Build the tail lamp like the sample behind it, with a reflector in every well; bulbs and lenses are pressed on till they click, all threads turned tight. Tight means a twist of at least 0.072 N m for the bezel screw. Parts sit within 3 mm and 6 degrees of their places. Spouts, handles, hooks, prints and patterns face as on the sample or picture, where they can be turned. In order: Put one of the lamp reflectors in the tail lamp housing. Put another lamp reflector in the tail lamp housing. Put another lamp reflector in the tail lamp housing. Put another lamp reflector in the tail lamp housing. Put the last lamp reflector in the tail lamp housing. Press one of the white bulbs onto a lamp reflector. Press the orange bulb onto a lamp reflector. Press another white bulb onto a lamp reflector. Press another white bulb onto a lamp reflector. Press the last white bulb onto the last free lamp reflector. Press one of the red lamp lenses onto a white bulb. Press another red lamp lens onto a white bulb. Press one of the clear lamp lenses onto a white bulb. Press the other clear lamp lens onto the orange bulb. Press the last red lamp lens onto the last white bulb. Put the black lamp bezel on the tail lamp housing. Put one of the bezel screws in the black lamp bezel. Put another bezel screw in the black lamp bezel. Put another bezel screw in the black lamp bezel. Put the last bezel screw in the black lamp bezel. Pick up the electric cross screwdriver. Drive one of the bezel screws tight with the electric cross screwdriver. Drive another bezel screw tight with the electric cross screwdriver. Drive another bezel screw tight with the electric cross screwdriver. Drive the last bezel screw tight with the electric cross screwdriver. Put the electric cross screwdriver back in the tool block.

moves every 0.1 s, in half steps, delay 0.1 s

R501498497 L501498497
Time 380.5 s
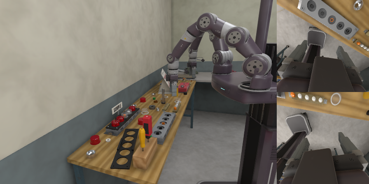C517 R619581622500600501507499600094e630471579 L553586513501600499507501600094e591481479

B503500498
B511499492
B522499485
B534498477
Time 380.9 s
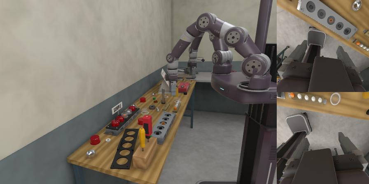C517 R619581623500600501509499600094e629471579 L552586515500600499509500600094e589481480

B543497471
B551496466
B557496461
B560495458
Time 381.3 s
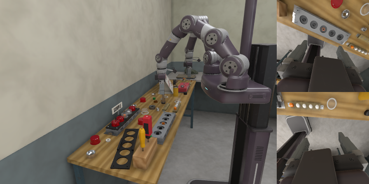C517 R611581629500600501518499598094e619471584 L534586527501600499518501598094e571481488

B562495457
B562495458
B559495460
B554496463
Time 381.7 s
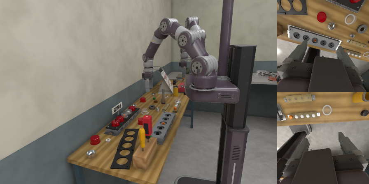C517 R603581638500600501530499595094e605471592 L514586547501600499530501595094e545481504

B548497467
B540497472
B530498479
B519499487
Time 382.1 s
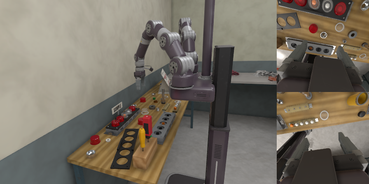C517 R598581645501600500539499592094e595471599 L500586564501600499539501592094e527481518

B508500494
hold
hold
hold
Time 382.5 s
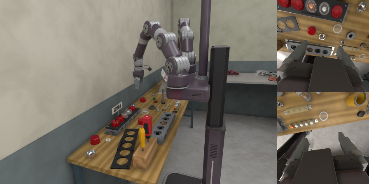C517 R598581646500600501541499591094e593470601 L499586566500600499541501591094e523480521

hold
hold
hold
hold
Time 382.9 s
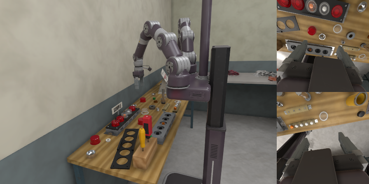C517 R598581646500600500541499591094e593471601 L498586566501600499541501591094e522481521

hold
L489506478501496502471
L475516460503490501500
L462522441502484499500
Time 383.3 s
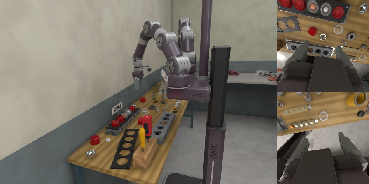C517 R598581646500600501541499591094e593471601 L497587564500600499539501592070e522481521

L454526427500482500500
L447530418500480500500
L446534414500478500500
L447534414499478503500
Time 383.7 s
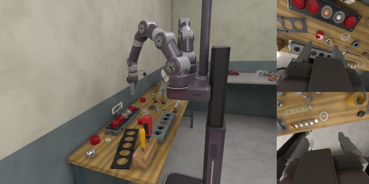C517 R598581646500600500541499591094e593471601 L486594548501600500525499597065e514481515

L447532414499480503500
L446532414498480501500
L445534413498478501500
L443534413501478502500
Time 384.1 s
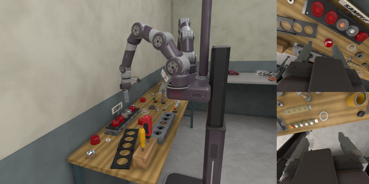C517 R598581646500600500541499591094e593471601 L474601530501600500509500600065e504484508

L445532413501478502500
L445532413498478501500
L446532414498478501500
L446534414499478503500
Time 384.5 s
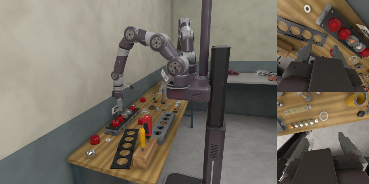C517 R598581646500600500541499591094e593471602 L462609512501600500493500600065e494489498

L443534413499478503500
L443534413499480503500
L445532413499480503500
L445532413498478501500
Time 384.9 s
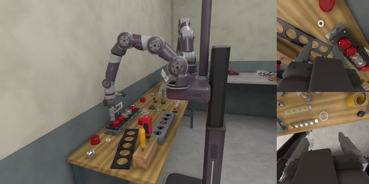C517 R598581646500600500541499591094e593471602 L450617494500600500477500597065e484497487

L446532414498478501500
L446534414499478503500
L443534413499478503500
L443534413499478503500
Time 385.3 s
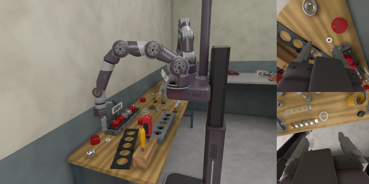C517 R598581646500600501541499591094e593471602 L438624475500600500461500592065e478507475

L444532415499478503500
L449534420500480500500
L454534428500482500500
L467534448499486503500
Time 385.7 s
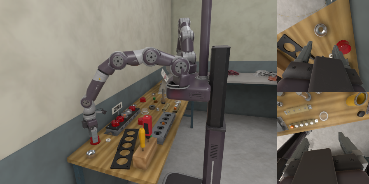C517 R598581646500600501541499591094e593471602 L427632458501600501447500585065e473520463

L479532467499488503500
L489520485
hold
hold
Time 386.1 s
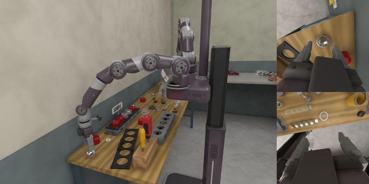C517 R598581646500600501541499591094e593471602 L423638452501600501441500581065e472531458

hold
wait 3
L501496497
hold
hold
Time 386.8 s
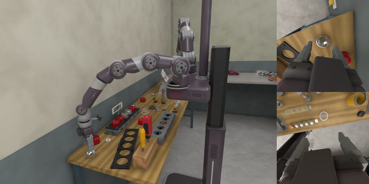C517 R598581646500600501541499591094e593471602 L423637452500600500441500581065e472531459

hold
L504518505
L507536508
L508544506
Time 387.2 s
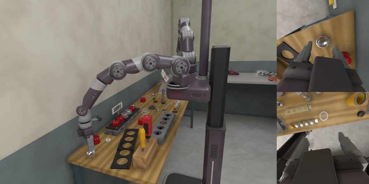C517 R598581646500600501541499591094e593471602 L423640452500600500441500581065e472532459

L505542503
L503534501
L502524499
L501512497
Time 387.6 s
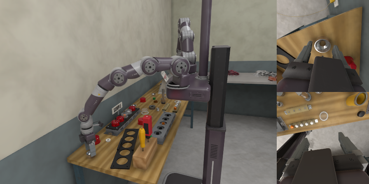C517 R598581646500600501541499591094e593471602 L424649453501600500441500581065e472541459

hold
hold
hold
L502498499500500500480
hold
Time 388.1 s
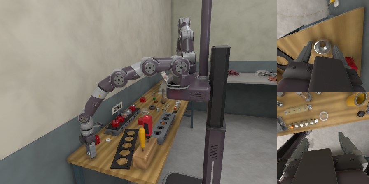C517 R598581646500600501541499591094e593471602 L424650453500600500441500581065e472543459

hold
hold
L502486499
L502466499
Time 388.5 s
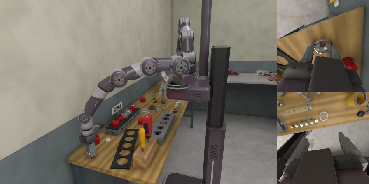C517 R598581646500600501541499591094e593471602 L424649453500600500441500581050e472543459

L506444498
L515424495500498500500
L532418488500496500500
L554426479500496500500
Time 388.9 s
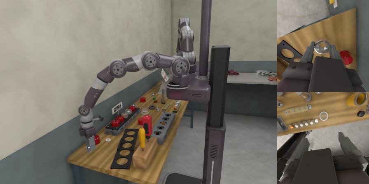C517 R598581646501600501541499591094e593471602 L426636452499600500441499580050e472530459

L574444470499496498500
L588464466501496497500
L592482465501496497500
L588492466499496498500
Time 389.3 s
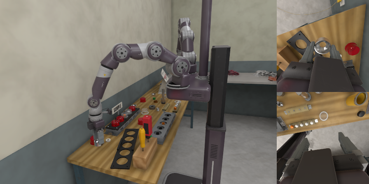C517 R598581646500600501541499591094e593471602 L442626446499600500438499578050e478511455

L573502471499496498500
L552514479
L532516488
L515508493
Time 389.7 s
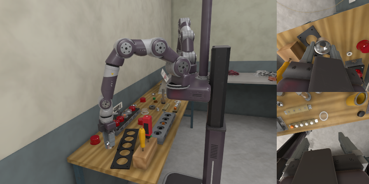C517 R598581646500600501541499591094e593471602 L455627441500600500436499577050e482506449

hold
hold
hold
B500497500
B499489500
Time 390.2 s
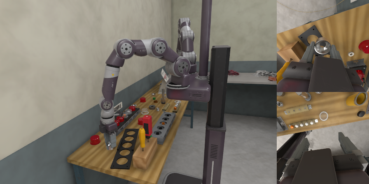C517 R598581646500600501541499591094e593471602 L456628440500600500436500577050e483506449

B498478500
B497466500
B497455500
B496447500
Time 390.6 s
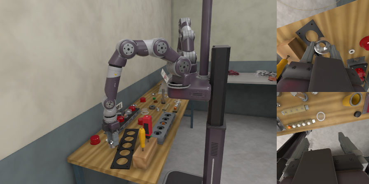C517 R601580652501600501541499591094e597471610 L460629447500600501436499577050e487506456

B495441500
B495437499
B495436499
B495436500
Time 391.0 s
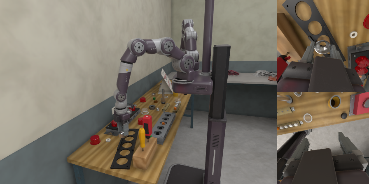C517 R614581676500600501541499591094e609471632 L472628471500600500436500577050e499506479

B495439500
B495444500
B496451500
B497459500
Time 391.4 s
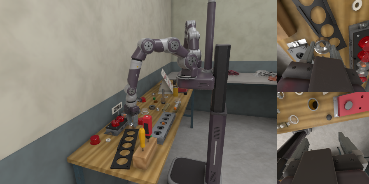C517 R627581700500600500541500591094e622471655 L485628495500600500436500577050e512506502

B498470500
B498482500
hold
hold
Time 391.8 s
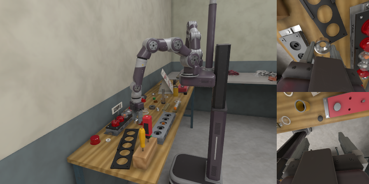C517 R634581712500600500541500591094e629470667 L492628507500600500436500577050e518506514

hold
hold
hold
hold
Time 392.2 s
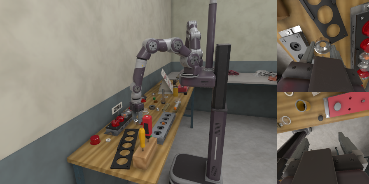C517 R634580711501600501541499591094e629471667 L492628506500600500436500577050e519506514

hold
hold
hold
hold
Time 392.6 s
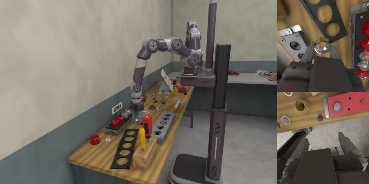C517 R634581711500600501541499591094e629471667 L492628506500600500436500577050e519506514

L518500492
L539500485500498500500
L557500476500496500500
L572502469500496500500
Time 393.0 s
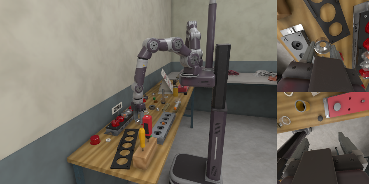C517 R634581711500600501541499591094e629471667 L496628505500600500436500577050e520505513

L580502466500494500500
L583504465499494498500
L580506466499496498500
L571510471499496498500
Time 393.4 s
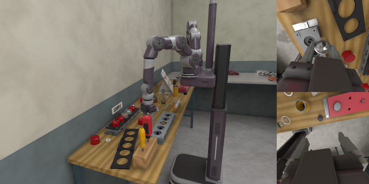C517 R634581711500600501541499591094e629471667 L512629498500600500433499574050e526503505

Re499500498 L550518480500496500500e506510460
L531522486
L517514493500498500500
L506504498
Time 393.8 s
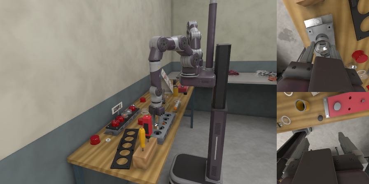C517 R634581711500600501541499591094e629471667 L523633493500600500431500573050e529505496

hold
hold
L499518503
L499538504
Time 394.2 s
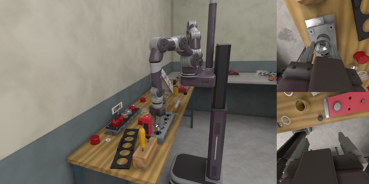C517 R634581711500600501541499591094e629471667 L524633493500600500431500572050e529506496

L499540503
L498530501
L500522500
L503518501
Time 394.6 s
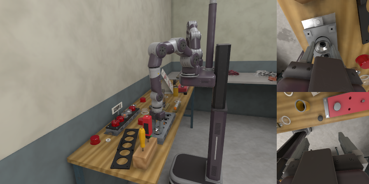C517 R634581711500600501541499591094e629471667 L524641494500600500431500572050e527514495

L502514499
L500512500
L500506500
hold
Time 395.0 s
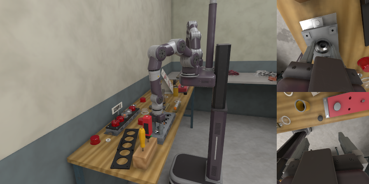C517 R634581711500600501541499591094e629471667 L524645494500600500431500572050e526517495

hold
R481510491500506500471 L502502499500500500515
R459522482498514501500 L502498499
R437532474498520501500 L500478500
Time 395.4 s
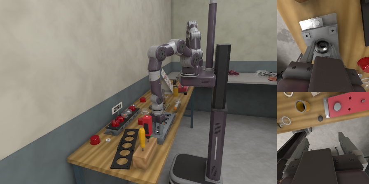C517 R632582711500600501543499590092e628471667 L524645494500600500431500572058e526517495

R423540468500524500500 L499452503
R416544466500526500500 L495430506
R413546465501526502500 L492416513
R412548467501528502500e471512507 L479414532e521422552
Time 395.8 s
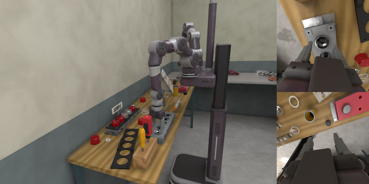C517 R616590704501600500558500582065e619474669 L523636494500600500431500572065e528508497

R411550470500528500500e436530516 L465424549e515434567
R407550479500528500500 L457448564
R405550486501528502500 L452472568
R405552492501528502500 L459494557
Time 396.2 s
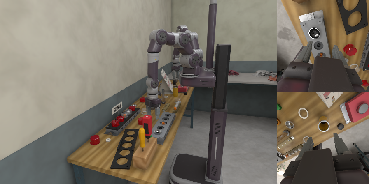C517 R597601698501600500573499568065e605480672 L517620504500600499431500572065e530494510

R405550499501528502500 L470506539
R406550509501528502500 L486508521
R409550516499528503500 L496502508503500501500
R410550527501528502500
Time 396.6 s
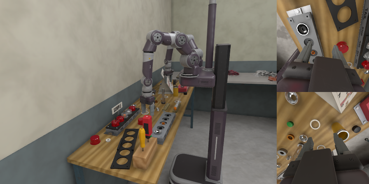C517 R576613699501600500586499551065e590492675 L510621513500600499431501572065e526495518

R410548533501528504500
R411548537501528504500
R412548539501528502500
R417548537501526502500
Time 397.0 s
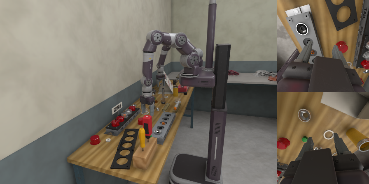C517 R556623705501600500595499531065e578507677 L510620513500600500431500572065e526495517

R426546532503524501500
R447544523503520501500
R467538517501514504500
R486522509501508504500
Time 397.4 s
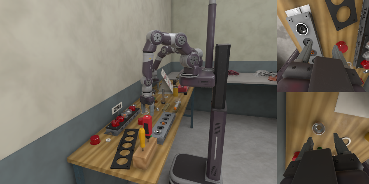C517 R540634712501600500599499514065e571525678 L510621513500600500431500572065e526495517

hold
hold
hold
hold
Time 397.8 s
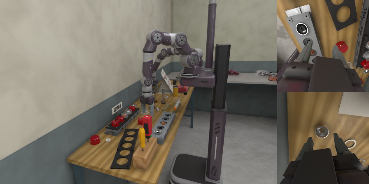C517 R538637713500600500599500510065e570529679 L510620513500600500431500572065e526495517

hold
hold
R503496501
hold
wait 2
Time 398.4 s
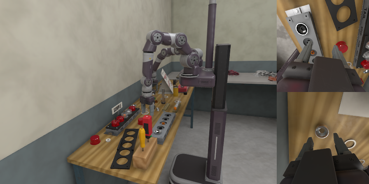C517 R538637713500600500599500510065e571529679 L510621513500600500431500572065e526495517

R499516503
R497534505
R499542504
R499538504
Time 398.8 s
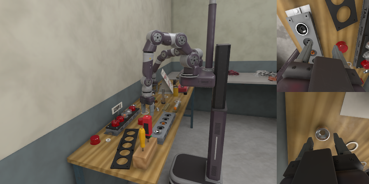C517 R538642714500600500599500510065e570533679 L510621513500600500431500572065e526495517

R501530502
R502522499
R501512497
hold
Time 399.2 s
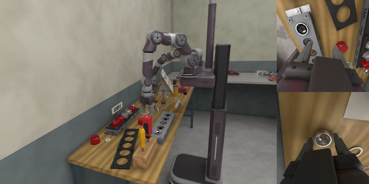C517 R537648715500600500599500510065e571541679 L510621513500600500431500572065e526495517

R502498499
hold
R502498499500500500480 L506498498
L525496488
R502494499 L548494479
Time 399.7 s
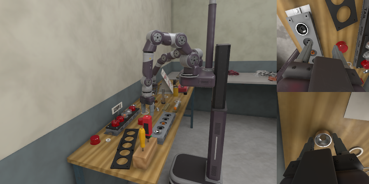C517 R537648715500600500599500510050e570542679 L510620513500600500431500572065e526495517

R504472499 L572490469
R502448493 L588488460
R502434472500502500500 L594490458
R500430446500504500500 L590496461
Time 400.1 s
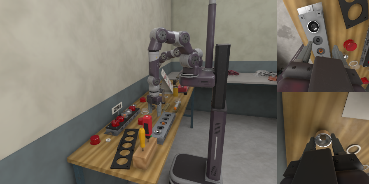C517 R537643714500600500599500510050e570535679 L524619506500600500431500572065e533492510

R499446418499504498500 L570508469
R500468399499504498500 L545516477
R501484391497504499500 L522512489
R500492389497504499500 L508502498
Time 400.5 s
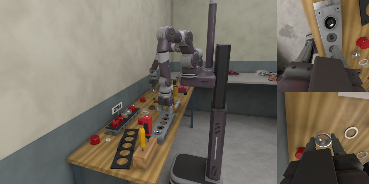C517 R537632698500600501600500507050e567518671 L539620500499600501431499572065e540493500

R500494389498504501500
R503494390498504501500
R503494390500504500500 Le480502490
R502494388500504500500 Le480500490
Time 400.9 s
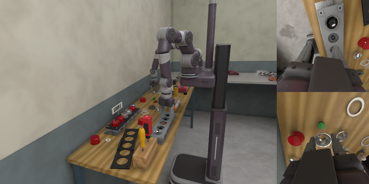C517 R537631674500600500600500504050e562511658 L540621500500600500431500572065e541493500

R504494387498504501500
R509494390497504499500
R518494391497504499500
R527496395498504501500
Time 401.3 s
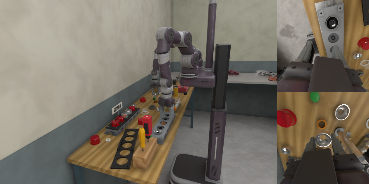C517 R537629650500600501600500501050e558507643 L539621499500600500431500572065e539493498

R539498404498504501500
R547500416500504500500
R543512438e493506452
R530520461500502500500
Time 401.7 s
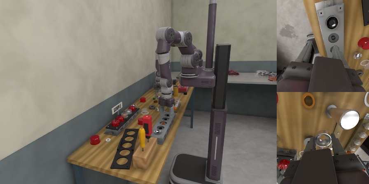C517 R545629629500600500600500498050e557504627 L540621499500600500431500572065e539493498

R517516482
hold
hold
Re488500502
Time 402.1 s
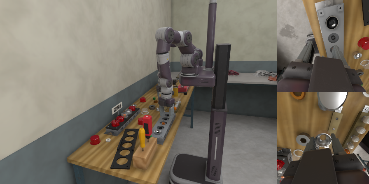C517 R548632623500600500600500497050e556506623 L540621500500600500431500572065e539493498

Re488500502
Re488500502
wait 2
L504498501
hold
Re488500502
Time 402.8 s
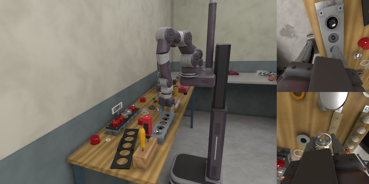C517 R548632623500600500600500497050e556506623 L540621499500600501431500572065e539493498

Re488500502
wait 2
B499503500
B494511500
L502500499 B488522500
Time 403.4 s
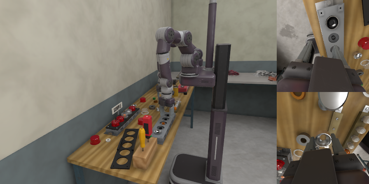C517 R548632623500600500600500497050e556506622 L540620499500600500431500572065e539493498

Re494502500 B482533500
Re494502500 B478542500
Re492500502 B474549500
B472553501
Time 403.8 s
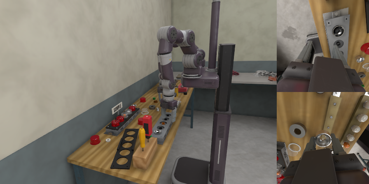C517 R549632608500600500600500497050e557506607 L541620485500600500431500572065e540493482

Re492502502 B471555501
Re494500502 B471554500
Re494500502 B473550500
B476544500
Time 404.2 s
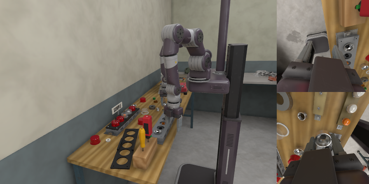C517 R551632581500600500600500497050e559506581 L543621457500600501431499572065e542493456

B480537500
Re494498500 B486527500
B492515500
Re491498499
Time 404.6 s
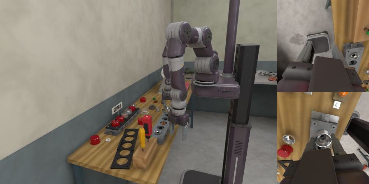C517 R553632562500600501600500497050e560506562 L544621438500600501431499572065e543493438

Re493498498
hold
hold
Re493498498
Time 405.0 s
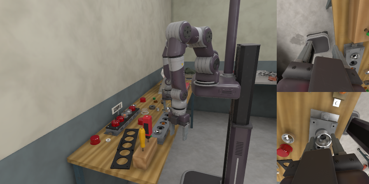C517 R553632562500600500600500497050e560506561 L544620438500600500431500572065e543493436

Re494498500
Re494498502
Re494498502
hold
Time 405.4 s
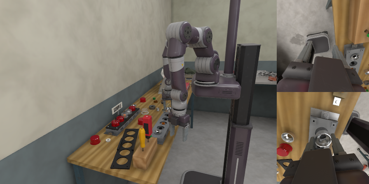C517 R552632561500600500600500497050e560506561 L544621437500600501431499572065e543493436

hold
R496518495
R493538492
R494540495e479540494
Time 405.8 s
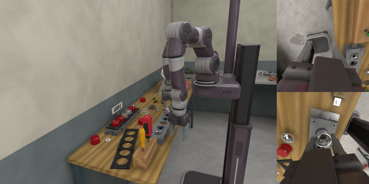C517 R552634561500600500600500497050e560508560 L544621437500600500431499572065e543493436

R498530501e487530500
R503522501e494524500
R504518501e494518500
R502514499
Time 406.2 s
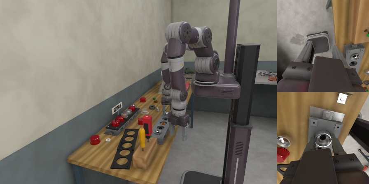C517 R551642560500600500600500497050e557515560 L544621437500600501431500572065e543493436

R502514499
hold
hold
hold
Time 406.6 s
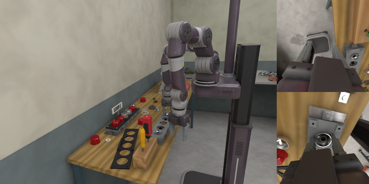C517 R551644560500600500600500497050e556518559 L544621437500600501431499572065e543493436

hold
hold
R504500501
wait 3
R503500501500500500515
hold
hold
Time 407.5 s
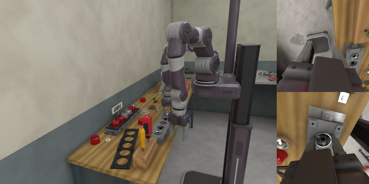C517 R551644560500600500600500497051e556518559 L544621437500600501431499572065e543493436

hold
R503486503
R504462505498502501500
R512450525498506501500
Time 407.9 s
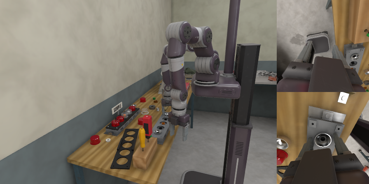C517 R551643560500600500600500497065e556517560 L544621437500600501431500572065e543493436

R526452557500512500500
R535464583500516500500
R540480599500516500500
R543490604500516500500
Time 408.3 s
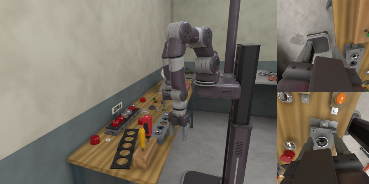C517 R556634571499600500599500490065e560507570 L544621437500600501431499572065e543493436

R543492604502516499500
R545492603502516499500
R545490603500518500500
R545492603500518500500
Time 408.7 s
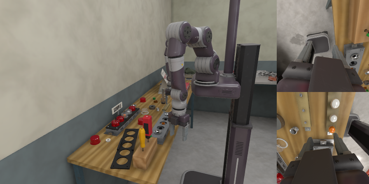C517 R565632594500600500598500478065e568506592 L544621438500600501431499572065e543493436

R543492604502516499500
R540492605502516499500
R534490609500518500500e566500555 Le499500498
R527490611500518500500
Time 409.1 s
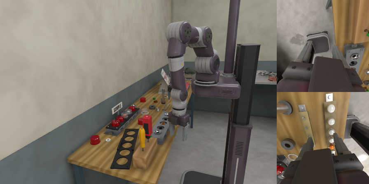C517 R575630616500600500594500466065e580505610 L544621438500600501431499572065e543493436

R519488612500516500500
R506490611502516499500
R484492610502518499500
R459494601502518499500
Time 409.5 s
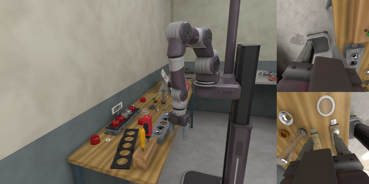C517 R579628639500600499589500454065e591506619 L544621438500600501431499572065e543493436

R434496588502516499500
R423506575502514499500
R423520562503514501500
R439534547503514501500
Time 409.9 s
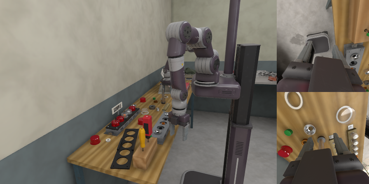C517 R566628659501600499583499444065e588516624 L544621438500600500431499572065e543493436

R465544528501512502500
R485536511
R497516503
R500502500503500501500
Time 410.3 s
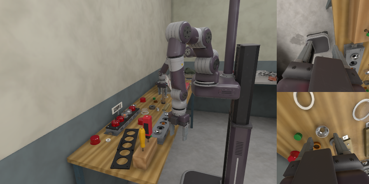C517 R557636666501600499578499437065e585531625 L544621438500600500431500572065e543493436

hold
hold
R503518501
R505536503
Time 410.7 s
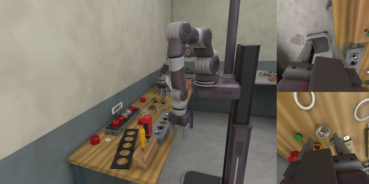C517 R557636666500600500578500437065e585531625 L544621438500600500431500572065e543493436

R507542502
R504538501
R502530499
R502522499
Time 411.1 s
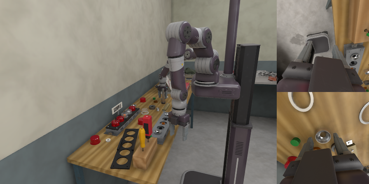C517 R558645667500600500578499437065e585540625 L544621438500600500431500572065e543493436

R502512499
hold
hold
hold
hold
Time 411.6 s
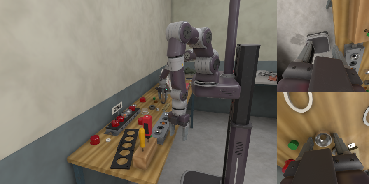C517 R558648667500600500578500437065e585543625 L544621438500600500431500572065e543493436

R501496497
hold
R499498498
hold
hold
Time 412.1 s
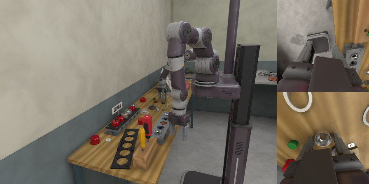C517 R558648667500600500578500437065e585543625 L544621438500600500431500572065e543493436

hold
R502498499500500500481
hold
hold
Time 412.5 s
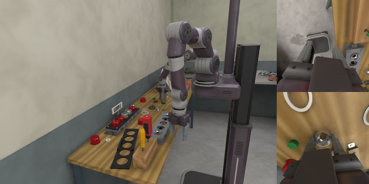C517 R558648667500600500578500437050e585543625 L544621438500600500431500572065e543493436

hold
R502484499500500500495
R502460499
R502432499500498500500
R501410497500494500500
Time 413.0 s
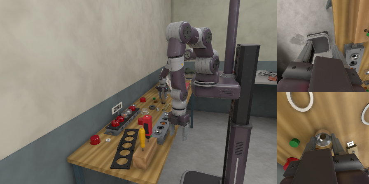C517 R558644667500600500578500437050e585539625 L544621438500600500431500572065e543493436

R501394497500490500500
R501388496498490501500
R499386490498490501500
R498390475497490499500
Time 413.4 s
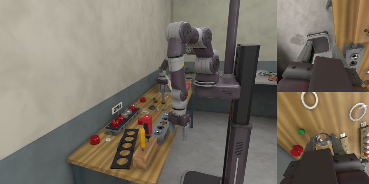C517 R558623666499600501581501442050e586519624 L544621438500600500431500572065e543493436

R497404451499490498500
R495426424499490498500
R491454404497490499500
R489484392497488499500
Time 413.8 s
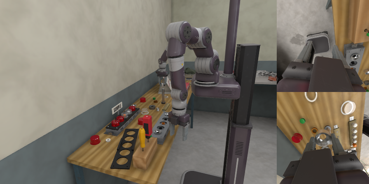C517 R557603656500600501585501448050e587498615 L544621438500600500431500572065e543493436

R490508388497488499500e477464453 Le501500502
R492520389498490501500
R491526392498490501500
R492530389498490501500
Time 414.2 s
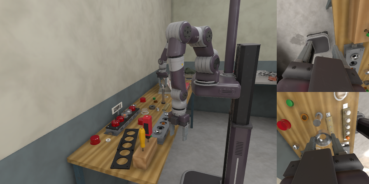C517 R554603633500600501589500455050e582490605 L544621437500600500431500572065e543493436

R492528389498490501500
R492528389498490501500
R491528392500490500500
R491528392500490500500
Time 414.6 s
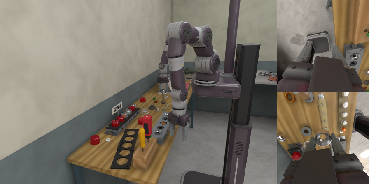C517 R551610609500600500592500462050e576490593 L544621438500600500431500572065e543493436

R491528392498488501500
R491528392498488501500
R491528392498490501500
R493530391498490501500
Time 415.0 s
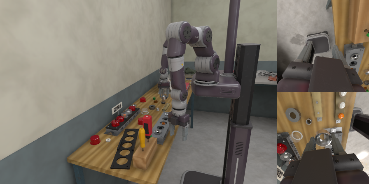C517 R548616586500600501595500470050e568493579 L544621437500600500431500572065e543493436

R493530391498490501500
R491528392498490501500
R491530394498490501500
R491530400498490501500
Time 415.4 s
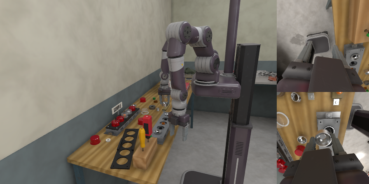C517 R546623563501600501597500477050e563498561 L544621437500600500431500572065e543493436

R495532418498490501500
R496536442
R500528466499496503500
R502514487
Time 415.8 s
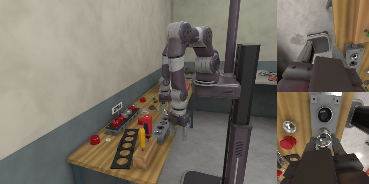C517 R544630545501600501599500483050e561506547 L544621437500600501431499572065e543493436

hold
hold
hold
R500498500
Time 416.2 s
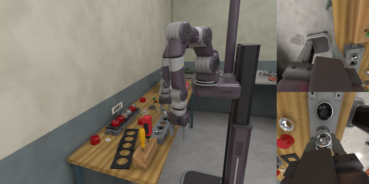C517 R544632543500600500599500484050e560507546 L544621438500600500431500572065e543493436

R500502500
R502520499
R502536499
R502538499
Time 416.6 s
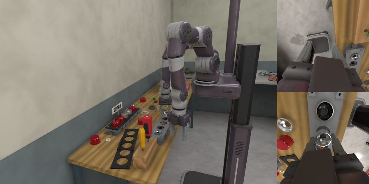C517 R543635543500600500599500484050e560509546 L544621437500600501431499572065e543493436

R502530499
R502522499
R504516501
R503514501
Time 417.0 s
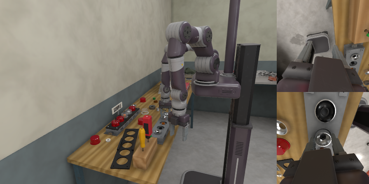C517 R543642542500600500599500484050e558516545 L544621437500600500431499572065e543493436

R503514501
hold
hold
hold
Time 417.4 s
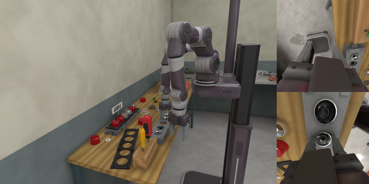C517 R543644542500600500599500484050e558519545 L544621437500600500431499572065e543493436

hold
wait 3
R503500501500500500515 L520496491
R503496501 L541492483
R503476501 L557492476
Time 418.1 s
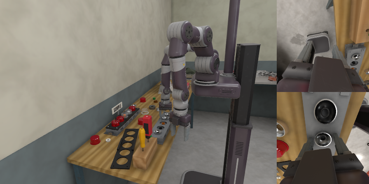C517 R543644543500600500599500484065e558519545 L547620436500600501431499572065e544493435

R499454504 L564494471
R488440521 L557500476
R474438538 L541504483
R459450557499500498500 L521504493
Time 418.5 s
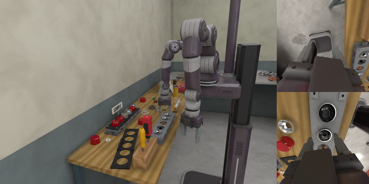C517 R542634545499600500599501484065e559511547 L559620431499600501431498572065e555492426

R450466573
R444480581
R442490583500500500500
R442494583 L502498499
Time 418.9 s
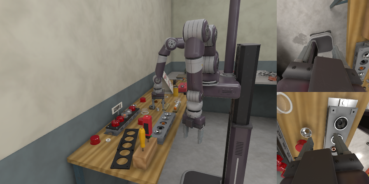C517 R530627561500600500599500484065e558506559 L560621430500600501431499572065e557493424

R442494581
R444494583
R444494583
R447498578
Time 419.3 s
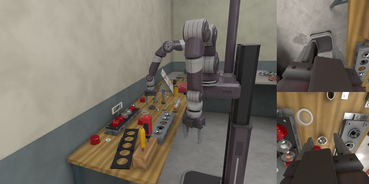C517 R518626579501600500599499484065e556511571 L560621430500600501431499572065e557493424

R453502570
R464512551
R477518534
R489514518
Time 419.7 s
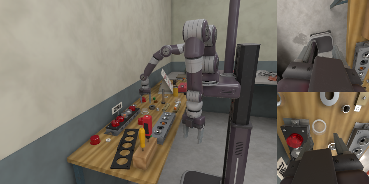C517 R508627592501600500599499484065e554519579 L560621430500600501431499572065e557493424

hold
hold
hold
B503498500
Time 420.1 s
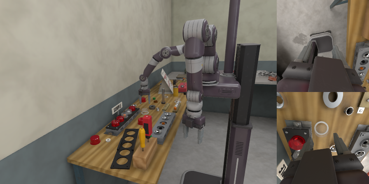C517 R507629594500600500599500484065e554522580 L560621430500600501431499572065e557493424

B512493500
B525486500
B537479500
B545474500
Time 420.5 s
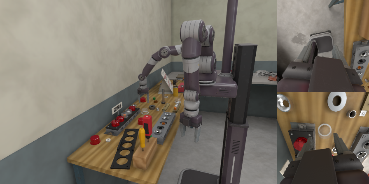C517 R503628599500600501599500484065e550522585 L556621436499600501431499572065e554493429

B550471500
B550471501
B546474501
B538478500
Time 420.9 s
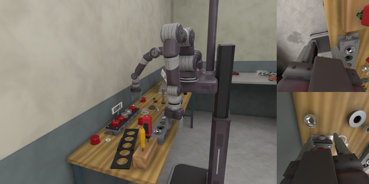C517 R487629621500600500599500484065e536522605 L540620457500600500431500572065e539493449

B528484500
B515491500
hold
hold
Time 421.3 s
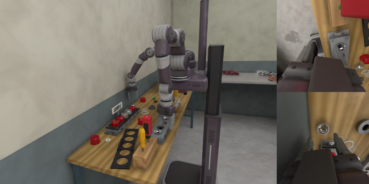C517 R481629630501600500599499484065e528522616 L533620467500600500431500572065e531493460

hold
hold
hold
hold
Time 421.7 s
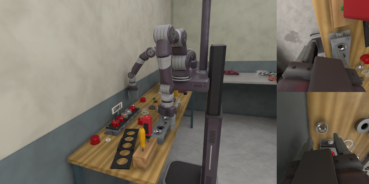C517 R481629629500600500599500484065e528522616 L534621466500600501431499572065e531493460

hold
hold
hold
hold
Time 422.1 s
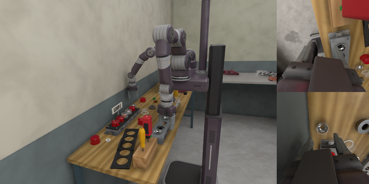C517 R481629629500600500599500484065e528522616 L534621466500600501431499572065e531493460

R502520506
R502540508
R504552507
R504554507
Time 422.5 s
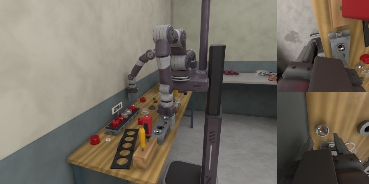C517 R481635630501600500599500484065e527526617 L534621466500600501431499572065e531493460

R504552505
R503544503
R503534501
R503526501
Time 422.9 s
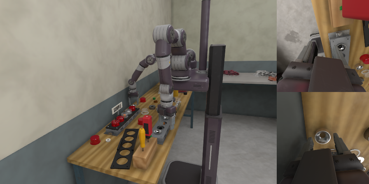C517 R481645631501600500599499484065e527538617 L534621466500600501431499572065e531493460

hold
R503502501
hold
hold
R502498499500500500480
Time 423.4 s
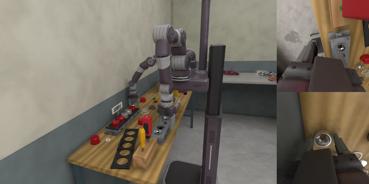C517 R481648631500600500599500484065e527541617 L534621466500600501431499572065e531493460

hold
hold
hold
R503494501
R503476501
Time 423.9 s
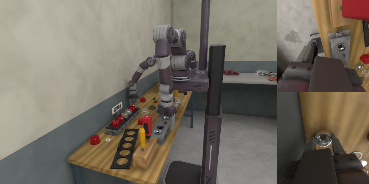C517 R481648631500600500599500484050e527541617 L534621466500600501431499572065e531493460

R504452499
R512428490
R522418476
R540428454
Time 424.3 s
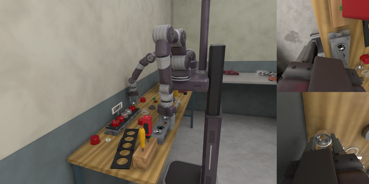C517 R482639630500600501599500484050e527531617 L534621466500600501431499572065e531493460

R555444436
R565466427
R569484421
R573496418
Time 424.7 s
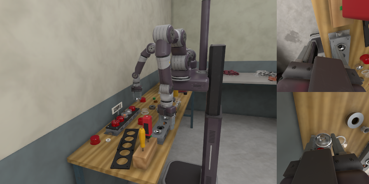C517 R492627617500600501599501484050e530512610 L534621466500600501431499572065e531493460

R571502421
R569508426
R562510432
R546518448
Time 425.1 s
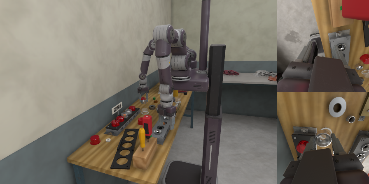C517 R507628600500600501599500484050e532506599 L534621466500600501431499572065e531493460

R533522464
R518516484500500500500
hold
hold
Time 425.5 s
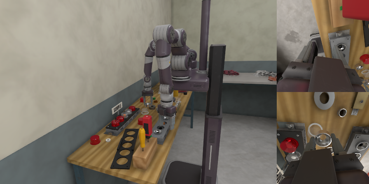C517 R514632592500600500599500484050e533508592 L534621466500600501431499572065e531493460

hold
B499502500
B494508500
B488517500
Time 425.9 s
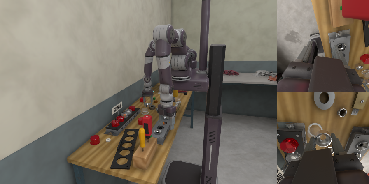C517 R514632592500600500599500484050e533508592 L534620466500600501431499572065e531493460

B482527500
B476535500
B471542500
B467547500
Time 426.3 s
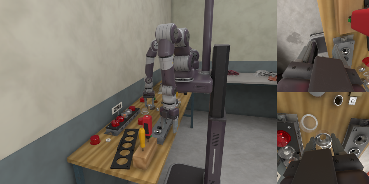C517 R516632579500600500599500484050e535508579 L536620454500600500431500572065e534493447

B465551500
B463553500
B462554500
B463554500
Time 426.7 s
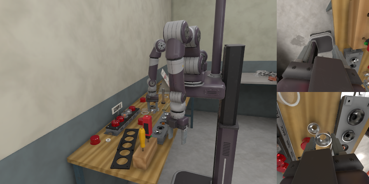C517 R521632552500600500599500484050e540508553 L541621427500600501431499572065e538493421

B465551500
B467547501
B471542501
B476535500
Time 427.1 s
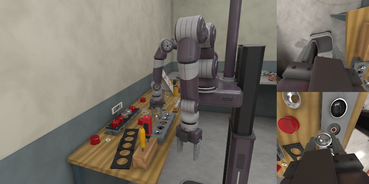C517 R526632525500600501599500484050e545508526 L547621399500600501431499572065e544493394

R501500504 B481527500
B487518500
B493509500
hold
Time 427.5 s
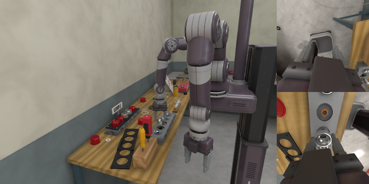C517 R530632510500600501599500484050e548508511 L550621384499600501431499572065e547493380

hold
hold
hold
hold
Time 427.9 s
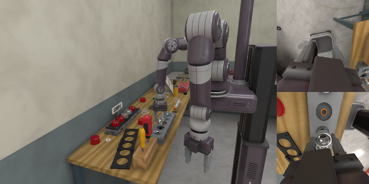C517 R530632510500600500599500484050e548508511 L550620385500600500431499572065e547493379

hold
hold
hold
R501520504
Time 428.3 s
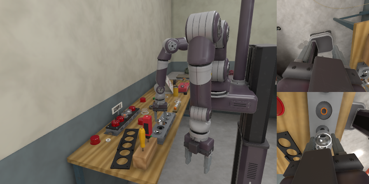C517 R530632510500600501599500484050e548508510 L550621384500600501431499572065e547493379

R501540504
R501540502
R501530502
R503522501
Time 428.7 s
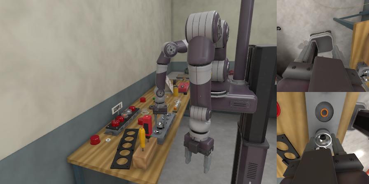C517 R529638510501600500599500484050e547514511 L550621384500600501431499572065e547493379

R503518501
R503516501
R503512501
R502506499
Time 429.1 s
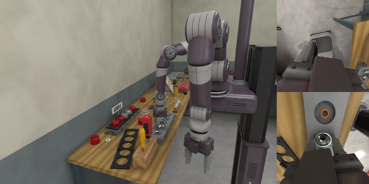C517 R529643510500600500599500484050e546519511 L550621384500600501431499572065e547493379

hold
R503500501
hold
R503500501500500500515
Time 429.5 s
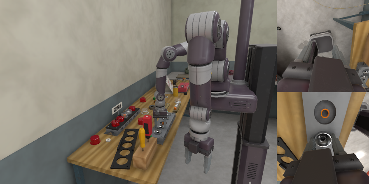C517 R529644510500600500599500484050e546520511 L550621384500600501431499572065e547493379

hold
hold
hold
R503494501
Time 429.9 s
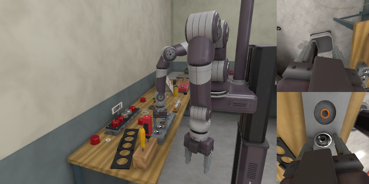C517 R529644510500600500599500484065e546520510 L550621384500600501431499572065e547493379

R501478502
R499460509
R491452532
R485458559
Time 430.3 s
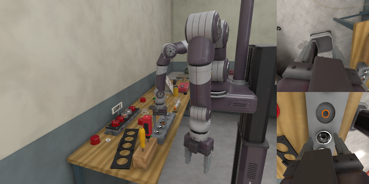C517 R529638512500600501599500484065e546516511 L550621384500600501431499572065e547493379

R477474579
R472488591
R470496596
R470496596500500500500
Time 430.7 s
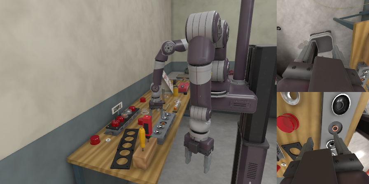C517 R524634529500600500599500484065e547511523 L550620384500600501431499572065e547493379

R471496595
R473496594
R473500588
R477504579
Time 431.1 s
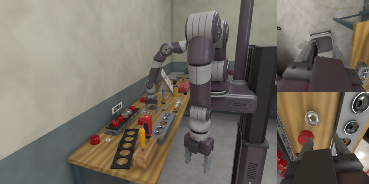C517 R517633550500600500599500484065e548514537 L550621384500600501431499572065e547493379

R484514562
R490520541
R494512521
hold
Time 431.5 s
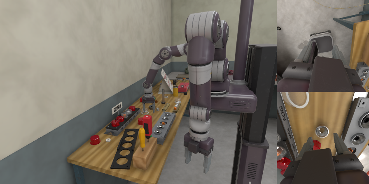C517 R514636561501600500599499484065e549521545 L550620384500600501431499572065e547493379

R502500499
hold
hold
hold
R501516502
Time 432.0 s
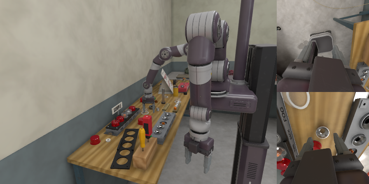C517 R514636562500600500599500484065e549522545 L550621384500600501431499572065e547493379

R501536504
R503542503
R503538501
R502530499
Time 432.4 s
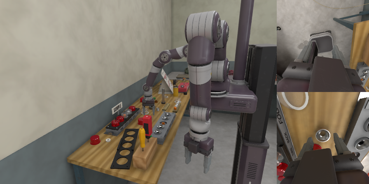C517 R513643562501600500599499484065e548528546 L550621384500600501431499572065e547493379

R502522499
R503512501
hold
hold
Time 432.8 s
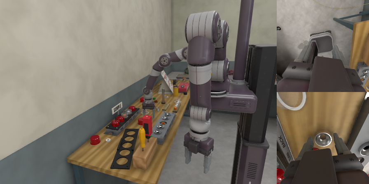C517 R513648562500600500599500484065e548533546 L550621384500600501431499572065e547493379

hold
R502498499500500500480
hold
hold
hold
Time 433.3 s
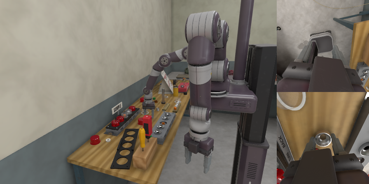C517 R513648562500600501599500484050e548533546 L550621384500600501431499572065e547493379

R503486501
R503464501
R508442491
R519430473
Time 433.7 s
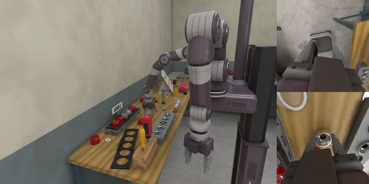C517 R513645562500600501599500484050e548530546 L550621384500600501431499572065e547493379

R535434451
R550450432
R556468419
R559482416
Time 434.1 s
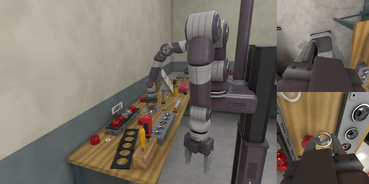C517 R520632552500600501599501484050e550513540 L550621384500600501431499572065e547493379

R561490416
R559494421
R550502434
R537514452
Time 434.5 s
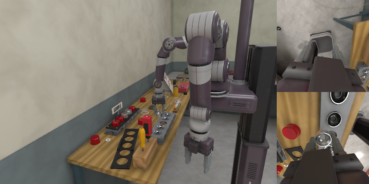C517 R532629534500600501599500484050e551506529 L550621384500600501431499572065e547493379

R523518472
hold
R504502499
hold
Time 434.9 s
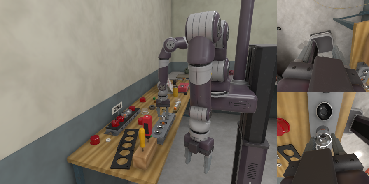C517 R537632527500600500599500484050e551507524 L550621384500600501431499572065e547493379

hold
R503520501
R503540501
R501540502
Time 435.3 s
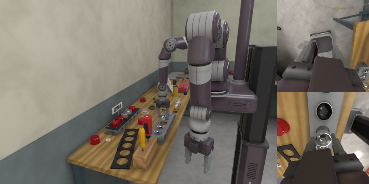C517 R537634527501600500599499484050e550509524 L550621384500600501431499572065e547493379

R501530502
R503522501
R503516501
R503514501
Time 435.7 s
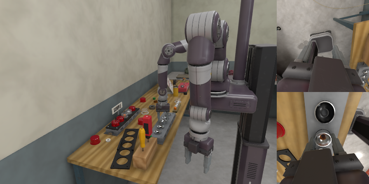C517 R537641527500600500599500484050e548516525 L550621384500600501431499572065e547493379

R503512501
R503508501
hold
hold
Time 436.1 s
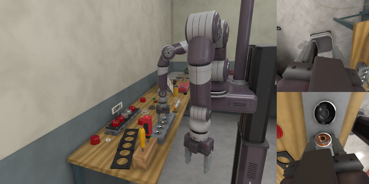C517 R537644527500600500599500484050e548518525 L550621384500600501431499572065e547493379

R503498501
hold
hold
hold
R502498499500500500515
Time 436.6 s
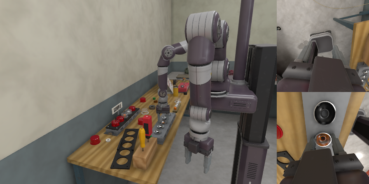C517 R537644527500600500599500484050e548518525 L550621384500600501431499572065e547493379

hold
R501500502
hold
R503490501
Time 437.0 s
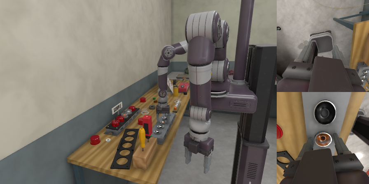C517 R537644527500600500599500484065e548518525 L550621384500600501431499572065e547493379

R503468503
R509450514
R520440536
R534444561
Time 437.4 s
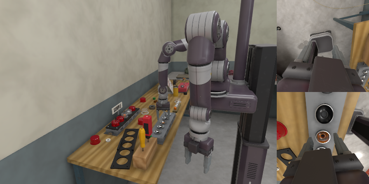C517 R538636529500600500599500484065e549513526 L550621384500600501431499572065e547493379

R542462581
R548480592
R551490595500498500500
R551494595
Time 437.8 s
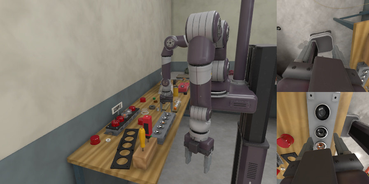C517 R547629546500600500599500484065e556504539 L550620384500600501431499572065e547493379

R550494598500500500500
R550494598
R548494598
R549494600
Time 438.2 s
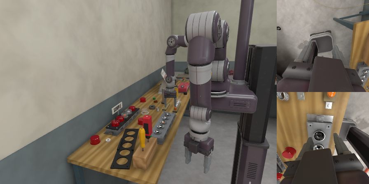C517 R559628567500600500599500485065e565503558 L550621384500600501431499572065e547493379

R549494600
R550494599
R550494599500500500500
R551496595
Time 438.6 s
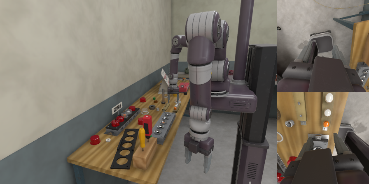C517 R569627588500600500599500485065e577503572 L550620384500600501431499572065e547493379

R550500591
R544506578
R531514559
R520518536
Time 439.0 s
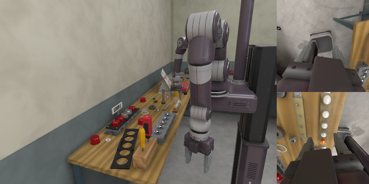C517 R579628606500600500599500485065e588506581 L550620385500600501431499572065e547493379

R511512515
hold
hold
hold
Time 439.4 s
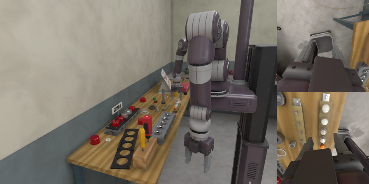C517 R581630609500600500599500485065e591509583 L550620385500600501431499572065e547493379

hold
hold
R499500498
hold
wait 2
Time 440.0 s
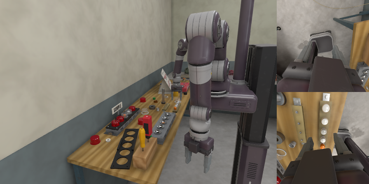C517 R581630609500600500599500485065e590509583 L550620385500600501431499572065e547493379

R504520499500500500475
R506542498
R506550500
R504546501
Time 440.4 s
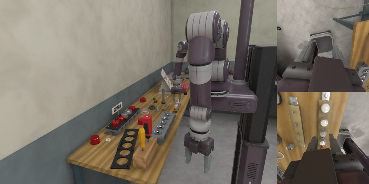C517 R581636609500600500599500485040e590514584 L550620384500600501431499572065e547493379

R502538499
R501528497
R499514498
hold
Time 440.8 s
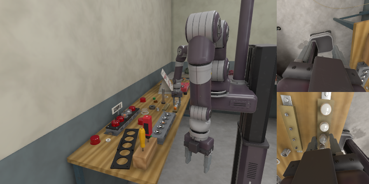C517 R582644609500600500599500485040e590522586 L550620385500600501431499572065e547493379

hold
hold
R502498499500500500475
hold
hold
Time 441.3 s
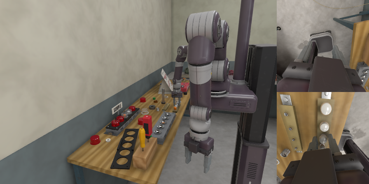C517 R582644609500600500599500485023e590522586 L550620385500600501431499572065e547493379

hold
R500484500
R500460500
R498436494
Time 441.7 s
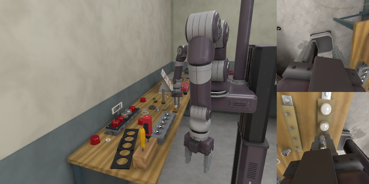C517 R581642609501600500599500485023e590521586 L550620385500600501431499572065e547493379

R493414485
R485408467
R474418443
R461438424
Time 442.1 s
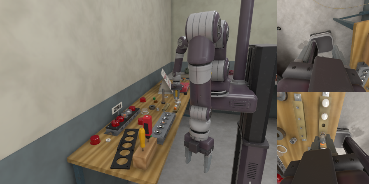C517 R579624604500600501599500485023e589505581 L550620385500600500431499572065e547493379

R455462410
R452484402
R450498401
R450504401
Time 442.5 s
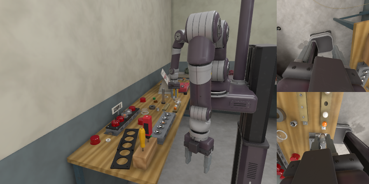C517 R569617584501600501599500485023e581494569 L550620384500600501431499572065e547493379

R451506400
R451508400
R451510400
R450510401
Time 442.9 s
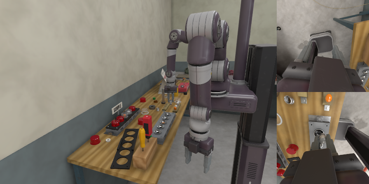C517 R557619563500600500599500485023e569493557 L550620384500600501431499572065e547493379

R450508401500500500500
R450508401
R450508402e465510408 Le499500498
R446506404e475512407 Le499500496
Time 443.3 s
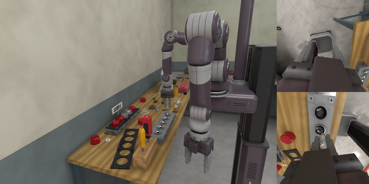C517 R547621541500600500599500485023e557495540 L550620384500600501431499572065e547493379

R446506404
R451508404
R454512408
R461518422
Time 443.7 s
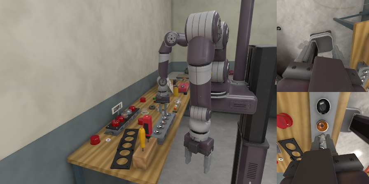C517 R535623521500600501599500485023e551498521 L550621384500600501431499572065e546493378

R474526445
R486522469
R496512487
hold
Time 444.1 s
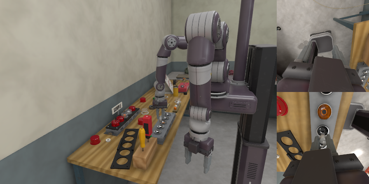C517 R529627510500600500599500485023e548503511 L550621384500600501431499572065e547493378

hold
hold
hold
R502516499
R502532499
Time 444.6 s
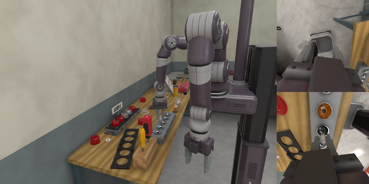C517 R529628510500600500599500485023e548504511 L550621384500600501431499572065e547493378

R500536500
R500532500
R502526499
R503520501
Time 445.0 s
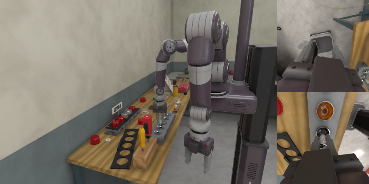C517 R529635510500600500599500485023e545511510 L550621384500600501431499572065e547493378

R503516501
R503516501
R503520501
R503524501
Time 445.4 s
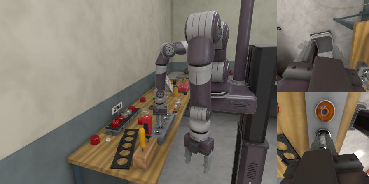C517 R529639510500600500599500485023e544515510 L550621384500600501431499572065e547493378

R503522501
R503528501
R503530501
R503524501
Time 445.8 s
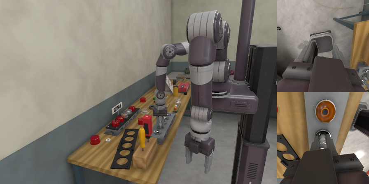C517 R529641510499600500599501485024e544517510 L550621384499600501431499572065e546493378

R503508501
R503496501
R503494501
R503494501
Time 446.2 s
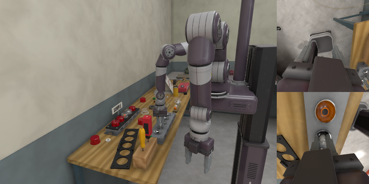C517 R529641510500600500599500485023e544517510 L550621384500600501431499572065e547493378

hold
hold
hold
hold
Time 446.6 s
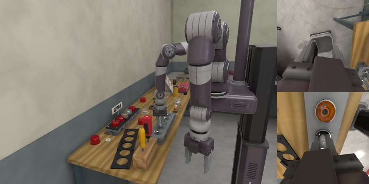C517 R529641510500600500599500485023e544516510 L550620384500600501431499572065e547493378

hold
R503498503
hold
hold
R503502501502500499490
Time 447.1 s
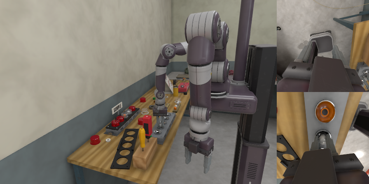C517 R529641510500600500599500485023e544516510 L550621384500600501431499572065e547493378

R503504501
R503506501
R503508501
R503512501
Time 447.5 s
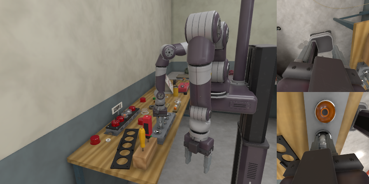C517 R529642510500600501599500485023e544517510 L550620384500600501431499572065e547493378

R503520501
R503526501
R503530501
hold
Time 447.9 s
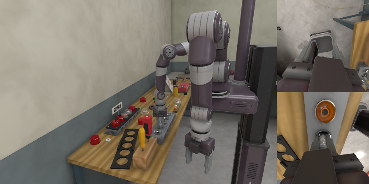C517 R529642510500600501599500485023e544517510 L550621384499600501431499572065e546493378

hold
R503516503
R503504503
R503502503499500498500
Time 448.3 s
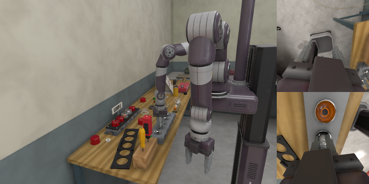C517 R529642510499600500599501485023e544517510 L550621384499600501431499572065e546494378

hold
hold
hold
R503502501499500498518
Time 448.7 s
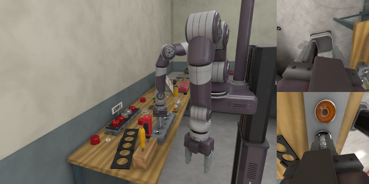C517 R529642510499600500599501485023e544517510 L550620384500600501431499572065e547493378

hold
hold
hold
R501498502
R501478502
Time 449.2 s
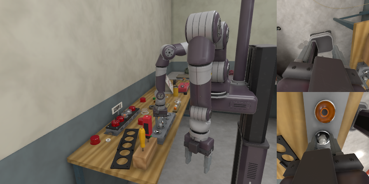C517 R530642510500600500599500485041e544517510 L550620384500600501431499572065e547493378

R502454506
R514442525
R528442548
R541460571
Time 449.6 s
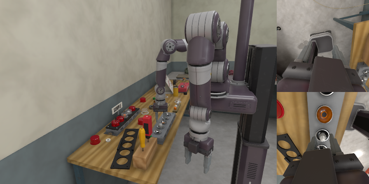C517 R531632513500600500599500485041e546509512 L550621384500600501431499572065e546493378

R549482587
R551494595
R551496595
R553496594
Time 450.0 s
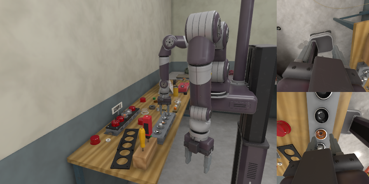C517 R541628532500600500599500485041e550503527 L550620384500600501431499572065e547493378

R551494595
R549494596
R548494598
R546494599
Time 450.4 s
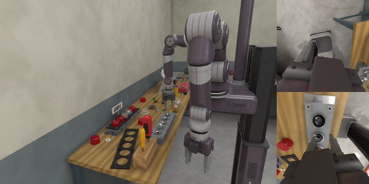C517 R553628552500600500599500485041e558502546 L550620384500600501431499572065e547493378

R546494599
R545494597500500500500
R545494595
R539496584
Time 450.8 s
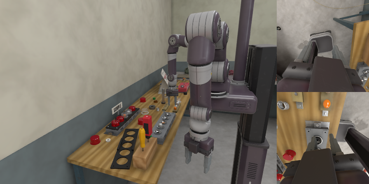C517 R564627572500600500599500485041e569501563 L550620384500600501431499572065e547493378

R533500569
R528502560
R524510549
R520518538
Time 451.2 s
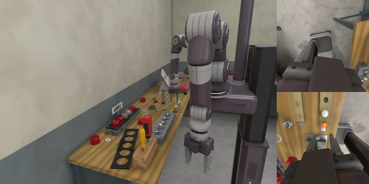C517 R571627586500600500599500485041e577502574 L550620384500600501431499572065e547493378

R513514521
R505504509
hold
hold
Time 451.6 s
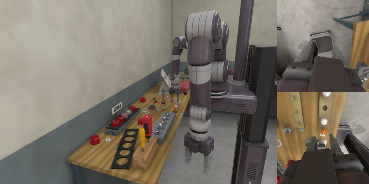C517 R573630591500600500599500485041e580505577 L550620385500600501431499572065e547493378

hold
hold
hold
R501500497
hold
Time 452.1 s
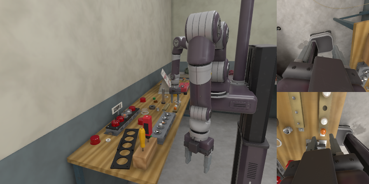C517 R573630590500600500599500485041e580505577 L550620384500600501431499572065e547493378

hold
hold
R503520501
R503542501
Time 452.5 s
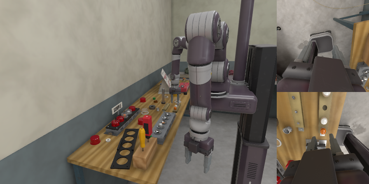C517 R573630590500600500599500485041e580505577 L550620384500600501431499572065e547493378

R503550501
R503548501
R502538499
R501528497
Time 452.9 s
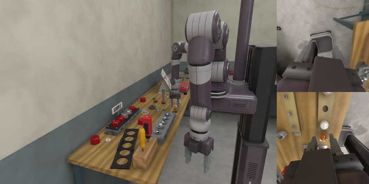C517 R573641591500600500599500485041e579515580 L550620385500600501431499572065e547493378

R502514499
hold
hold
hold
hold
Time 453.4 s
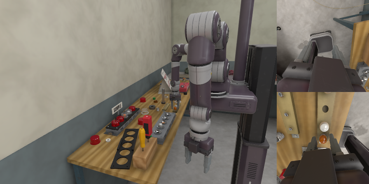C517 R573644590500600500599500485041e579519580 L550620384500600501431499572065e547493378

R502498499500500500471
hold
hold
R500500500
R500496500
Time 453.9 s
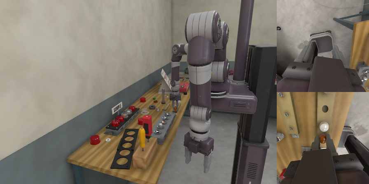C517 R573644590500600500599500485023e579519580 L550620384500600501431499572065e547493378

R500478500
R499454496
R493436483
R483430466
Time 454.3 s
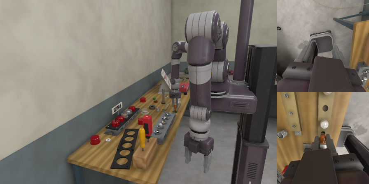C517 R573637590500600500599500485023e579514579 L550620385500600500431499572065e546493378

R469444441
R459464423
R454480414
R453488410
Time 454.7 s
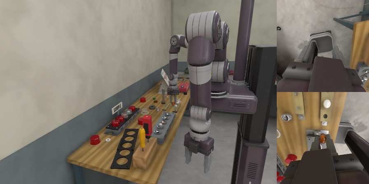C517 R565627576500600500599500485023e573502570 L550620384500600501431499572065e546493378

R453494410
R451494411
R449492413
R449492413
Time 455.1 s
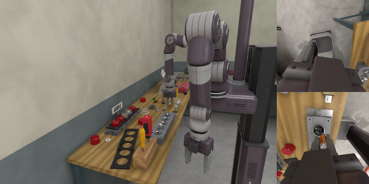C517 R554626557500600501599500485023e561500555 L550620384500600500431499572065e546493378

R447494414
R447494414
R449494420500500500500
R454500427
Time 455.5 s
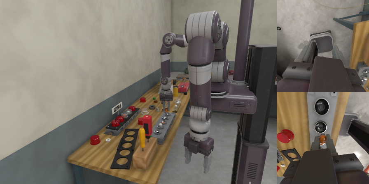C517 R544625538500600500599500485023e553499537 L550621384500600501431499572065e546493378

R463510444
R474516464
R486512483
Re539512485
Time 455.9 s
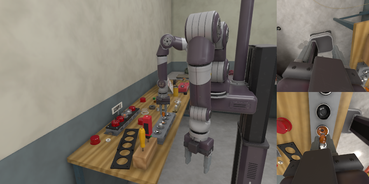C517 R537627527500600500599500485023e546501526 L550621384500600501431499572065e546493378

R500498500e543508491
Re543508491
hold
hold
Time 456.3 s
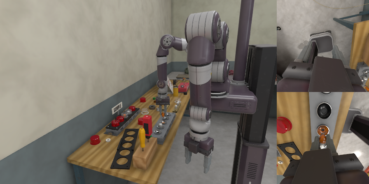C517 R537628526500600500599500485023e546502525 L550621384500600501431499572065e547493378

R502516499
R501532502
R503536501
R502532499
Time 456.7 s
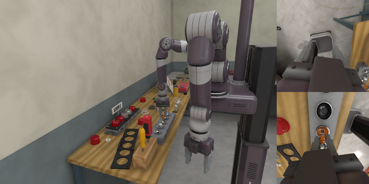C517 R537632526501600500599499485023e544505525 L550621384500600501431499572065e547493378

R502526499
R503518501
R503516501
R503518501
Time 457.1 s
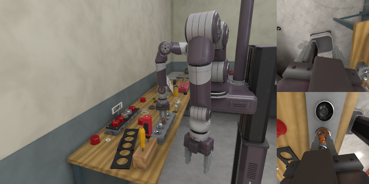C517 R537638526500600500599500485023e543511525 L550621384500600501431499572065e547493378

R503520501
R503524501
R502524499
R502530499
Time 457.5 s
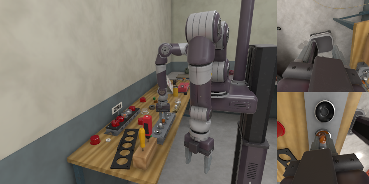C517 R537640526500600501599500485023e542514525 L550620384499600501431499572065e546493378

R503530501
R503522501
R503510501
R503498501
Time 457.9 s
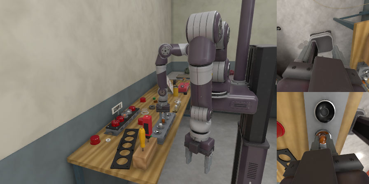C517 R537641526500600501599500485023e542515525 L550621384499600501431499572065e546494378

R502494499
hold
hold
hold
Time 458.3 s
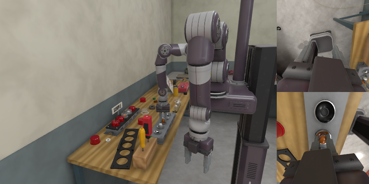C517 R537641526500600500599500485023e542515525 L550620384500600501431499572065e547493378

R502498499500500500500
hold
hold
hold
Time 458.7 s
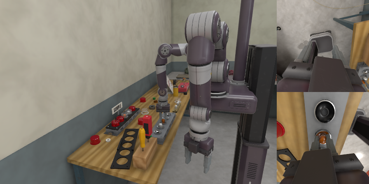C517 R537641526500600501599500485023e542515525 L550620384500600501431499572065e547493378

hold
hold
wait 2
R503498501500500500518
hold
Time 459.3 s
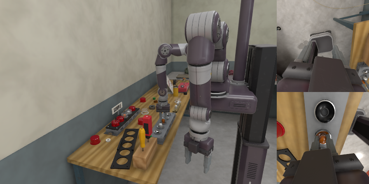C517 R537641526500600501599501485023e542515525 L550620384500600501431499572065e547493378

hold
hold
hold
R503482501
R503456501
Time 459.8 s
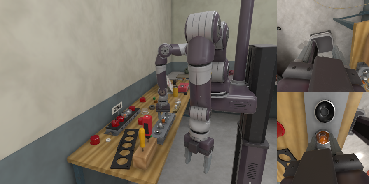C517 R537641526500600501599500485041e542515525 L550621384500600501431499572065e547493378

R512444517
R527446546
R542460573497500499500
R551480589
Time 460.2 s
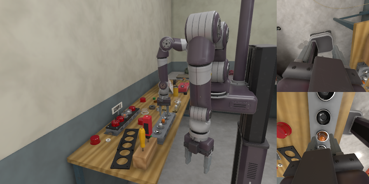C517 R540629533499600501599501485041e546505529 L550621384500600501431499572065e547493378

R556494596
R556498596
R554496596
R554496596
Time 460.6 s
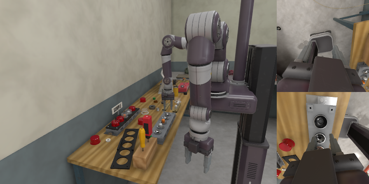C517 R552628553500600499599500485041e555502548 L550620384500600501431499572065e547493378

R554496596
R554496596
R552496597
R550494599
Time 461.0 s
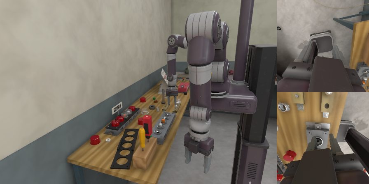C517 R564627574500600500599500485041e568502566 L550620384500600501431499572065e547493378

R548496598
R549500594
R541508577
R531518553
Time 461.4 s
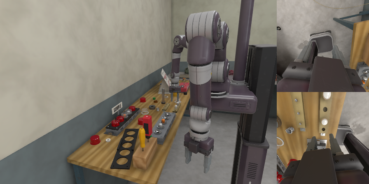C517 R574627594500600500599500485041e581503577 L550620384500600501431499572065e547493378

R518518530
R508508512
hold
hold
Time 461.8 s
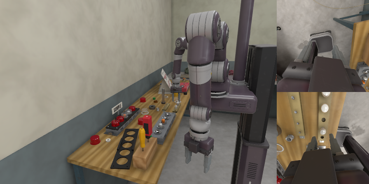C517 R577630600500600500599500485041e585507581 L550620385500600501431499572065e547493378

R501504497
R502522499
R503542501
R501548502501500502500
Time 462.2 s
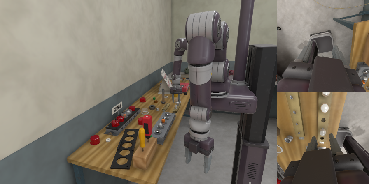C517 R577633599500600500599500485041e585509582 L550620384500600501431499572065e546493378

R500546500
R502538499
R503528497
R501514497
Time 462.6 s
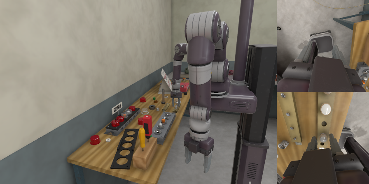C517 R577643600500600500599500485041e584518584 L550620385500600501431499572065e547493378

hold
hold
R502498499500500500471
hold
hold
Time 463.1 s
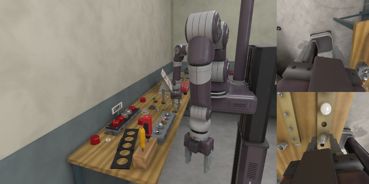C517 R577644599500600500599500485036e584520584 L550620384500600501431499572065e547493378

hold
R500496500
R500476500
R499452496
R490434482
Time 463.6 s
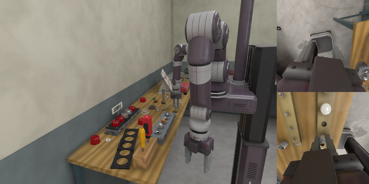C517 R577642600500600500599500485023e584518584 L550620385500600501431499572065e547493378

R479428460
R465442438
R456464420
R451480411
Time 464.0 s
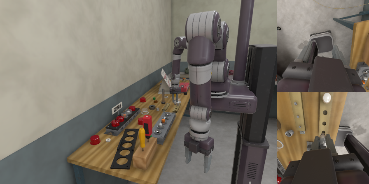C517 R573629592500600501599500485023e581504577 L550620384500600501431499572065e546493378

R448488408
R448492408
R448494409
R447492412
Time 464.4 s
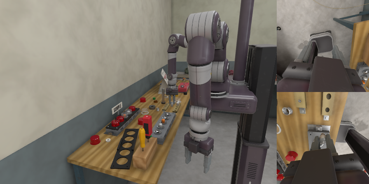C517 R562626572500600501599500485023e568500565 L550620384500600500431499572065e546493378

R445492413
R446494416
R451498423
R461508443500500500500
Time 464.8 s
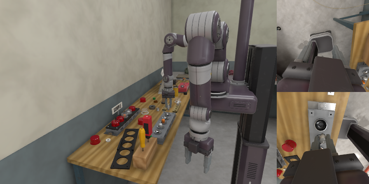C517 R550625552500600501599500485023e558499548 L550621384500600501431499572065e546493378

R473516462
R484512484
hold
R500498500
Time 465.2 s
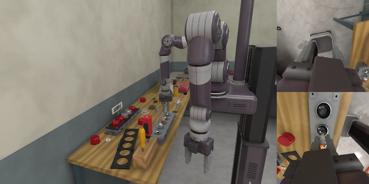C517 R544628543500600501599500485023e552502539 L550621384500600501431499572065e547493378

hold
R502502499
R503516501
R503532501
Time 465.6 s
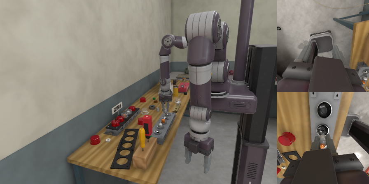C517 R544628543500600501599500485023e552502539 L550621384500600501431499572065e547493378

R501536502
R500532500
R502526499
R503520501
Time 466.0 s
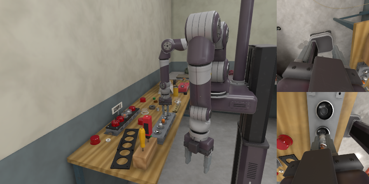C517 R544635543500600500599500484023e551509539 L550621384500600501431499572065e547493378

R501516502
R501516502
R503520501
R502526499
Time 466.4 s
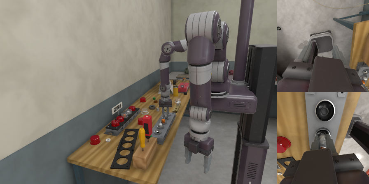C517 R544639543500600501599500485023e551513539 L550620384500600501431499572065e546493378

R502522499
R502528499
hold
R502524499
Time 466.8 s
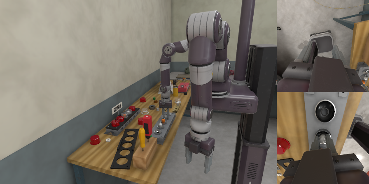C517 R544641543499600501599501484023e551515539 L550621384499600501431499572065e546493378

R502510499
R502498499
R502496499
R502496499497500499500
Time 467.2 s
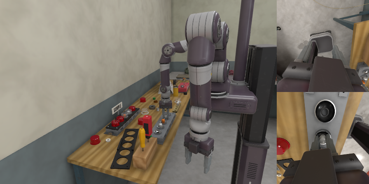C517 R544641543499600501599501485023e552515539 L550621384500600501431499572065e547494378

hold
hold
R502496499497500499518
hold
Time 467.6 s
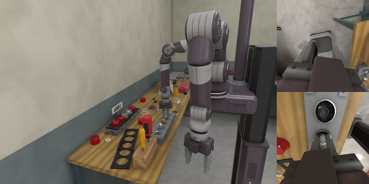C517 R544641543499600501599501485023e552515539 L550620384500600501431499572065e547493378

hold
R500498500500500500500
R501494502
R503474501
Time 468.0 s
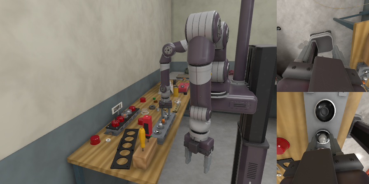C517 R544641543500600500599500485041e552515539 L550620384500600501431499572065e547493378

R504452507
R519446532
R536450560
R549468581
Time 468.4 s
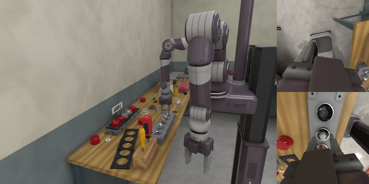C517 R545632546500600500599500485041e554507542 L550621384500600501431499572065e547493378

R555488594
R556498598
R558500597500500500500
R560500596
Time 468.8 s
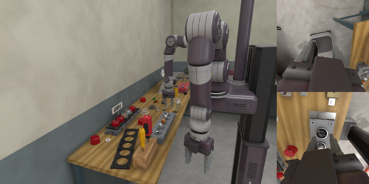C517 R555628565499600500599501485041e564502558 L550620384500600501431499572065e547493378

R560498596
R558498597
R557498599
R557498601
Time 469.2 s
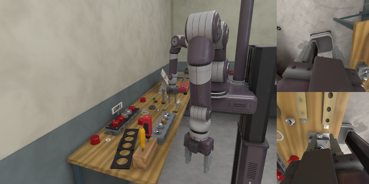C517 R567627586499600500599501485041e577503573 L550620384500600501431499572065e547493378

R557498599
R554498596
R549502587
R538512568
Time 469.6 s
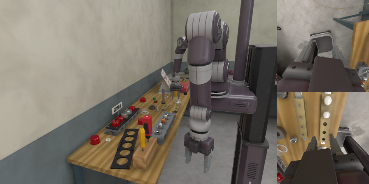C517 R579627607500600500599500485041e589506582 L550620385500600501431499572065e547493378

R525522547
R514516523
hold
hold
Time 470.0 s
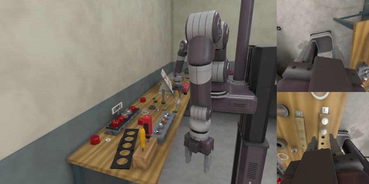C517 R585630618500600500599500485041e595512587 L550620385500600501431499572065e547493378

hold
hold
R504522499
R506542498
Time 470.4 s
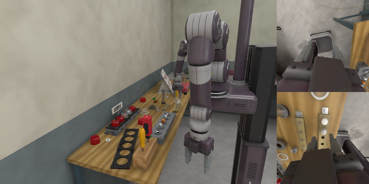C517 R585630618500600500599500485041e595512587 L550620384500600501431499572065e546493378

R506550498
R504546499
R502538499
R502528499
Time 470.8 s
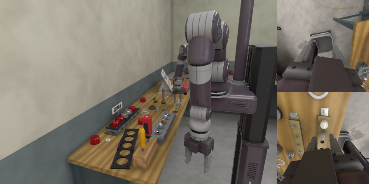C517 R586640618500600500599500485041e594521588 L550620385500600501431499572065e547493378

R501514497
hold
R500498500
hold
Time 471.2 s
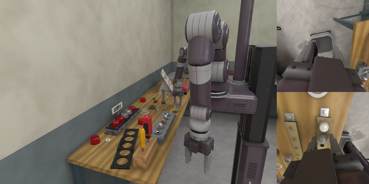C517 R586644618500600500599500485041e594525589 L550620385500600501431499572065e547493378

R500498500500500500471
hold
hold
hold
R502494499
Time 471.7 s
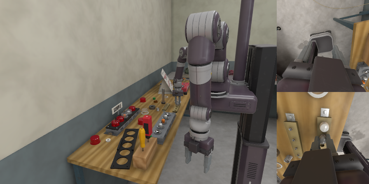C517 R586644618500600500599500485023e594525589 L550620385500600501431499572065e546493378

R502474499
R499452496
R489434478
R477428459
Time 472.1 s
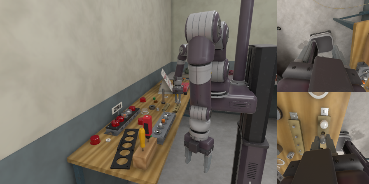C517 R585637617500600501599500485023e594520588 L550620385500600500431499572065e546493378

R462442434
R452464415
R448480408
R447490406
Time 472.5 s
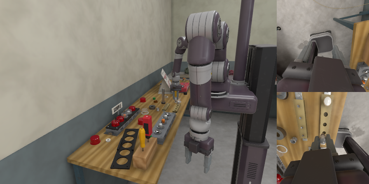C517 R576627602500600501599500485023e588506581 L550620384500600501431499572065e546493378

R447494406
R447492406
R447492406
R447494406
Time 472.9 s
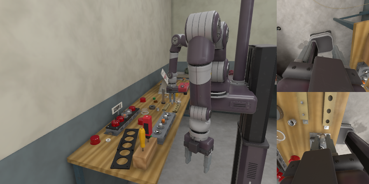C517 R564625582500600501599500485023e576501570 L550620384500600500431499572065e546493378

R448498409
R454502416
R465510438
R477518459
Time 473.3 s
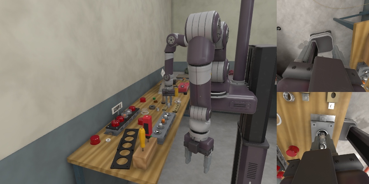C517 R554625564500600500599500485023e564500557 L550621384500600501431499572065e546493378

R488514481
hold
hold
hold
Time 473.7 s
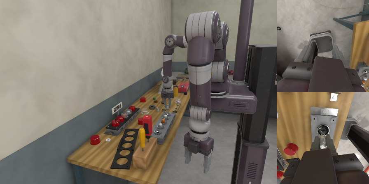C517 R551627560500600500599500485023e560502554 L550620384500600501431499572065e547493378

R503516497
R503532497
R504536499
R502532499
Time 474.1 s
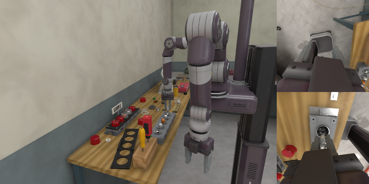C517 R551632559500600500599500485023e559505554 L550621384500600501431499572065e547493378

R502526499
R503520501
R503516501
R502518499
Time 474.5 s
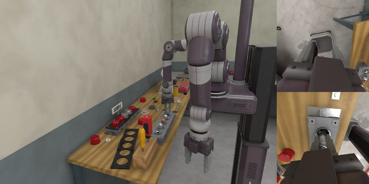C517 R551638559500600500599500485023e558512554 L550620384500600501431499572065e547493378

R502522499
R502528499
R502526499
R501524497
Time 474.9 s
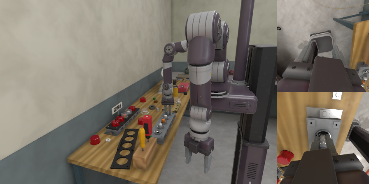C517 R551641560500600500599500485023e559515554 L550620384500600501431499572065e546493378

R501526497
R501522497
R501510497
R501498497
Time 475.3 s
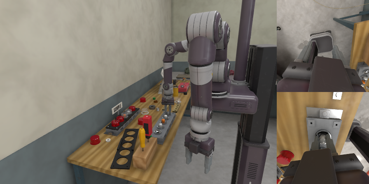C517 R551641560499600501599501485023e559516554 L550621384499600501431499572065e546494378

R501496497e479492513
Re474492517
Re470494518
Re474492517
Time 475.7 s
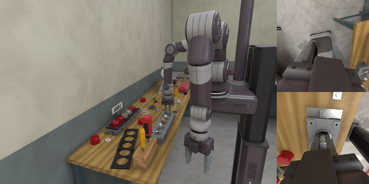C517 R551641560499600500599501485023e560516553 L550620384500600501431499572065e547493378

Re485494507 Le501500502
hold
R502498499500500500500e503500497 Le499500498
hold
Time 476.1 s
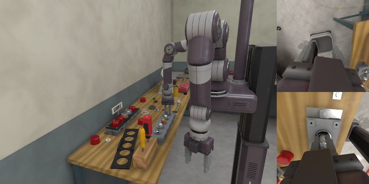C517 R551641560499600500599501485023e559515554 L550620385500600501431499572065e547493379

hold
hold
hold
hold
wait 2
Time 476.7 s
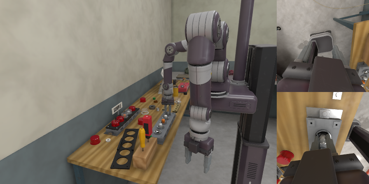C517 R551641560499600500599501485023e560515554 L550620384500600501431499572065e547493378

R502500499500500500518
hold
R502500499
hold
R503498501
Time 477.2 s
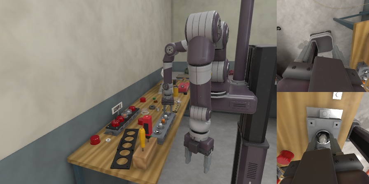C517 R551641560499600500599501485041e560516554 L550620384500600501431499572065e547493378

R502482499
R502460499499500498500
R511446513
R525444538
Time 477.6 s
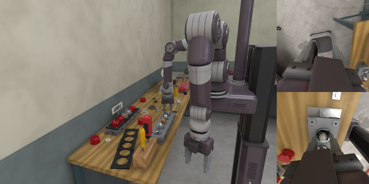C517 R551637560500600500599500485041e560512553 L550620384500600501431499572065e547493378

R536458562500500500500
R544478580
R550492591
R552496592
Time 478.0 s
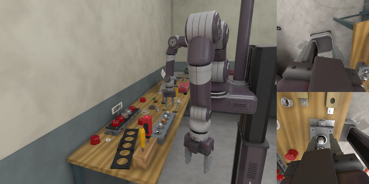C517 R558628572500600500599500485041e569504561 L550621384500600501431499572065e547493378

R552498591
R552498591
R552496592
R552496592500500500500
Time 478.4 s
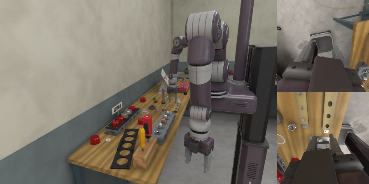C517 R569628592500600500599500485041e581505573 L550620384500600501431499572065e547493378

R551496593
R551496593
R549500589
R547502582
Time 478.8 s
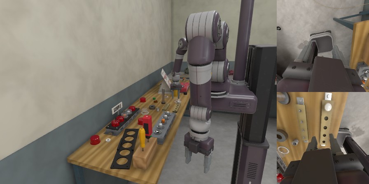C517 R580627612499600499599500485041e592508582 L550620385500600501431499572065e547493378

R538510566
R527518546
R517518526
hold
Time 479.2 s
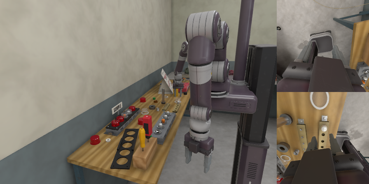C517 R589629626500600499599500484041e598516587 L550620385500600501431499572065e547493378

R501500502
hold
hold
hold
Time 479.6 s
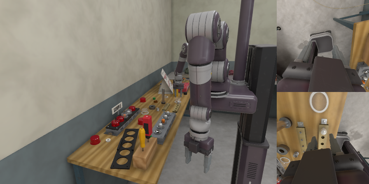C517 R589630627500600500599500485041e599517588 L550620385500600501431499572065e547493378

R504520499
R506542498
R506550498
R502546499
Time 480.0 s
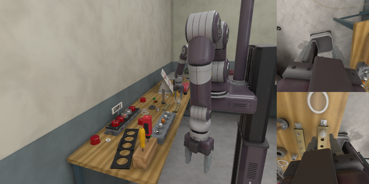C517 R590636627500600500599500485041e599521588 L550620385500600501431499572065e547493378

R501538497
R501528497
R501514497
hold
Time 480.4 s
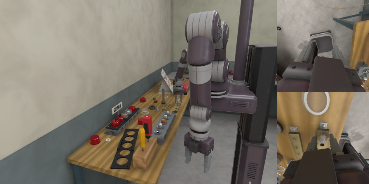C517 R590644627500600499599500485041e599529589 L550620385500600501431499572065e547493378

hold
hold
R500498500
R500498500500500500471
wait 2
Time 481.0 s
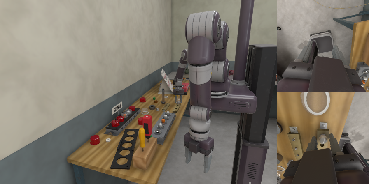C517 R590644627500600500599500485032e599530589 L550620385500600501431499572065e547493378

hold
R502486499
R500462500
R494442489
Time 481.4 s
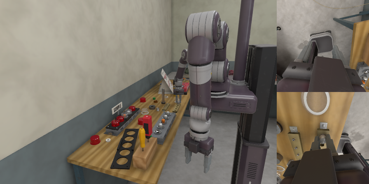C517 R590643627500600500599500485023e599529589 L550620385500600501431499572065e547493378

R486428469
R474434443
R462456420
R456476407
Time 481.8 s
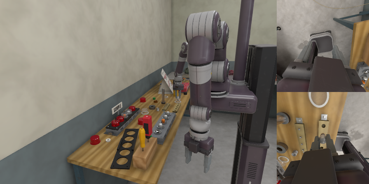C517 R587630621500600501599500484023e597514585 L550620385500600500431499572065e547493378

R455488403
R454494401
R454498401
R452498402
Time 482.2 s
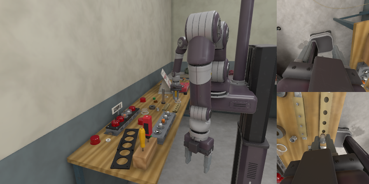C517 R576626601500600501599500485023e587505577 L550620384500600500431499572065e547493378

R452496402
R454496401500500500500
R454498401
R454498401
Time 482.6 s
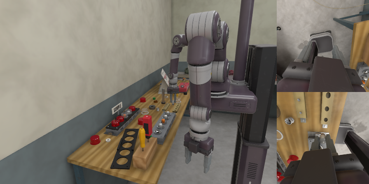C517 R566626580500600501599500484023e576502566 L550620384500600500431499572065e547493378

R454496401
R452496402
R455498403
R453498404
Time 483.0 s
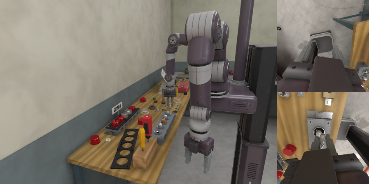C517 R555625559500600501599500484023e565500552 L550620384500600501431499572065e547493378

R453496404e468500414 Le499500498
R451496404e474498412
R451496404e477500413
R451496404e480502416
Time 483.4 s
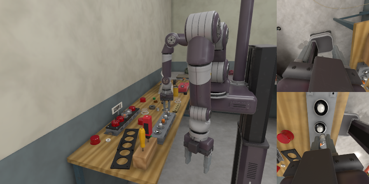C517 R545625538500600500599500484023e556500534 L550621384500600501431499572065e546493378

R453496404e487506418
R453496404
R453498404
R456500407
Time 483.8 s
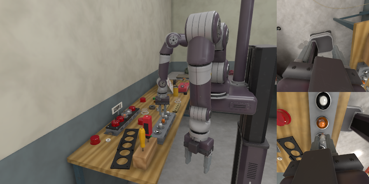C517 R534624517500600501599500484023e553500516 L550621384500600501431499572065e547493379

R457502411
R463508424
R474518445
R486518469
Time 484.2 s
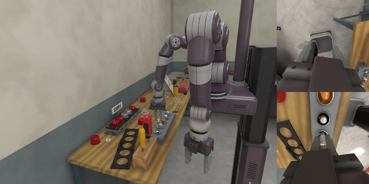C517 R524625498500600500599500484023e551504502 L550621384500600501431499572065e547493379

R496510489
R501502497500500500500
hold
hold
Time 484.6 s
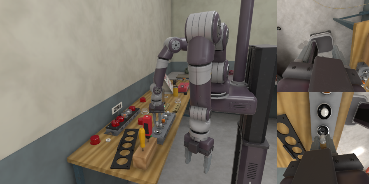C517 R522627494500600500599500484023e550507500 L550620384500600501431499572065e547493379

hold
R502516499
R501532497
R501536497
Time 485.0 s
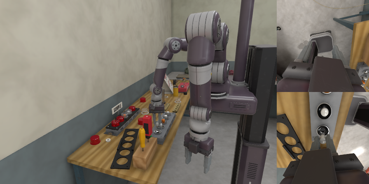C517 R522629494500600500599500484023e549508499 L550621384500600501431499572065e547493379

R502532499
R502526499
R502518499
R503516501
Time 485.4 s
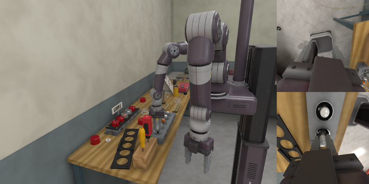C517 R522636493500600500599500484023e547515498 L550621384500600501431499572065e547493379

R503518501
R503520501
R503522501
R503522501
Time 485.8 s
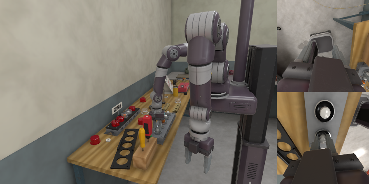C517 R522640493500600500599500484023e547519498 L550621384500600501431499572065e547493379

R503528501
hold
R503524501
R503512501
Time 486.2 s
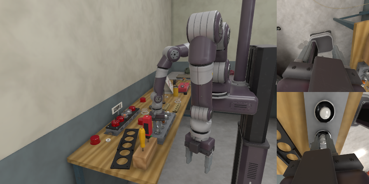C517 R522641493499600501599501484023e546519498 L550620384499600501431499572065e547493378

R503500501
R503496501
hold
hold
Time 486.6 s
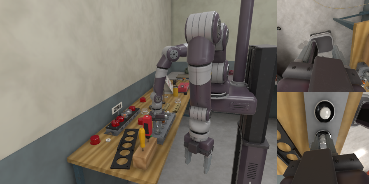C517 R522641493500600500599500484023e547519498 L550621384500600501431499572065e547493379

hold
R502496499500500500540
R502496499500500500540
R503498501499500498531
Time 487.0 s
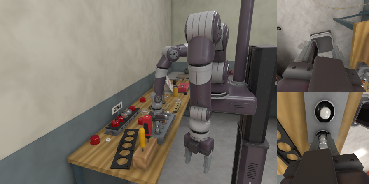C517 R522641493499600500599501484043e547519498 L550620384500600501431499572065e547493379

hold
hold
hold
R503496501
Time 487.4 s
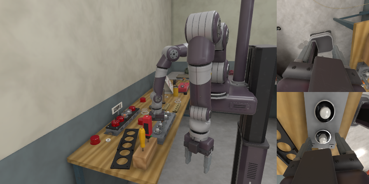C517 R522640493500600500599500484074e547519498 L550620384500600501431499572065e547493379

R503476501
R500454506
R488446529
R474450557
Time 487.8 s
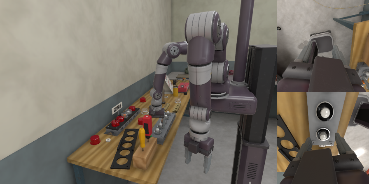C517 R522634494500600500599500484074e548514499 L550621384500600501431499572065e547493379

R464468579
R458488591
R455498596
R455500596
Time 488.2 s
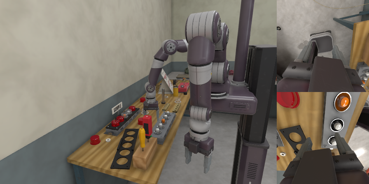C517 R513628512500600500599500484074e547510511 L550620384500600501431499572065e547493379

R455500596
R455500596501500502500
R458502593
R462506585
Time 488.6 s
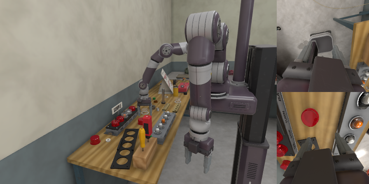C517 R503628533500600499599500484074e544515524 L550621384500600501431499572065e547493378

R470516564
R482522541
R492514521
hold
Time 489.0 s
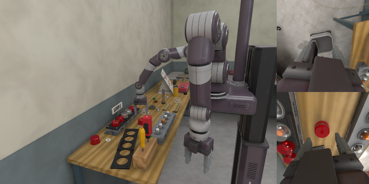C517 R498632545501600500599499484074e543524533 L550621384500600501431499572065e547493378

hold
R502500499
R503504501
R501522502
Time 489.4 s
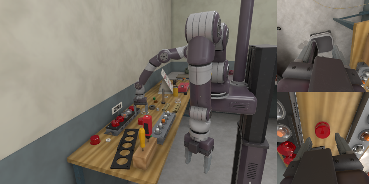C517 R497632545500600500599500484074e543524533 L550621384500600501431499572065e547493378

R501542502
R503554501
R503552501
R503542501
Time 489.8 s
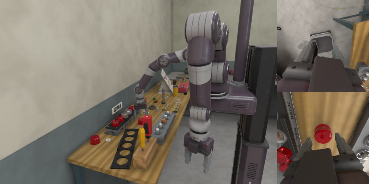C517 R497642545500600500599500484074e543532533 L550621384500600501431499572065e547493378

R503530501
R503516501
hold
hold
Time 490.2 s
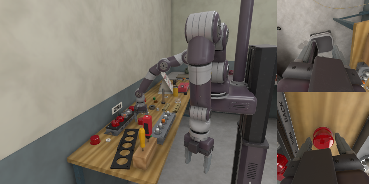C517 R497648545500600500599500484074e543539533 L550621384500600501431499572065e547493378

hold
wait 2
R503496501
hold
hold
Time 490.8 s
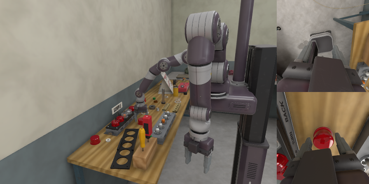C517 R497647546500600500599500484074e543539533 L550621384500600501431499572065e547493378

hold
R503500501500500500472
hold
R503498501
hold
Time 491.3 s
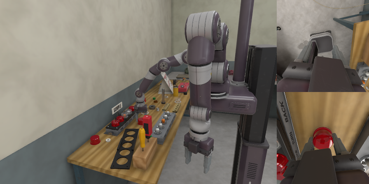C517 R497647546500600500599500484058e543539533 L550621384500600501431499572065e547493378

R503486501
R503466501
R507446496
R513430489
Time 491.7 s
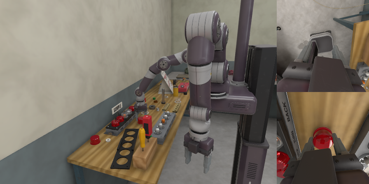C517 R497644546500600500599500484058e543536534 L550621384500600501431499572065e547493378

R528426476
R548434460
R560450445
R569466438
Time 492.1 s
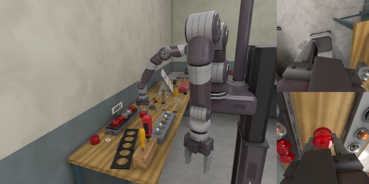C517 R503630540499600501599501484058e545518530 L550621384500600501431499572065e547493378

R574478435
R574486435
R572492437
R570496442
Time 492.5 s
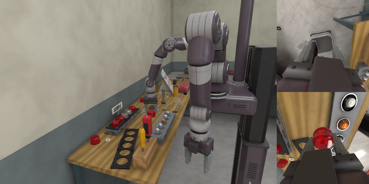C517 R517625526499600501599501484058e549506522 L550621384500600501431499572065e547493378

R556504453
R540516466
R523516480
R512508492
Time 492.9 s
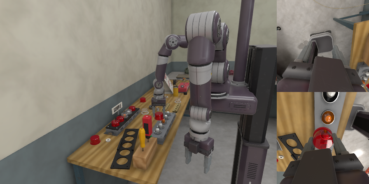C517 R529626516500600500599500484058e551503515 L550621384500600501431499572065e547493379

hold
hold
R500512487
R498526475
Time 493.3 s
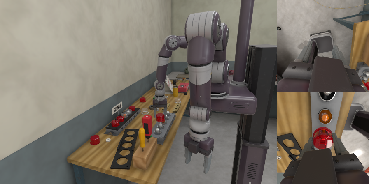C517 R530627515500600500599500484058e551504514 L550621384500600501431499572065e547493379

R500534479
R498534488
R501528496
R503522501
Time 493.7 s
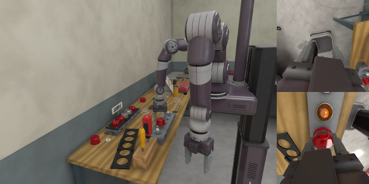C517 R529634510500600500599500484058e549510511 L550621384500600501431499572065e547493379

R503520501
R503518501
R503520501
R503522501
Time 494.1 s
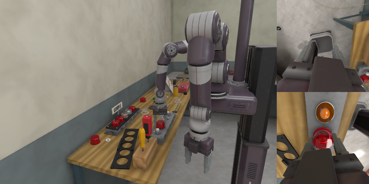C517 R530639510500600500599500484058e547515511 L550620384500600501431499572065e547493379

R503520501
R503526501
R503528501
R503524501
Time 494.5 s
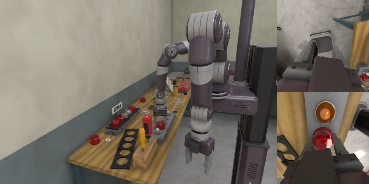C517 R529640510499600500599501484058e547517511 L550620384499600501431499572065e546493378

R503512501
R503498501
R504496501
hold
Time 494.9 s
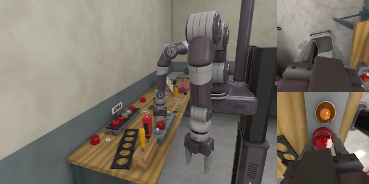C517 R529641510500600500599500484058e547516511 L550621384500600501431499572065e547493378

hold
R503496501
R501494502
R501478502
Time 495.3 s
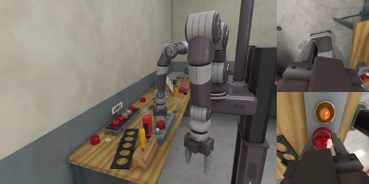C517 R530640510500600500599500484058e547516511 L550620384500600501431499572065e547493379

R502458499
R499438496
R494430487
R483448466
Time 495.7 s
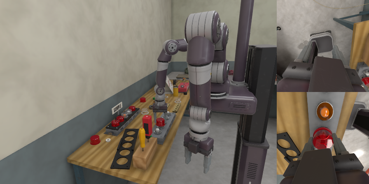C517 R529632510500600500599500484058e550508511 L550621384500600501431499572065e547493379

R473476448
R474502450
R480512464
R493510483
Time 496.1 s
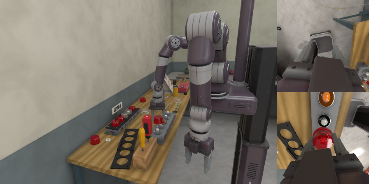C517 R524626501500600500599500484058e551505504 L550621384500600501431499572065e547493379

R499502496
hold
hold
R500512487
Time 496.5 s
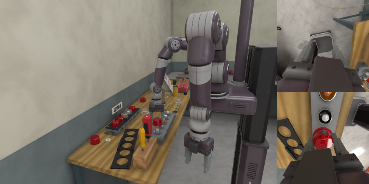C517 R523627498500600500599500484058e550506503 L550620384500600501431499572065e547493379

R498526475
R499534477
R500536487
R503532497
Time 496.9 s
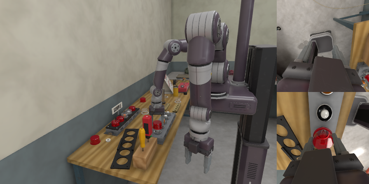C517 R522632494500600500599500484058e549511500 L550621384500600501431499572065e547493379

R503524501
R501518502
R501518502
R503520501
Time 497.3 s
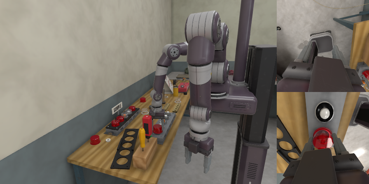C517 R522638494500600500599500484058e547517499 L550620384500600501431499572065e547493379

R503522501
R503520501
R504526501
hold
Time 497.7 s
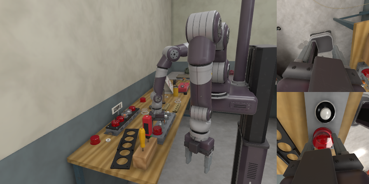C517 R522641494500600500599500484058e547519499 L550620384499600501431499572065e547493378

hold
R504512501
R504500501
R504498501
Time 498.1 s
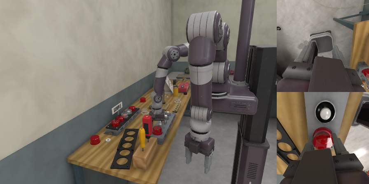C517 R522641494499600500599501484058e547519499 L550621384499600501431499572065e547494378

hold
R503498503
hold
hold
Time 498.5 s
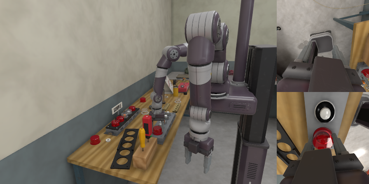C517 R522641494500600500599500484058e547519499 L550620384500600501431499572065e547493379

hold
R502474499
R503448503
R509430514
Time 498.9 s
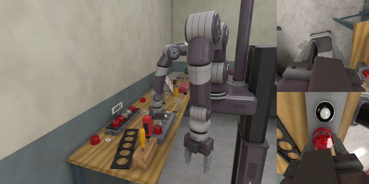C517 R522637494500600500599500484058e547517499 L550621384500600501431499572065e547493379

R514428531
R526448561
R538474587
R543490597
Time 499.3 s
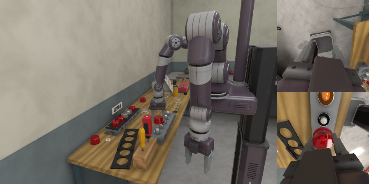C517 R526624503499600499599500484058e551504505 L550621384500600501431499572065e547493379

R542496600
R542498600
R545498601
R545498601
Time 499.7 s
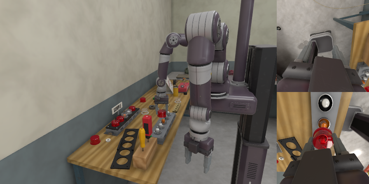C517 R535624524500600499599500484058e554500520 L550620384500600501431499572065e547493379

R546500599
R544498599
R542498600
R541502596
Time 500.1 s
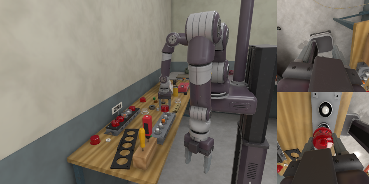C517 R544623546500600500599500484058e559499537 L550621384500600501431499572065e547493378

R538506587
R530514568
R521520546
R511516522
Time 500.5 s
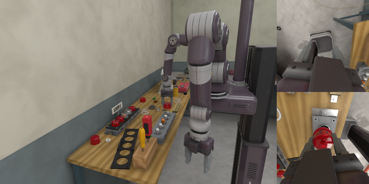C517 R551625562500600500599500484058e565501551 L550620384500600501431499572065e547493378

R504506507
hold
hold
R502512487
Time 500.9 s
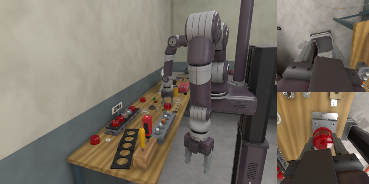C517 R552627564500600500599500484058e565503553 L550620384500600501431499572065e547493378

R501528477
R500536481
R501536489
R503530495
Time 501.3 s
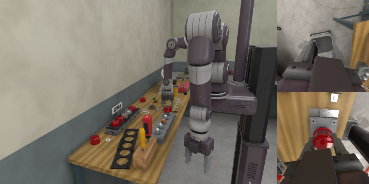C517 R552633560500600500599500484058e563507552 L550620384500600501431499572065e547493378

R502524499
R503520501
R503518501
R502520499
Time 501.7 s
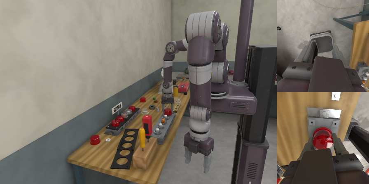C517 R552639560500600500599500484058e561513553 L550620384500600501431499572065e547493378

R502522499
R502520499
R503526501
R503528501
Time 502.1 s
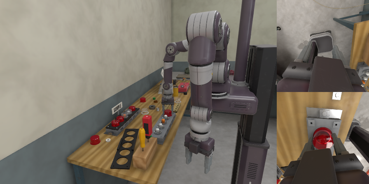C517 R551641560500600501599501484058e561515553 L550621384499600501431499572065e547493378

R503526501
R504512501
R504500501
R502498499
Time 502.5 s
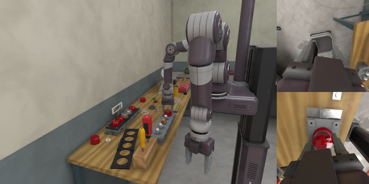C517 R551641560499600501599501484058e561516553 L550621384500600501431499572065e547494378

R502498499
hold
hold
R502504499
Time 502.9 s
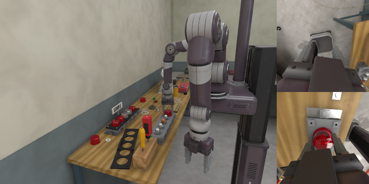C517 R551641560500600500599500484058e561515553 L550620384500600501431499572065e547493379

R502510499
R503516501
R503520501
R504526501
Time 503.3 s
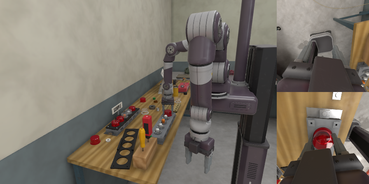C517 R551641560500600501599501484058e561516553 L550621384499600501431499572065e547493378

R504530501
hold
R504530501497498499500
Re507526496
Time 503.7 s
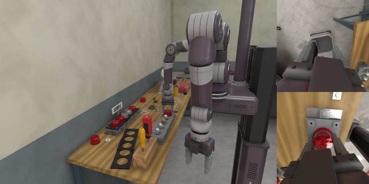C517 R551641560499600501599501484058e561516553 L550621384499600501431499572065e547493378

Re508526493
Re508526493
Re508524493
Re508524493
Re508524493
Re508526493
R504530499
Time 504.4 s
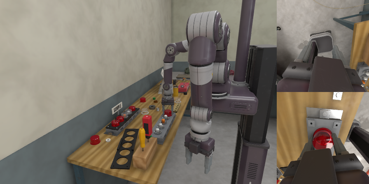C517 R551641560499600501599501485058e561516553 L550621384499600501431499572065e547493378

R504534499
R504536499
R504540499
R504544499
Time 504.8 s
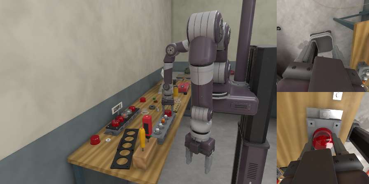C517 R551642560499600501599501485058e561517554 L550621384499600501431499572065e547493378

R504546499
R495504506
hold
R495504506500500500500
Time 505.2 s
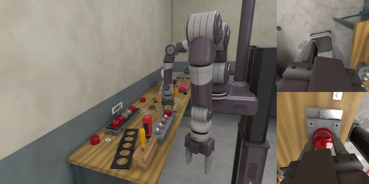C517 R551642560499600501599501485058e560517554 L550621384500600501431499572065e546494379

hold
hold
R501500502
hold
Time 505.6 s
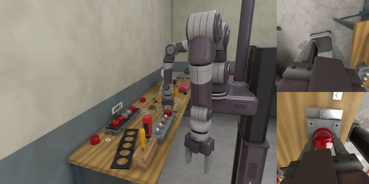C517 R551642560499600501599501485058e560517554 L550620384499600501431499572065e547493379

L501500502
hold
R502498499
hold
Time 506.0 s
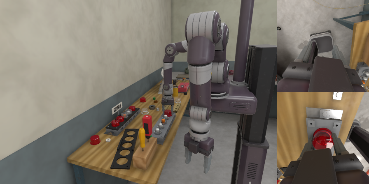C517 R551642560499600501599501485058e560516554 L550620384500600501431499572065e547493379

hold
hold
hold
R503498501500500500517
hold
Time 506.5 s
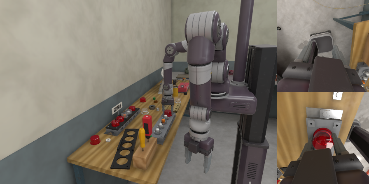C517 R551642560499600501599501485058e560516553 L550620384500600501431499572065e547493378

hold
R502500499
R500488500
R497468503499500498500
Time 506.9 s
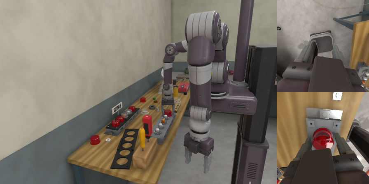C517 R551642560499600501599501485075e561516553 L550620384500600501431499572065e547493378

R489450512
R478438524
R458446541
R438472557498500501500
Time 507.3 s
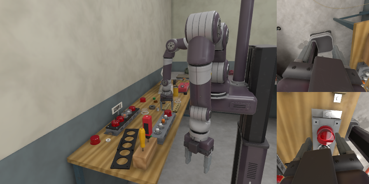C517 R549632563500600501599500485075e562507553 L550621384500600501431499572065e547493378

R425494568
R420504572
R424506570
R430508564
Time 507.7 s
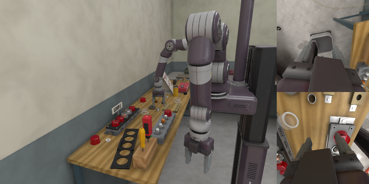C517 R533628576500600499599499485075e560511556 L550621384500600501431499572065e547493378

R444514554
R460522538
R478520522
R492512509
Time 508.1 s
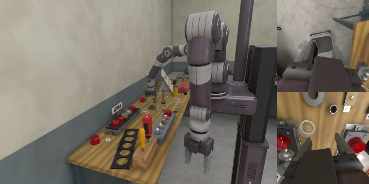C517 R521631588501600499599499485075e557523560 L550621384500600501431499572065e547493378

hold
hold
R502498499
B502498500
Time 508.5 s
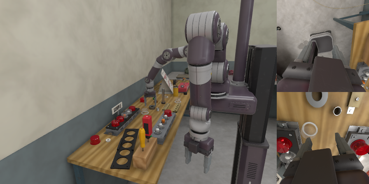C517 R519633589500600500599500485075e557525561 L550621384500600501431499572065e547493378

B506491500
B512482500
B519473500
B524465500
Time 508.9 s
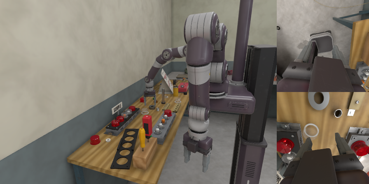C517 R519632593500600501599500485075e556525565 L549621388500600501431499572065e546493383

B529458500
B533453501
B536449501
B537446500
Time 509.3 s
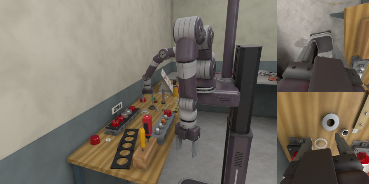C517 R514633615500600500599500485075e552525586 L545620410500600501430499572065e542493404

B537445500
B537447500
B535450500
B532455500
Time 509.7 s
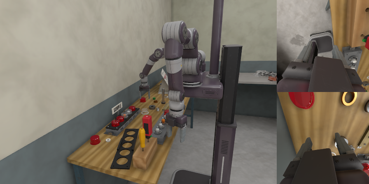C517 R509633643500600500599500485075e546525614 L540620438500600500430499572065e536493432

B527460501
B522467501
B517476500
B511485500
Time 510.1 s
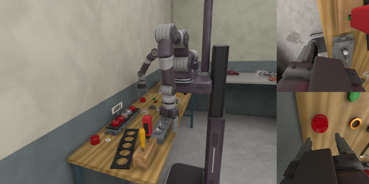C517 R504633664500600500599500485075e542525635 L536620460500600500430500572065e533493453

hold
hold
hold
hold
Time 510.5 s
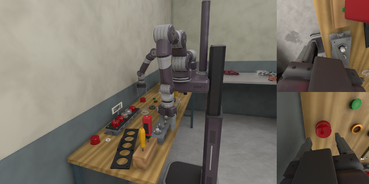C517 R504633669500600500599500485075e541525640 L535620464500600500430499572065e532493457

hold
hold
hold
hold
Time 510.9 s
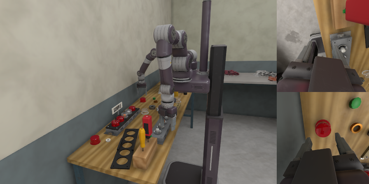C517 R504633668500600500599500485075e541525640 L535621464500600501430499572065e532493458

hold
R506520506
R509542514
R506550513
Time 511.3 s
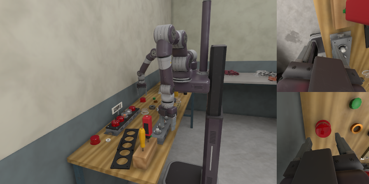C517 R504635669500600500599500485075e541527640 L535621463500600501430499572065e532493458

R504548507
R503540503
R502528499
R502514499
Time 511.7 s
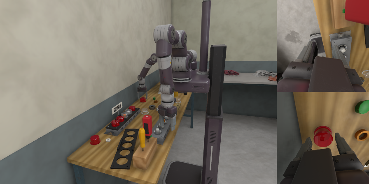C517 R505645671500600500599499485075e541537642 L535621464500600501430499572065e532493458

hold
hold
hold
R502498499500500500472
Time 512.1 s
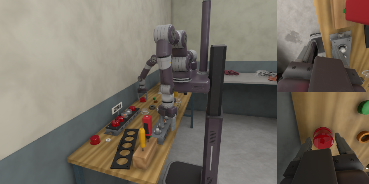C517 R504647671500600500599500485075e541539642 L535621464500600501430499572065e532493458

hold
hold
hold
R502486499
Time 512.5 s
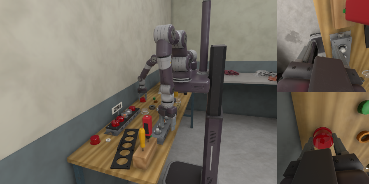C517 R504647671500600500599500485058e541539641 L535621464500600501430499572065e532493458

R502462499
R503438489
R505422469500500500500
R508424445
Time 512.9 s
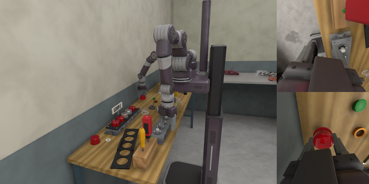C517 R505638669500600500599500485058e541531641 L535621464500600501430499572065e532493458

R510440419
R513460402
R512476393
R514488391
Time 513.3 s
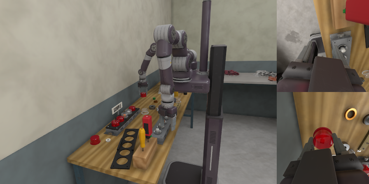C517 R506627651499600501599501485058e540513632 L535621464500600501430499572065e532493458

R516494390
R516494390
R514494391
R514496391
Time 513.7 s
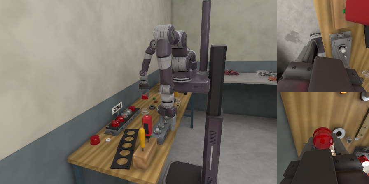C517 R509625627500600501599501485058e538506618 L535621464500600501430499572065e532493458

R514496391
R514496391500500500500
R516496390
R514494391
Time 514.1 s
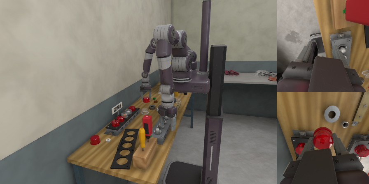C517 R511625603500600501599500485058e536503602 L535621463500600501430499572065e532493458

R514496391
R514498393
R512500398
R511506415
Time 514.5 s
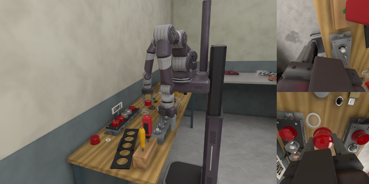C517 R513624580500600501599500485058e538502585 L535621463500600501430499572065e532493458

R510518438
R506520465
R502510487
hold
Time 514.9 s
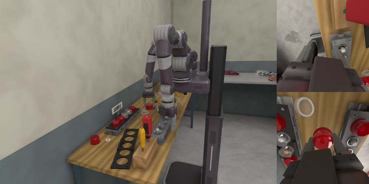C517 R514627568500600501599500485058e538505575 L535621463500600501430499572065e532493458

hold
hold
R502498499 B497506500
B491515500
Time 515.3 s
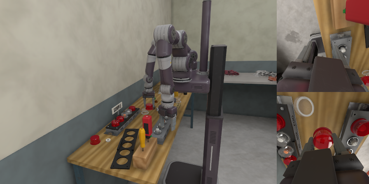C517 R514627568500600500599500485058e538505574 L535621463500600501430499572065e532493458

B485526500
B479535500
R504498492 B474543500
B471549500
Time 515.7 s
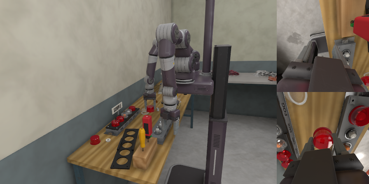C517 R516627554500600500599500485058e540505562 L537620449500600500430499572065e533493446

B469553500
B467555500
B467555500
R503498501 B469552500
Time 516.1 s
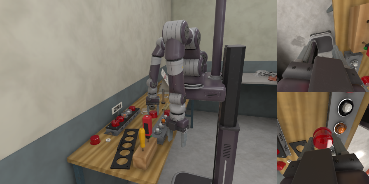C517 R520627526500600500599500485058e543505536 L540621422500600501430499572065e536493420

B472547500
B476540501
B481532501
B487523500
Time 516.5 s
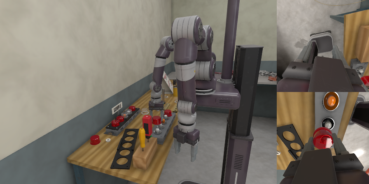C517 R523627503500600501599500485058e546505512 L543621399500600501430499572065e539493396

B493512500
hold
hold
hold
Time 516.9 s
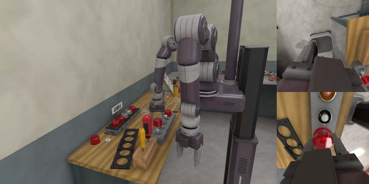C517 R523627498500600500599500485058e547505505 L544621394500600501430499572065e540493388

hold
hold
hold
hold
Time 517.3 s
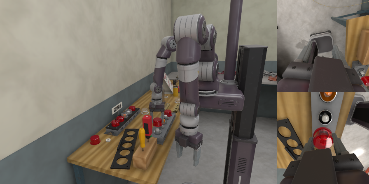C517 R523627498500600500599500485058e547505505 L543621394500600501430499572065e540493389

hold
R500510487
R498524473
R497532476
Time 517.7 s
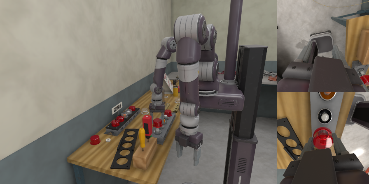C517 R523629496500600500599500485058e547506504 L544620394500600501430499572065e540493388

R498532486
R501528496
R503524501
R501520502
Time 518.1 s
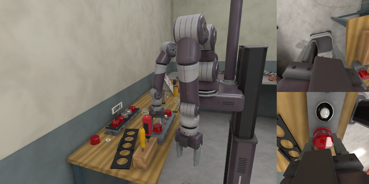C517 R522636493500600500599500485058e545513501 L543621394500600501430499572065e540493388

R503518501
R503522501
R503528501
R503530501
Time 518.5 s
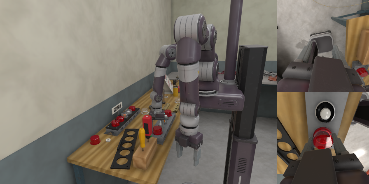C517 R522640493500600500599500485058e544517501 L544621394500600501430499572065e540493388

R503538503
R503536503
R503528503
R503510503
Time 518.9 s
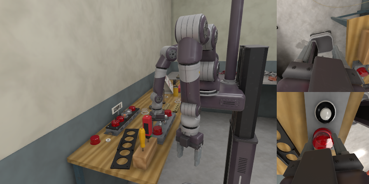C517 R522641493499600500599501485058e544519501 L544621394499600501430499572065e540494388

R503494503
R503492503
R503490503
hold
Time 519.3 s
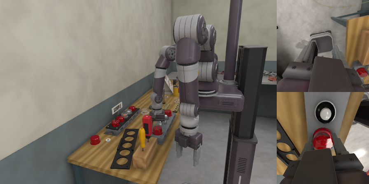C517 R522641493499600500599501485058e544519501 L543621394500600501430499572065e540493389

hold
R503498501500500500500
hold
hold
hold
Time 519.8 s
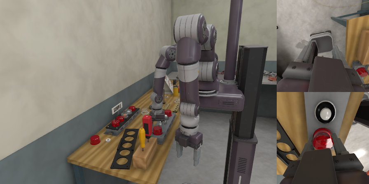C517 R522641493499600500599501485058e544519501 L543620394500600501430499572065e540493389

R503498501500500500516
hold
hold
hold
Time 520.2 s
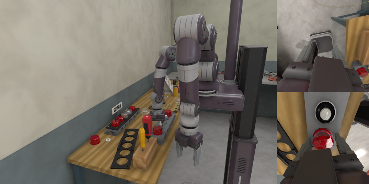C517 R522641493499600500599501485074e544519501 L543621394500600501430499572065e540493389

R503498501
R503478501
R501450504
R509436520
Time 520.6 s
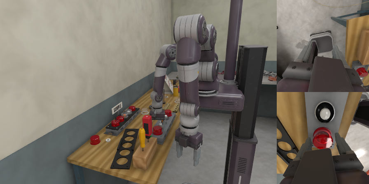C517 R522638493499600500599501485074e544517501 L543621394500600501430499572065e540493389

R520438542
R532458568
R540480588
R545494597
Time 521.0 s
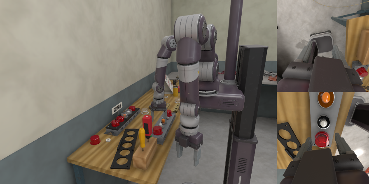C517 R527627504499600500599501486074e547505507 L544621394500600501430499572065e540493388

R546500599
R546502599
R546500599e522498581 Le499500498
R546500599499502498500
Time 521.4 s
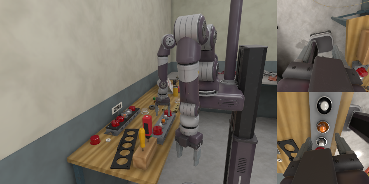C517 R537627525499600500599501486074e548502523 L543621394500600501430499572065e540493388

R544500599
R542498598
R542498598
R540498601
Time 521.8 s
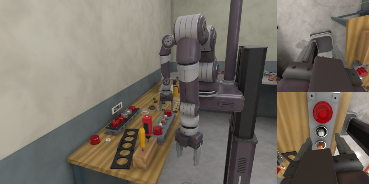C517 R547628546499600499599501485074e552502542 L543621394500600501430499572065e540493388

R542498600
R542498600
R541498602
R541500602
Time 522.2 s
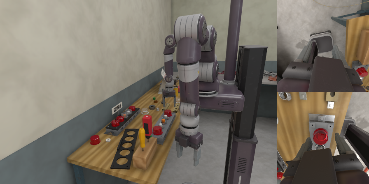C517 R557628567499600500599500485074e561502561 L544621394500600501430499572065e540493388

R541500602
R541498602500500500500
R543498602
R543502602
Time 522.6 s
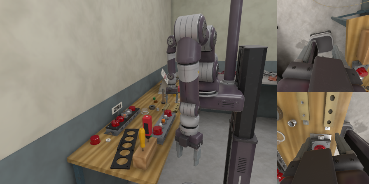C517 R566628588499600499599500485074e569502580 L544621394500600501430499572065e540493388

R540500605
R540498605
R540496605
R546500599
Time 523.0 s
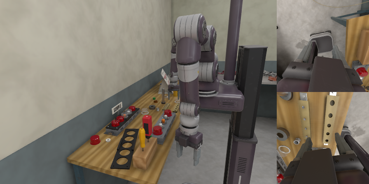C517 R575628610500600499599500485074e581504592 L544621394500600501430499572065e540493388

R546502599
R545502597
R545502597
R542504594
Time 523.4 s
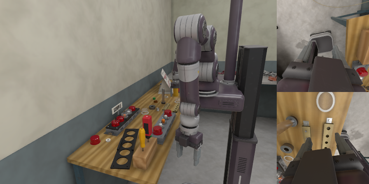C517 R585628631500600499599500485074e592510599 L544620395500600501430499572065e540493388

R540506588
R533514569
R523522545
R512518524
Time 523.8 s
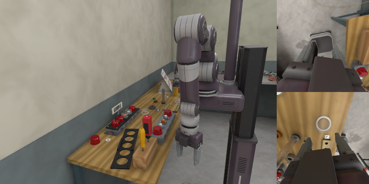C517 R593631648500600499599500485074e599520603 L544620395500600501430499572065e540493388

R504506507503500501500e509552462
Re506542460
Re506540460
hold
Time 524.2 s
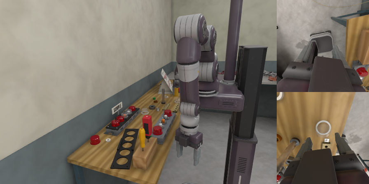C517 R594632650500600500599500485074e600525604 L544620395500600501430499572065e540493388

hold
R504522505
R507544508
R506554506
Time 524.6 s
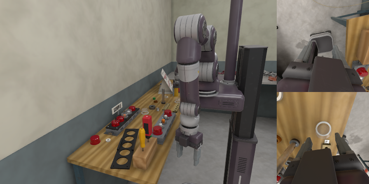C517 R594636651499600500599501485074e600526604 L544621394500600501430499572065e540493388

R503552501
R502542499
R502530499
R501516497
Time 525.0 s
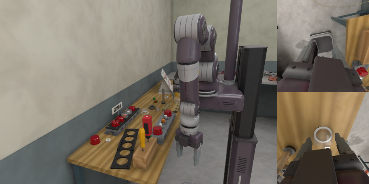C517 R595646652499600500599500485074e600538604 L544620395500600501430499572065e540493388

hold
hold
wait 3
R499498498
R497498497
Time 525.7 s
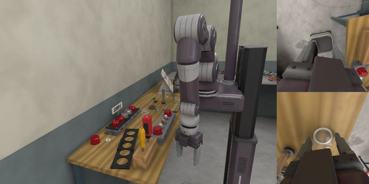C517 R595647652499600500599501485074e601540604 L544620395500600501430499572065e540493388

hold
hold
R502498499
R502498499500500500472
hold
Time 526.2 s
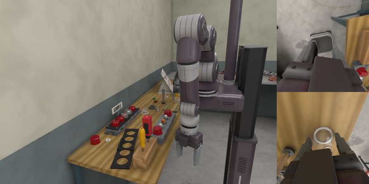C517 R594647651499600500599501485074e600540604 L544620395500600501430499572065e540493388

hold
hold
R499494498
R499474498
R499450496
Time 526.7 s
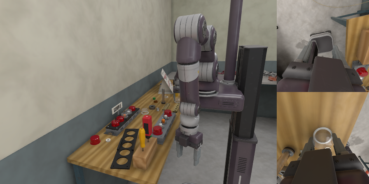C517 R594647651499600500599501485057e600539604 L544620395500600501430499572065e540493388

R492428482
R483418461
R471430436
R462450413497500499500
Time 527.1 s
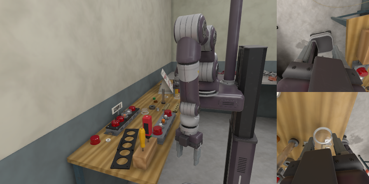C517 R592634647499600501599501485057e599523603 L544620395500600500430499572065e540493388

R457470403
R453482399
R453490399
R455494399
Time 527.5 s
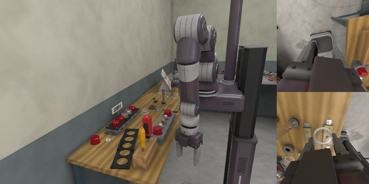C517 R583626628500600501599500485057e591507598 L544621394500600500430499572065e540493388

R455494397
R453494397
R455496399
R455496399
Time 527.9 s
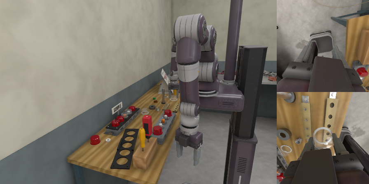C517 R573625606500600501599500485057e580501590 L544620394500600500430499572065e540493388

R453496399499500498500
R454494401
R453494404e433492435
R450494402
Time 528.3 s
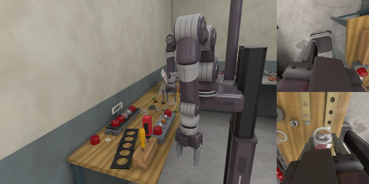C517 R563625584501600501599499485057e566499579 L544621394500600500430499572065e540493388

R452494402
R456496401
R458498406
R462504413
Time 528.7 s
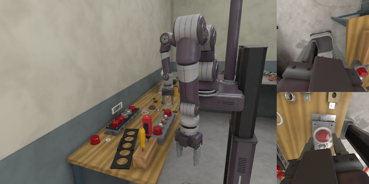C517 R552624563501600501599500485057e552497562 L543621394500600501430499572065e540494388

R471514434
R482520455
R491514480
L503498501
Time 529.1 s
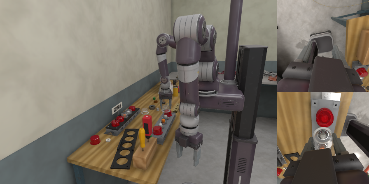C517 R545626548500600500599500485057e544500548 L543621394500600501430499572065e540493388

hold
R502500499
R501502497
R500514487
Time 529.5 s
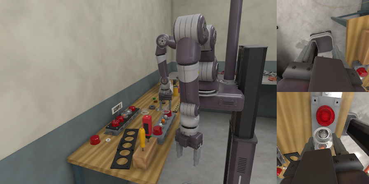C517 R545627547500600500599500485057e544500547 L543621394500600501430499572065e540494388

R500528479
R499536484
R499536492
R501530497501500502500
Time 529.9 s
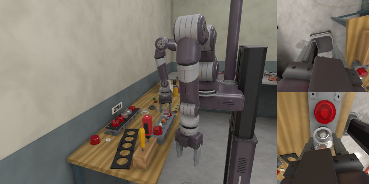C517 R544632543501600500599499485057e540506544 L543621394500600501430499572065e540493388

R503524501
R503520501
R503518501
R503524501
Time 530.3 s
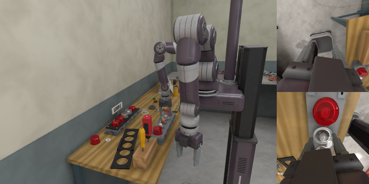C517 R544638543500600500599500485057e538512544 L543621394500600501430499572065e540493388

R503530501
R502536499
R502544499
R502546499
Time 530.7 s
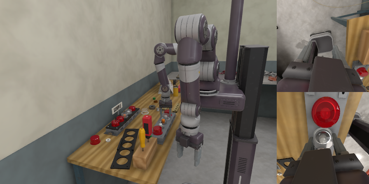C517 R544640543499600500599501485057e538515545 L544621394499600501430499572065e540494388

R503534501
R503516501
R503500501
R503498501
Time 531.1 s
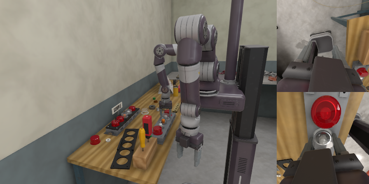C517 R544642543499600501599501485057e538516544 L544621394499600501430499572065e540494388

hold
hold
hold
hold
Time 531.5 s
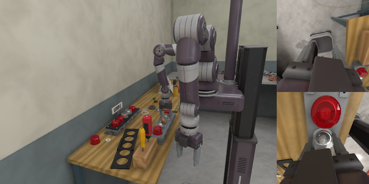C517 R544642543499600501599501485057e538516544 L543621394500600501430499572065e540493388

hold
R503496501499500498517
hold
hold
hold
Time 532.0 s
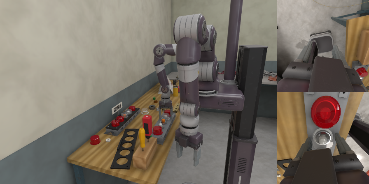C517 R544642543500600501599500485074e538516544 L543621394500600501430499572065e540493388

R500488500
R502468499
R498448507498496501500
R489438518498486501500
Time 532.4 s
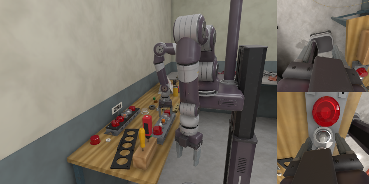C517 R544638543500600501599500485074e538512544 L543621394500600501430499572065e540493388

R477446534500476500500
R462470552500470500500
R450488566500466500500
R447498571500466500500
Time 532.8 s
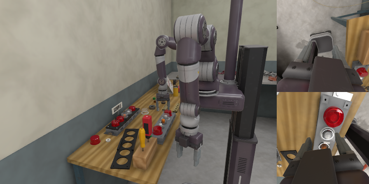C517 R539628550499600500600501501074e543502548 L544621394500600501430499572065e540493388

R447502571500466500500
R447502571500466500500
R447502571500466500500
R448500569500464500500
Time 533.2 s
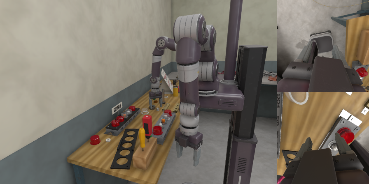C517 R527628566500600500596500527074e545504557 L543621394500600501430499572065e540493388

R448500569501466502500
R448502569501466502500
R450504568501466502500
R453508563501468502500
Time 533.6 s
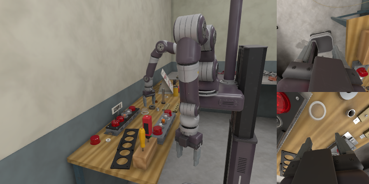C517 R515628581500600500586500551074e545511563 L543621394500600501430499572065e540493388

R464514551501474502500
R475520535501480502500
R487518519503488501500
R496508508
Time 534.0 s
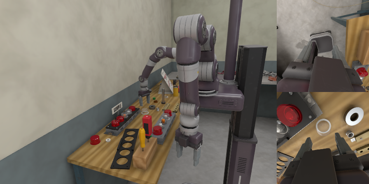C517 R506631592500600499574500567074e544522568 L543621394500600501430499572065e540493388

hold
hold
R502498499500500500500
hold
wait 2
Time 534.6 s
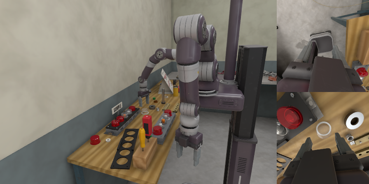C517 R506632593500600500572500569074e544524568 L543621394500600501430499572065e540493388

hold
hold
R503500501
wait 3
R505520503
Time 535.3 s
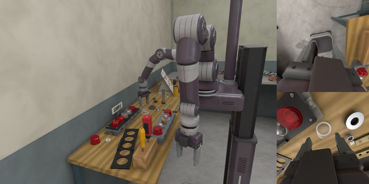C517 R506632593500600500572500569074e544524568 L543621394500600501430499572065e540493388

R508544506
R508554506
R503550503
R503540501
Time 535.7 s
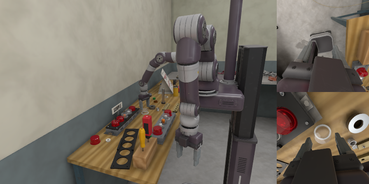C517 R507642594501600500572500569074e544531569 L543621394500600501430499572065e540493388

R502530499
R502516499
hold
hold
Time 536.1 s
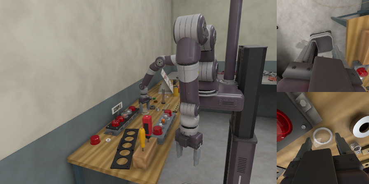C517 R506647594500600500572500569074e544538569 L543621394500600501430499572065e540493388

R504498499498500501472
hold
R503498501
hold
R502494499
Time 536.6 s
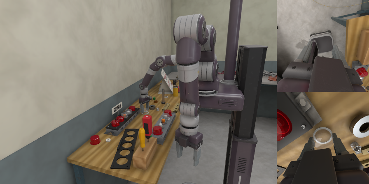C517 R507647594500600500572500569058e544538569 L543621394500600501430499572065e540493388

R502476499
R502454499500502500500
R507434489500512500500
R514426472500522500500
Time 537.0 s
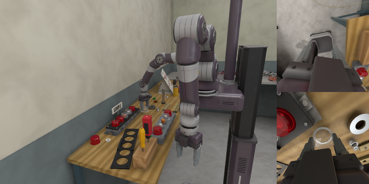C517 R507641594500600500574500568058e544533569 L543621394500600501430499572065e540493388

R526432450500526500500
R536444430499528498500
R543462417499528498500
R546476412499528498500
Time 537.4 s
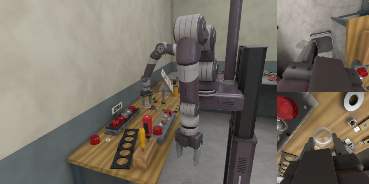C517 R512627582499600501586500552058e545514564 L543621394500600501430499572065e540494388

R547486412499528498500
R547492410497530499500
R547494410498530501500
R547494410500528500500
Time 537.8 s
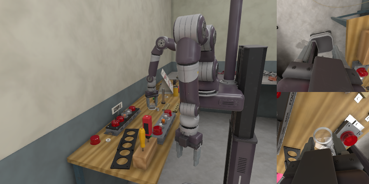C517 R522625562500600500595500532058e544504554 L543621394500600501430499572065e540494388

R547494410499528498500
R547494412497528499500
R547496416498526501500
R541502424500524500500
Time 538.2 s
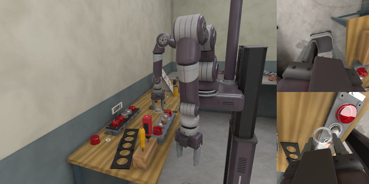C517 R531624543500600500599500512058e543499541 L543621394500600501430499572065e540494388

R531510444500520500500e494508454
R518518465500516500500e491516471
R507512483e494512487
R505504494e499504496
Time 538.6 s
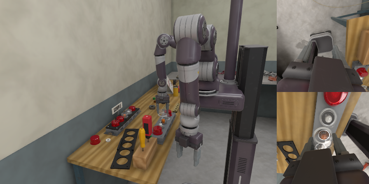C517 R537627531500600501600500498058e541500531 L543621394500600501430499572065e540493388

Re500500500
hold
R502502499
R502514487
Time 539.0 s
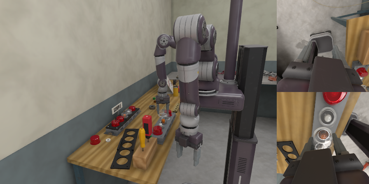C517 R537627531500600500600500498058e541501530 L543621394500600501430499572065e540493388

R502524474
R501532477
R503536489
R503532497
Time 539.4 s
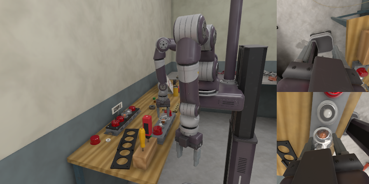C517 R537633527500600501600500498058e539506526 L543621394500600501430499572065e540494388

R503524501498500501500
R503518501
R503518501
R503524501
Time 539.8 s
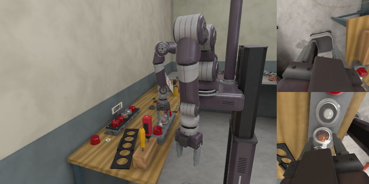C517 R537639526500600500600500498058e537512526 L543621394500600501430499572065e540493388

R503530501
R504538501
R504544501
R505538503
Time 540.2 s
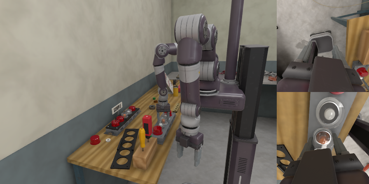C517 R537642526499600500600501498059e536515526 L544621394499600501430499572065e540494388

R505530503
R505514503
R505500503
R505496503
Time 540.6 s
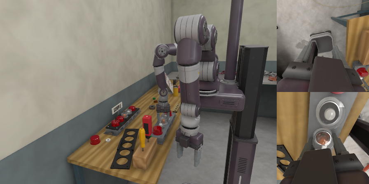C517 R537642526499600500600501498058e536516526 L544621394500600501430499572065e540494388

hold
hold
hold
R503498501500500500500
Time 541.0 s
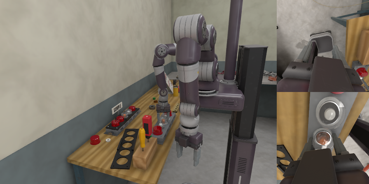C517 R537642526499600500600501498058e536516526 L543621394500600501430499572065e540493388

hold
hold
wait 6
Re502500499 Le496502493
hold
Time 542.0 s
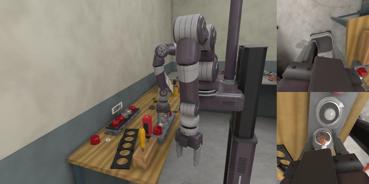C517 R537642526499600500600501498058e536516526 L543621394500600501430499572065e540493388

hold
hold
hold
hold
R503498501500500500516 L480500509500500500509
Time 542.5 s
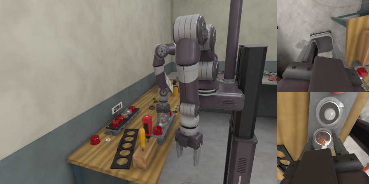C517 R537642526499600500600501498058e537516526 L543621394500600501430499572065e539494387

R503494501 L454502515
R492476502500502500500 L432504517
R501454502 L414504519
R505430509499500498500 L405504524
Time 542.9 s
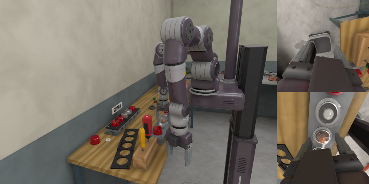C517 R537638526499600500600501498074e537513526 L532622397500600500430500572074e531494392

R512420519 L403504525
R528426542 L403504526
R540442561 L406504528
R535466558 L426504524
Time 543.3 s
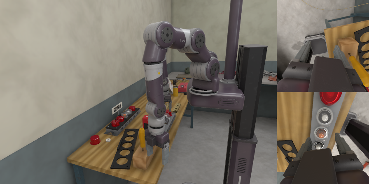C517 R541623533499600500600501498074e543498531 L510623402501600500430500571074e518495404

R527484546 L452502520
R524492536 L462502514
R524492534 L462502514
R527494538 L460500519
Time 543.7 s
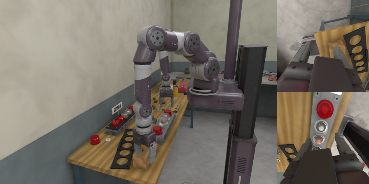C517 R546619543500600500600500498074e548493541 L499624406500600500430500572074e512497411

R535494558 L441502533
R546494580500500500500 L423504548
R552496591 L416504558501502502500
R554496590 L417504564
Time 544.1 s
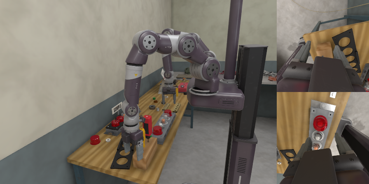C517 R554618557500600500600500498074e554491554 L485625414500600500430500572074e507500418

R553494588 L423504568
R553494588 L428504571
R553494588500500500500 L432504576
R551496587 L433506580
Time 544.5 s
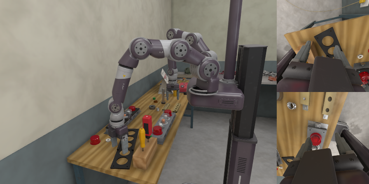C517 R566617576500600500600500498074e567490571 L468627429500600500431500572074e501506430

R549500583 L436506581
R543502577 L436506581
R531510559e529506518 L440506576e480540548
R521516540 L446510568e484548541
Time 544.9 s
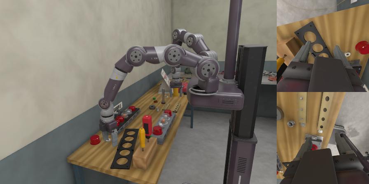C517 R576617593500600500600500498074e580491582 L454628447500600500431500572074e497514442

R512512519 L459520549e491552530
L474524531e493548519
L488516514e497528509
R501498497
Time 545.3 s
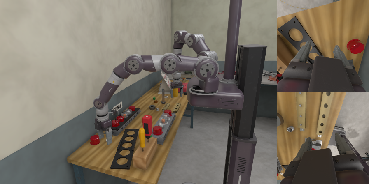C517 R578620597500600500600500498074e583494585 L446633457500600500431500572074e494525449

hold
hold
hold
hold
L501498497
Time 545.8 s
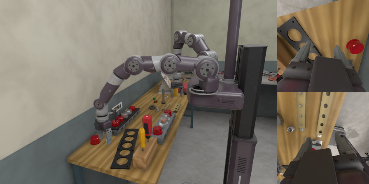C517 R578620597500600500600500498074e583494585 L445633457500600500431500572074e494526449

R501498497
L501498497
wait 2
B501500500
B507496500
B519489500
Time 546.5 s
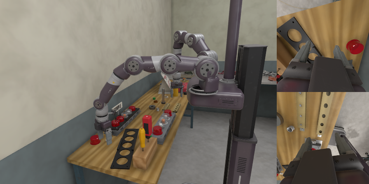C517 R578620597500600500600500498074e583494585 L445633456500600500431500572074e494526449

B532483500
L494502508 B543478500
B549474500
B550473500
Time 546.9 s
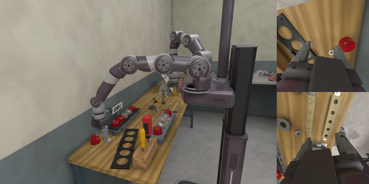C517 R570619608500600500600500498074e574494596 L437633467499600501431499572074e485526460

B546475500
B539479500
B528485500
B514493500
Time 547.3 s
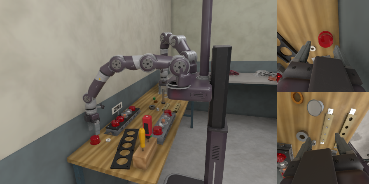C517 R554620627500600500600500498074e560494614 L422633486500600500431500572074e471525478

hold
hold
hold
hold
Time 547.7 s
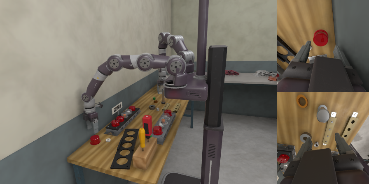C517 R553619629500600500600500498074e558494617 L420633488499600500431499572074e469525481

hold
hold
hold
hold
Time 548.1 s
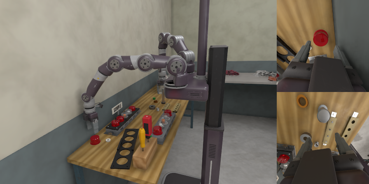C517 R552620630500600500600500498074e558494617 L419633489500600500431500572074e469526481

L508522493
L511546494
L509558495
L503554497
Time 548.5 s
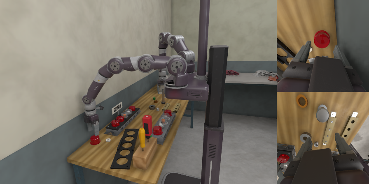C517 R553620629500600500600500498074e558494617 L421638488500600500431500572074e469530481

L501544497
L502532499
L502516499
hold
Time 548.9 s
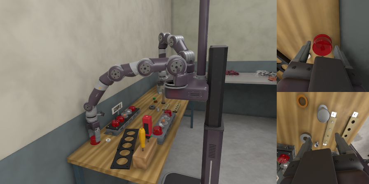C517 R552620629500600500600500498074e558494617 L421648488500600500431500572074e469540481

hold
L502498499
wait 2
R517496493 L501498497500500500472
R534494487 L501494497
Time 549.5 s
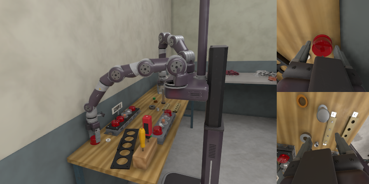C517 R552620629500600500600500498074e558494617 L421649488500600500431500572074e469540481

R545492482 L504476499
R550492480 L504456499
R545498482 L508434498
R533504485 L515422493
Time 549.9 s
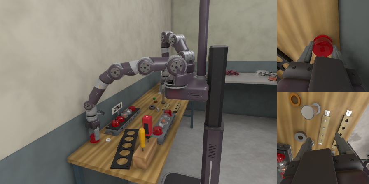C517 R561618626500600500600500498074e564492618 L421644488499600500431499572058e469535481

R517504493 L531418486
L549424476
R502498499 L568440468
L580458462
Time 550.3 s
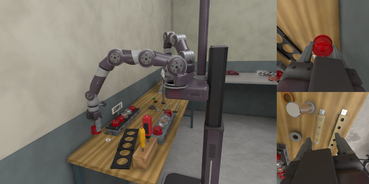C517 R565619624500600500600500498074e567493619 L427628485499600500431499572058e471515479

L582474461
L575486466
Re505502477 L556502472e506482492
L540512479
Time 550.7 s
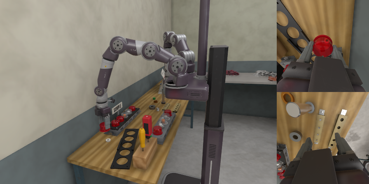C517 R566619624500600500600500498074e567493619 L444621477499600500431499572058e475501475

L522510489
L507502496
hold
hold
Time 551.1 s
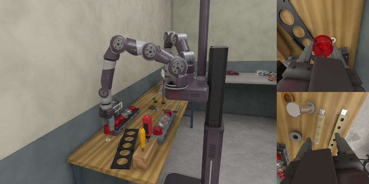C517 R565619624500600500600500498074e568493616 L449623475500600500431500572058e476501473

hold
hold
B499497500
B495490500
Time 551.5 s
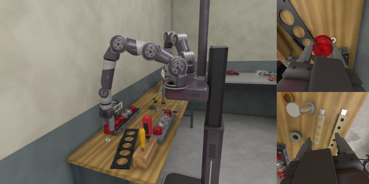C517 R565619624500600500600500498074e568493616 L449623475500600500431500572058e476501473

B490479500
B485468500
B480458499
B476451499
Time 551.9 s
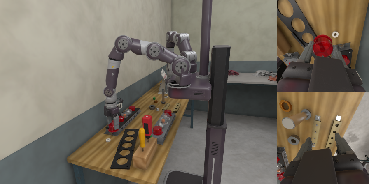C517 R574619631501600500600499498074e575493622 L457624482500600501431500572058e483500479

B474446499
B473443500
B473443500
B474445499
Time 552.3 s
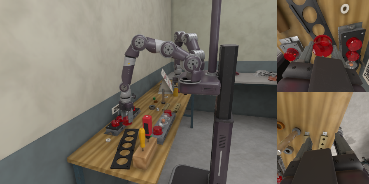C517 R595619649500600500600500498074e594493639 L478623500500600500431500572058e502501496

B476449499
B479455500
B482463500
B487473499
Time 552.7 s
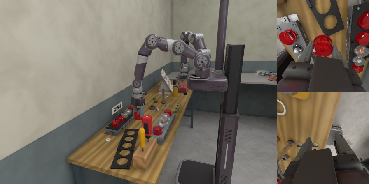C517 R613620665500600500600500498074e613493655 L496623516499600500431500572058e520501513

L498502494 B492484499
hold
hold
hold
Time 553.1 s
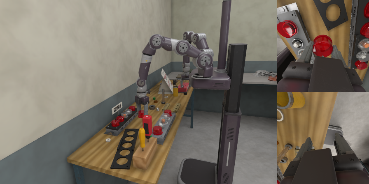C517 R618619669500600500600500497074e620493661 L501623520500600500431500572058e527501518

hold
hold
hold
hold
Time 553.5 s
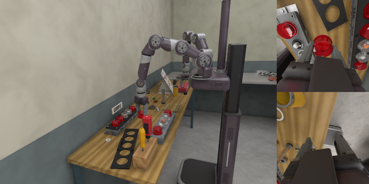C517 R618619669500600500600500497074e620493661 L500623520500600500431500572058e527501519

hold
L521500487
L543502478
L565502467
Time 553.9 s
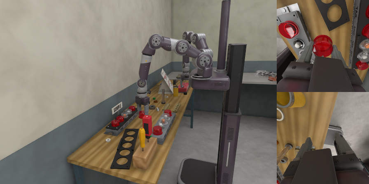C517 R617619669500600500600500497074e620493661 L503624519500600500431500572058e527500518

L580504460
L583506457
L578510461
L560518471
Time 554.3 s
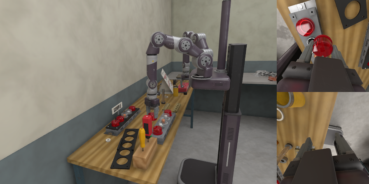C517 R618619669500600500600500497074e620493661 L520625510499600500431500572058e529498512

L540524481
L520516490
L507504496500498500500
L502498499
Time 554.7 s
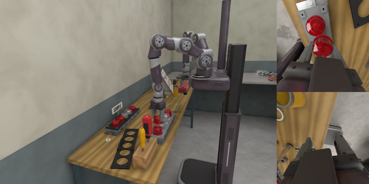C517 R618619669500600500600500497074e620493661 L527629507500600500431499572058e529501507

hold
L503500501
L513510508
L525522513
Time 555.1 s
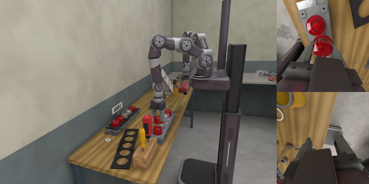C517 R618619669500600500600500497074e620493661 L527629507500600500430499572058e529501507

Re499500498 L523530512e480532510
L515532508e481534506
L508530504e489532504
L504524499e494526502
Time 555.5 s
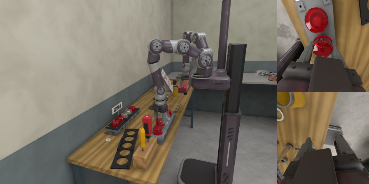C517 R618619669500600500600500497074e620493661 L531636510500600500430500572058e526507509

L501518497e494520500
L502518499e494520500
L502524499e492526501
L502530499
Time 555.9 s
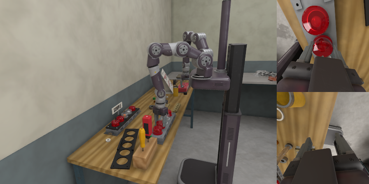C517 R618619669500600500600500497074e620493660 L531641510500600500430500572058e524513509

L500534500
L500542500
L499538498
L500526500
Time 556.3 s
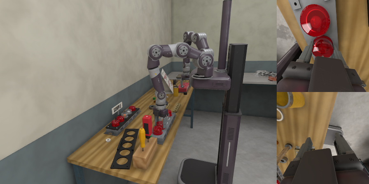C517 R618619669500600500600500497074e620494661 L531643510500600499431500572058e523516509

L499510498
L499496498
L500492500
hold
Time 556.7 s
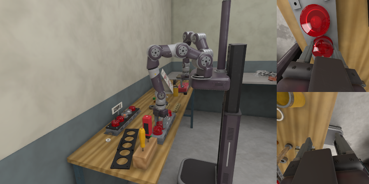C517 R618619669500600500600500497074e620494661 L531643510500600499431500572058e524516509

hold
hold
L502498499500500500500
hold
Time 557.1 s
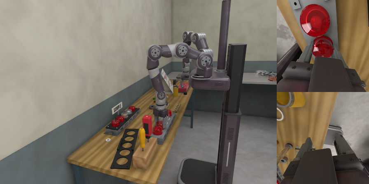C517 R618619669500600500600500497074e620493660 L531643510500600499431500572058e523516509

hold
hold
L502498499500500500516
hold
hold
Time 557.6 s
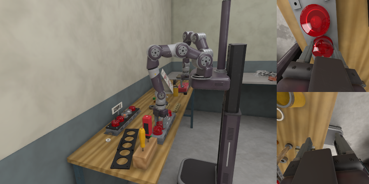C517 R618619669500600500600500497074e620493660 L532643510500600499431501572073e523516509

hold
L502498499
L502476499502500499500
L499450498
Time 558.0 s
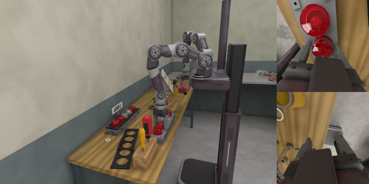C517 R618619669500600500600500497074e620493661 L531642510500600499431500572074e523516509

L483436485501492502500
L461438470500482500500
L437460455500476500500
L419486442500472500500
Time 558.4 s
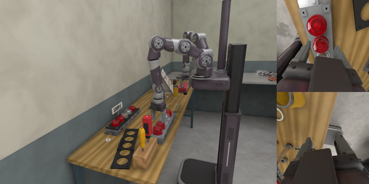C517 R618619669500600500600500497074e620493661 L525630506499600500425500566074e527503507

L410502436502472499500
L409506437502472499500
L412506435500470500500
L414504433498470501500
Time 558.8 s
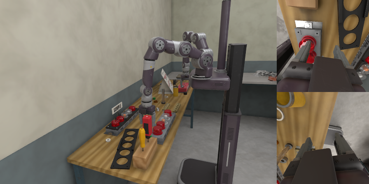C517 R617619669500600500600500497074e620493661 L506630493500600501412500548074e527505498

L418504427499472503500
L425506423499472503500
L442506416498472501500
L461508412498474501500
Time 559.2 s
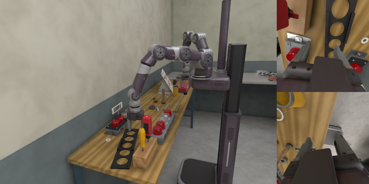C517 R618619669500600500600500497074e620493661 L488632477500600501404500528074e526515490

L479516427499480503500
L492526448499484503500
L498520473
L501508491
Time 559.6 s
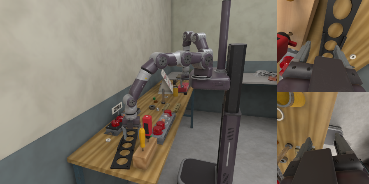C517 R618619669500600500600500497074e620493660 L484636463500600501401500514074e527526482

hold
hold
hold
L503498501500498500500
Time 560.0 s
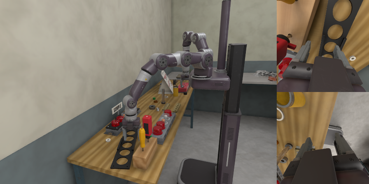C517 R618619669500600500600500497074e620493661 L484636462500600500401500514074e527527482

L503506501500498500460
L501528504500500500460
L501548504500500500460
L501554504500500500485
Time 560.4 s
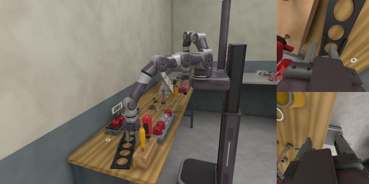C517 R618619669500600500600500497074e620493661 L484641463500600500401500513033e527530482

L501550502
L500538500
L502524499
L502510499
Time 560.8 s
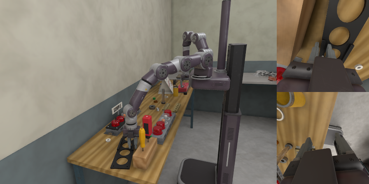C517 R618619669500600500600500497074e620493660 L484651463501600500401501513026e527541482

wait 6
L503498501
hold
hold
L503498501501500502474
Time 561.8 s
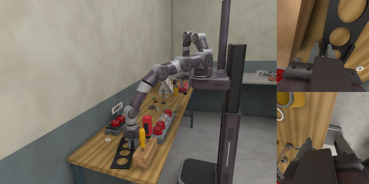C517 R618619669500600500600500497074e620493661 L484652463500600500401500513026e527543482

hold
L502498499500500500500
hold
L503496501
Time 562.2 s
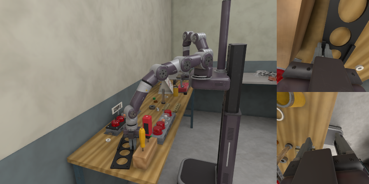C517 R618619669500600500600500497074e620493661 L484652463500600500401500513011e527543482

L503478501
L503456501
L505432509500504500500
L509418520500506500500
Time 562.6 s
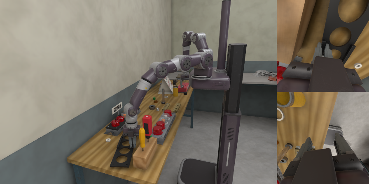C517 R617619669500600500600500497074e620493661 L484647463500600500401500513011e526538482

L514420544500508500500
L522432569502508499500
L525452586501508497500
L529474598501510497500
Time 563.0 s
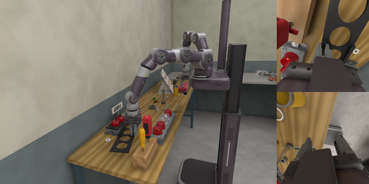C517 R618619669500600500600500497074e620493661 L486632472499600500402499519011e526518487

L535486598502510499500
L543492596502508499500
L556494589502508499500
L566494582502510499500
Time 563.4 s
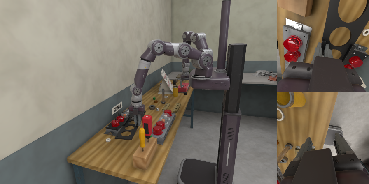C517 R618619669500600500600500497074e620493661 L493628493500600500403500525011e526508500

L577494570502510499500
L586494561502510499500
L595494548502508499500
L598496538499508498500
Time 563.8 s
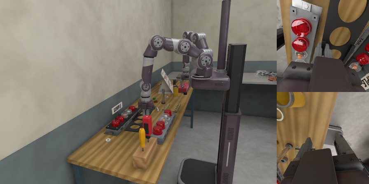C517 R618619669500600500600500497074e620493661 L509627508499600500405499532011e528501509

L596498532499508498500
L587502529502508499500
L568510522502508499500
L547518516
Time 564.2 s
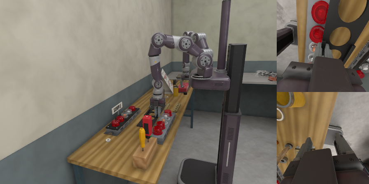C517 R618619669500600500600500497074e620493661 L529626516499600500407499538011e530499516

L525514507
hold
L504500499
Le489500497
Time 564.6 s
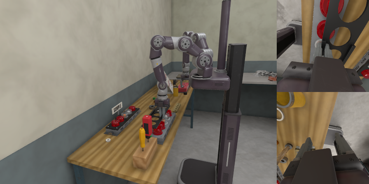C517 R618619669500600500600500497074e620493661 L536629518500600500408500539011e530502518

L501498497500502500500
hold
hold
hold
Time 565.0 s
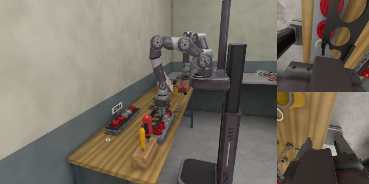C517 R618619669500600500600500497074e620493661 L536629518500600500408500540011e529502518

L502498499
L508500498
L518502492
L531504486
Re499500498 L538508482e490518480
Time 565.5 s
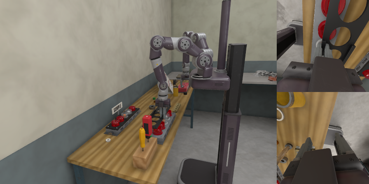C517 R618619669500600500600500497074e620493661 L537630517500600500408500540011e529503518

L536514482
L525518488
L515518493
L508516498
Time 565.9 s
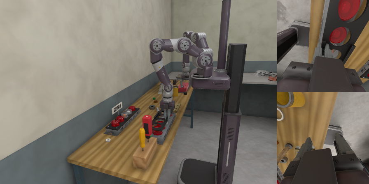C517 R618619669500600500600500497074e620493660 L544633514500600500408500540011e527507514

L504516499
L502520499
L501524497
L499524498
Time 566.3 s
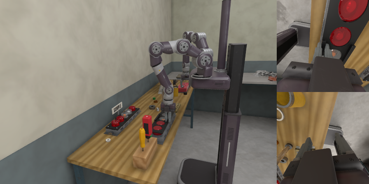C517 R618619669500600500600500497074e620493660 L545637514500600500408500540011e526512514

L502522499
L502516499
L502510499
hold
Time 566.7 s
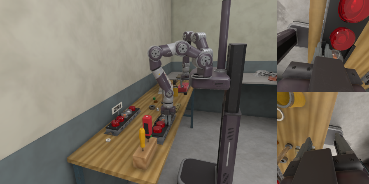C517 R618619669500600500600500497074e620493660 L545642514500600500408500540011e525518513

hold
L501498497500500500510
L502500499500500500507
L502498499
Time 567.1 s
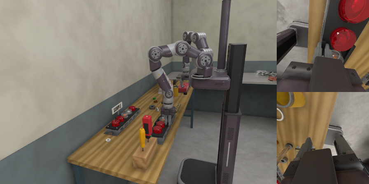C517 R618619669500600500600500497074e620493660 L545643514500600500408500540021e525518513

L502480499
L502458499
L504442511
L506434532500504500500
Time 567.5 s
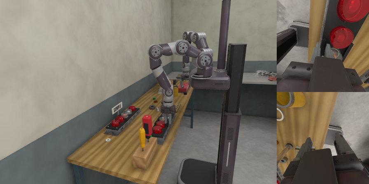C517 R618619669500600500600500497074e620493660 L545639514500600500408500540018e526514513

L511450560500506500500
L515478588502506499500
L516496602502506499500
L516504604502508499500
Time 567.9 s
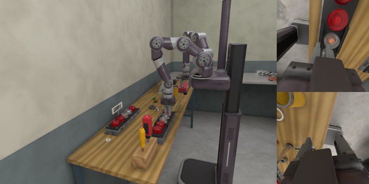C517 R618619669500600500600500497074e620493660 L547629526500600500410500543018e530503530

L516506602502508499500
L516504602502508499500
L517504601502508499500
L517504601502508499500
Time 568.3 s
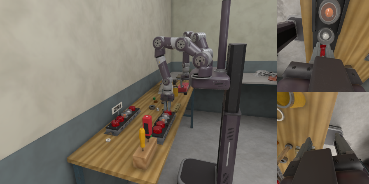C517 R618619669500600500600500497074e620493660 L550630549500600499412500548018e541503555

L514504605503506501500
L514506603504506499500
L516506602504508499500
L516504602502508499500
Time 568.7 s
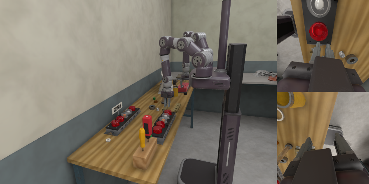C517 R618619669500600500600500497074e620493660 L553631571500600499415500552018e554504571

L516504602502508499500
L514504603501508502500
L516502604501508502500
L517504601502506499500
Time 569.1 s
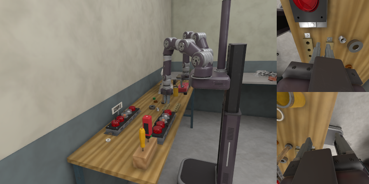C517 R618619669500600500600500497074e620493660 L556632593500600499418500558018e564506580

L516506596502506499500
L513510588502506499500
L512516570502506499500
L508522546
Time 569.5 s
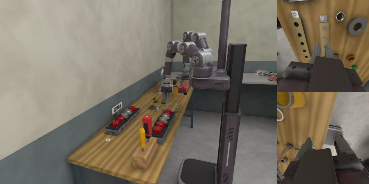C517 R618619669500600500600500497074e620493660 L559634614499600499421500561018e571513587

L505516523502502499500
hold
L499500498
hold
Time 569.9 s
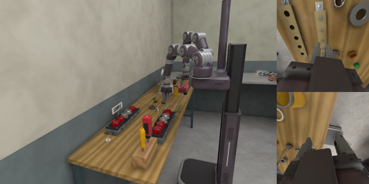C517 R618619669500600500600500497074e620493660 L560638621500600499422500563018e572519589

hold
hold
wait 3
L504516499
L504536501
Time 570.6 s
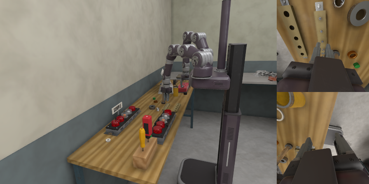C517 R618619669500600500600500497074e620493660 L560638621500600500422500563018e572519589

L504540501
L504536501
L502530499
L501524497
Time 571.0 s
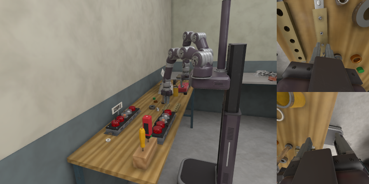C517 R618619669500600500600500497074e620493660 L561646622500600499422500563018e572527590

L501516497
L501510497
hold
hold
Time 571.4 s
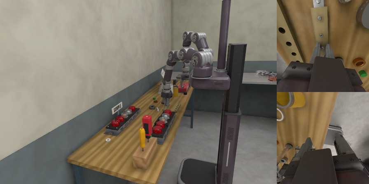C517 R618619669500600500600500497074e620493660 L561650622500600500422500563018e572531590

L501502497500500500482
hold
L499502498503500501500
hold
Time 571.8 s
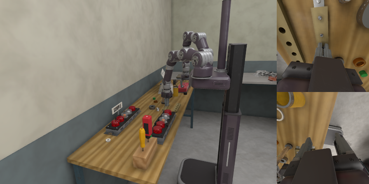C517 R618619669500600500600500497074e620493660 L561650622500600499422500563008e572531590

L499488496
L499464496
L501440483
L504428455
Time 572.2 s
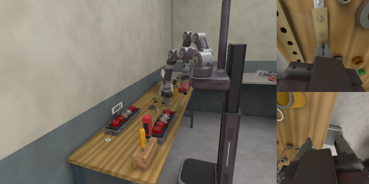C517 R618620669500600500600500497074e620493660 L561647621500600501422499563008e572528590

L506436427
L506456406
L505476391
L506486387
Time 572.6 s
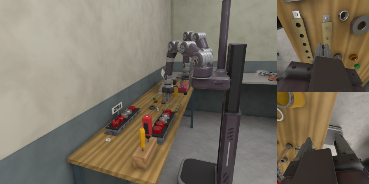C517 R618619669500600500600500497074e620493660 L562634608499600501422499563008e571511585

L508492386497500499500
L507494384
L507496389
L506498393
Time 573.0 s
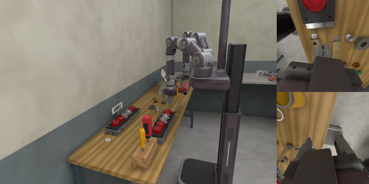C517 R618619669500600500600500497074e620493660 L563632584500600501422499563008e565505579

L505506410
L505516436
L504516461
L501508483
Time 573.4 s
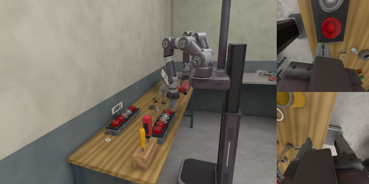C517 R618619669500600500600500497074e620493660 L564634565500600501422500563008e558507573

hold
hold
hold
L505510503
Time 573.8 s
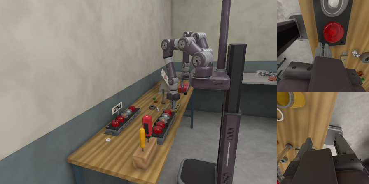C517 R618619669500600500600500497074e620493660 L564635563500600500422500563008e557508572

L508520506
L508522504
L504518501
L502512499
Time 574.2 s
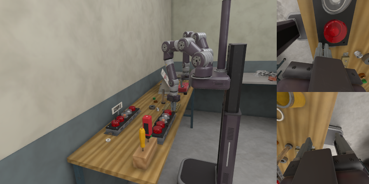C517 R618619669500600500600500497074e620493660 L565639565500600500422500563008e558512574

L499506498
L499504498
L501506497
L501508497
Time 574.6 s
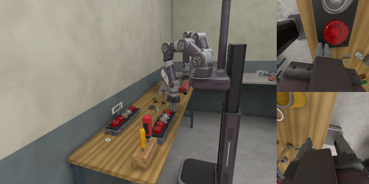C517 R618619669500600500600500497074e620493660 L565641565500600500422500563008e558514575

L501510497
L501510497
L501508497
L501506497
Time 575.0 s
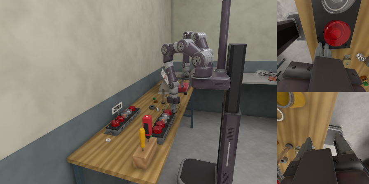C517 R618619669500600500600500497074e620493660 L565643565500600500422500563008e557517575

hold
hold
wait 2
L501502497500500500510
hold
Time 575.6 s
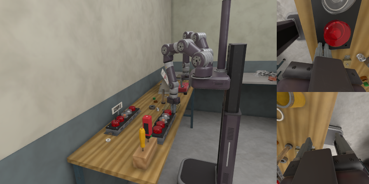C517 R618619669500600500600500497074e620493660 L565643565500600500422500563008e557517575

hold
hold
hold
L502486499
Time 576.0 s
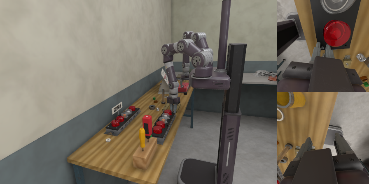C517 R618619669500600500600500497074e620493660 L565643565500600500422500563018e557517576

L503466501500496500500
L502456525503490501500
L502460554502484499500
L500474578500482500500
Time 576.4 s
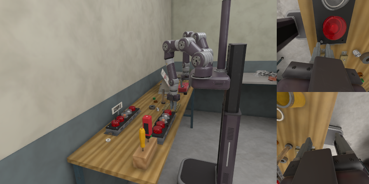C517 R618619669500600500600500497074e620493660 L565636569499600501419499559018e560511575

L499488590500480500500
L501496596499478498500
L501498596501478497500
L499498595502480499500
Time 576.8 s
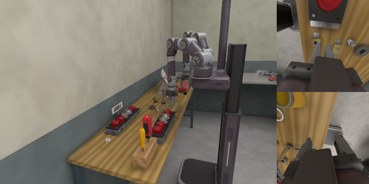C517 R618619669500600500600500497074e620493660 L565634589500600500411500545018e568507580

L499496597501480502500
L500496599501478502500
L501496596502478499500
L501500590502480499500
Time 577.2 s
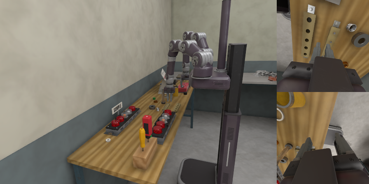C517 R618619669500600500600500497074e620493660 L565634611499600499405500530018e573511586

L501504584502482499500
L500510565503484501500
L499518544503488501500
L499516523
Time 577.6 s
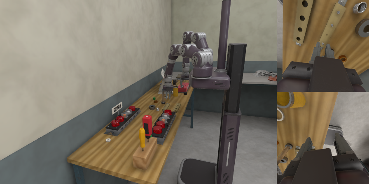C517 R618619669500600500600500497074e620493660 L565636627499600499402500518018e576519590

L500506506502498499500
L501500497
hold
hold
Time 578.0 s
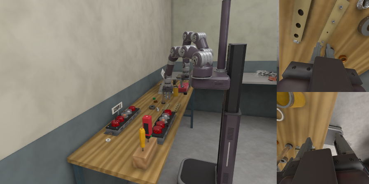C517 R618619669500600500600500497074e620493660 L565638629500600500401500516018e577523591

L500510500
L501528504
L502538506
L501538504
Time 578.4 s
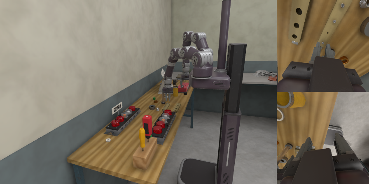C517 R618619669500600500600500497074e620493660 L565642630500600500401500516018e577526591

L500534500
L499526498
L501516497
L501512497
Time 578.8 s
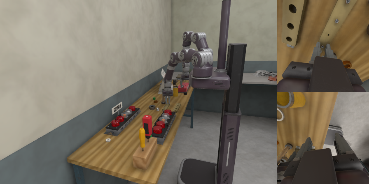C517 R618619669500600500600500497074e620493660 L565649631500600500401500516018e577534591

hold
L501502497
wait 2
L501500497500500500482
hold
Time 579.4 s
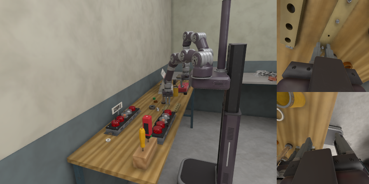C517 R618619669500600500600500497074e620493660 L565650631500600500401500516018e577536591

hold
hold
L499494498
L501474496
L503450495
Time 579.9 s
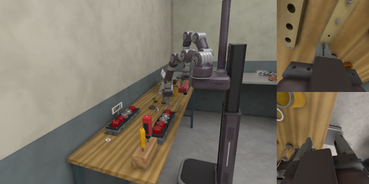C517 R618619669500600500600500497074e620493660 L565650631500600500401500516008e577536591

L504426492
L509416481
L516422459
L520442437
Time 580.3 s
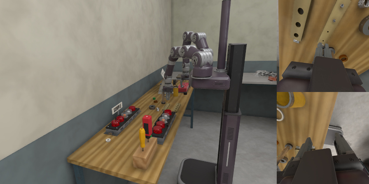C517 R618619669500600500600500497074e620493660 L566636629500600501401499516008e577521590

L513472416
L501494403
L481504401
L467504401
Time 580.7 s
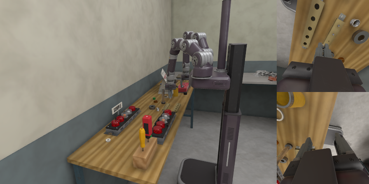C517 R618619669500600500600500497074e620493660 L568629613500600501401500516008e577507586

L459504404
L455504405
L456504407
L456504409
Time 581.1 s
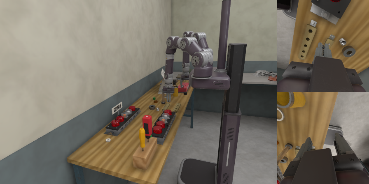C517 R618619669500600500600500497074e620493660 L559630593500600500401500516008e566504579

L456508415
L462512426
L472518446
L483520466
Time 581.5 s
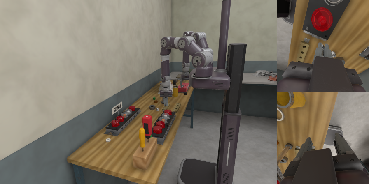C517 R618619669500600500600500497074e620493660 L551632575500600500401500516008e554504570

L491512486
hold
hold
L501498497
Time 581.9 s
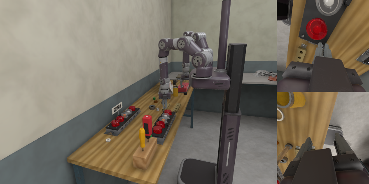C517 R618619669500600500600500497074e620493660 L548635570500600500401500516008e551507567

L502502499
L504512505
L505520509
L504520505
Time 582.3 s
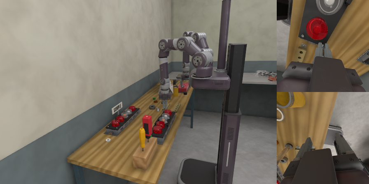C517 R618619669500600500600500497074e620493660 L549636571500600500401500516008e551509568

L503516501
L502510499
L501506497
L501506497
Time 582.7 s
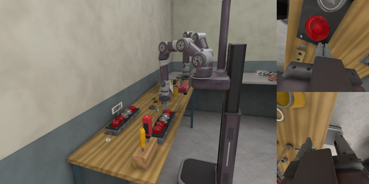C517 R618619669500600500600500497074e620493660 L549640572500600500401500516008e551512569

L501506497
L501506497
L501508497
L501510497
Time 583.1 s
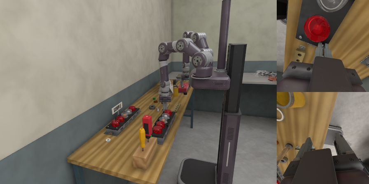C517 R618619669500600500600500497074e620493660 L549641572500600500401500516008e551514570

L501510497
hold
hold
hold
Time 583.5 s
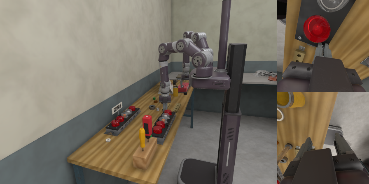C517 R618619669500600500600500497074e620493660 L549642572500600500401500516008e551515570

L503504497
L505502496
L505502494
L502502493
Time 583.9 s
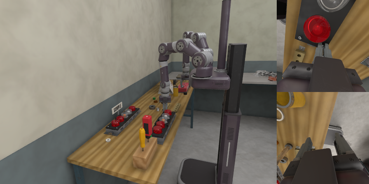C517 R618619669500600500600500497074e620493660 L549642572500600500401500516008e551515570

L500502494500500500500
L496502495
L495502497
L496500501
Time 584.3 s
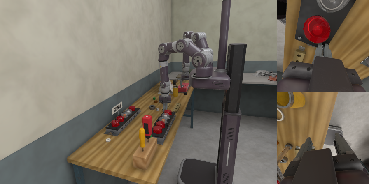C517 R618619669500600500600500497074e620493660 L549643572500600500401500516008e551515570

L501498504
L503498503
L505498503
L507498502
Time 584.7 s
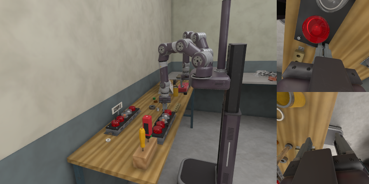C517 R618619669500600500600500497074e620493660 L549643572500600500401500516008e551515570

L508498499
L510498497
L507498496
L506498494
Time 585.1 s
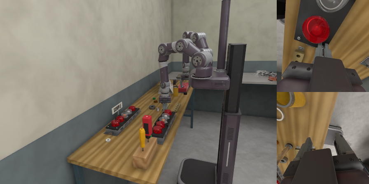C517 R617619669500600500600500497074e620493660 L549643572499600500401499516008e551515570

L505500496
L502500499
L502502499
L502504499
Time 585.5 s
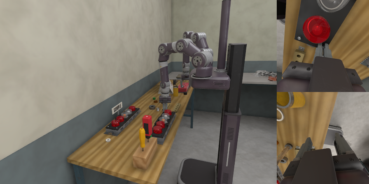C517 R618619669500600500600500497074e620493660 L549643572499600500401499516008e551515570

hold
hold
hold
L501498497
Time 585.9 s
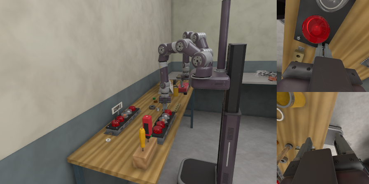C517 R618619669500600500600500497074e620493660 L549643572500600500401500516008e551516570

hold
hold
hold
hold
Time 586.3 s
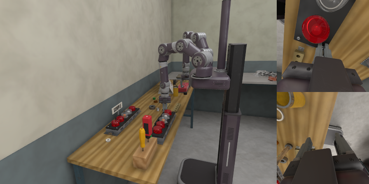C517 R618619669500600500600500497074e620493660 L549643572500600500401500516008e551516570

hold
hold
hold
L499500498500500500510
hold
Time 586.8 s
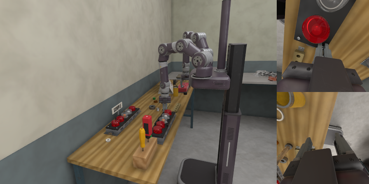C517 R618619669500600500600500497074e620493660 L549643572500600500401500516013e551516570

hold
hold
L501494497
L503474503500504500500
L507456515500510500500
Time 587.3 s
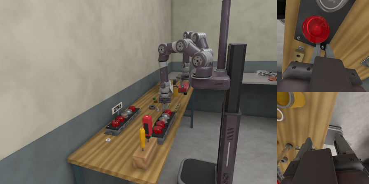C517 R618619669500600500600500497074e620493660 L549642572500600500401500516018e551515570

L515456548500516500500
L519468580500522500500
L521484600500528500500
L521494607500530500500
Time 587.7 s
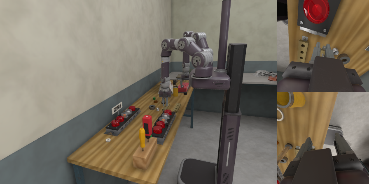C517 R618619669500600500600500497074e620493660 L552634585500600500404500530018e557508574

L520500603500528500500
L519504593502524499500
L516514570502520499500
L510520545502514499500
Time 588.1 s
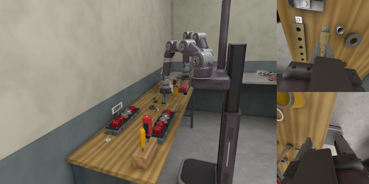C517 R618619669500600500600500497074e620493660 L556635607500600500412500548018e566512582

L505514522502508499500
hold
hold
L501500497
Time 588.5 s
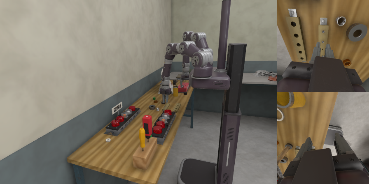C517 R618619669500600500600500497074e620493660 L556638611500600500415500553018e568516585

L503516501
L504534505
L503540503
L503536501
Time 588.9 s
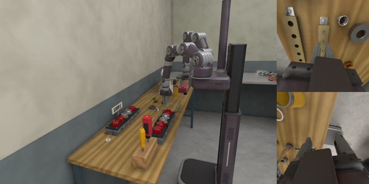C517 R618619669500600500600500497074e620493660 L557643612500600500415500552018e568520585

L502530499
L501522497
L501516497
L499510498
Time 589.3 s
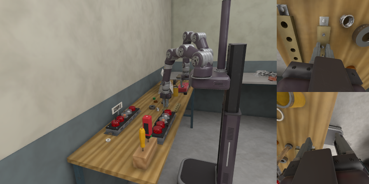C517 R618619669500600500600500497074e620493660 L557649612500600500415500552018e568527586

L499504498
hold
hold
L499500498501500502482
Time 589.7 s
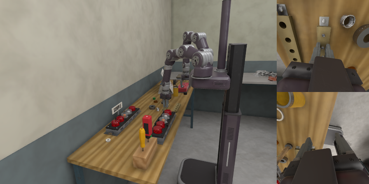C517 R618619669500600500600500497074e620493660 L557650612500600500415500552018e568528586

hold
hold
L501500497
L501488497
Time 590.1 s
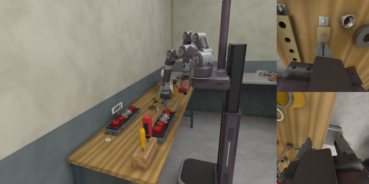C517 R618619669500600500600500497074e620493660 L557650613500600500415500552008e568528586

L501466496
L498440488
L493422471
L483422447
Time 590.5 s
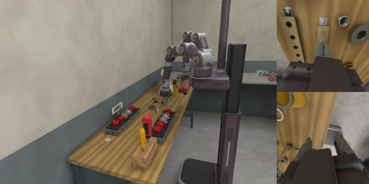C517 R618619669500600500600500497074e620493660 L556641611499600501415499552008e568521585

L473438422
L468458407
L465476398
L462490394
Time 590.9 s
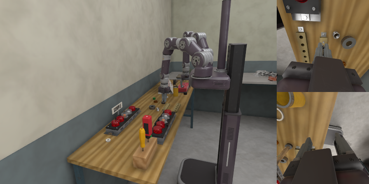C517 R618619669500600500600500497074e620493660 L551629595499600501415499553008e563506577

L462498394
L464500394
L464502394
L462502394
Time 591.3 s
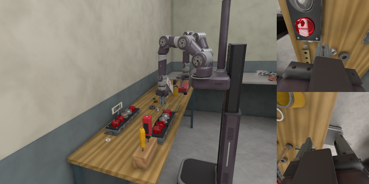C517 R618619669500600500600500497074e620493660 L543629572499600501415499552008e552502566

L460502395
L460500395
L460500395
L460500395
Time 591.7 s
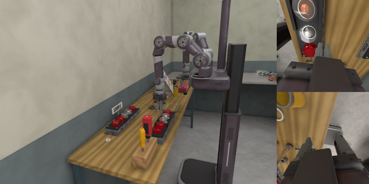C517 R618619669500600500600500497074e620493660 L535630550500600501415499552008e541502549

L460500395
L460500393
L460500393
L458500394
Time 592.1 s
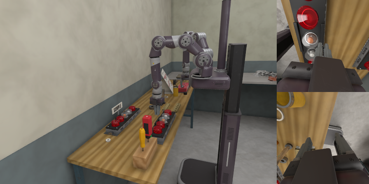C517 R618619669500600500600500497074e620493660 L527630528500600501415499552008e533503529

L458498394
L463498409498500501500
L473498435
L480498456
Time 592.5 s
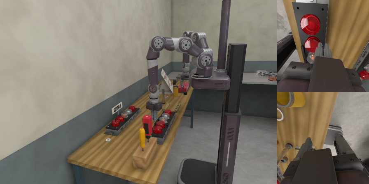C517 R618619669500600500600500497074e620493660 L520631508499600501415499552008e528503510

L482498464
L484498463
L487498460
L482502445
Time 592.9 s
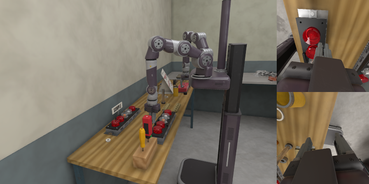C517 R618619669500600500600500497074e620493660 L517631500499600500415499552008e527504503

L473504427
L473512429
L479518446
L490516469
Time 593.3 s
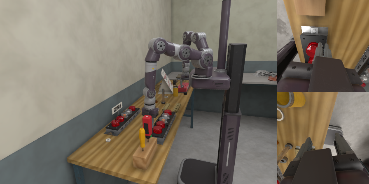C517 R618619669500600500600500497074e620493660 L512633487500600501415500552008e527506492

L497506490498500501500
hold
L503498501
hold
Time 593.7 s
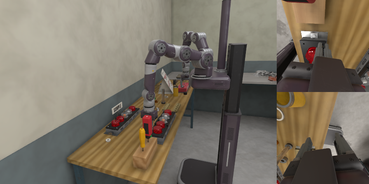C517 R618619669500600500600500497074e620493660 L510635484500600500415500552008e527509490

hold
hold
hold
L503498501
hold
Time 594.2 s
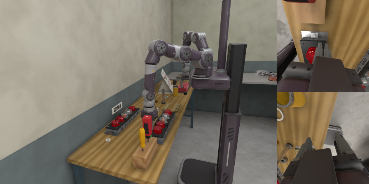C517 R618619669500600500600500497074e620493660 L511635484500600500415500552008e527509490

hold
L507508508
L510518518
L509522514
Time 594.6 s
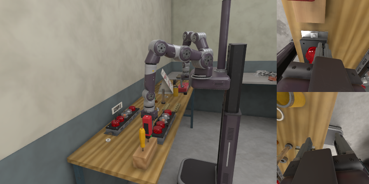C517 R618619669500600500600500497074e620493660 L511635485500600500415500552008e527510490

L504518507
L503512501
L502508499
L502506499
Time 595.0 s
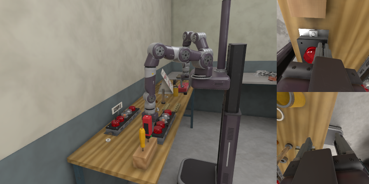C517 R618619669500600500600500497074e620493660 L512640487500600500415500552008e525513491

L502506499
L502506499
L502510499
L502514499
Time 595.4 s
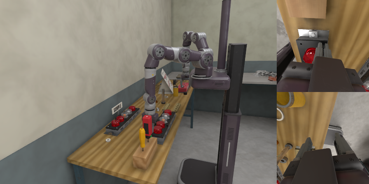C517 R618619669500600500600500497074e620493660 L512641487500600500415500552008e525515491

L502518499
L502520499
hold
hold
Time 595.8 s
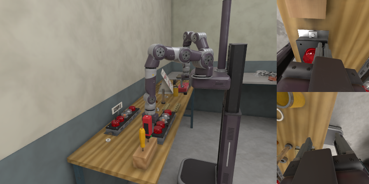C517 R618619669500600500600500497074e620494660 L512641487499600500415499552008e525515491

hold
L505506503
L505498503
L505496503
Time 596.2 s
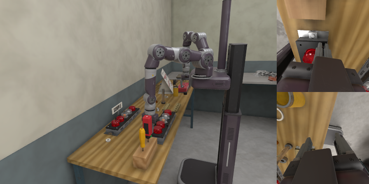C517 R618619669500600500600500497074e620494660 L512641487499600500415499552008e525515491

hold
hold
hold
hold
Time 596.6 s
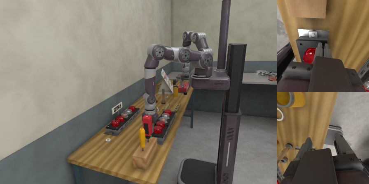C517 R618619669500600500600500497074e620493660 L512641487500600500415500552008e525515491

L500500500
L500502500
L502504499
hold
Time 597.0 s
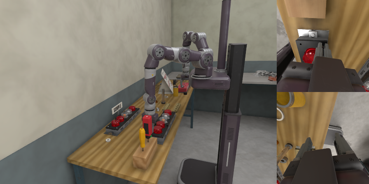C517 R618619669500600500600500497074e620493660 L512641487500600500415500552008e525515491

hold
hold
L504504499
L501504497
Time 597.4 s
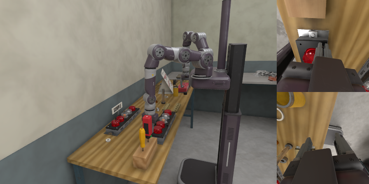C517 R618619669500600500600500497074e620493660 L512641487500600500415500552008e525515491

L502504499
hold
L503504501
hold
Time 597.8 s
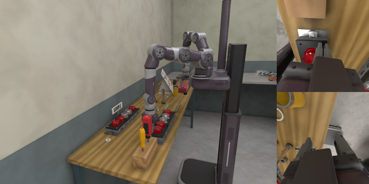C517 R618619669500600500600500497074e620493660 L512641487500600500415500552008e525515491

L504502501
L506504500
L506504498
hold
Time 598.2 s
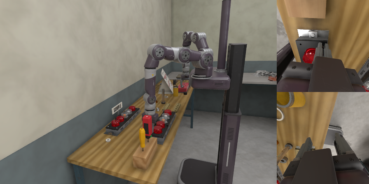C517 R618619669500600500600500497074e620493660 L512641487499600500415499552008e525515491

L503502497
hold
L503504497
L501504497
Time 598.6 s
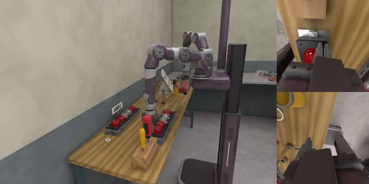C517 R618619669500600500600500497074e620493660 L512641487500600500415500552008e525515491

L499504498
L498502501
L499504503
L499504503
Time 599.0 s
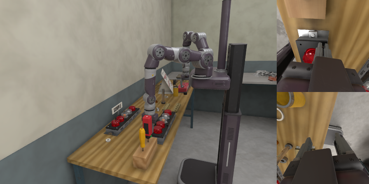C517 R618619669500600500600500497074e620493660 L512641487500600500415500552008e525515491

L499502504
L500502506
L502504506
L505504503
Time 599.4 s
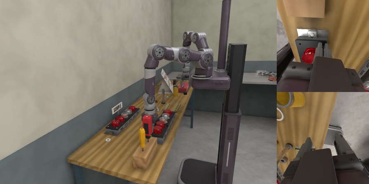C517 R618619669500600500600500497074e620493660 L512641488500600500415500552008e525515492

L508502499
hold
L510504499
L510504497
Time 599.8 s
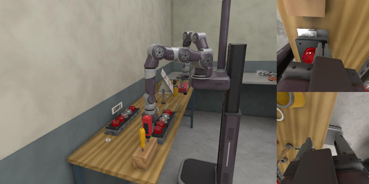C517 R618619669500600500600500497074e620493660 L512641488499600500415499552008e525515492

L511502494
L508502493
L505502494
L500504494
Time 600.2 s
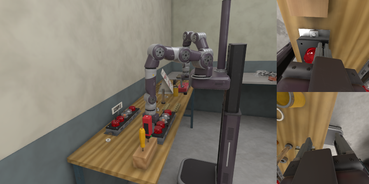C517 R618619669500600500600500497074e620493660 L513641487500600500415500552008e525515491

L496504495
L496502493
L494502494
L494502495
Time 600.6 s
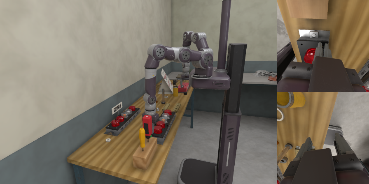C517 R618619669500600500600500497074e620493660 L513641487500600500415500552008e525515490

L493502498
hold
L497502499
L502502499
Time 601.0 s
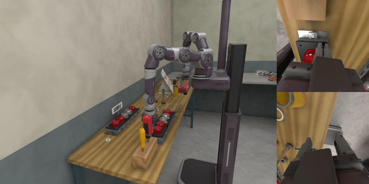C517 R618619669500600500600500497074e620493660 L512642486500600500415500552008e525515491

L504500499
L502500499
L502502499
L502504499
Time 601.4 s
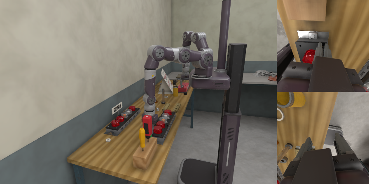C517 R618619669500600500600500497074e620493660 L512642486500600500415500552008e525516490

hold
L502502499
L502504499
hold
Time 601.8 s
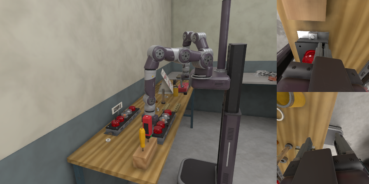C517 R618619669500600500600500497074e620493660 L512643486500600500415500552008e525517490

L502506499
hold
L502504499
hold
L502502499
L502500499
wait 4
L502500499500500500510
hold
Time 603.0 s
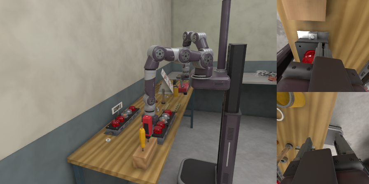C517 R618619669500600500600500497074e620493660 L512643486500600500415500552008e525517490

hold
hold
hold
hold
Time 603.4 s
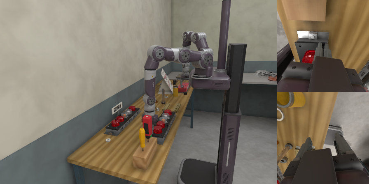C517 R618619669500600500600500497074e620493660 L512643486500600500415500552018e525517490

L502496499
L502478499
L503458503
L509444522
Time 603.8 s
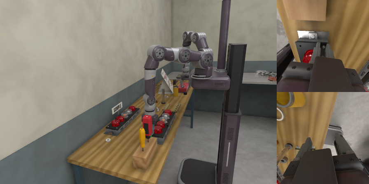C517 R618619669500600500600500497074e620493660 L512641486500600500415500552018e525515491

L519438546
L527452571
L533474590
L535490598
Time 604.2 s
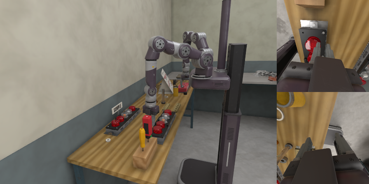C517 R618619669500600500600500497074e620493660 L515630496499600500415500552018e527503498

L536500600
L534504600
L536504600
L536504600
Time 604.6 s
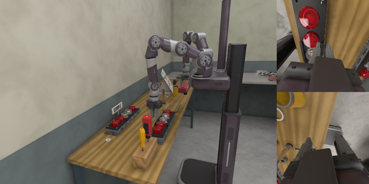C517 R618619669500600500600500497074e620493660 L522629517500600499415500552018e526502517

L538506599
L538506599
L538506599
L536506600
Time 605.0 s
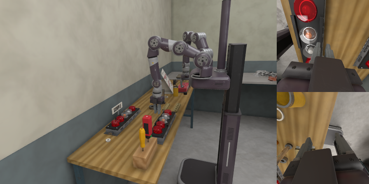C517 R618619669500600500600500497074e620493660 L530630539500600499415500552018e530503539

L536506600
L535506598
L535504598
L536504600
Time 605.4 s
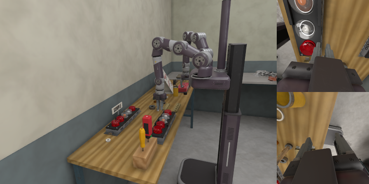C517 R618619669500600500600500497074e620493660 L538632560500600499415500552018e540504559

L536504600504500499500
L534504600
L532502601
L531504597
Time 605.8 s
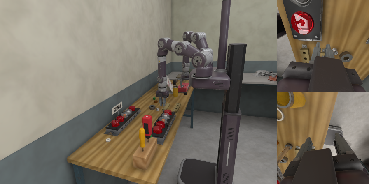C517 R618619669500600500600500497074e620493660 L546633581500600500415500552018e552506573

L529508592
L524518570
L517524547
L510518524
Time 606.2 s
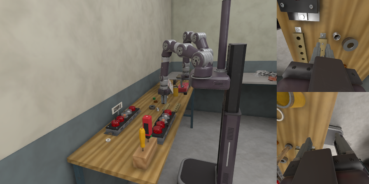C517 R618619669500600500600500497074e620493660 L551636600500600499415500552018e561511582

hold
hold
hold
hold
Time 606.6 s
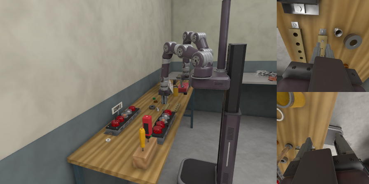C517 R618619669500600500600500497074e620493660 L553638603500600500415500552018e563514584

hold
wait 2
L501498496
hold
hold
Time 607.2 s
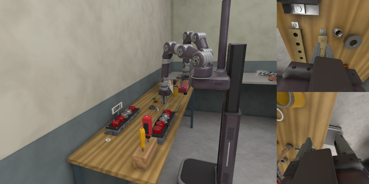C517 R618619669500600500600500497074e620493660 L553638603500600500415500552018e563514584

L502516499
L502534499
L502540499
L502536499
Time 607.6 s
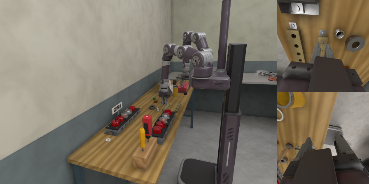C517 R618619669500600500600500497074e620493660 L553643603500600500415500552018e562517585

L502530499
L501522497
L501514497
L501510497
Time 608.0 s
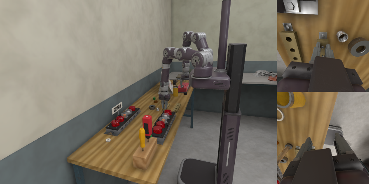C517 R618619669500600500600500497074e620493660 L553649603500600500415500552018e562524586

hold
L499502498
hold
hold
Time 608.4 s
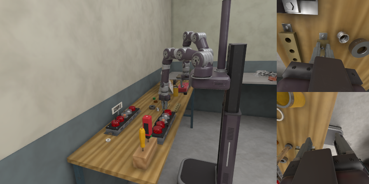C517 R618619669500600500600500497074e620493660 L553650603500600500415500552018e562525586

L499502498500500500482
hold
hold
hold
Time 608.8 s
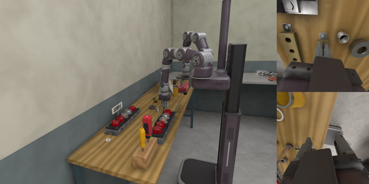C517 R618619669500600500600500497074e620493660 L553650603500600499415501552008e562525586

L501488497
L501464497
L498438488
L496420468
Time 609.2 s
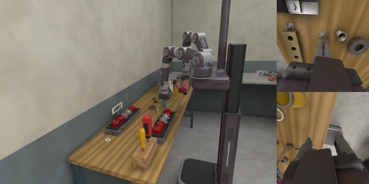C517 R618619669500600500600500497074e620493660 L553645603500600500415500552008e562522585

L490424442500500500500
L484440417
L481460399
L480478391
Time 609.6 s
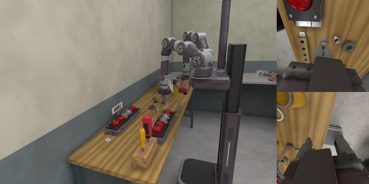C517 R618619669500600500600500497074e620493660 L550630590500600501415499552008e559506578

L479492389
L479498387
L477500388
L479502387
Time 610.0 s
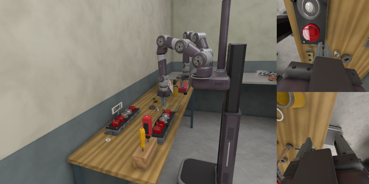C517 R618619669500600500600500497074e620493660 L545629566500600501415500552008e548501566

L479502387
L479502387
L479504387
L478504385496500501500
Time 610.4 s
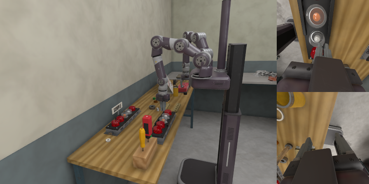C517 R618619669500600500600500497074e620493660 L541629543501600501415500552008e535502547

L478502385
L479502387
L479502387
L479502387
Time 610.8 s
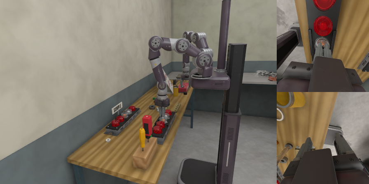C517 R618619669500600500600500497074e620493660 L536630519500600501415500552008e527503522

L479502389
L479502389
L480502391
L479506395
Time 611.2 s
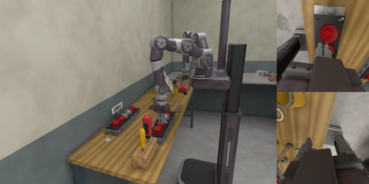C517 R618619669500600500600500497074e620493660 L531630495500600501415499552008e529503497

L483512413
L489520438498500501500
L493518464
L497510484
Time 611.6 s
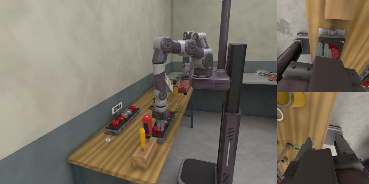C517 R618619669500600500600500497074e620493660 L528634479500600500415500552008e533506482

hold
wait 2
L502498499
L502500499
L506508506
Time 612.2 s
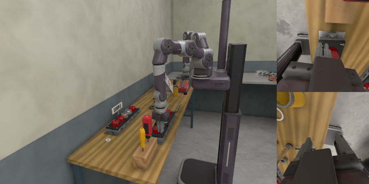C517 R618619669500600500600500497074e620493660 L527635478500600500415500552008e533507481

L510514512
L507516508
L504514505
L503508501
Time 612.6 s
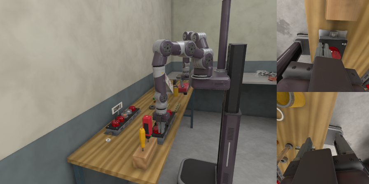C517 R618619669500600500600500497074e620493660 L528637480500600500415500552008e532510481

hold
hold
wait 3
L503500501
hold
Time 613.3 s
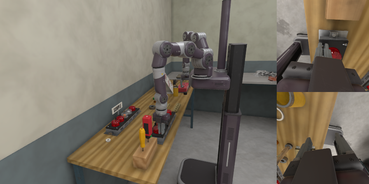C517 R618619669500600500600500497074e620493660 L529639480500600500415500552008e532511481

L503498501
hold
hold
L501502497
L499506496
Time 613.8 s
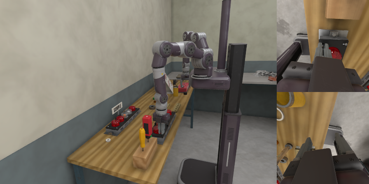C517 R618619669500600500600500497074e620493660 L529639480500600500415500552008e532511481

L499508498
L502506499
L502504499
L502504499
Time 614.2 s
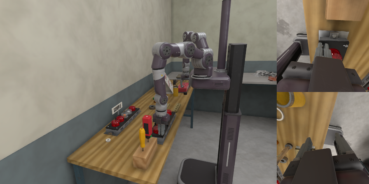C517 R618619669500600500600500497074e620493660 L528641480500600500415500552008e531513481

L502506499
L502508499
L502510499
L502508499
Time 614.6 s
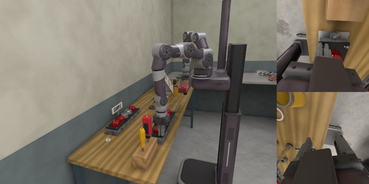C517 R618619669500600500600500497074e620493660 L528642480500600500415500552008e531515481

L502508499
hold
hold
L504504499
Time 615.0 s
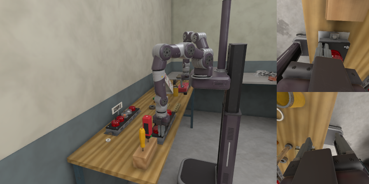C517 R618619669500600500600500497074e620493660 L528642480500600500415500552008e531515481

L506502498
L505502496
L501502496
L499502498
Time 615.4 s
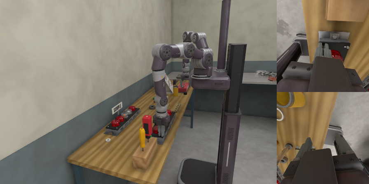C517 R618619669500600500600500497074e620493660 L529642480500600500415500552008e531515480

L496502499
L496502501
L497502505
L499502504
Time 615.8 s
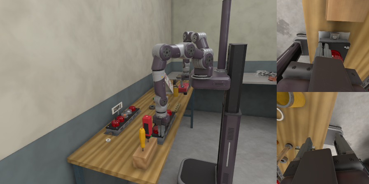C517 R618619669500600500600500497074e620493660 L528642480500600500415500552008e531515481

L504502505
L507502502
L508502499
L508502498
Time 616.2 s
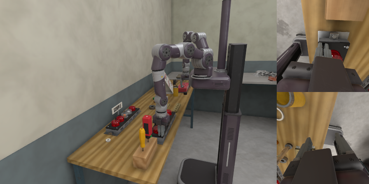C517 R618619669500600500600500497074e620493660 L528643480499600500415500552008e531515481

L507500496
L505500494
L503500495
L501500497
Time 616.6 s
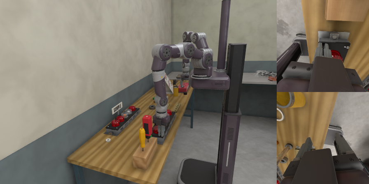C517 R618619669500600500600500497074e620493660 L528643480499600500415499552008e531515480

L503502501
L503504501
L503504501
hold
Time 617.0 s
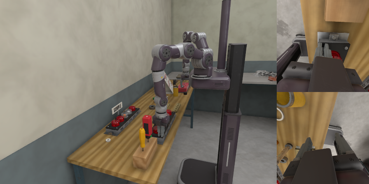C517 R617619669500600500600500497074e620493660 L528643480499600500415499552008e531516481

hold
L503498501500500500500
hold
hold
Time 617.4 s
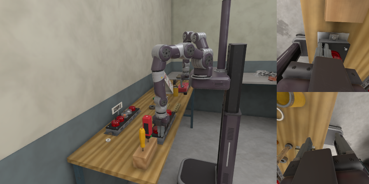C517 R618619669500600500600500497074e620493660 L528643480499600500415499552008e531516481

hold
hold
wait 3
L503498501500500500510
hold
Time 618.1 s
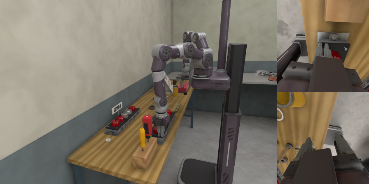C517 R618619669500600500600500497074e620493660 L528643480499600500415499552010e531516481

hold
L502484499
L504460501501500497500
L492440507
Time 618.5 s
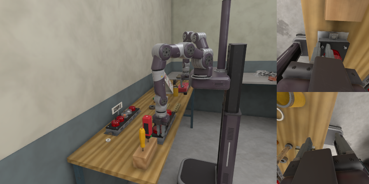C517 R618619669500600500600500497074e620493660 L528641480499600500415500552018e531515481

L465430515500500500500
L443454526
L426496532
L437528526
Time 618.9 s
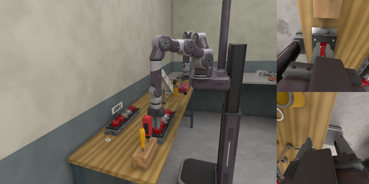C517 R618619669500600500600500497074e620493660 L519630484500600500415500552018e532503487

L462542514
L487536504
hold
L504502501
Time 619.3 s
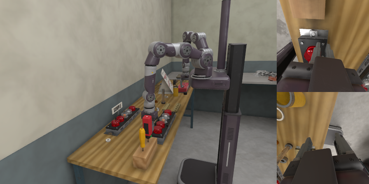C517 R617619669500600500600500497074e620493660 L511638487501600500415501552018e527512492

hold
hold
R500496500 L500494500
R502484499e500484500 L500482500e499484498
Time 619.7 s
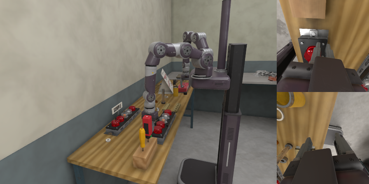C517 R618619669500600500600500497074e620493660 L512638487500600500415500552018e527512492

R502468499e500470500 L502468499e497470499
R502456499e500458500 L504456499e499458498
R504448499e501448497 L501446497e502450499
R504442499e501444496 L499442498e503444501
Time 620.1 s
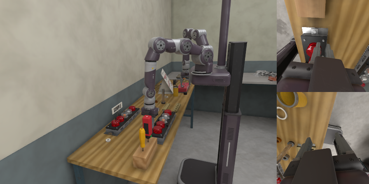C517 R618612669500600500600500497074e620487660 L512630487500600500415500552018e527506492

R502448499e499448498 L502448499e500450500
R500454500e498454501 L502454499e500454500
R500456500e498458501 L502456499e500458500
R502458499e500460500 L503458501e500460500
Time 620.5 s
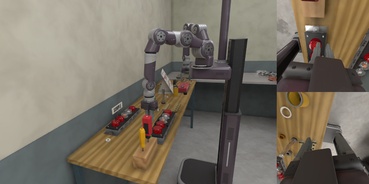C517 R617600669500600500600500497074e620476660 L512619487500600500415500552018e527494492

R504460499e500462500 L502460499e500462500
R504462499e501464502 L502462499e500464500
R502470499e497470505 L502468499e497470499
R501482497e498484507 L502482499e496482499
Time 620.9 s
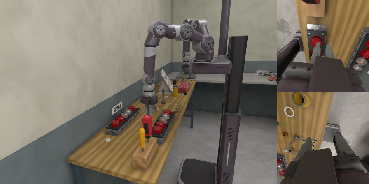C517 R618592669500600500600500497074e620467660 L512611487500600500415500552018e527486492

hold
hold
hold
hold
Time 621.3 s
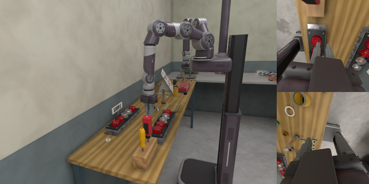C517 R617591669500600500600500497074e620465661 L512610487500600500415500552018e527484492

L501494497500500500540
L501476491500498500540
L500458481500494500540
L497448459500490500510
L492446435500488500500
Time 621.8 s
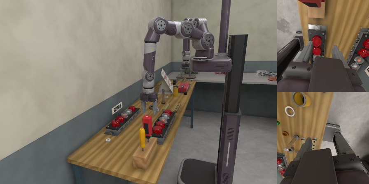C517 R617591669500600500600500497074e620465660 L511605485500600500414500551063e528479491

L489448418500488500500
R502498499 L491452411500488500500
L491456413500488500500
L492464421500490500500
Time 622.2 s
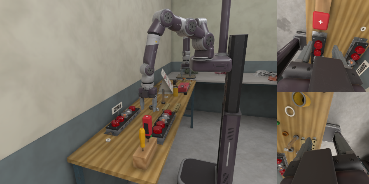C517 R618591669500600500600500497074e620465660 L509594469500600500410500543064e535472482

L493482437500492500500
L494500456497494499500
L497502476498496501500
L502500493
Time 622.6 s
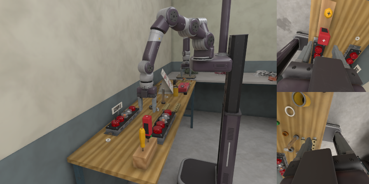C517 R618591669500600500600500497074e620465660 L507590455500600500407500537064e538473475

hold
hold
hold
hold
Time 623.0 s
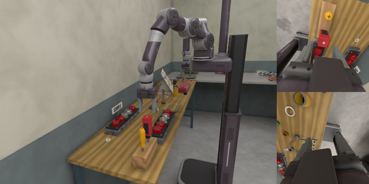C517 R618591669500600500600500497074e620465660 L507590454500600500407500536064e538473474

L498522501500504500500
L494546502500510500500
L496562501
L500566500
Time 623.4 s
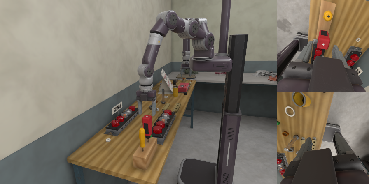C517 R618591669500600500600500497074e620465660 L506595454500600500408500539064e537478474

L502562499
L504554499
L502542499
L502530499
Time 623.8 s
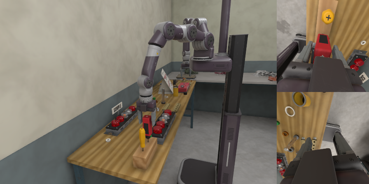C517 R617591669500600500600500497074e620465660 L506609454500600500408500540064e534490472

L503514501
hold
L502498499
L502498499
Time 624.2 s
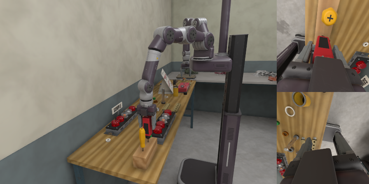C517 R617591669500600500600500497074e620465660 L506614454500600500408500540064e533494472

L502498499500500500460
L502498499500500500460
L503498501500500500460
L503498501500500500490
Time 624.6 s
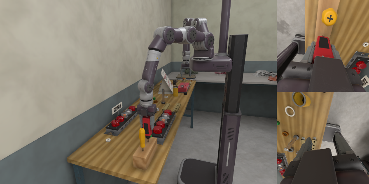C517 R618591669500600500600500497074e620465660 L506614454500600500408500540046e533494472

L502494499500500500490
L502474499500500500490
L502448499
L503422501
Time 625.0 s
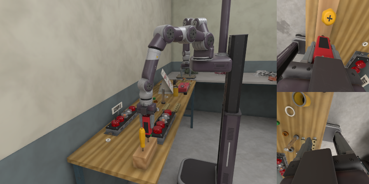C517 R617591669500600500600500497074e620465660 L506610454500600500408500540046e534492472

L506404505
L522410522
L539432544
L556468564
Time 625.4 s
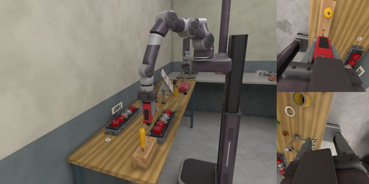C517 R618591669500600500600500497074e620465660 L509593457500600500408500540046e537476475

L566496576
L567512578
L560518569
L545524551
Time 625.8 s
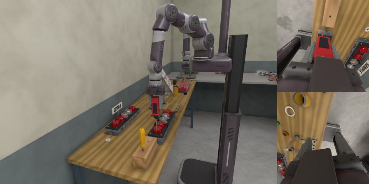C517 R618591669500600500600500497074e620465660 L522593473500600499408500540046e538468481

L531524532
L517516515
hold
hold
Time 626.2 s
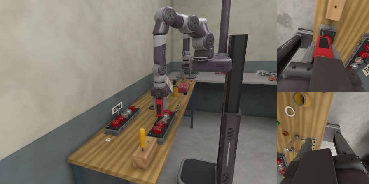C517 R617591669500600500600500497074e620465660 L527597479500600500408500540046e537470483

hold
L504508505
L505522509
L504522505
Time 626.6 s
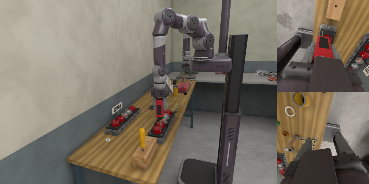C517 R618591669500600500600500497074e620465660 L527599480500600500408500540046e536471483

L503514501
L504510499
L502508499
L502506499
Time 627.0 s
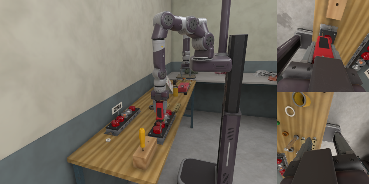C517 R617591669500600500600500497074e620465660 L527603480500600500408500540046e534476483

L503506501
R502500499 L503508501
L502512499
hold
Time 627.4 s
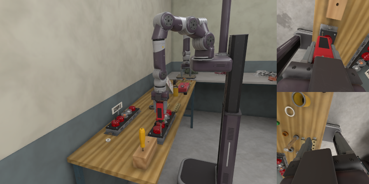C517 R618591669500600500600500497074e620465660 L528604480500600499408500540046e534477483

hold
hold
hold
hold
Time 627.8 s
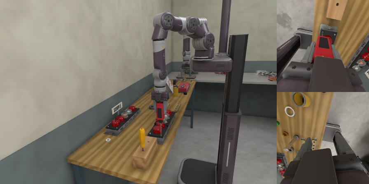C517 R618591669500600500600500497074e620465660 L527604480500600500408500540046e534477483

hold
hold
L502512499
hold
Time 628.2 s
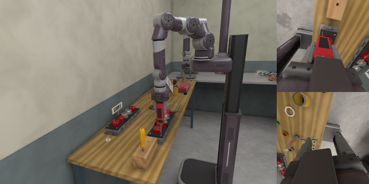C517 R618591669500600500600500497074e620465660 L527604480500600500408500540046e534477483

hold
hold
hold
hold
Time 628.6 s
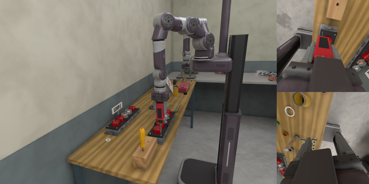C517 R618591669500600500600500497074e620465660 L528604480500600500408500540046e534477483

hold
hold
L499510498
hold
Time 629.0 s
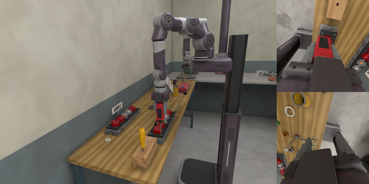C517 R618591669500600500600500497074e620465660 L528604480500600500408500540046e534477483

hold
hold
L502510499
hold
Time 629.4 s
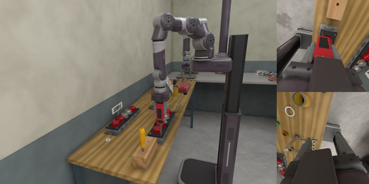C517 R618591669500600500600500497074e620465660 L527604480500600500408500540046e534477483

hold
L499510498
hold
hold
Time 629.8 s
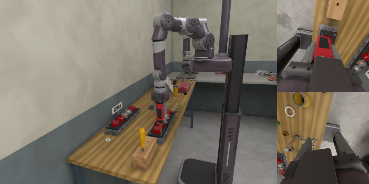C517 R618591669500600500600500497074e620465660 L527605480500600500408500540046e534478483

hold
hold
hold
hold
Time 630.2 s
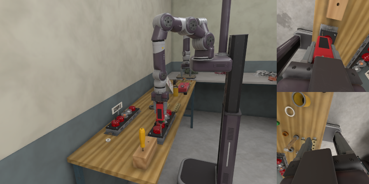C517 R618591669500600500600500497074e620465660 L528605480500600500408500539046e533478483

hold
hold
L500510500
hold
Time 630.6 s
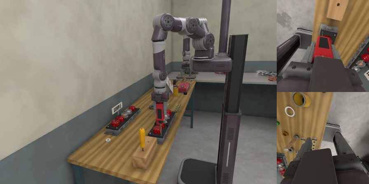C517 R618591669500600500600500497074e620465660 L528605480500600499407500538046e533478483

hold
hold
L499502498502500499500
L499496498502496499500
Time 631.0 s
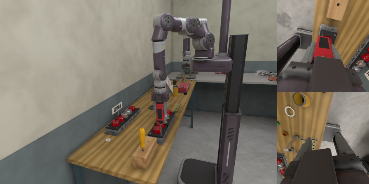C517 R618591669500600500600500497074e620465660 L528605480500600499408500538046e533478483

L499492498502490499500
L502486499501486502500
L503466503
L508450512
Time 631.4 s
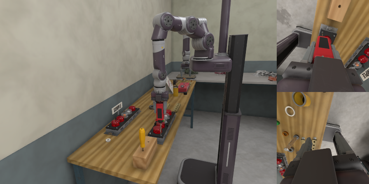C517 R617591668500600500600500497074e620465660 L527603480500600500405500531046e534477483

L521450540
L533460569502502499500
L540472588502504499500
L543484596
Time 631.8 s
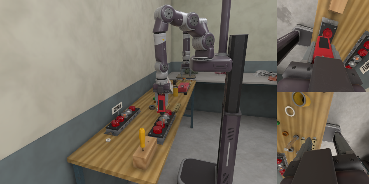C517 R618591669500600500600500497074e620465660 L532594490500600500405500532046e536467490

L544490599502504499500
L547490601
L548490598502504499500
L548490598502504499500
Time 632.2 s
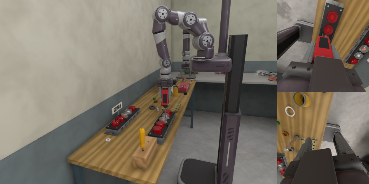C517 R617591669500600500600500497074e620465660 L541592512500600499406500534046e535464509

L548490598502504499500
L546490599
L546490599502502499500
L546490599504504499500
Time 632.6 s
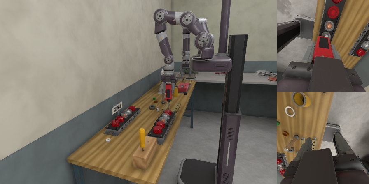C517 R618591669500600500600500497074e620465660 L551590533500600499407500536046e539463534

L546492599504504499500
L543498596502504499500
L540512588
L537524578504502499500
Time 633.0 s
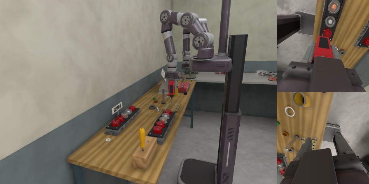C517 R618591669500600500600500497074e620465660 L560589554499600499408500539046e553462558

L525534553504502499500
L512536525502502499500
L503524510
hold
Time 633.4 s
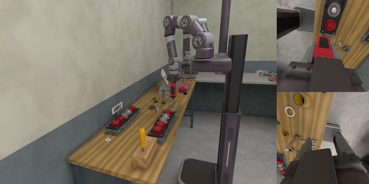C517 R618591669500600500600500497074e620465660 L565597564500600500408500540046e560469569

hold
L503496497
hold
hold
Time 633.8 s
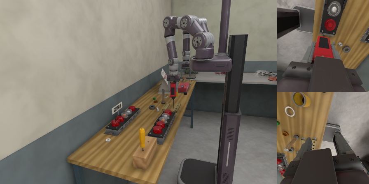C517 R618591669500600500600500497074e620465660 L565597565500600500408500540046e561470570

L501498496
hold
L501498496
hold
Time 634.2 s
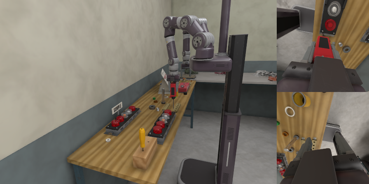C517 R618591669500600500600500497074e620465660 L565597564500600500408500540046e560470570

hold
L501510496
L503522495
L503522497
L501516497
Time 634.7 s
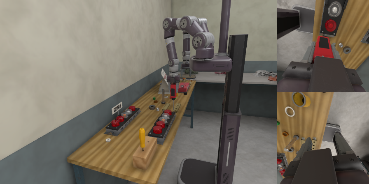C517 R618591669500600500600500497074e620465660 L565600564500600500408500540046e560473571

L501510497
L501508497
L501506497
L501506496
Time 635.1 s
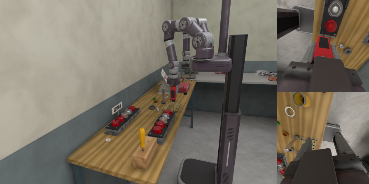C517 R618591669500600500600500497074e620465660 L565604564500600500408500540046e559477572

L501508496
L501510497
hold
hold
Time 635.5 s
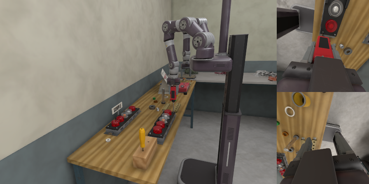C517 R618591669500600500600500497074e620465660 L565604564500600500408500540046e559477572

L499512496
hold
hold
hold
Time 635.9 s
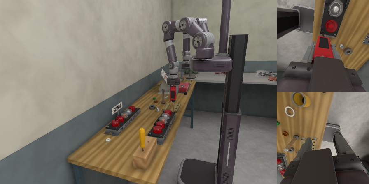C517 R618591669500600500600500497074e620465660 L565604564500600500408500540046e558477572

hold
hold
hold
hold
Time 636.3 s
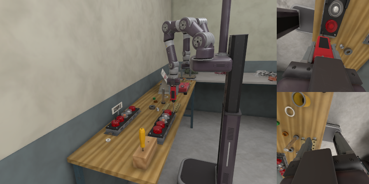C517 R618591669500600500600500497074e620465660 L565604564500600500408500540046e559478572

hold
hold
L501510497
hold
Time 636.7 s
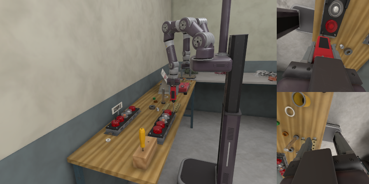C517 R618591669500600500600500497074e620465660 L565604564500600500408500540046e559478572

hold
hold
hold
hold
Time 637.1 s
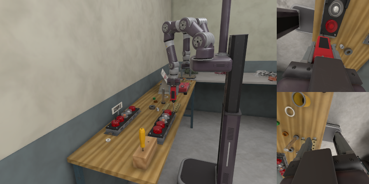C517 R618591669500600500600500497074e620465660 L565605564500600500408500540046e559478573

L499508496
hold
L499508498
hold
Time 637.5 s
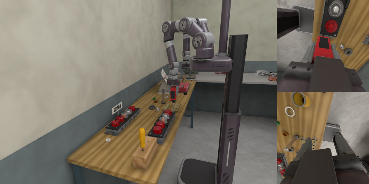C517 R618591669500600500600500497074e620465660 L565605564500600500408500540046e558478572

hold
hold
L501508497500502500500
hold
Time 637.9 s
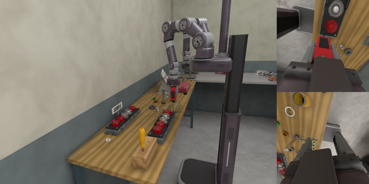C517 R618591669500600500600500497074e620465660 L565605564500600500408500539046e558478572

hold
hold
hold
hold
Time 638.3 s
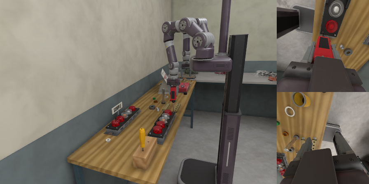C517 R618591669500600500600500497074e620465660 L565605564500600500408500539046e558478572

hold
L501510497
hold
hold
hold
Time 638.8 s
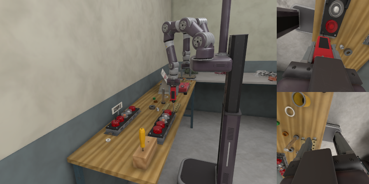C517 R618591669500600500600500497074e620465660 L565605564500600500408500539046e558478573

L499504496500500500500
L501498496500494500500
L501492497500490500500
L501486497500488500500
L501472497
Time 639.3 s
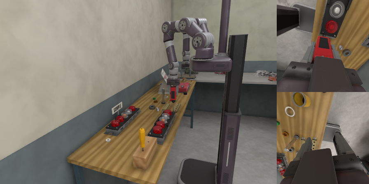C517 R617591669500600500600500497074e620465660 L565604564500600500406500534046e558478572

L497460499
L475456506500504500500
L452462515500508500500
L439478519501510502500
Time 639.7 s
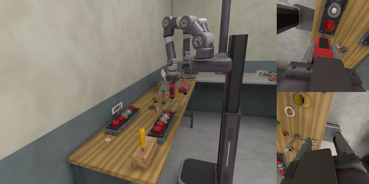C517 R618591669500600500600500497074e620465660 L561596565500600500406501534046e559470569

L437494520501508502500
L449506516500508500500
L466512511
L485506505501502502500
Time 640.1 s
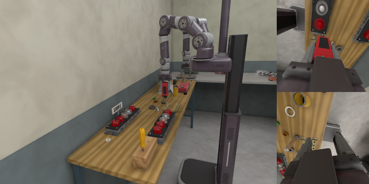C517 R617591669500600500600500497074e620465660 L549596570501600499408501540046e553469565

hold
hold
hold
L504512501
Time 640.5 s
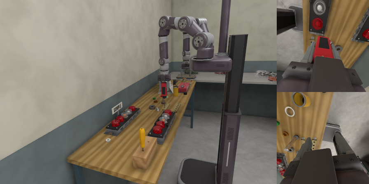C517 R618591669500600500600500497074e620465660 L548597570500600500408500540046e552470565

L508526504
L506524505
L503516501
L501512497
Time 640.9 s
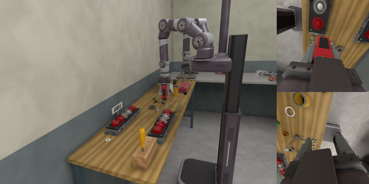C517 R618591669500600500600500497074e620465660 L548602571500600499408500540046e552474567

L503510495
L501506496
L501506496
L501510497
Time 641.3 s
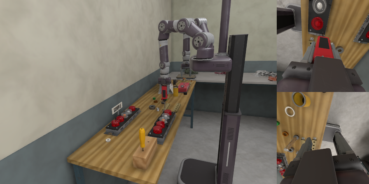C517 R618591669500600500600500497074e620465660 L548604571500600500408500540046e551476568

L503512497
hold
hold
hold
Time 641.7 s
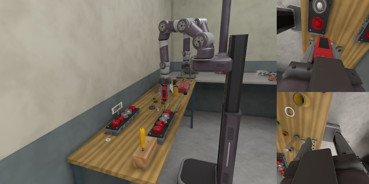C517 R618591669500600500600500497074e620465660 L549604571499600500408500540046e552477568

L501512496
L501512496
hold
hold
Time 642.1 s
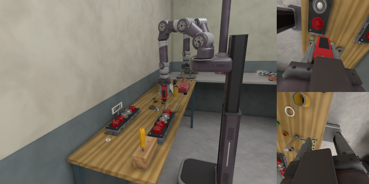C517 R618591669500600500600500497074e620465660 L548604571501600500408501539047e551477567

L508512499
hold
hold
hold
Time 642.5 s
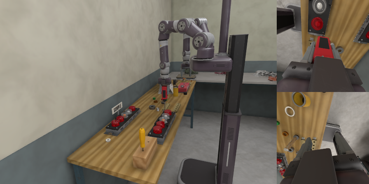C517 R618591669500600500600500497074e620465660 L549604571500600500408500540046e551477568

hold
hold
L501512496
hold
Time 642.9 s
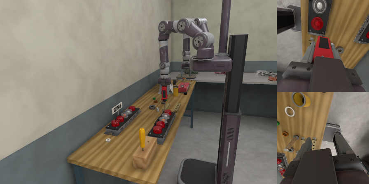C517 R618591669500600500600500497074e620465660 L549605571500600500408500540046e551477568

hold
hold
hold
hold
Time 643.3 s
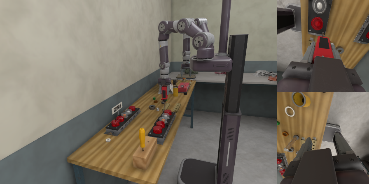C517 R618591669500600500600500497074e620465660 L548605571500600500408500540046e551477568

hold
hold
hold
hold
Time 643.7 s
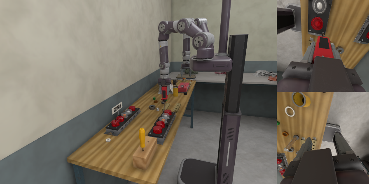C517 R618591669500600500600500497074e620465660 L548605571500600500408500540046e551478568

hold
L503508497
hold
hold
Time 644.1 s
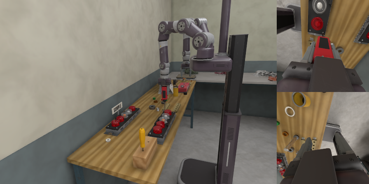C517 R618591669500600500600500497074e620465660 L549605571500600500408500540046e551478568

L501508496
hold
hold
hold
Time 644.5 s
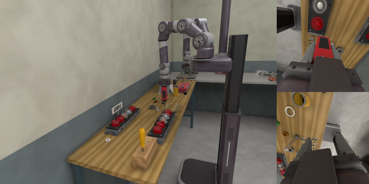C517 R618591669500600500600500497074e620465660 L548605571500600500408500539046e551478568

hold
hold
L503510495
hold
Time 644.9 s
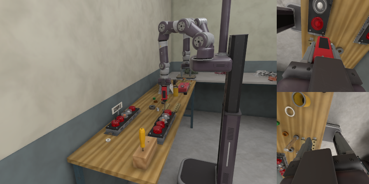C517 R618591669500600500600500497074e620465660 L548605571500600500408500539046e551478568

hold
L503504497500500500500
L503498497500494500500
L501494496500490500500
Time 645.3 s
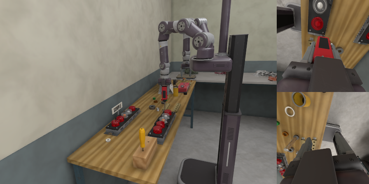C517 R618591669500600500600500497074e620465660 L549605571500600500407500538046e551478568

L501486496500488500500
L502468493500490500500
L500452485500496500500
L485454459500502500500
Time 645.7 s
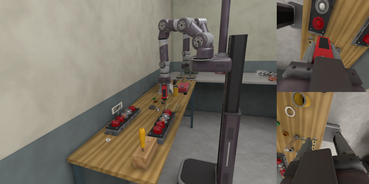C517 R618591669500600500600500497074e620465660 L548601571500600500405500531046e552475567

L469464428
L461480410500502500500
L458492400500504500500
L457498398
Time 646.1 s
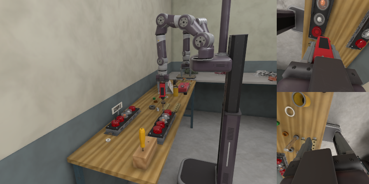C517 R618591669500600500600500497074e620465660 L542595555500600500406500533046e546467555

L460496399498502501500
Re499500498 L460496399498504501500e457500411
L460496399
L460496399498502501500
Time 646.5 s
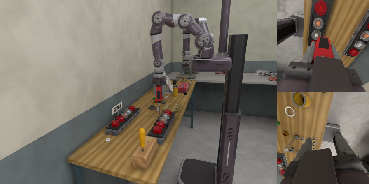C517 R618591669500600500600500497074e620465660 L532594534501600501406500535046e536467535

L457498398498504501500
L455496399
Re501500502 L456494401498504501500e509506417
Re499500503 L456494401e515508422
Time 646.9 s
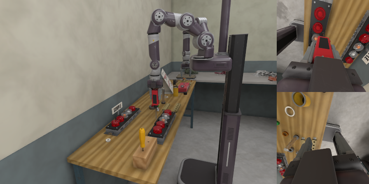C517 R618591669500600500600500497074e620465660 L523594513501600500407501537046e532467515

Re501500502 L456494401501502502500e512510425
L459496404499502503500
L463502411498504501500
L472512431
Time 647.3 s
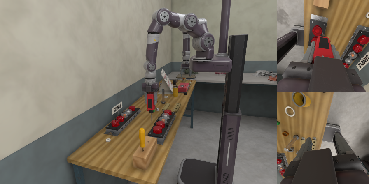C517 R618591669500600500600500497074e620465661 L514594492500600500408500539046e534469499

L482518455
L491512478
hold
hold
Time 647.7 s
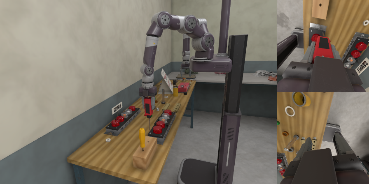C517 R617591669500600500600500497074e620465661 L510598484500600500408500540046e533474492

hold
hold
hold
L505510509
L508522518
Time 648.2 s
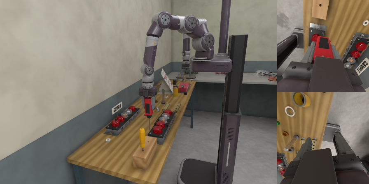C517 R618591669500600500600500497074e620465661 L510598484500600500408500540046e533474492

L507522515
L502516506
L503512501
L502510499
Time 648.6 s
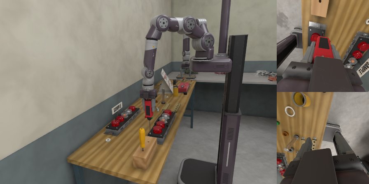C517 R617591669500600500600500497074e620465661 L511603487500600500408500540046e531478493

L502506499
L502506499
L502506499
L502510499
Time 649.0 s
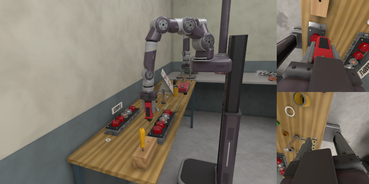C517 R618591669500600500600500497074e620465661 L511604487500600500408500540046e530480493

hold
L502510499
hold
hold
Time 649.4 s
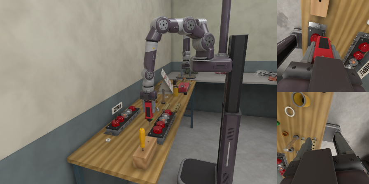C517 R618591669500600500600500497074e620465661 L511604487500600499408500540047e530480493

hold
hold
hold
hold
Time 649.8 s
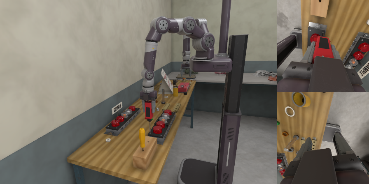C517 R618591669500600500600500497074e620465661 L511605487500600499408501540046e530480493

L502510499
hold
hold
hold
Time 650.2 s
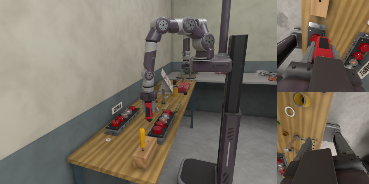C517 R618591669500600500600500497074e620465661 L511605487500600499408501540047e530481493

hold
hold
hold
hold
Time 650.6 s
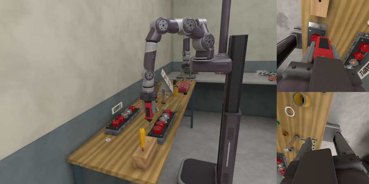C517 R618591669500600500600500497074e620465661 L511605487500600499408501540047e530481493

L503508501
hold
hold
L502508499
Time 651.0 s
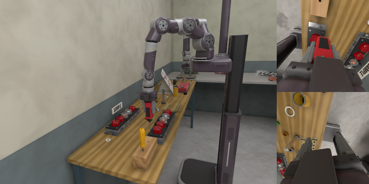C517 R618591669500600500600500497074e620465661 L511605487500600499408501540047e530481493

hold
hold
hold
L502508499
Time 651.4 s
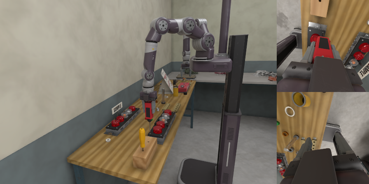C517 R618591669500600500600500497074e620465661 L511605487500600499408501540047e530481493

hold
hold
hold
hold
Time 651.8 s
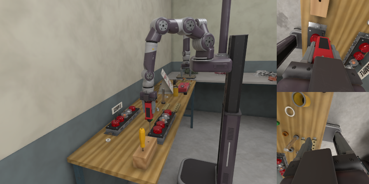C517 R618591669500600500600500497074e620465661 L511606487500600499408501540047e530481493

hold
hold
L502508499
hold
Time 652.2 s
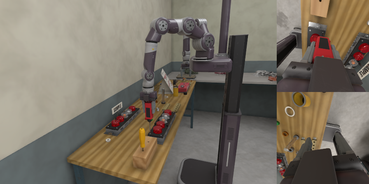C517 R618591669500600500600500497074e620465661 L511606487500600499408501539047e530481493

hold
hold
hold
hold
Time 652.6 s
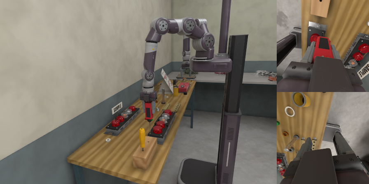C517 R618591669500600500600500497074e620465661 L511606487500600499408501538047e530481493

hold
L503504501
hold
hold
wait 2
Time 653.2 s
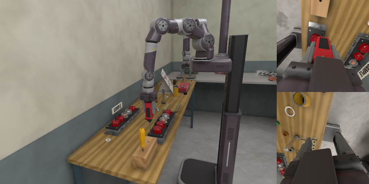C517 R618591669500600500600500497074e620465661 L511606487500600499408501539047e530481493

L502500499503500501500
L502498499503494501500
L502494499501490502500
L502488499501488502500
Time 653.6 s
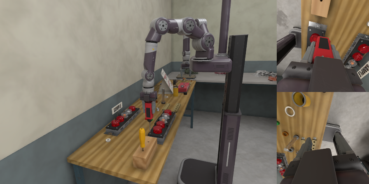C517 R618591669500600500600500497074e620465661 L511606487500600500407500536047e530481493

L501468497500492500500
L502446493
L498436467500502500500
L493436439500506500500
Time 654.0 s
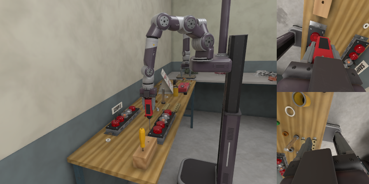C517 R617591669500600500600500497074e620465661 L511598485500600500405500532046e532476493

L487450414500508500500
L485470400500506500500
L484484398500506500500
L484494404498506501500
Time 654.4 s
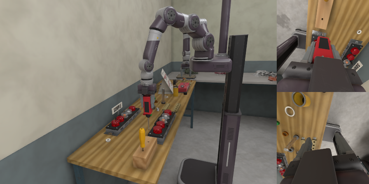C517 R618591669500600500600500497074e620465661 L508589467500600501407500537046e538470484

L489504426498506501500
L495514451498504501500
L498510475
hold
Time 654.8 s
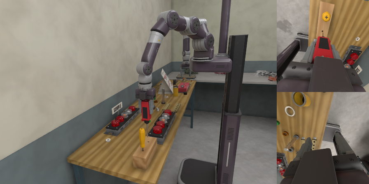C517 R617591668500600500600500497074e620465661 L505592453500600501408500540046e539476475

hold
hold
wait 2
L503496501
L503496503
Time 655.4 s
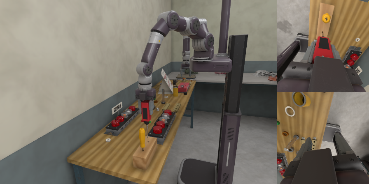C517 R617591669500600500600500497074e620465661 L505592452500600500408500540046e539477475

hold
hold
hold
L505510503
L508524504
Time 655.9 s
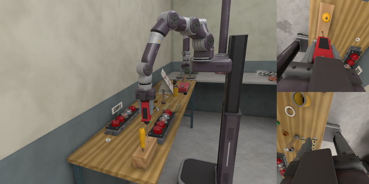C517 R617591669500600500600500497074e620465661 L505592453500600500408500540046e539477475

L508526504
L505520503
L503518501
L502514499
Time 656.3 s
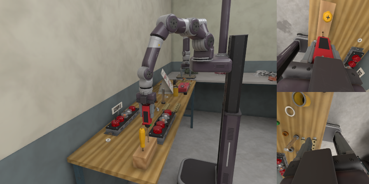C517 R617591669500600500600500497074e620465661 L506598453500600500408500540046e538481474

L503506501
hold
L504496501
hold
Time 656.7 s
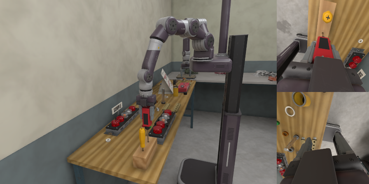C517 R617591668500600500600500497074e620465661 L506600454500600500408500540046e537483474

hold
hold
L503518501
L502538499
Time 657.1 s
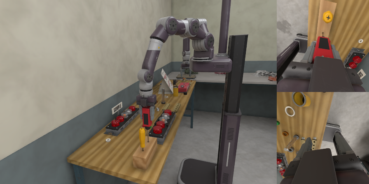C517 R618591669500600500600500497074e620465661 L506601453500600500408500540046e537483474

L502546499
L502542499
L503534501
L503524501
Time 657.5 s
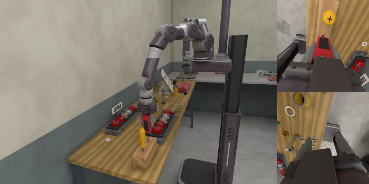C517 R617591668500600500600500497074e620465661 L506611453500600500408500540046e535492473

L503510501
hold
hold
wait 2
L502498499500500500518
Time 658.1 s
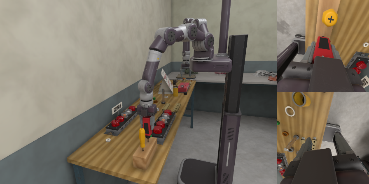C517 R617591669500600500600500497074e620465661 L506614454500600500408500540046e535495472

hold
hold
L504498501
L504488501
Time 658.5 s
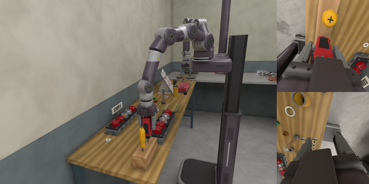C517 R618591669500600500600500497074e620465661 L506614453500600500408500540064e535495472

L503468501
L502444499
L503426501
L507414502
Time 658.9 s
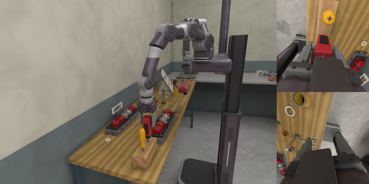C517 R617591669500600500600500497074e620465661 L506607453500600500408500540064e536489473

L514408504
L531420511
L552446519
L559472521
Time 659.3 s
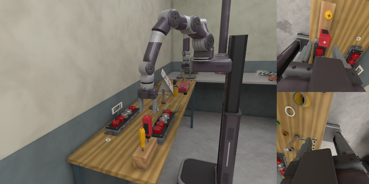C517 R618591669500600500600500497074e620465661 L509589455500600500408500540064e541473476

L550492518
L533502513
L516504505
hold
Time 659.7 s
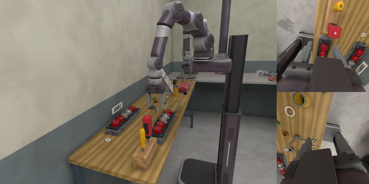C517 R618591669500600500600500497074e620465661 L519586458500600500408500540064e545466477

hold
hold
hold
hold
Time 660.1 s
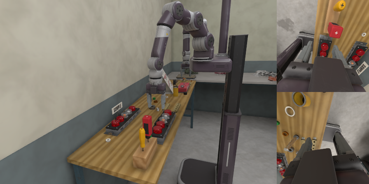C517 R618591669500600500600500497074e620465661 L519587459500600500408500540064e545466477

hold
hold
hold
hold
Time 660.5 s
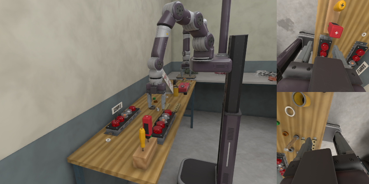C517 R618591669500600500600500497074e620465661 L519586459500600500408500540064e545466477

hold
hold
hold
hold
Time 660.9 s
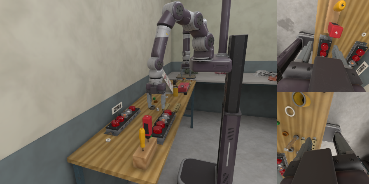C517 R618591669500600500600500497074e620465661 L519586459500600500408500540064e545466477

done
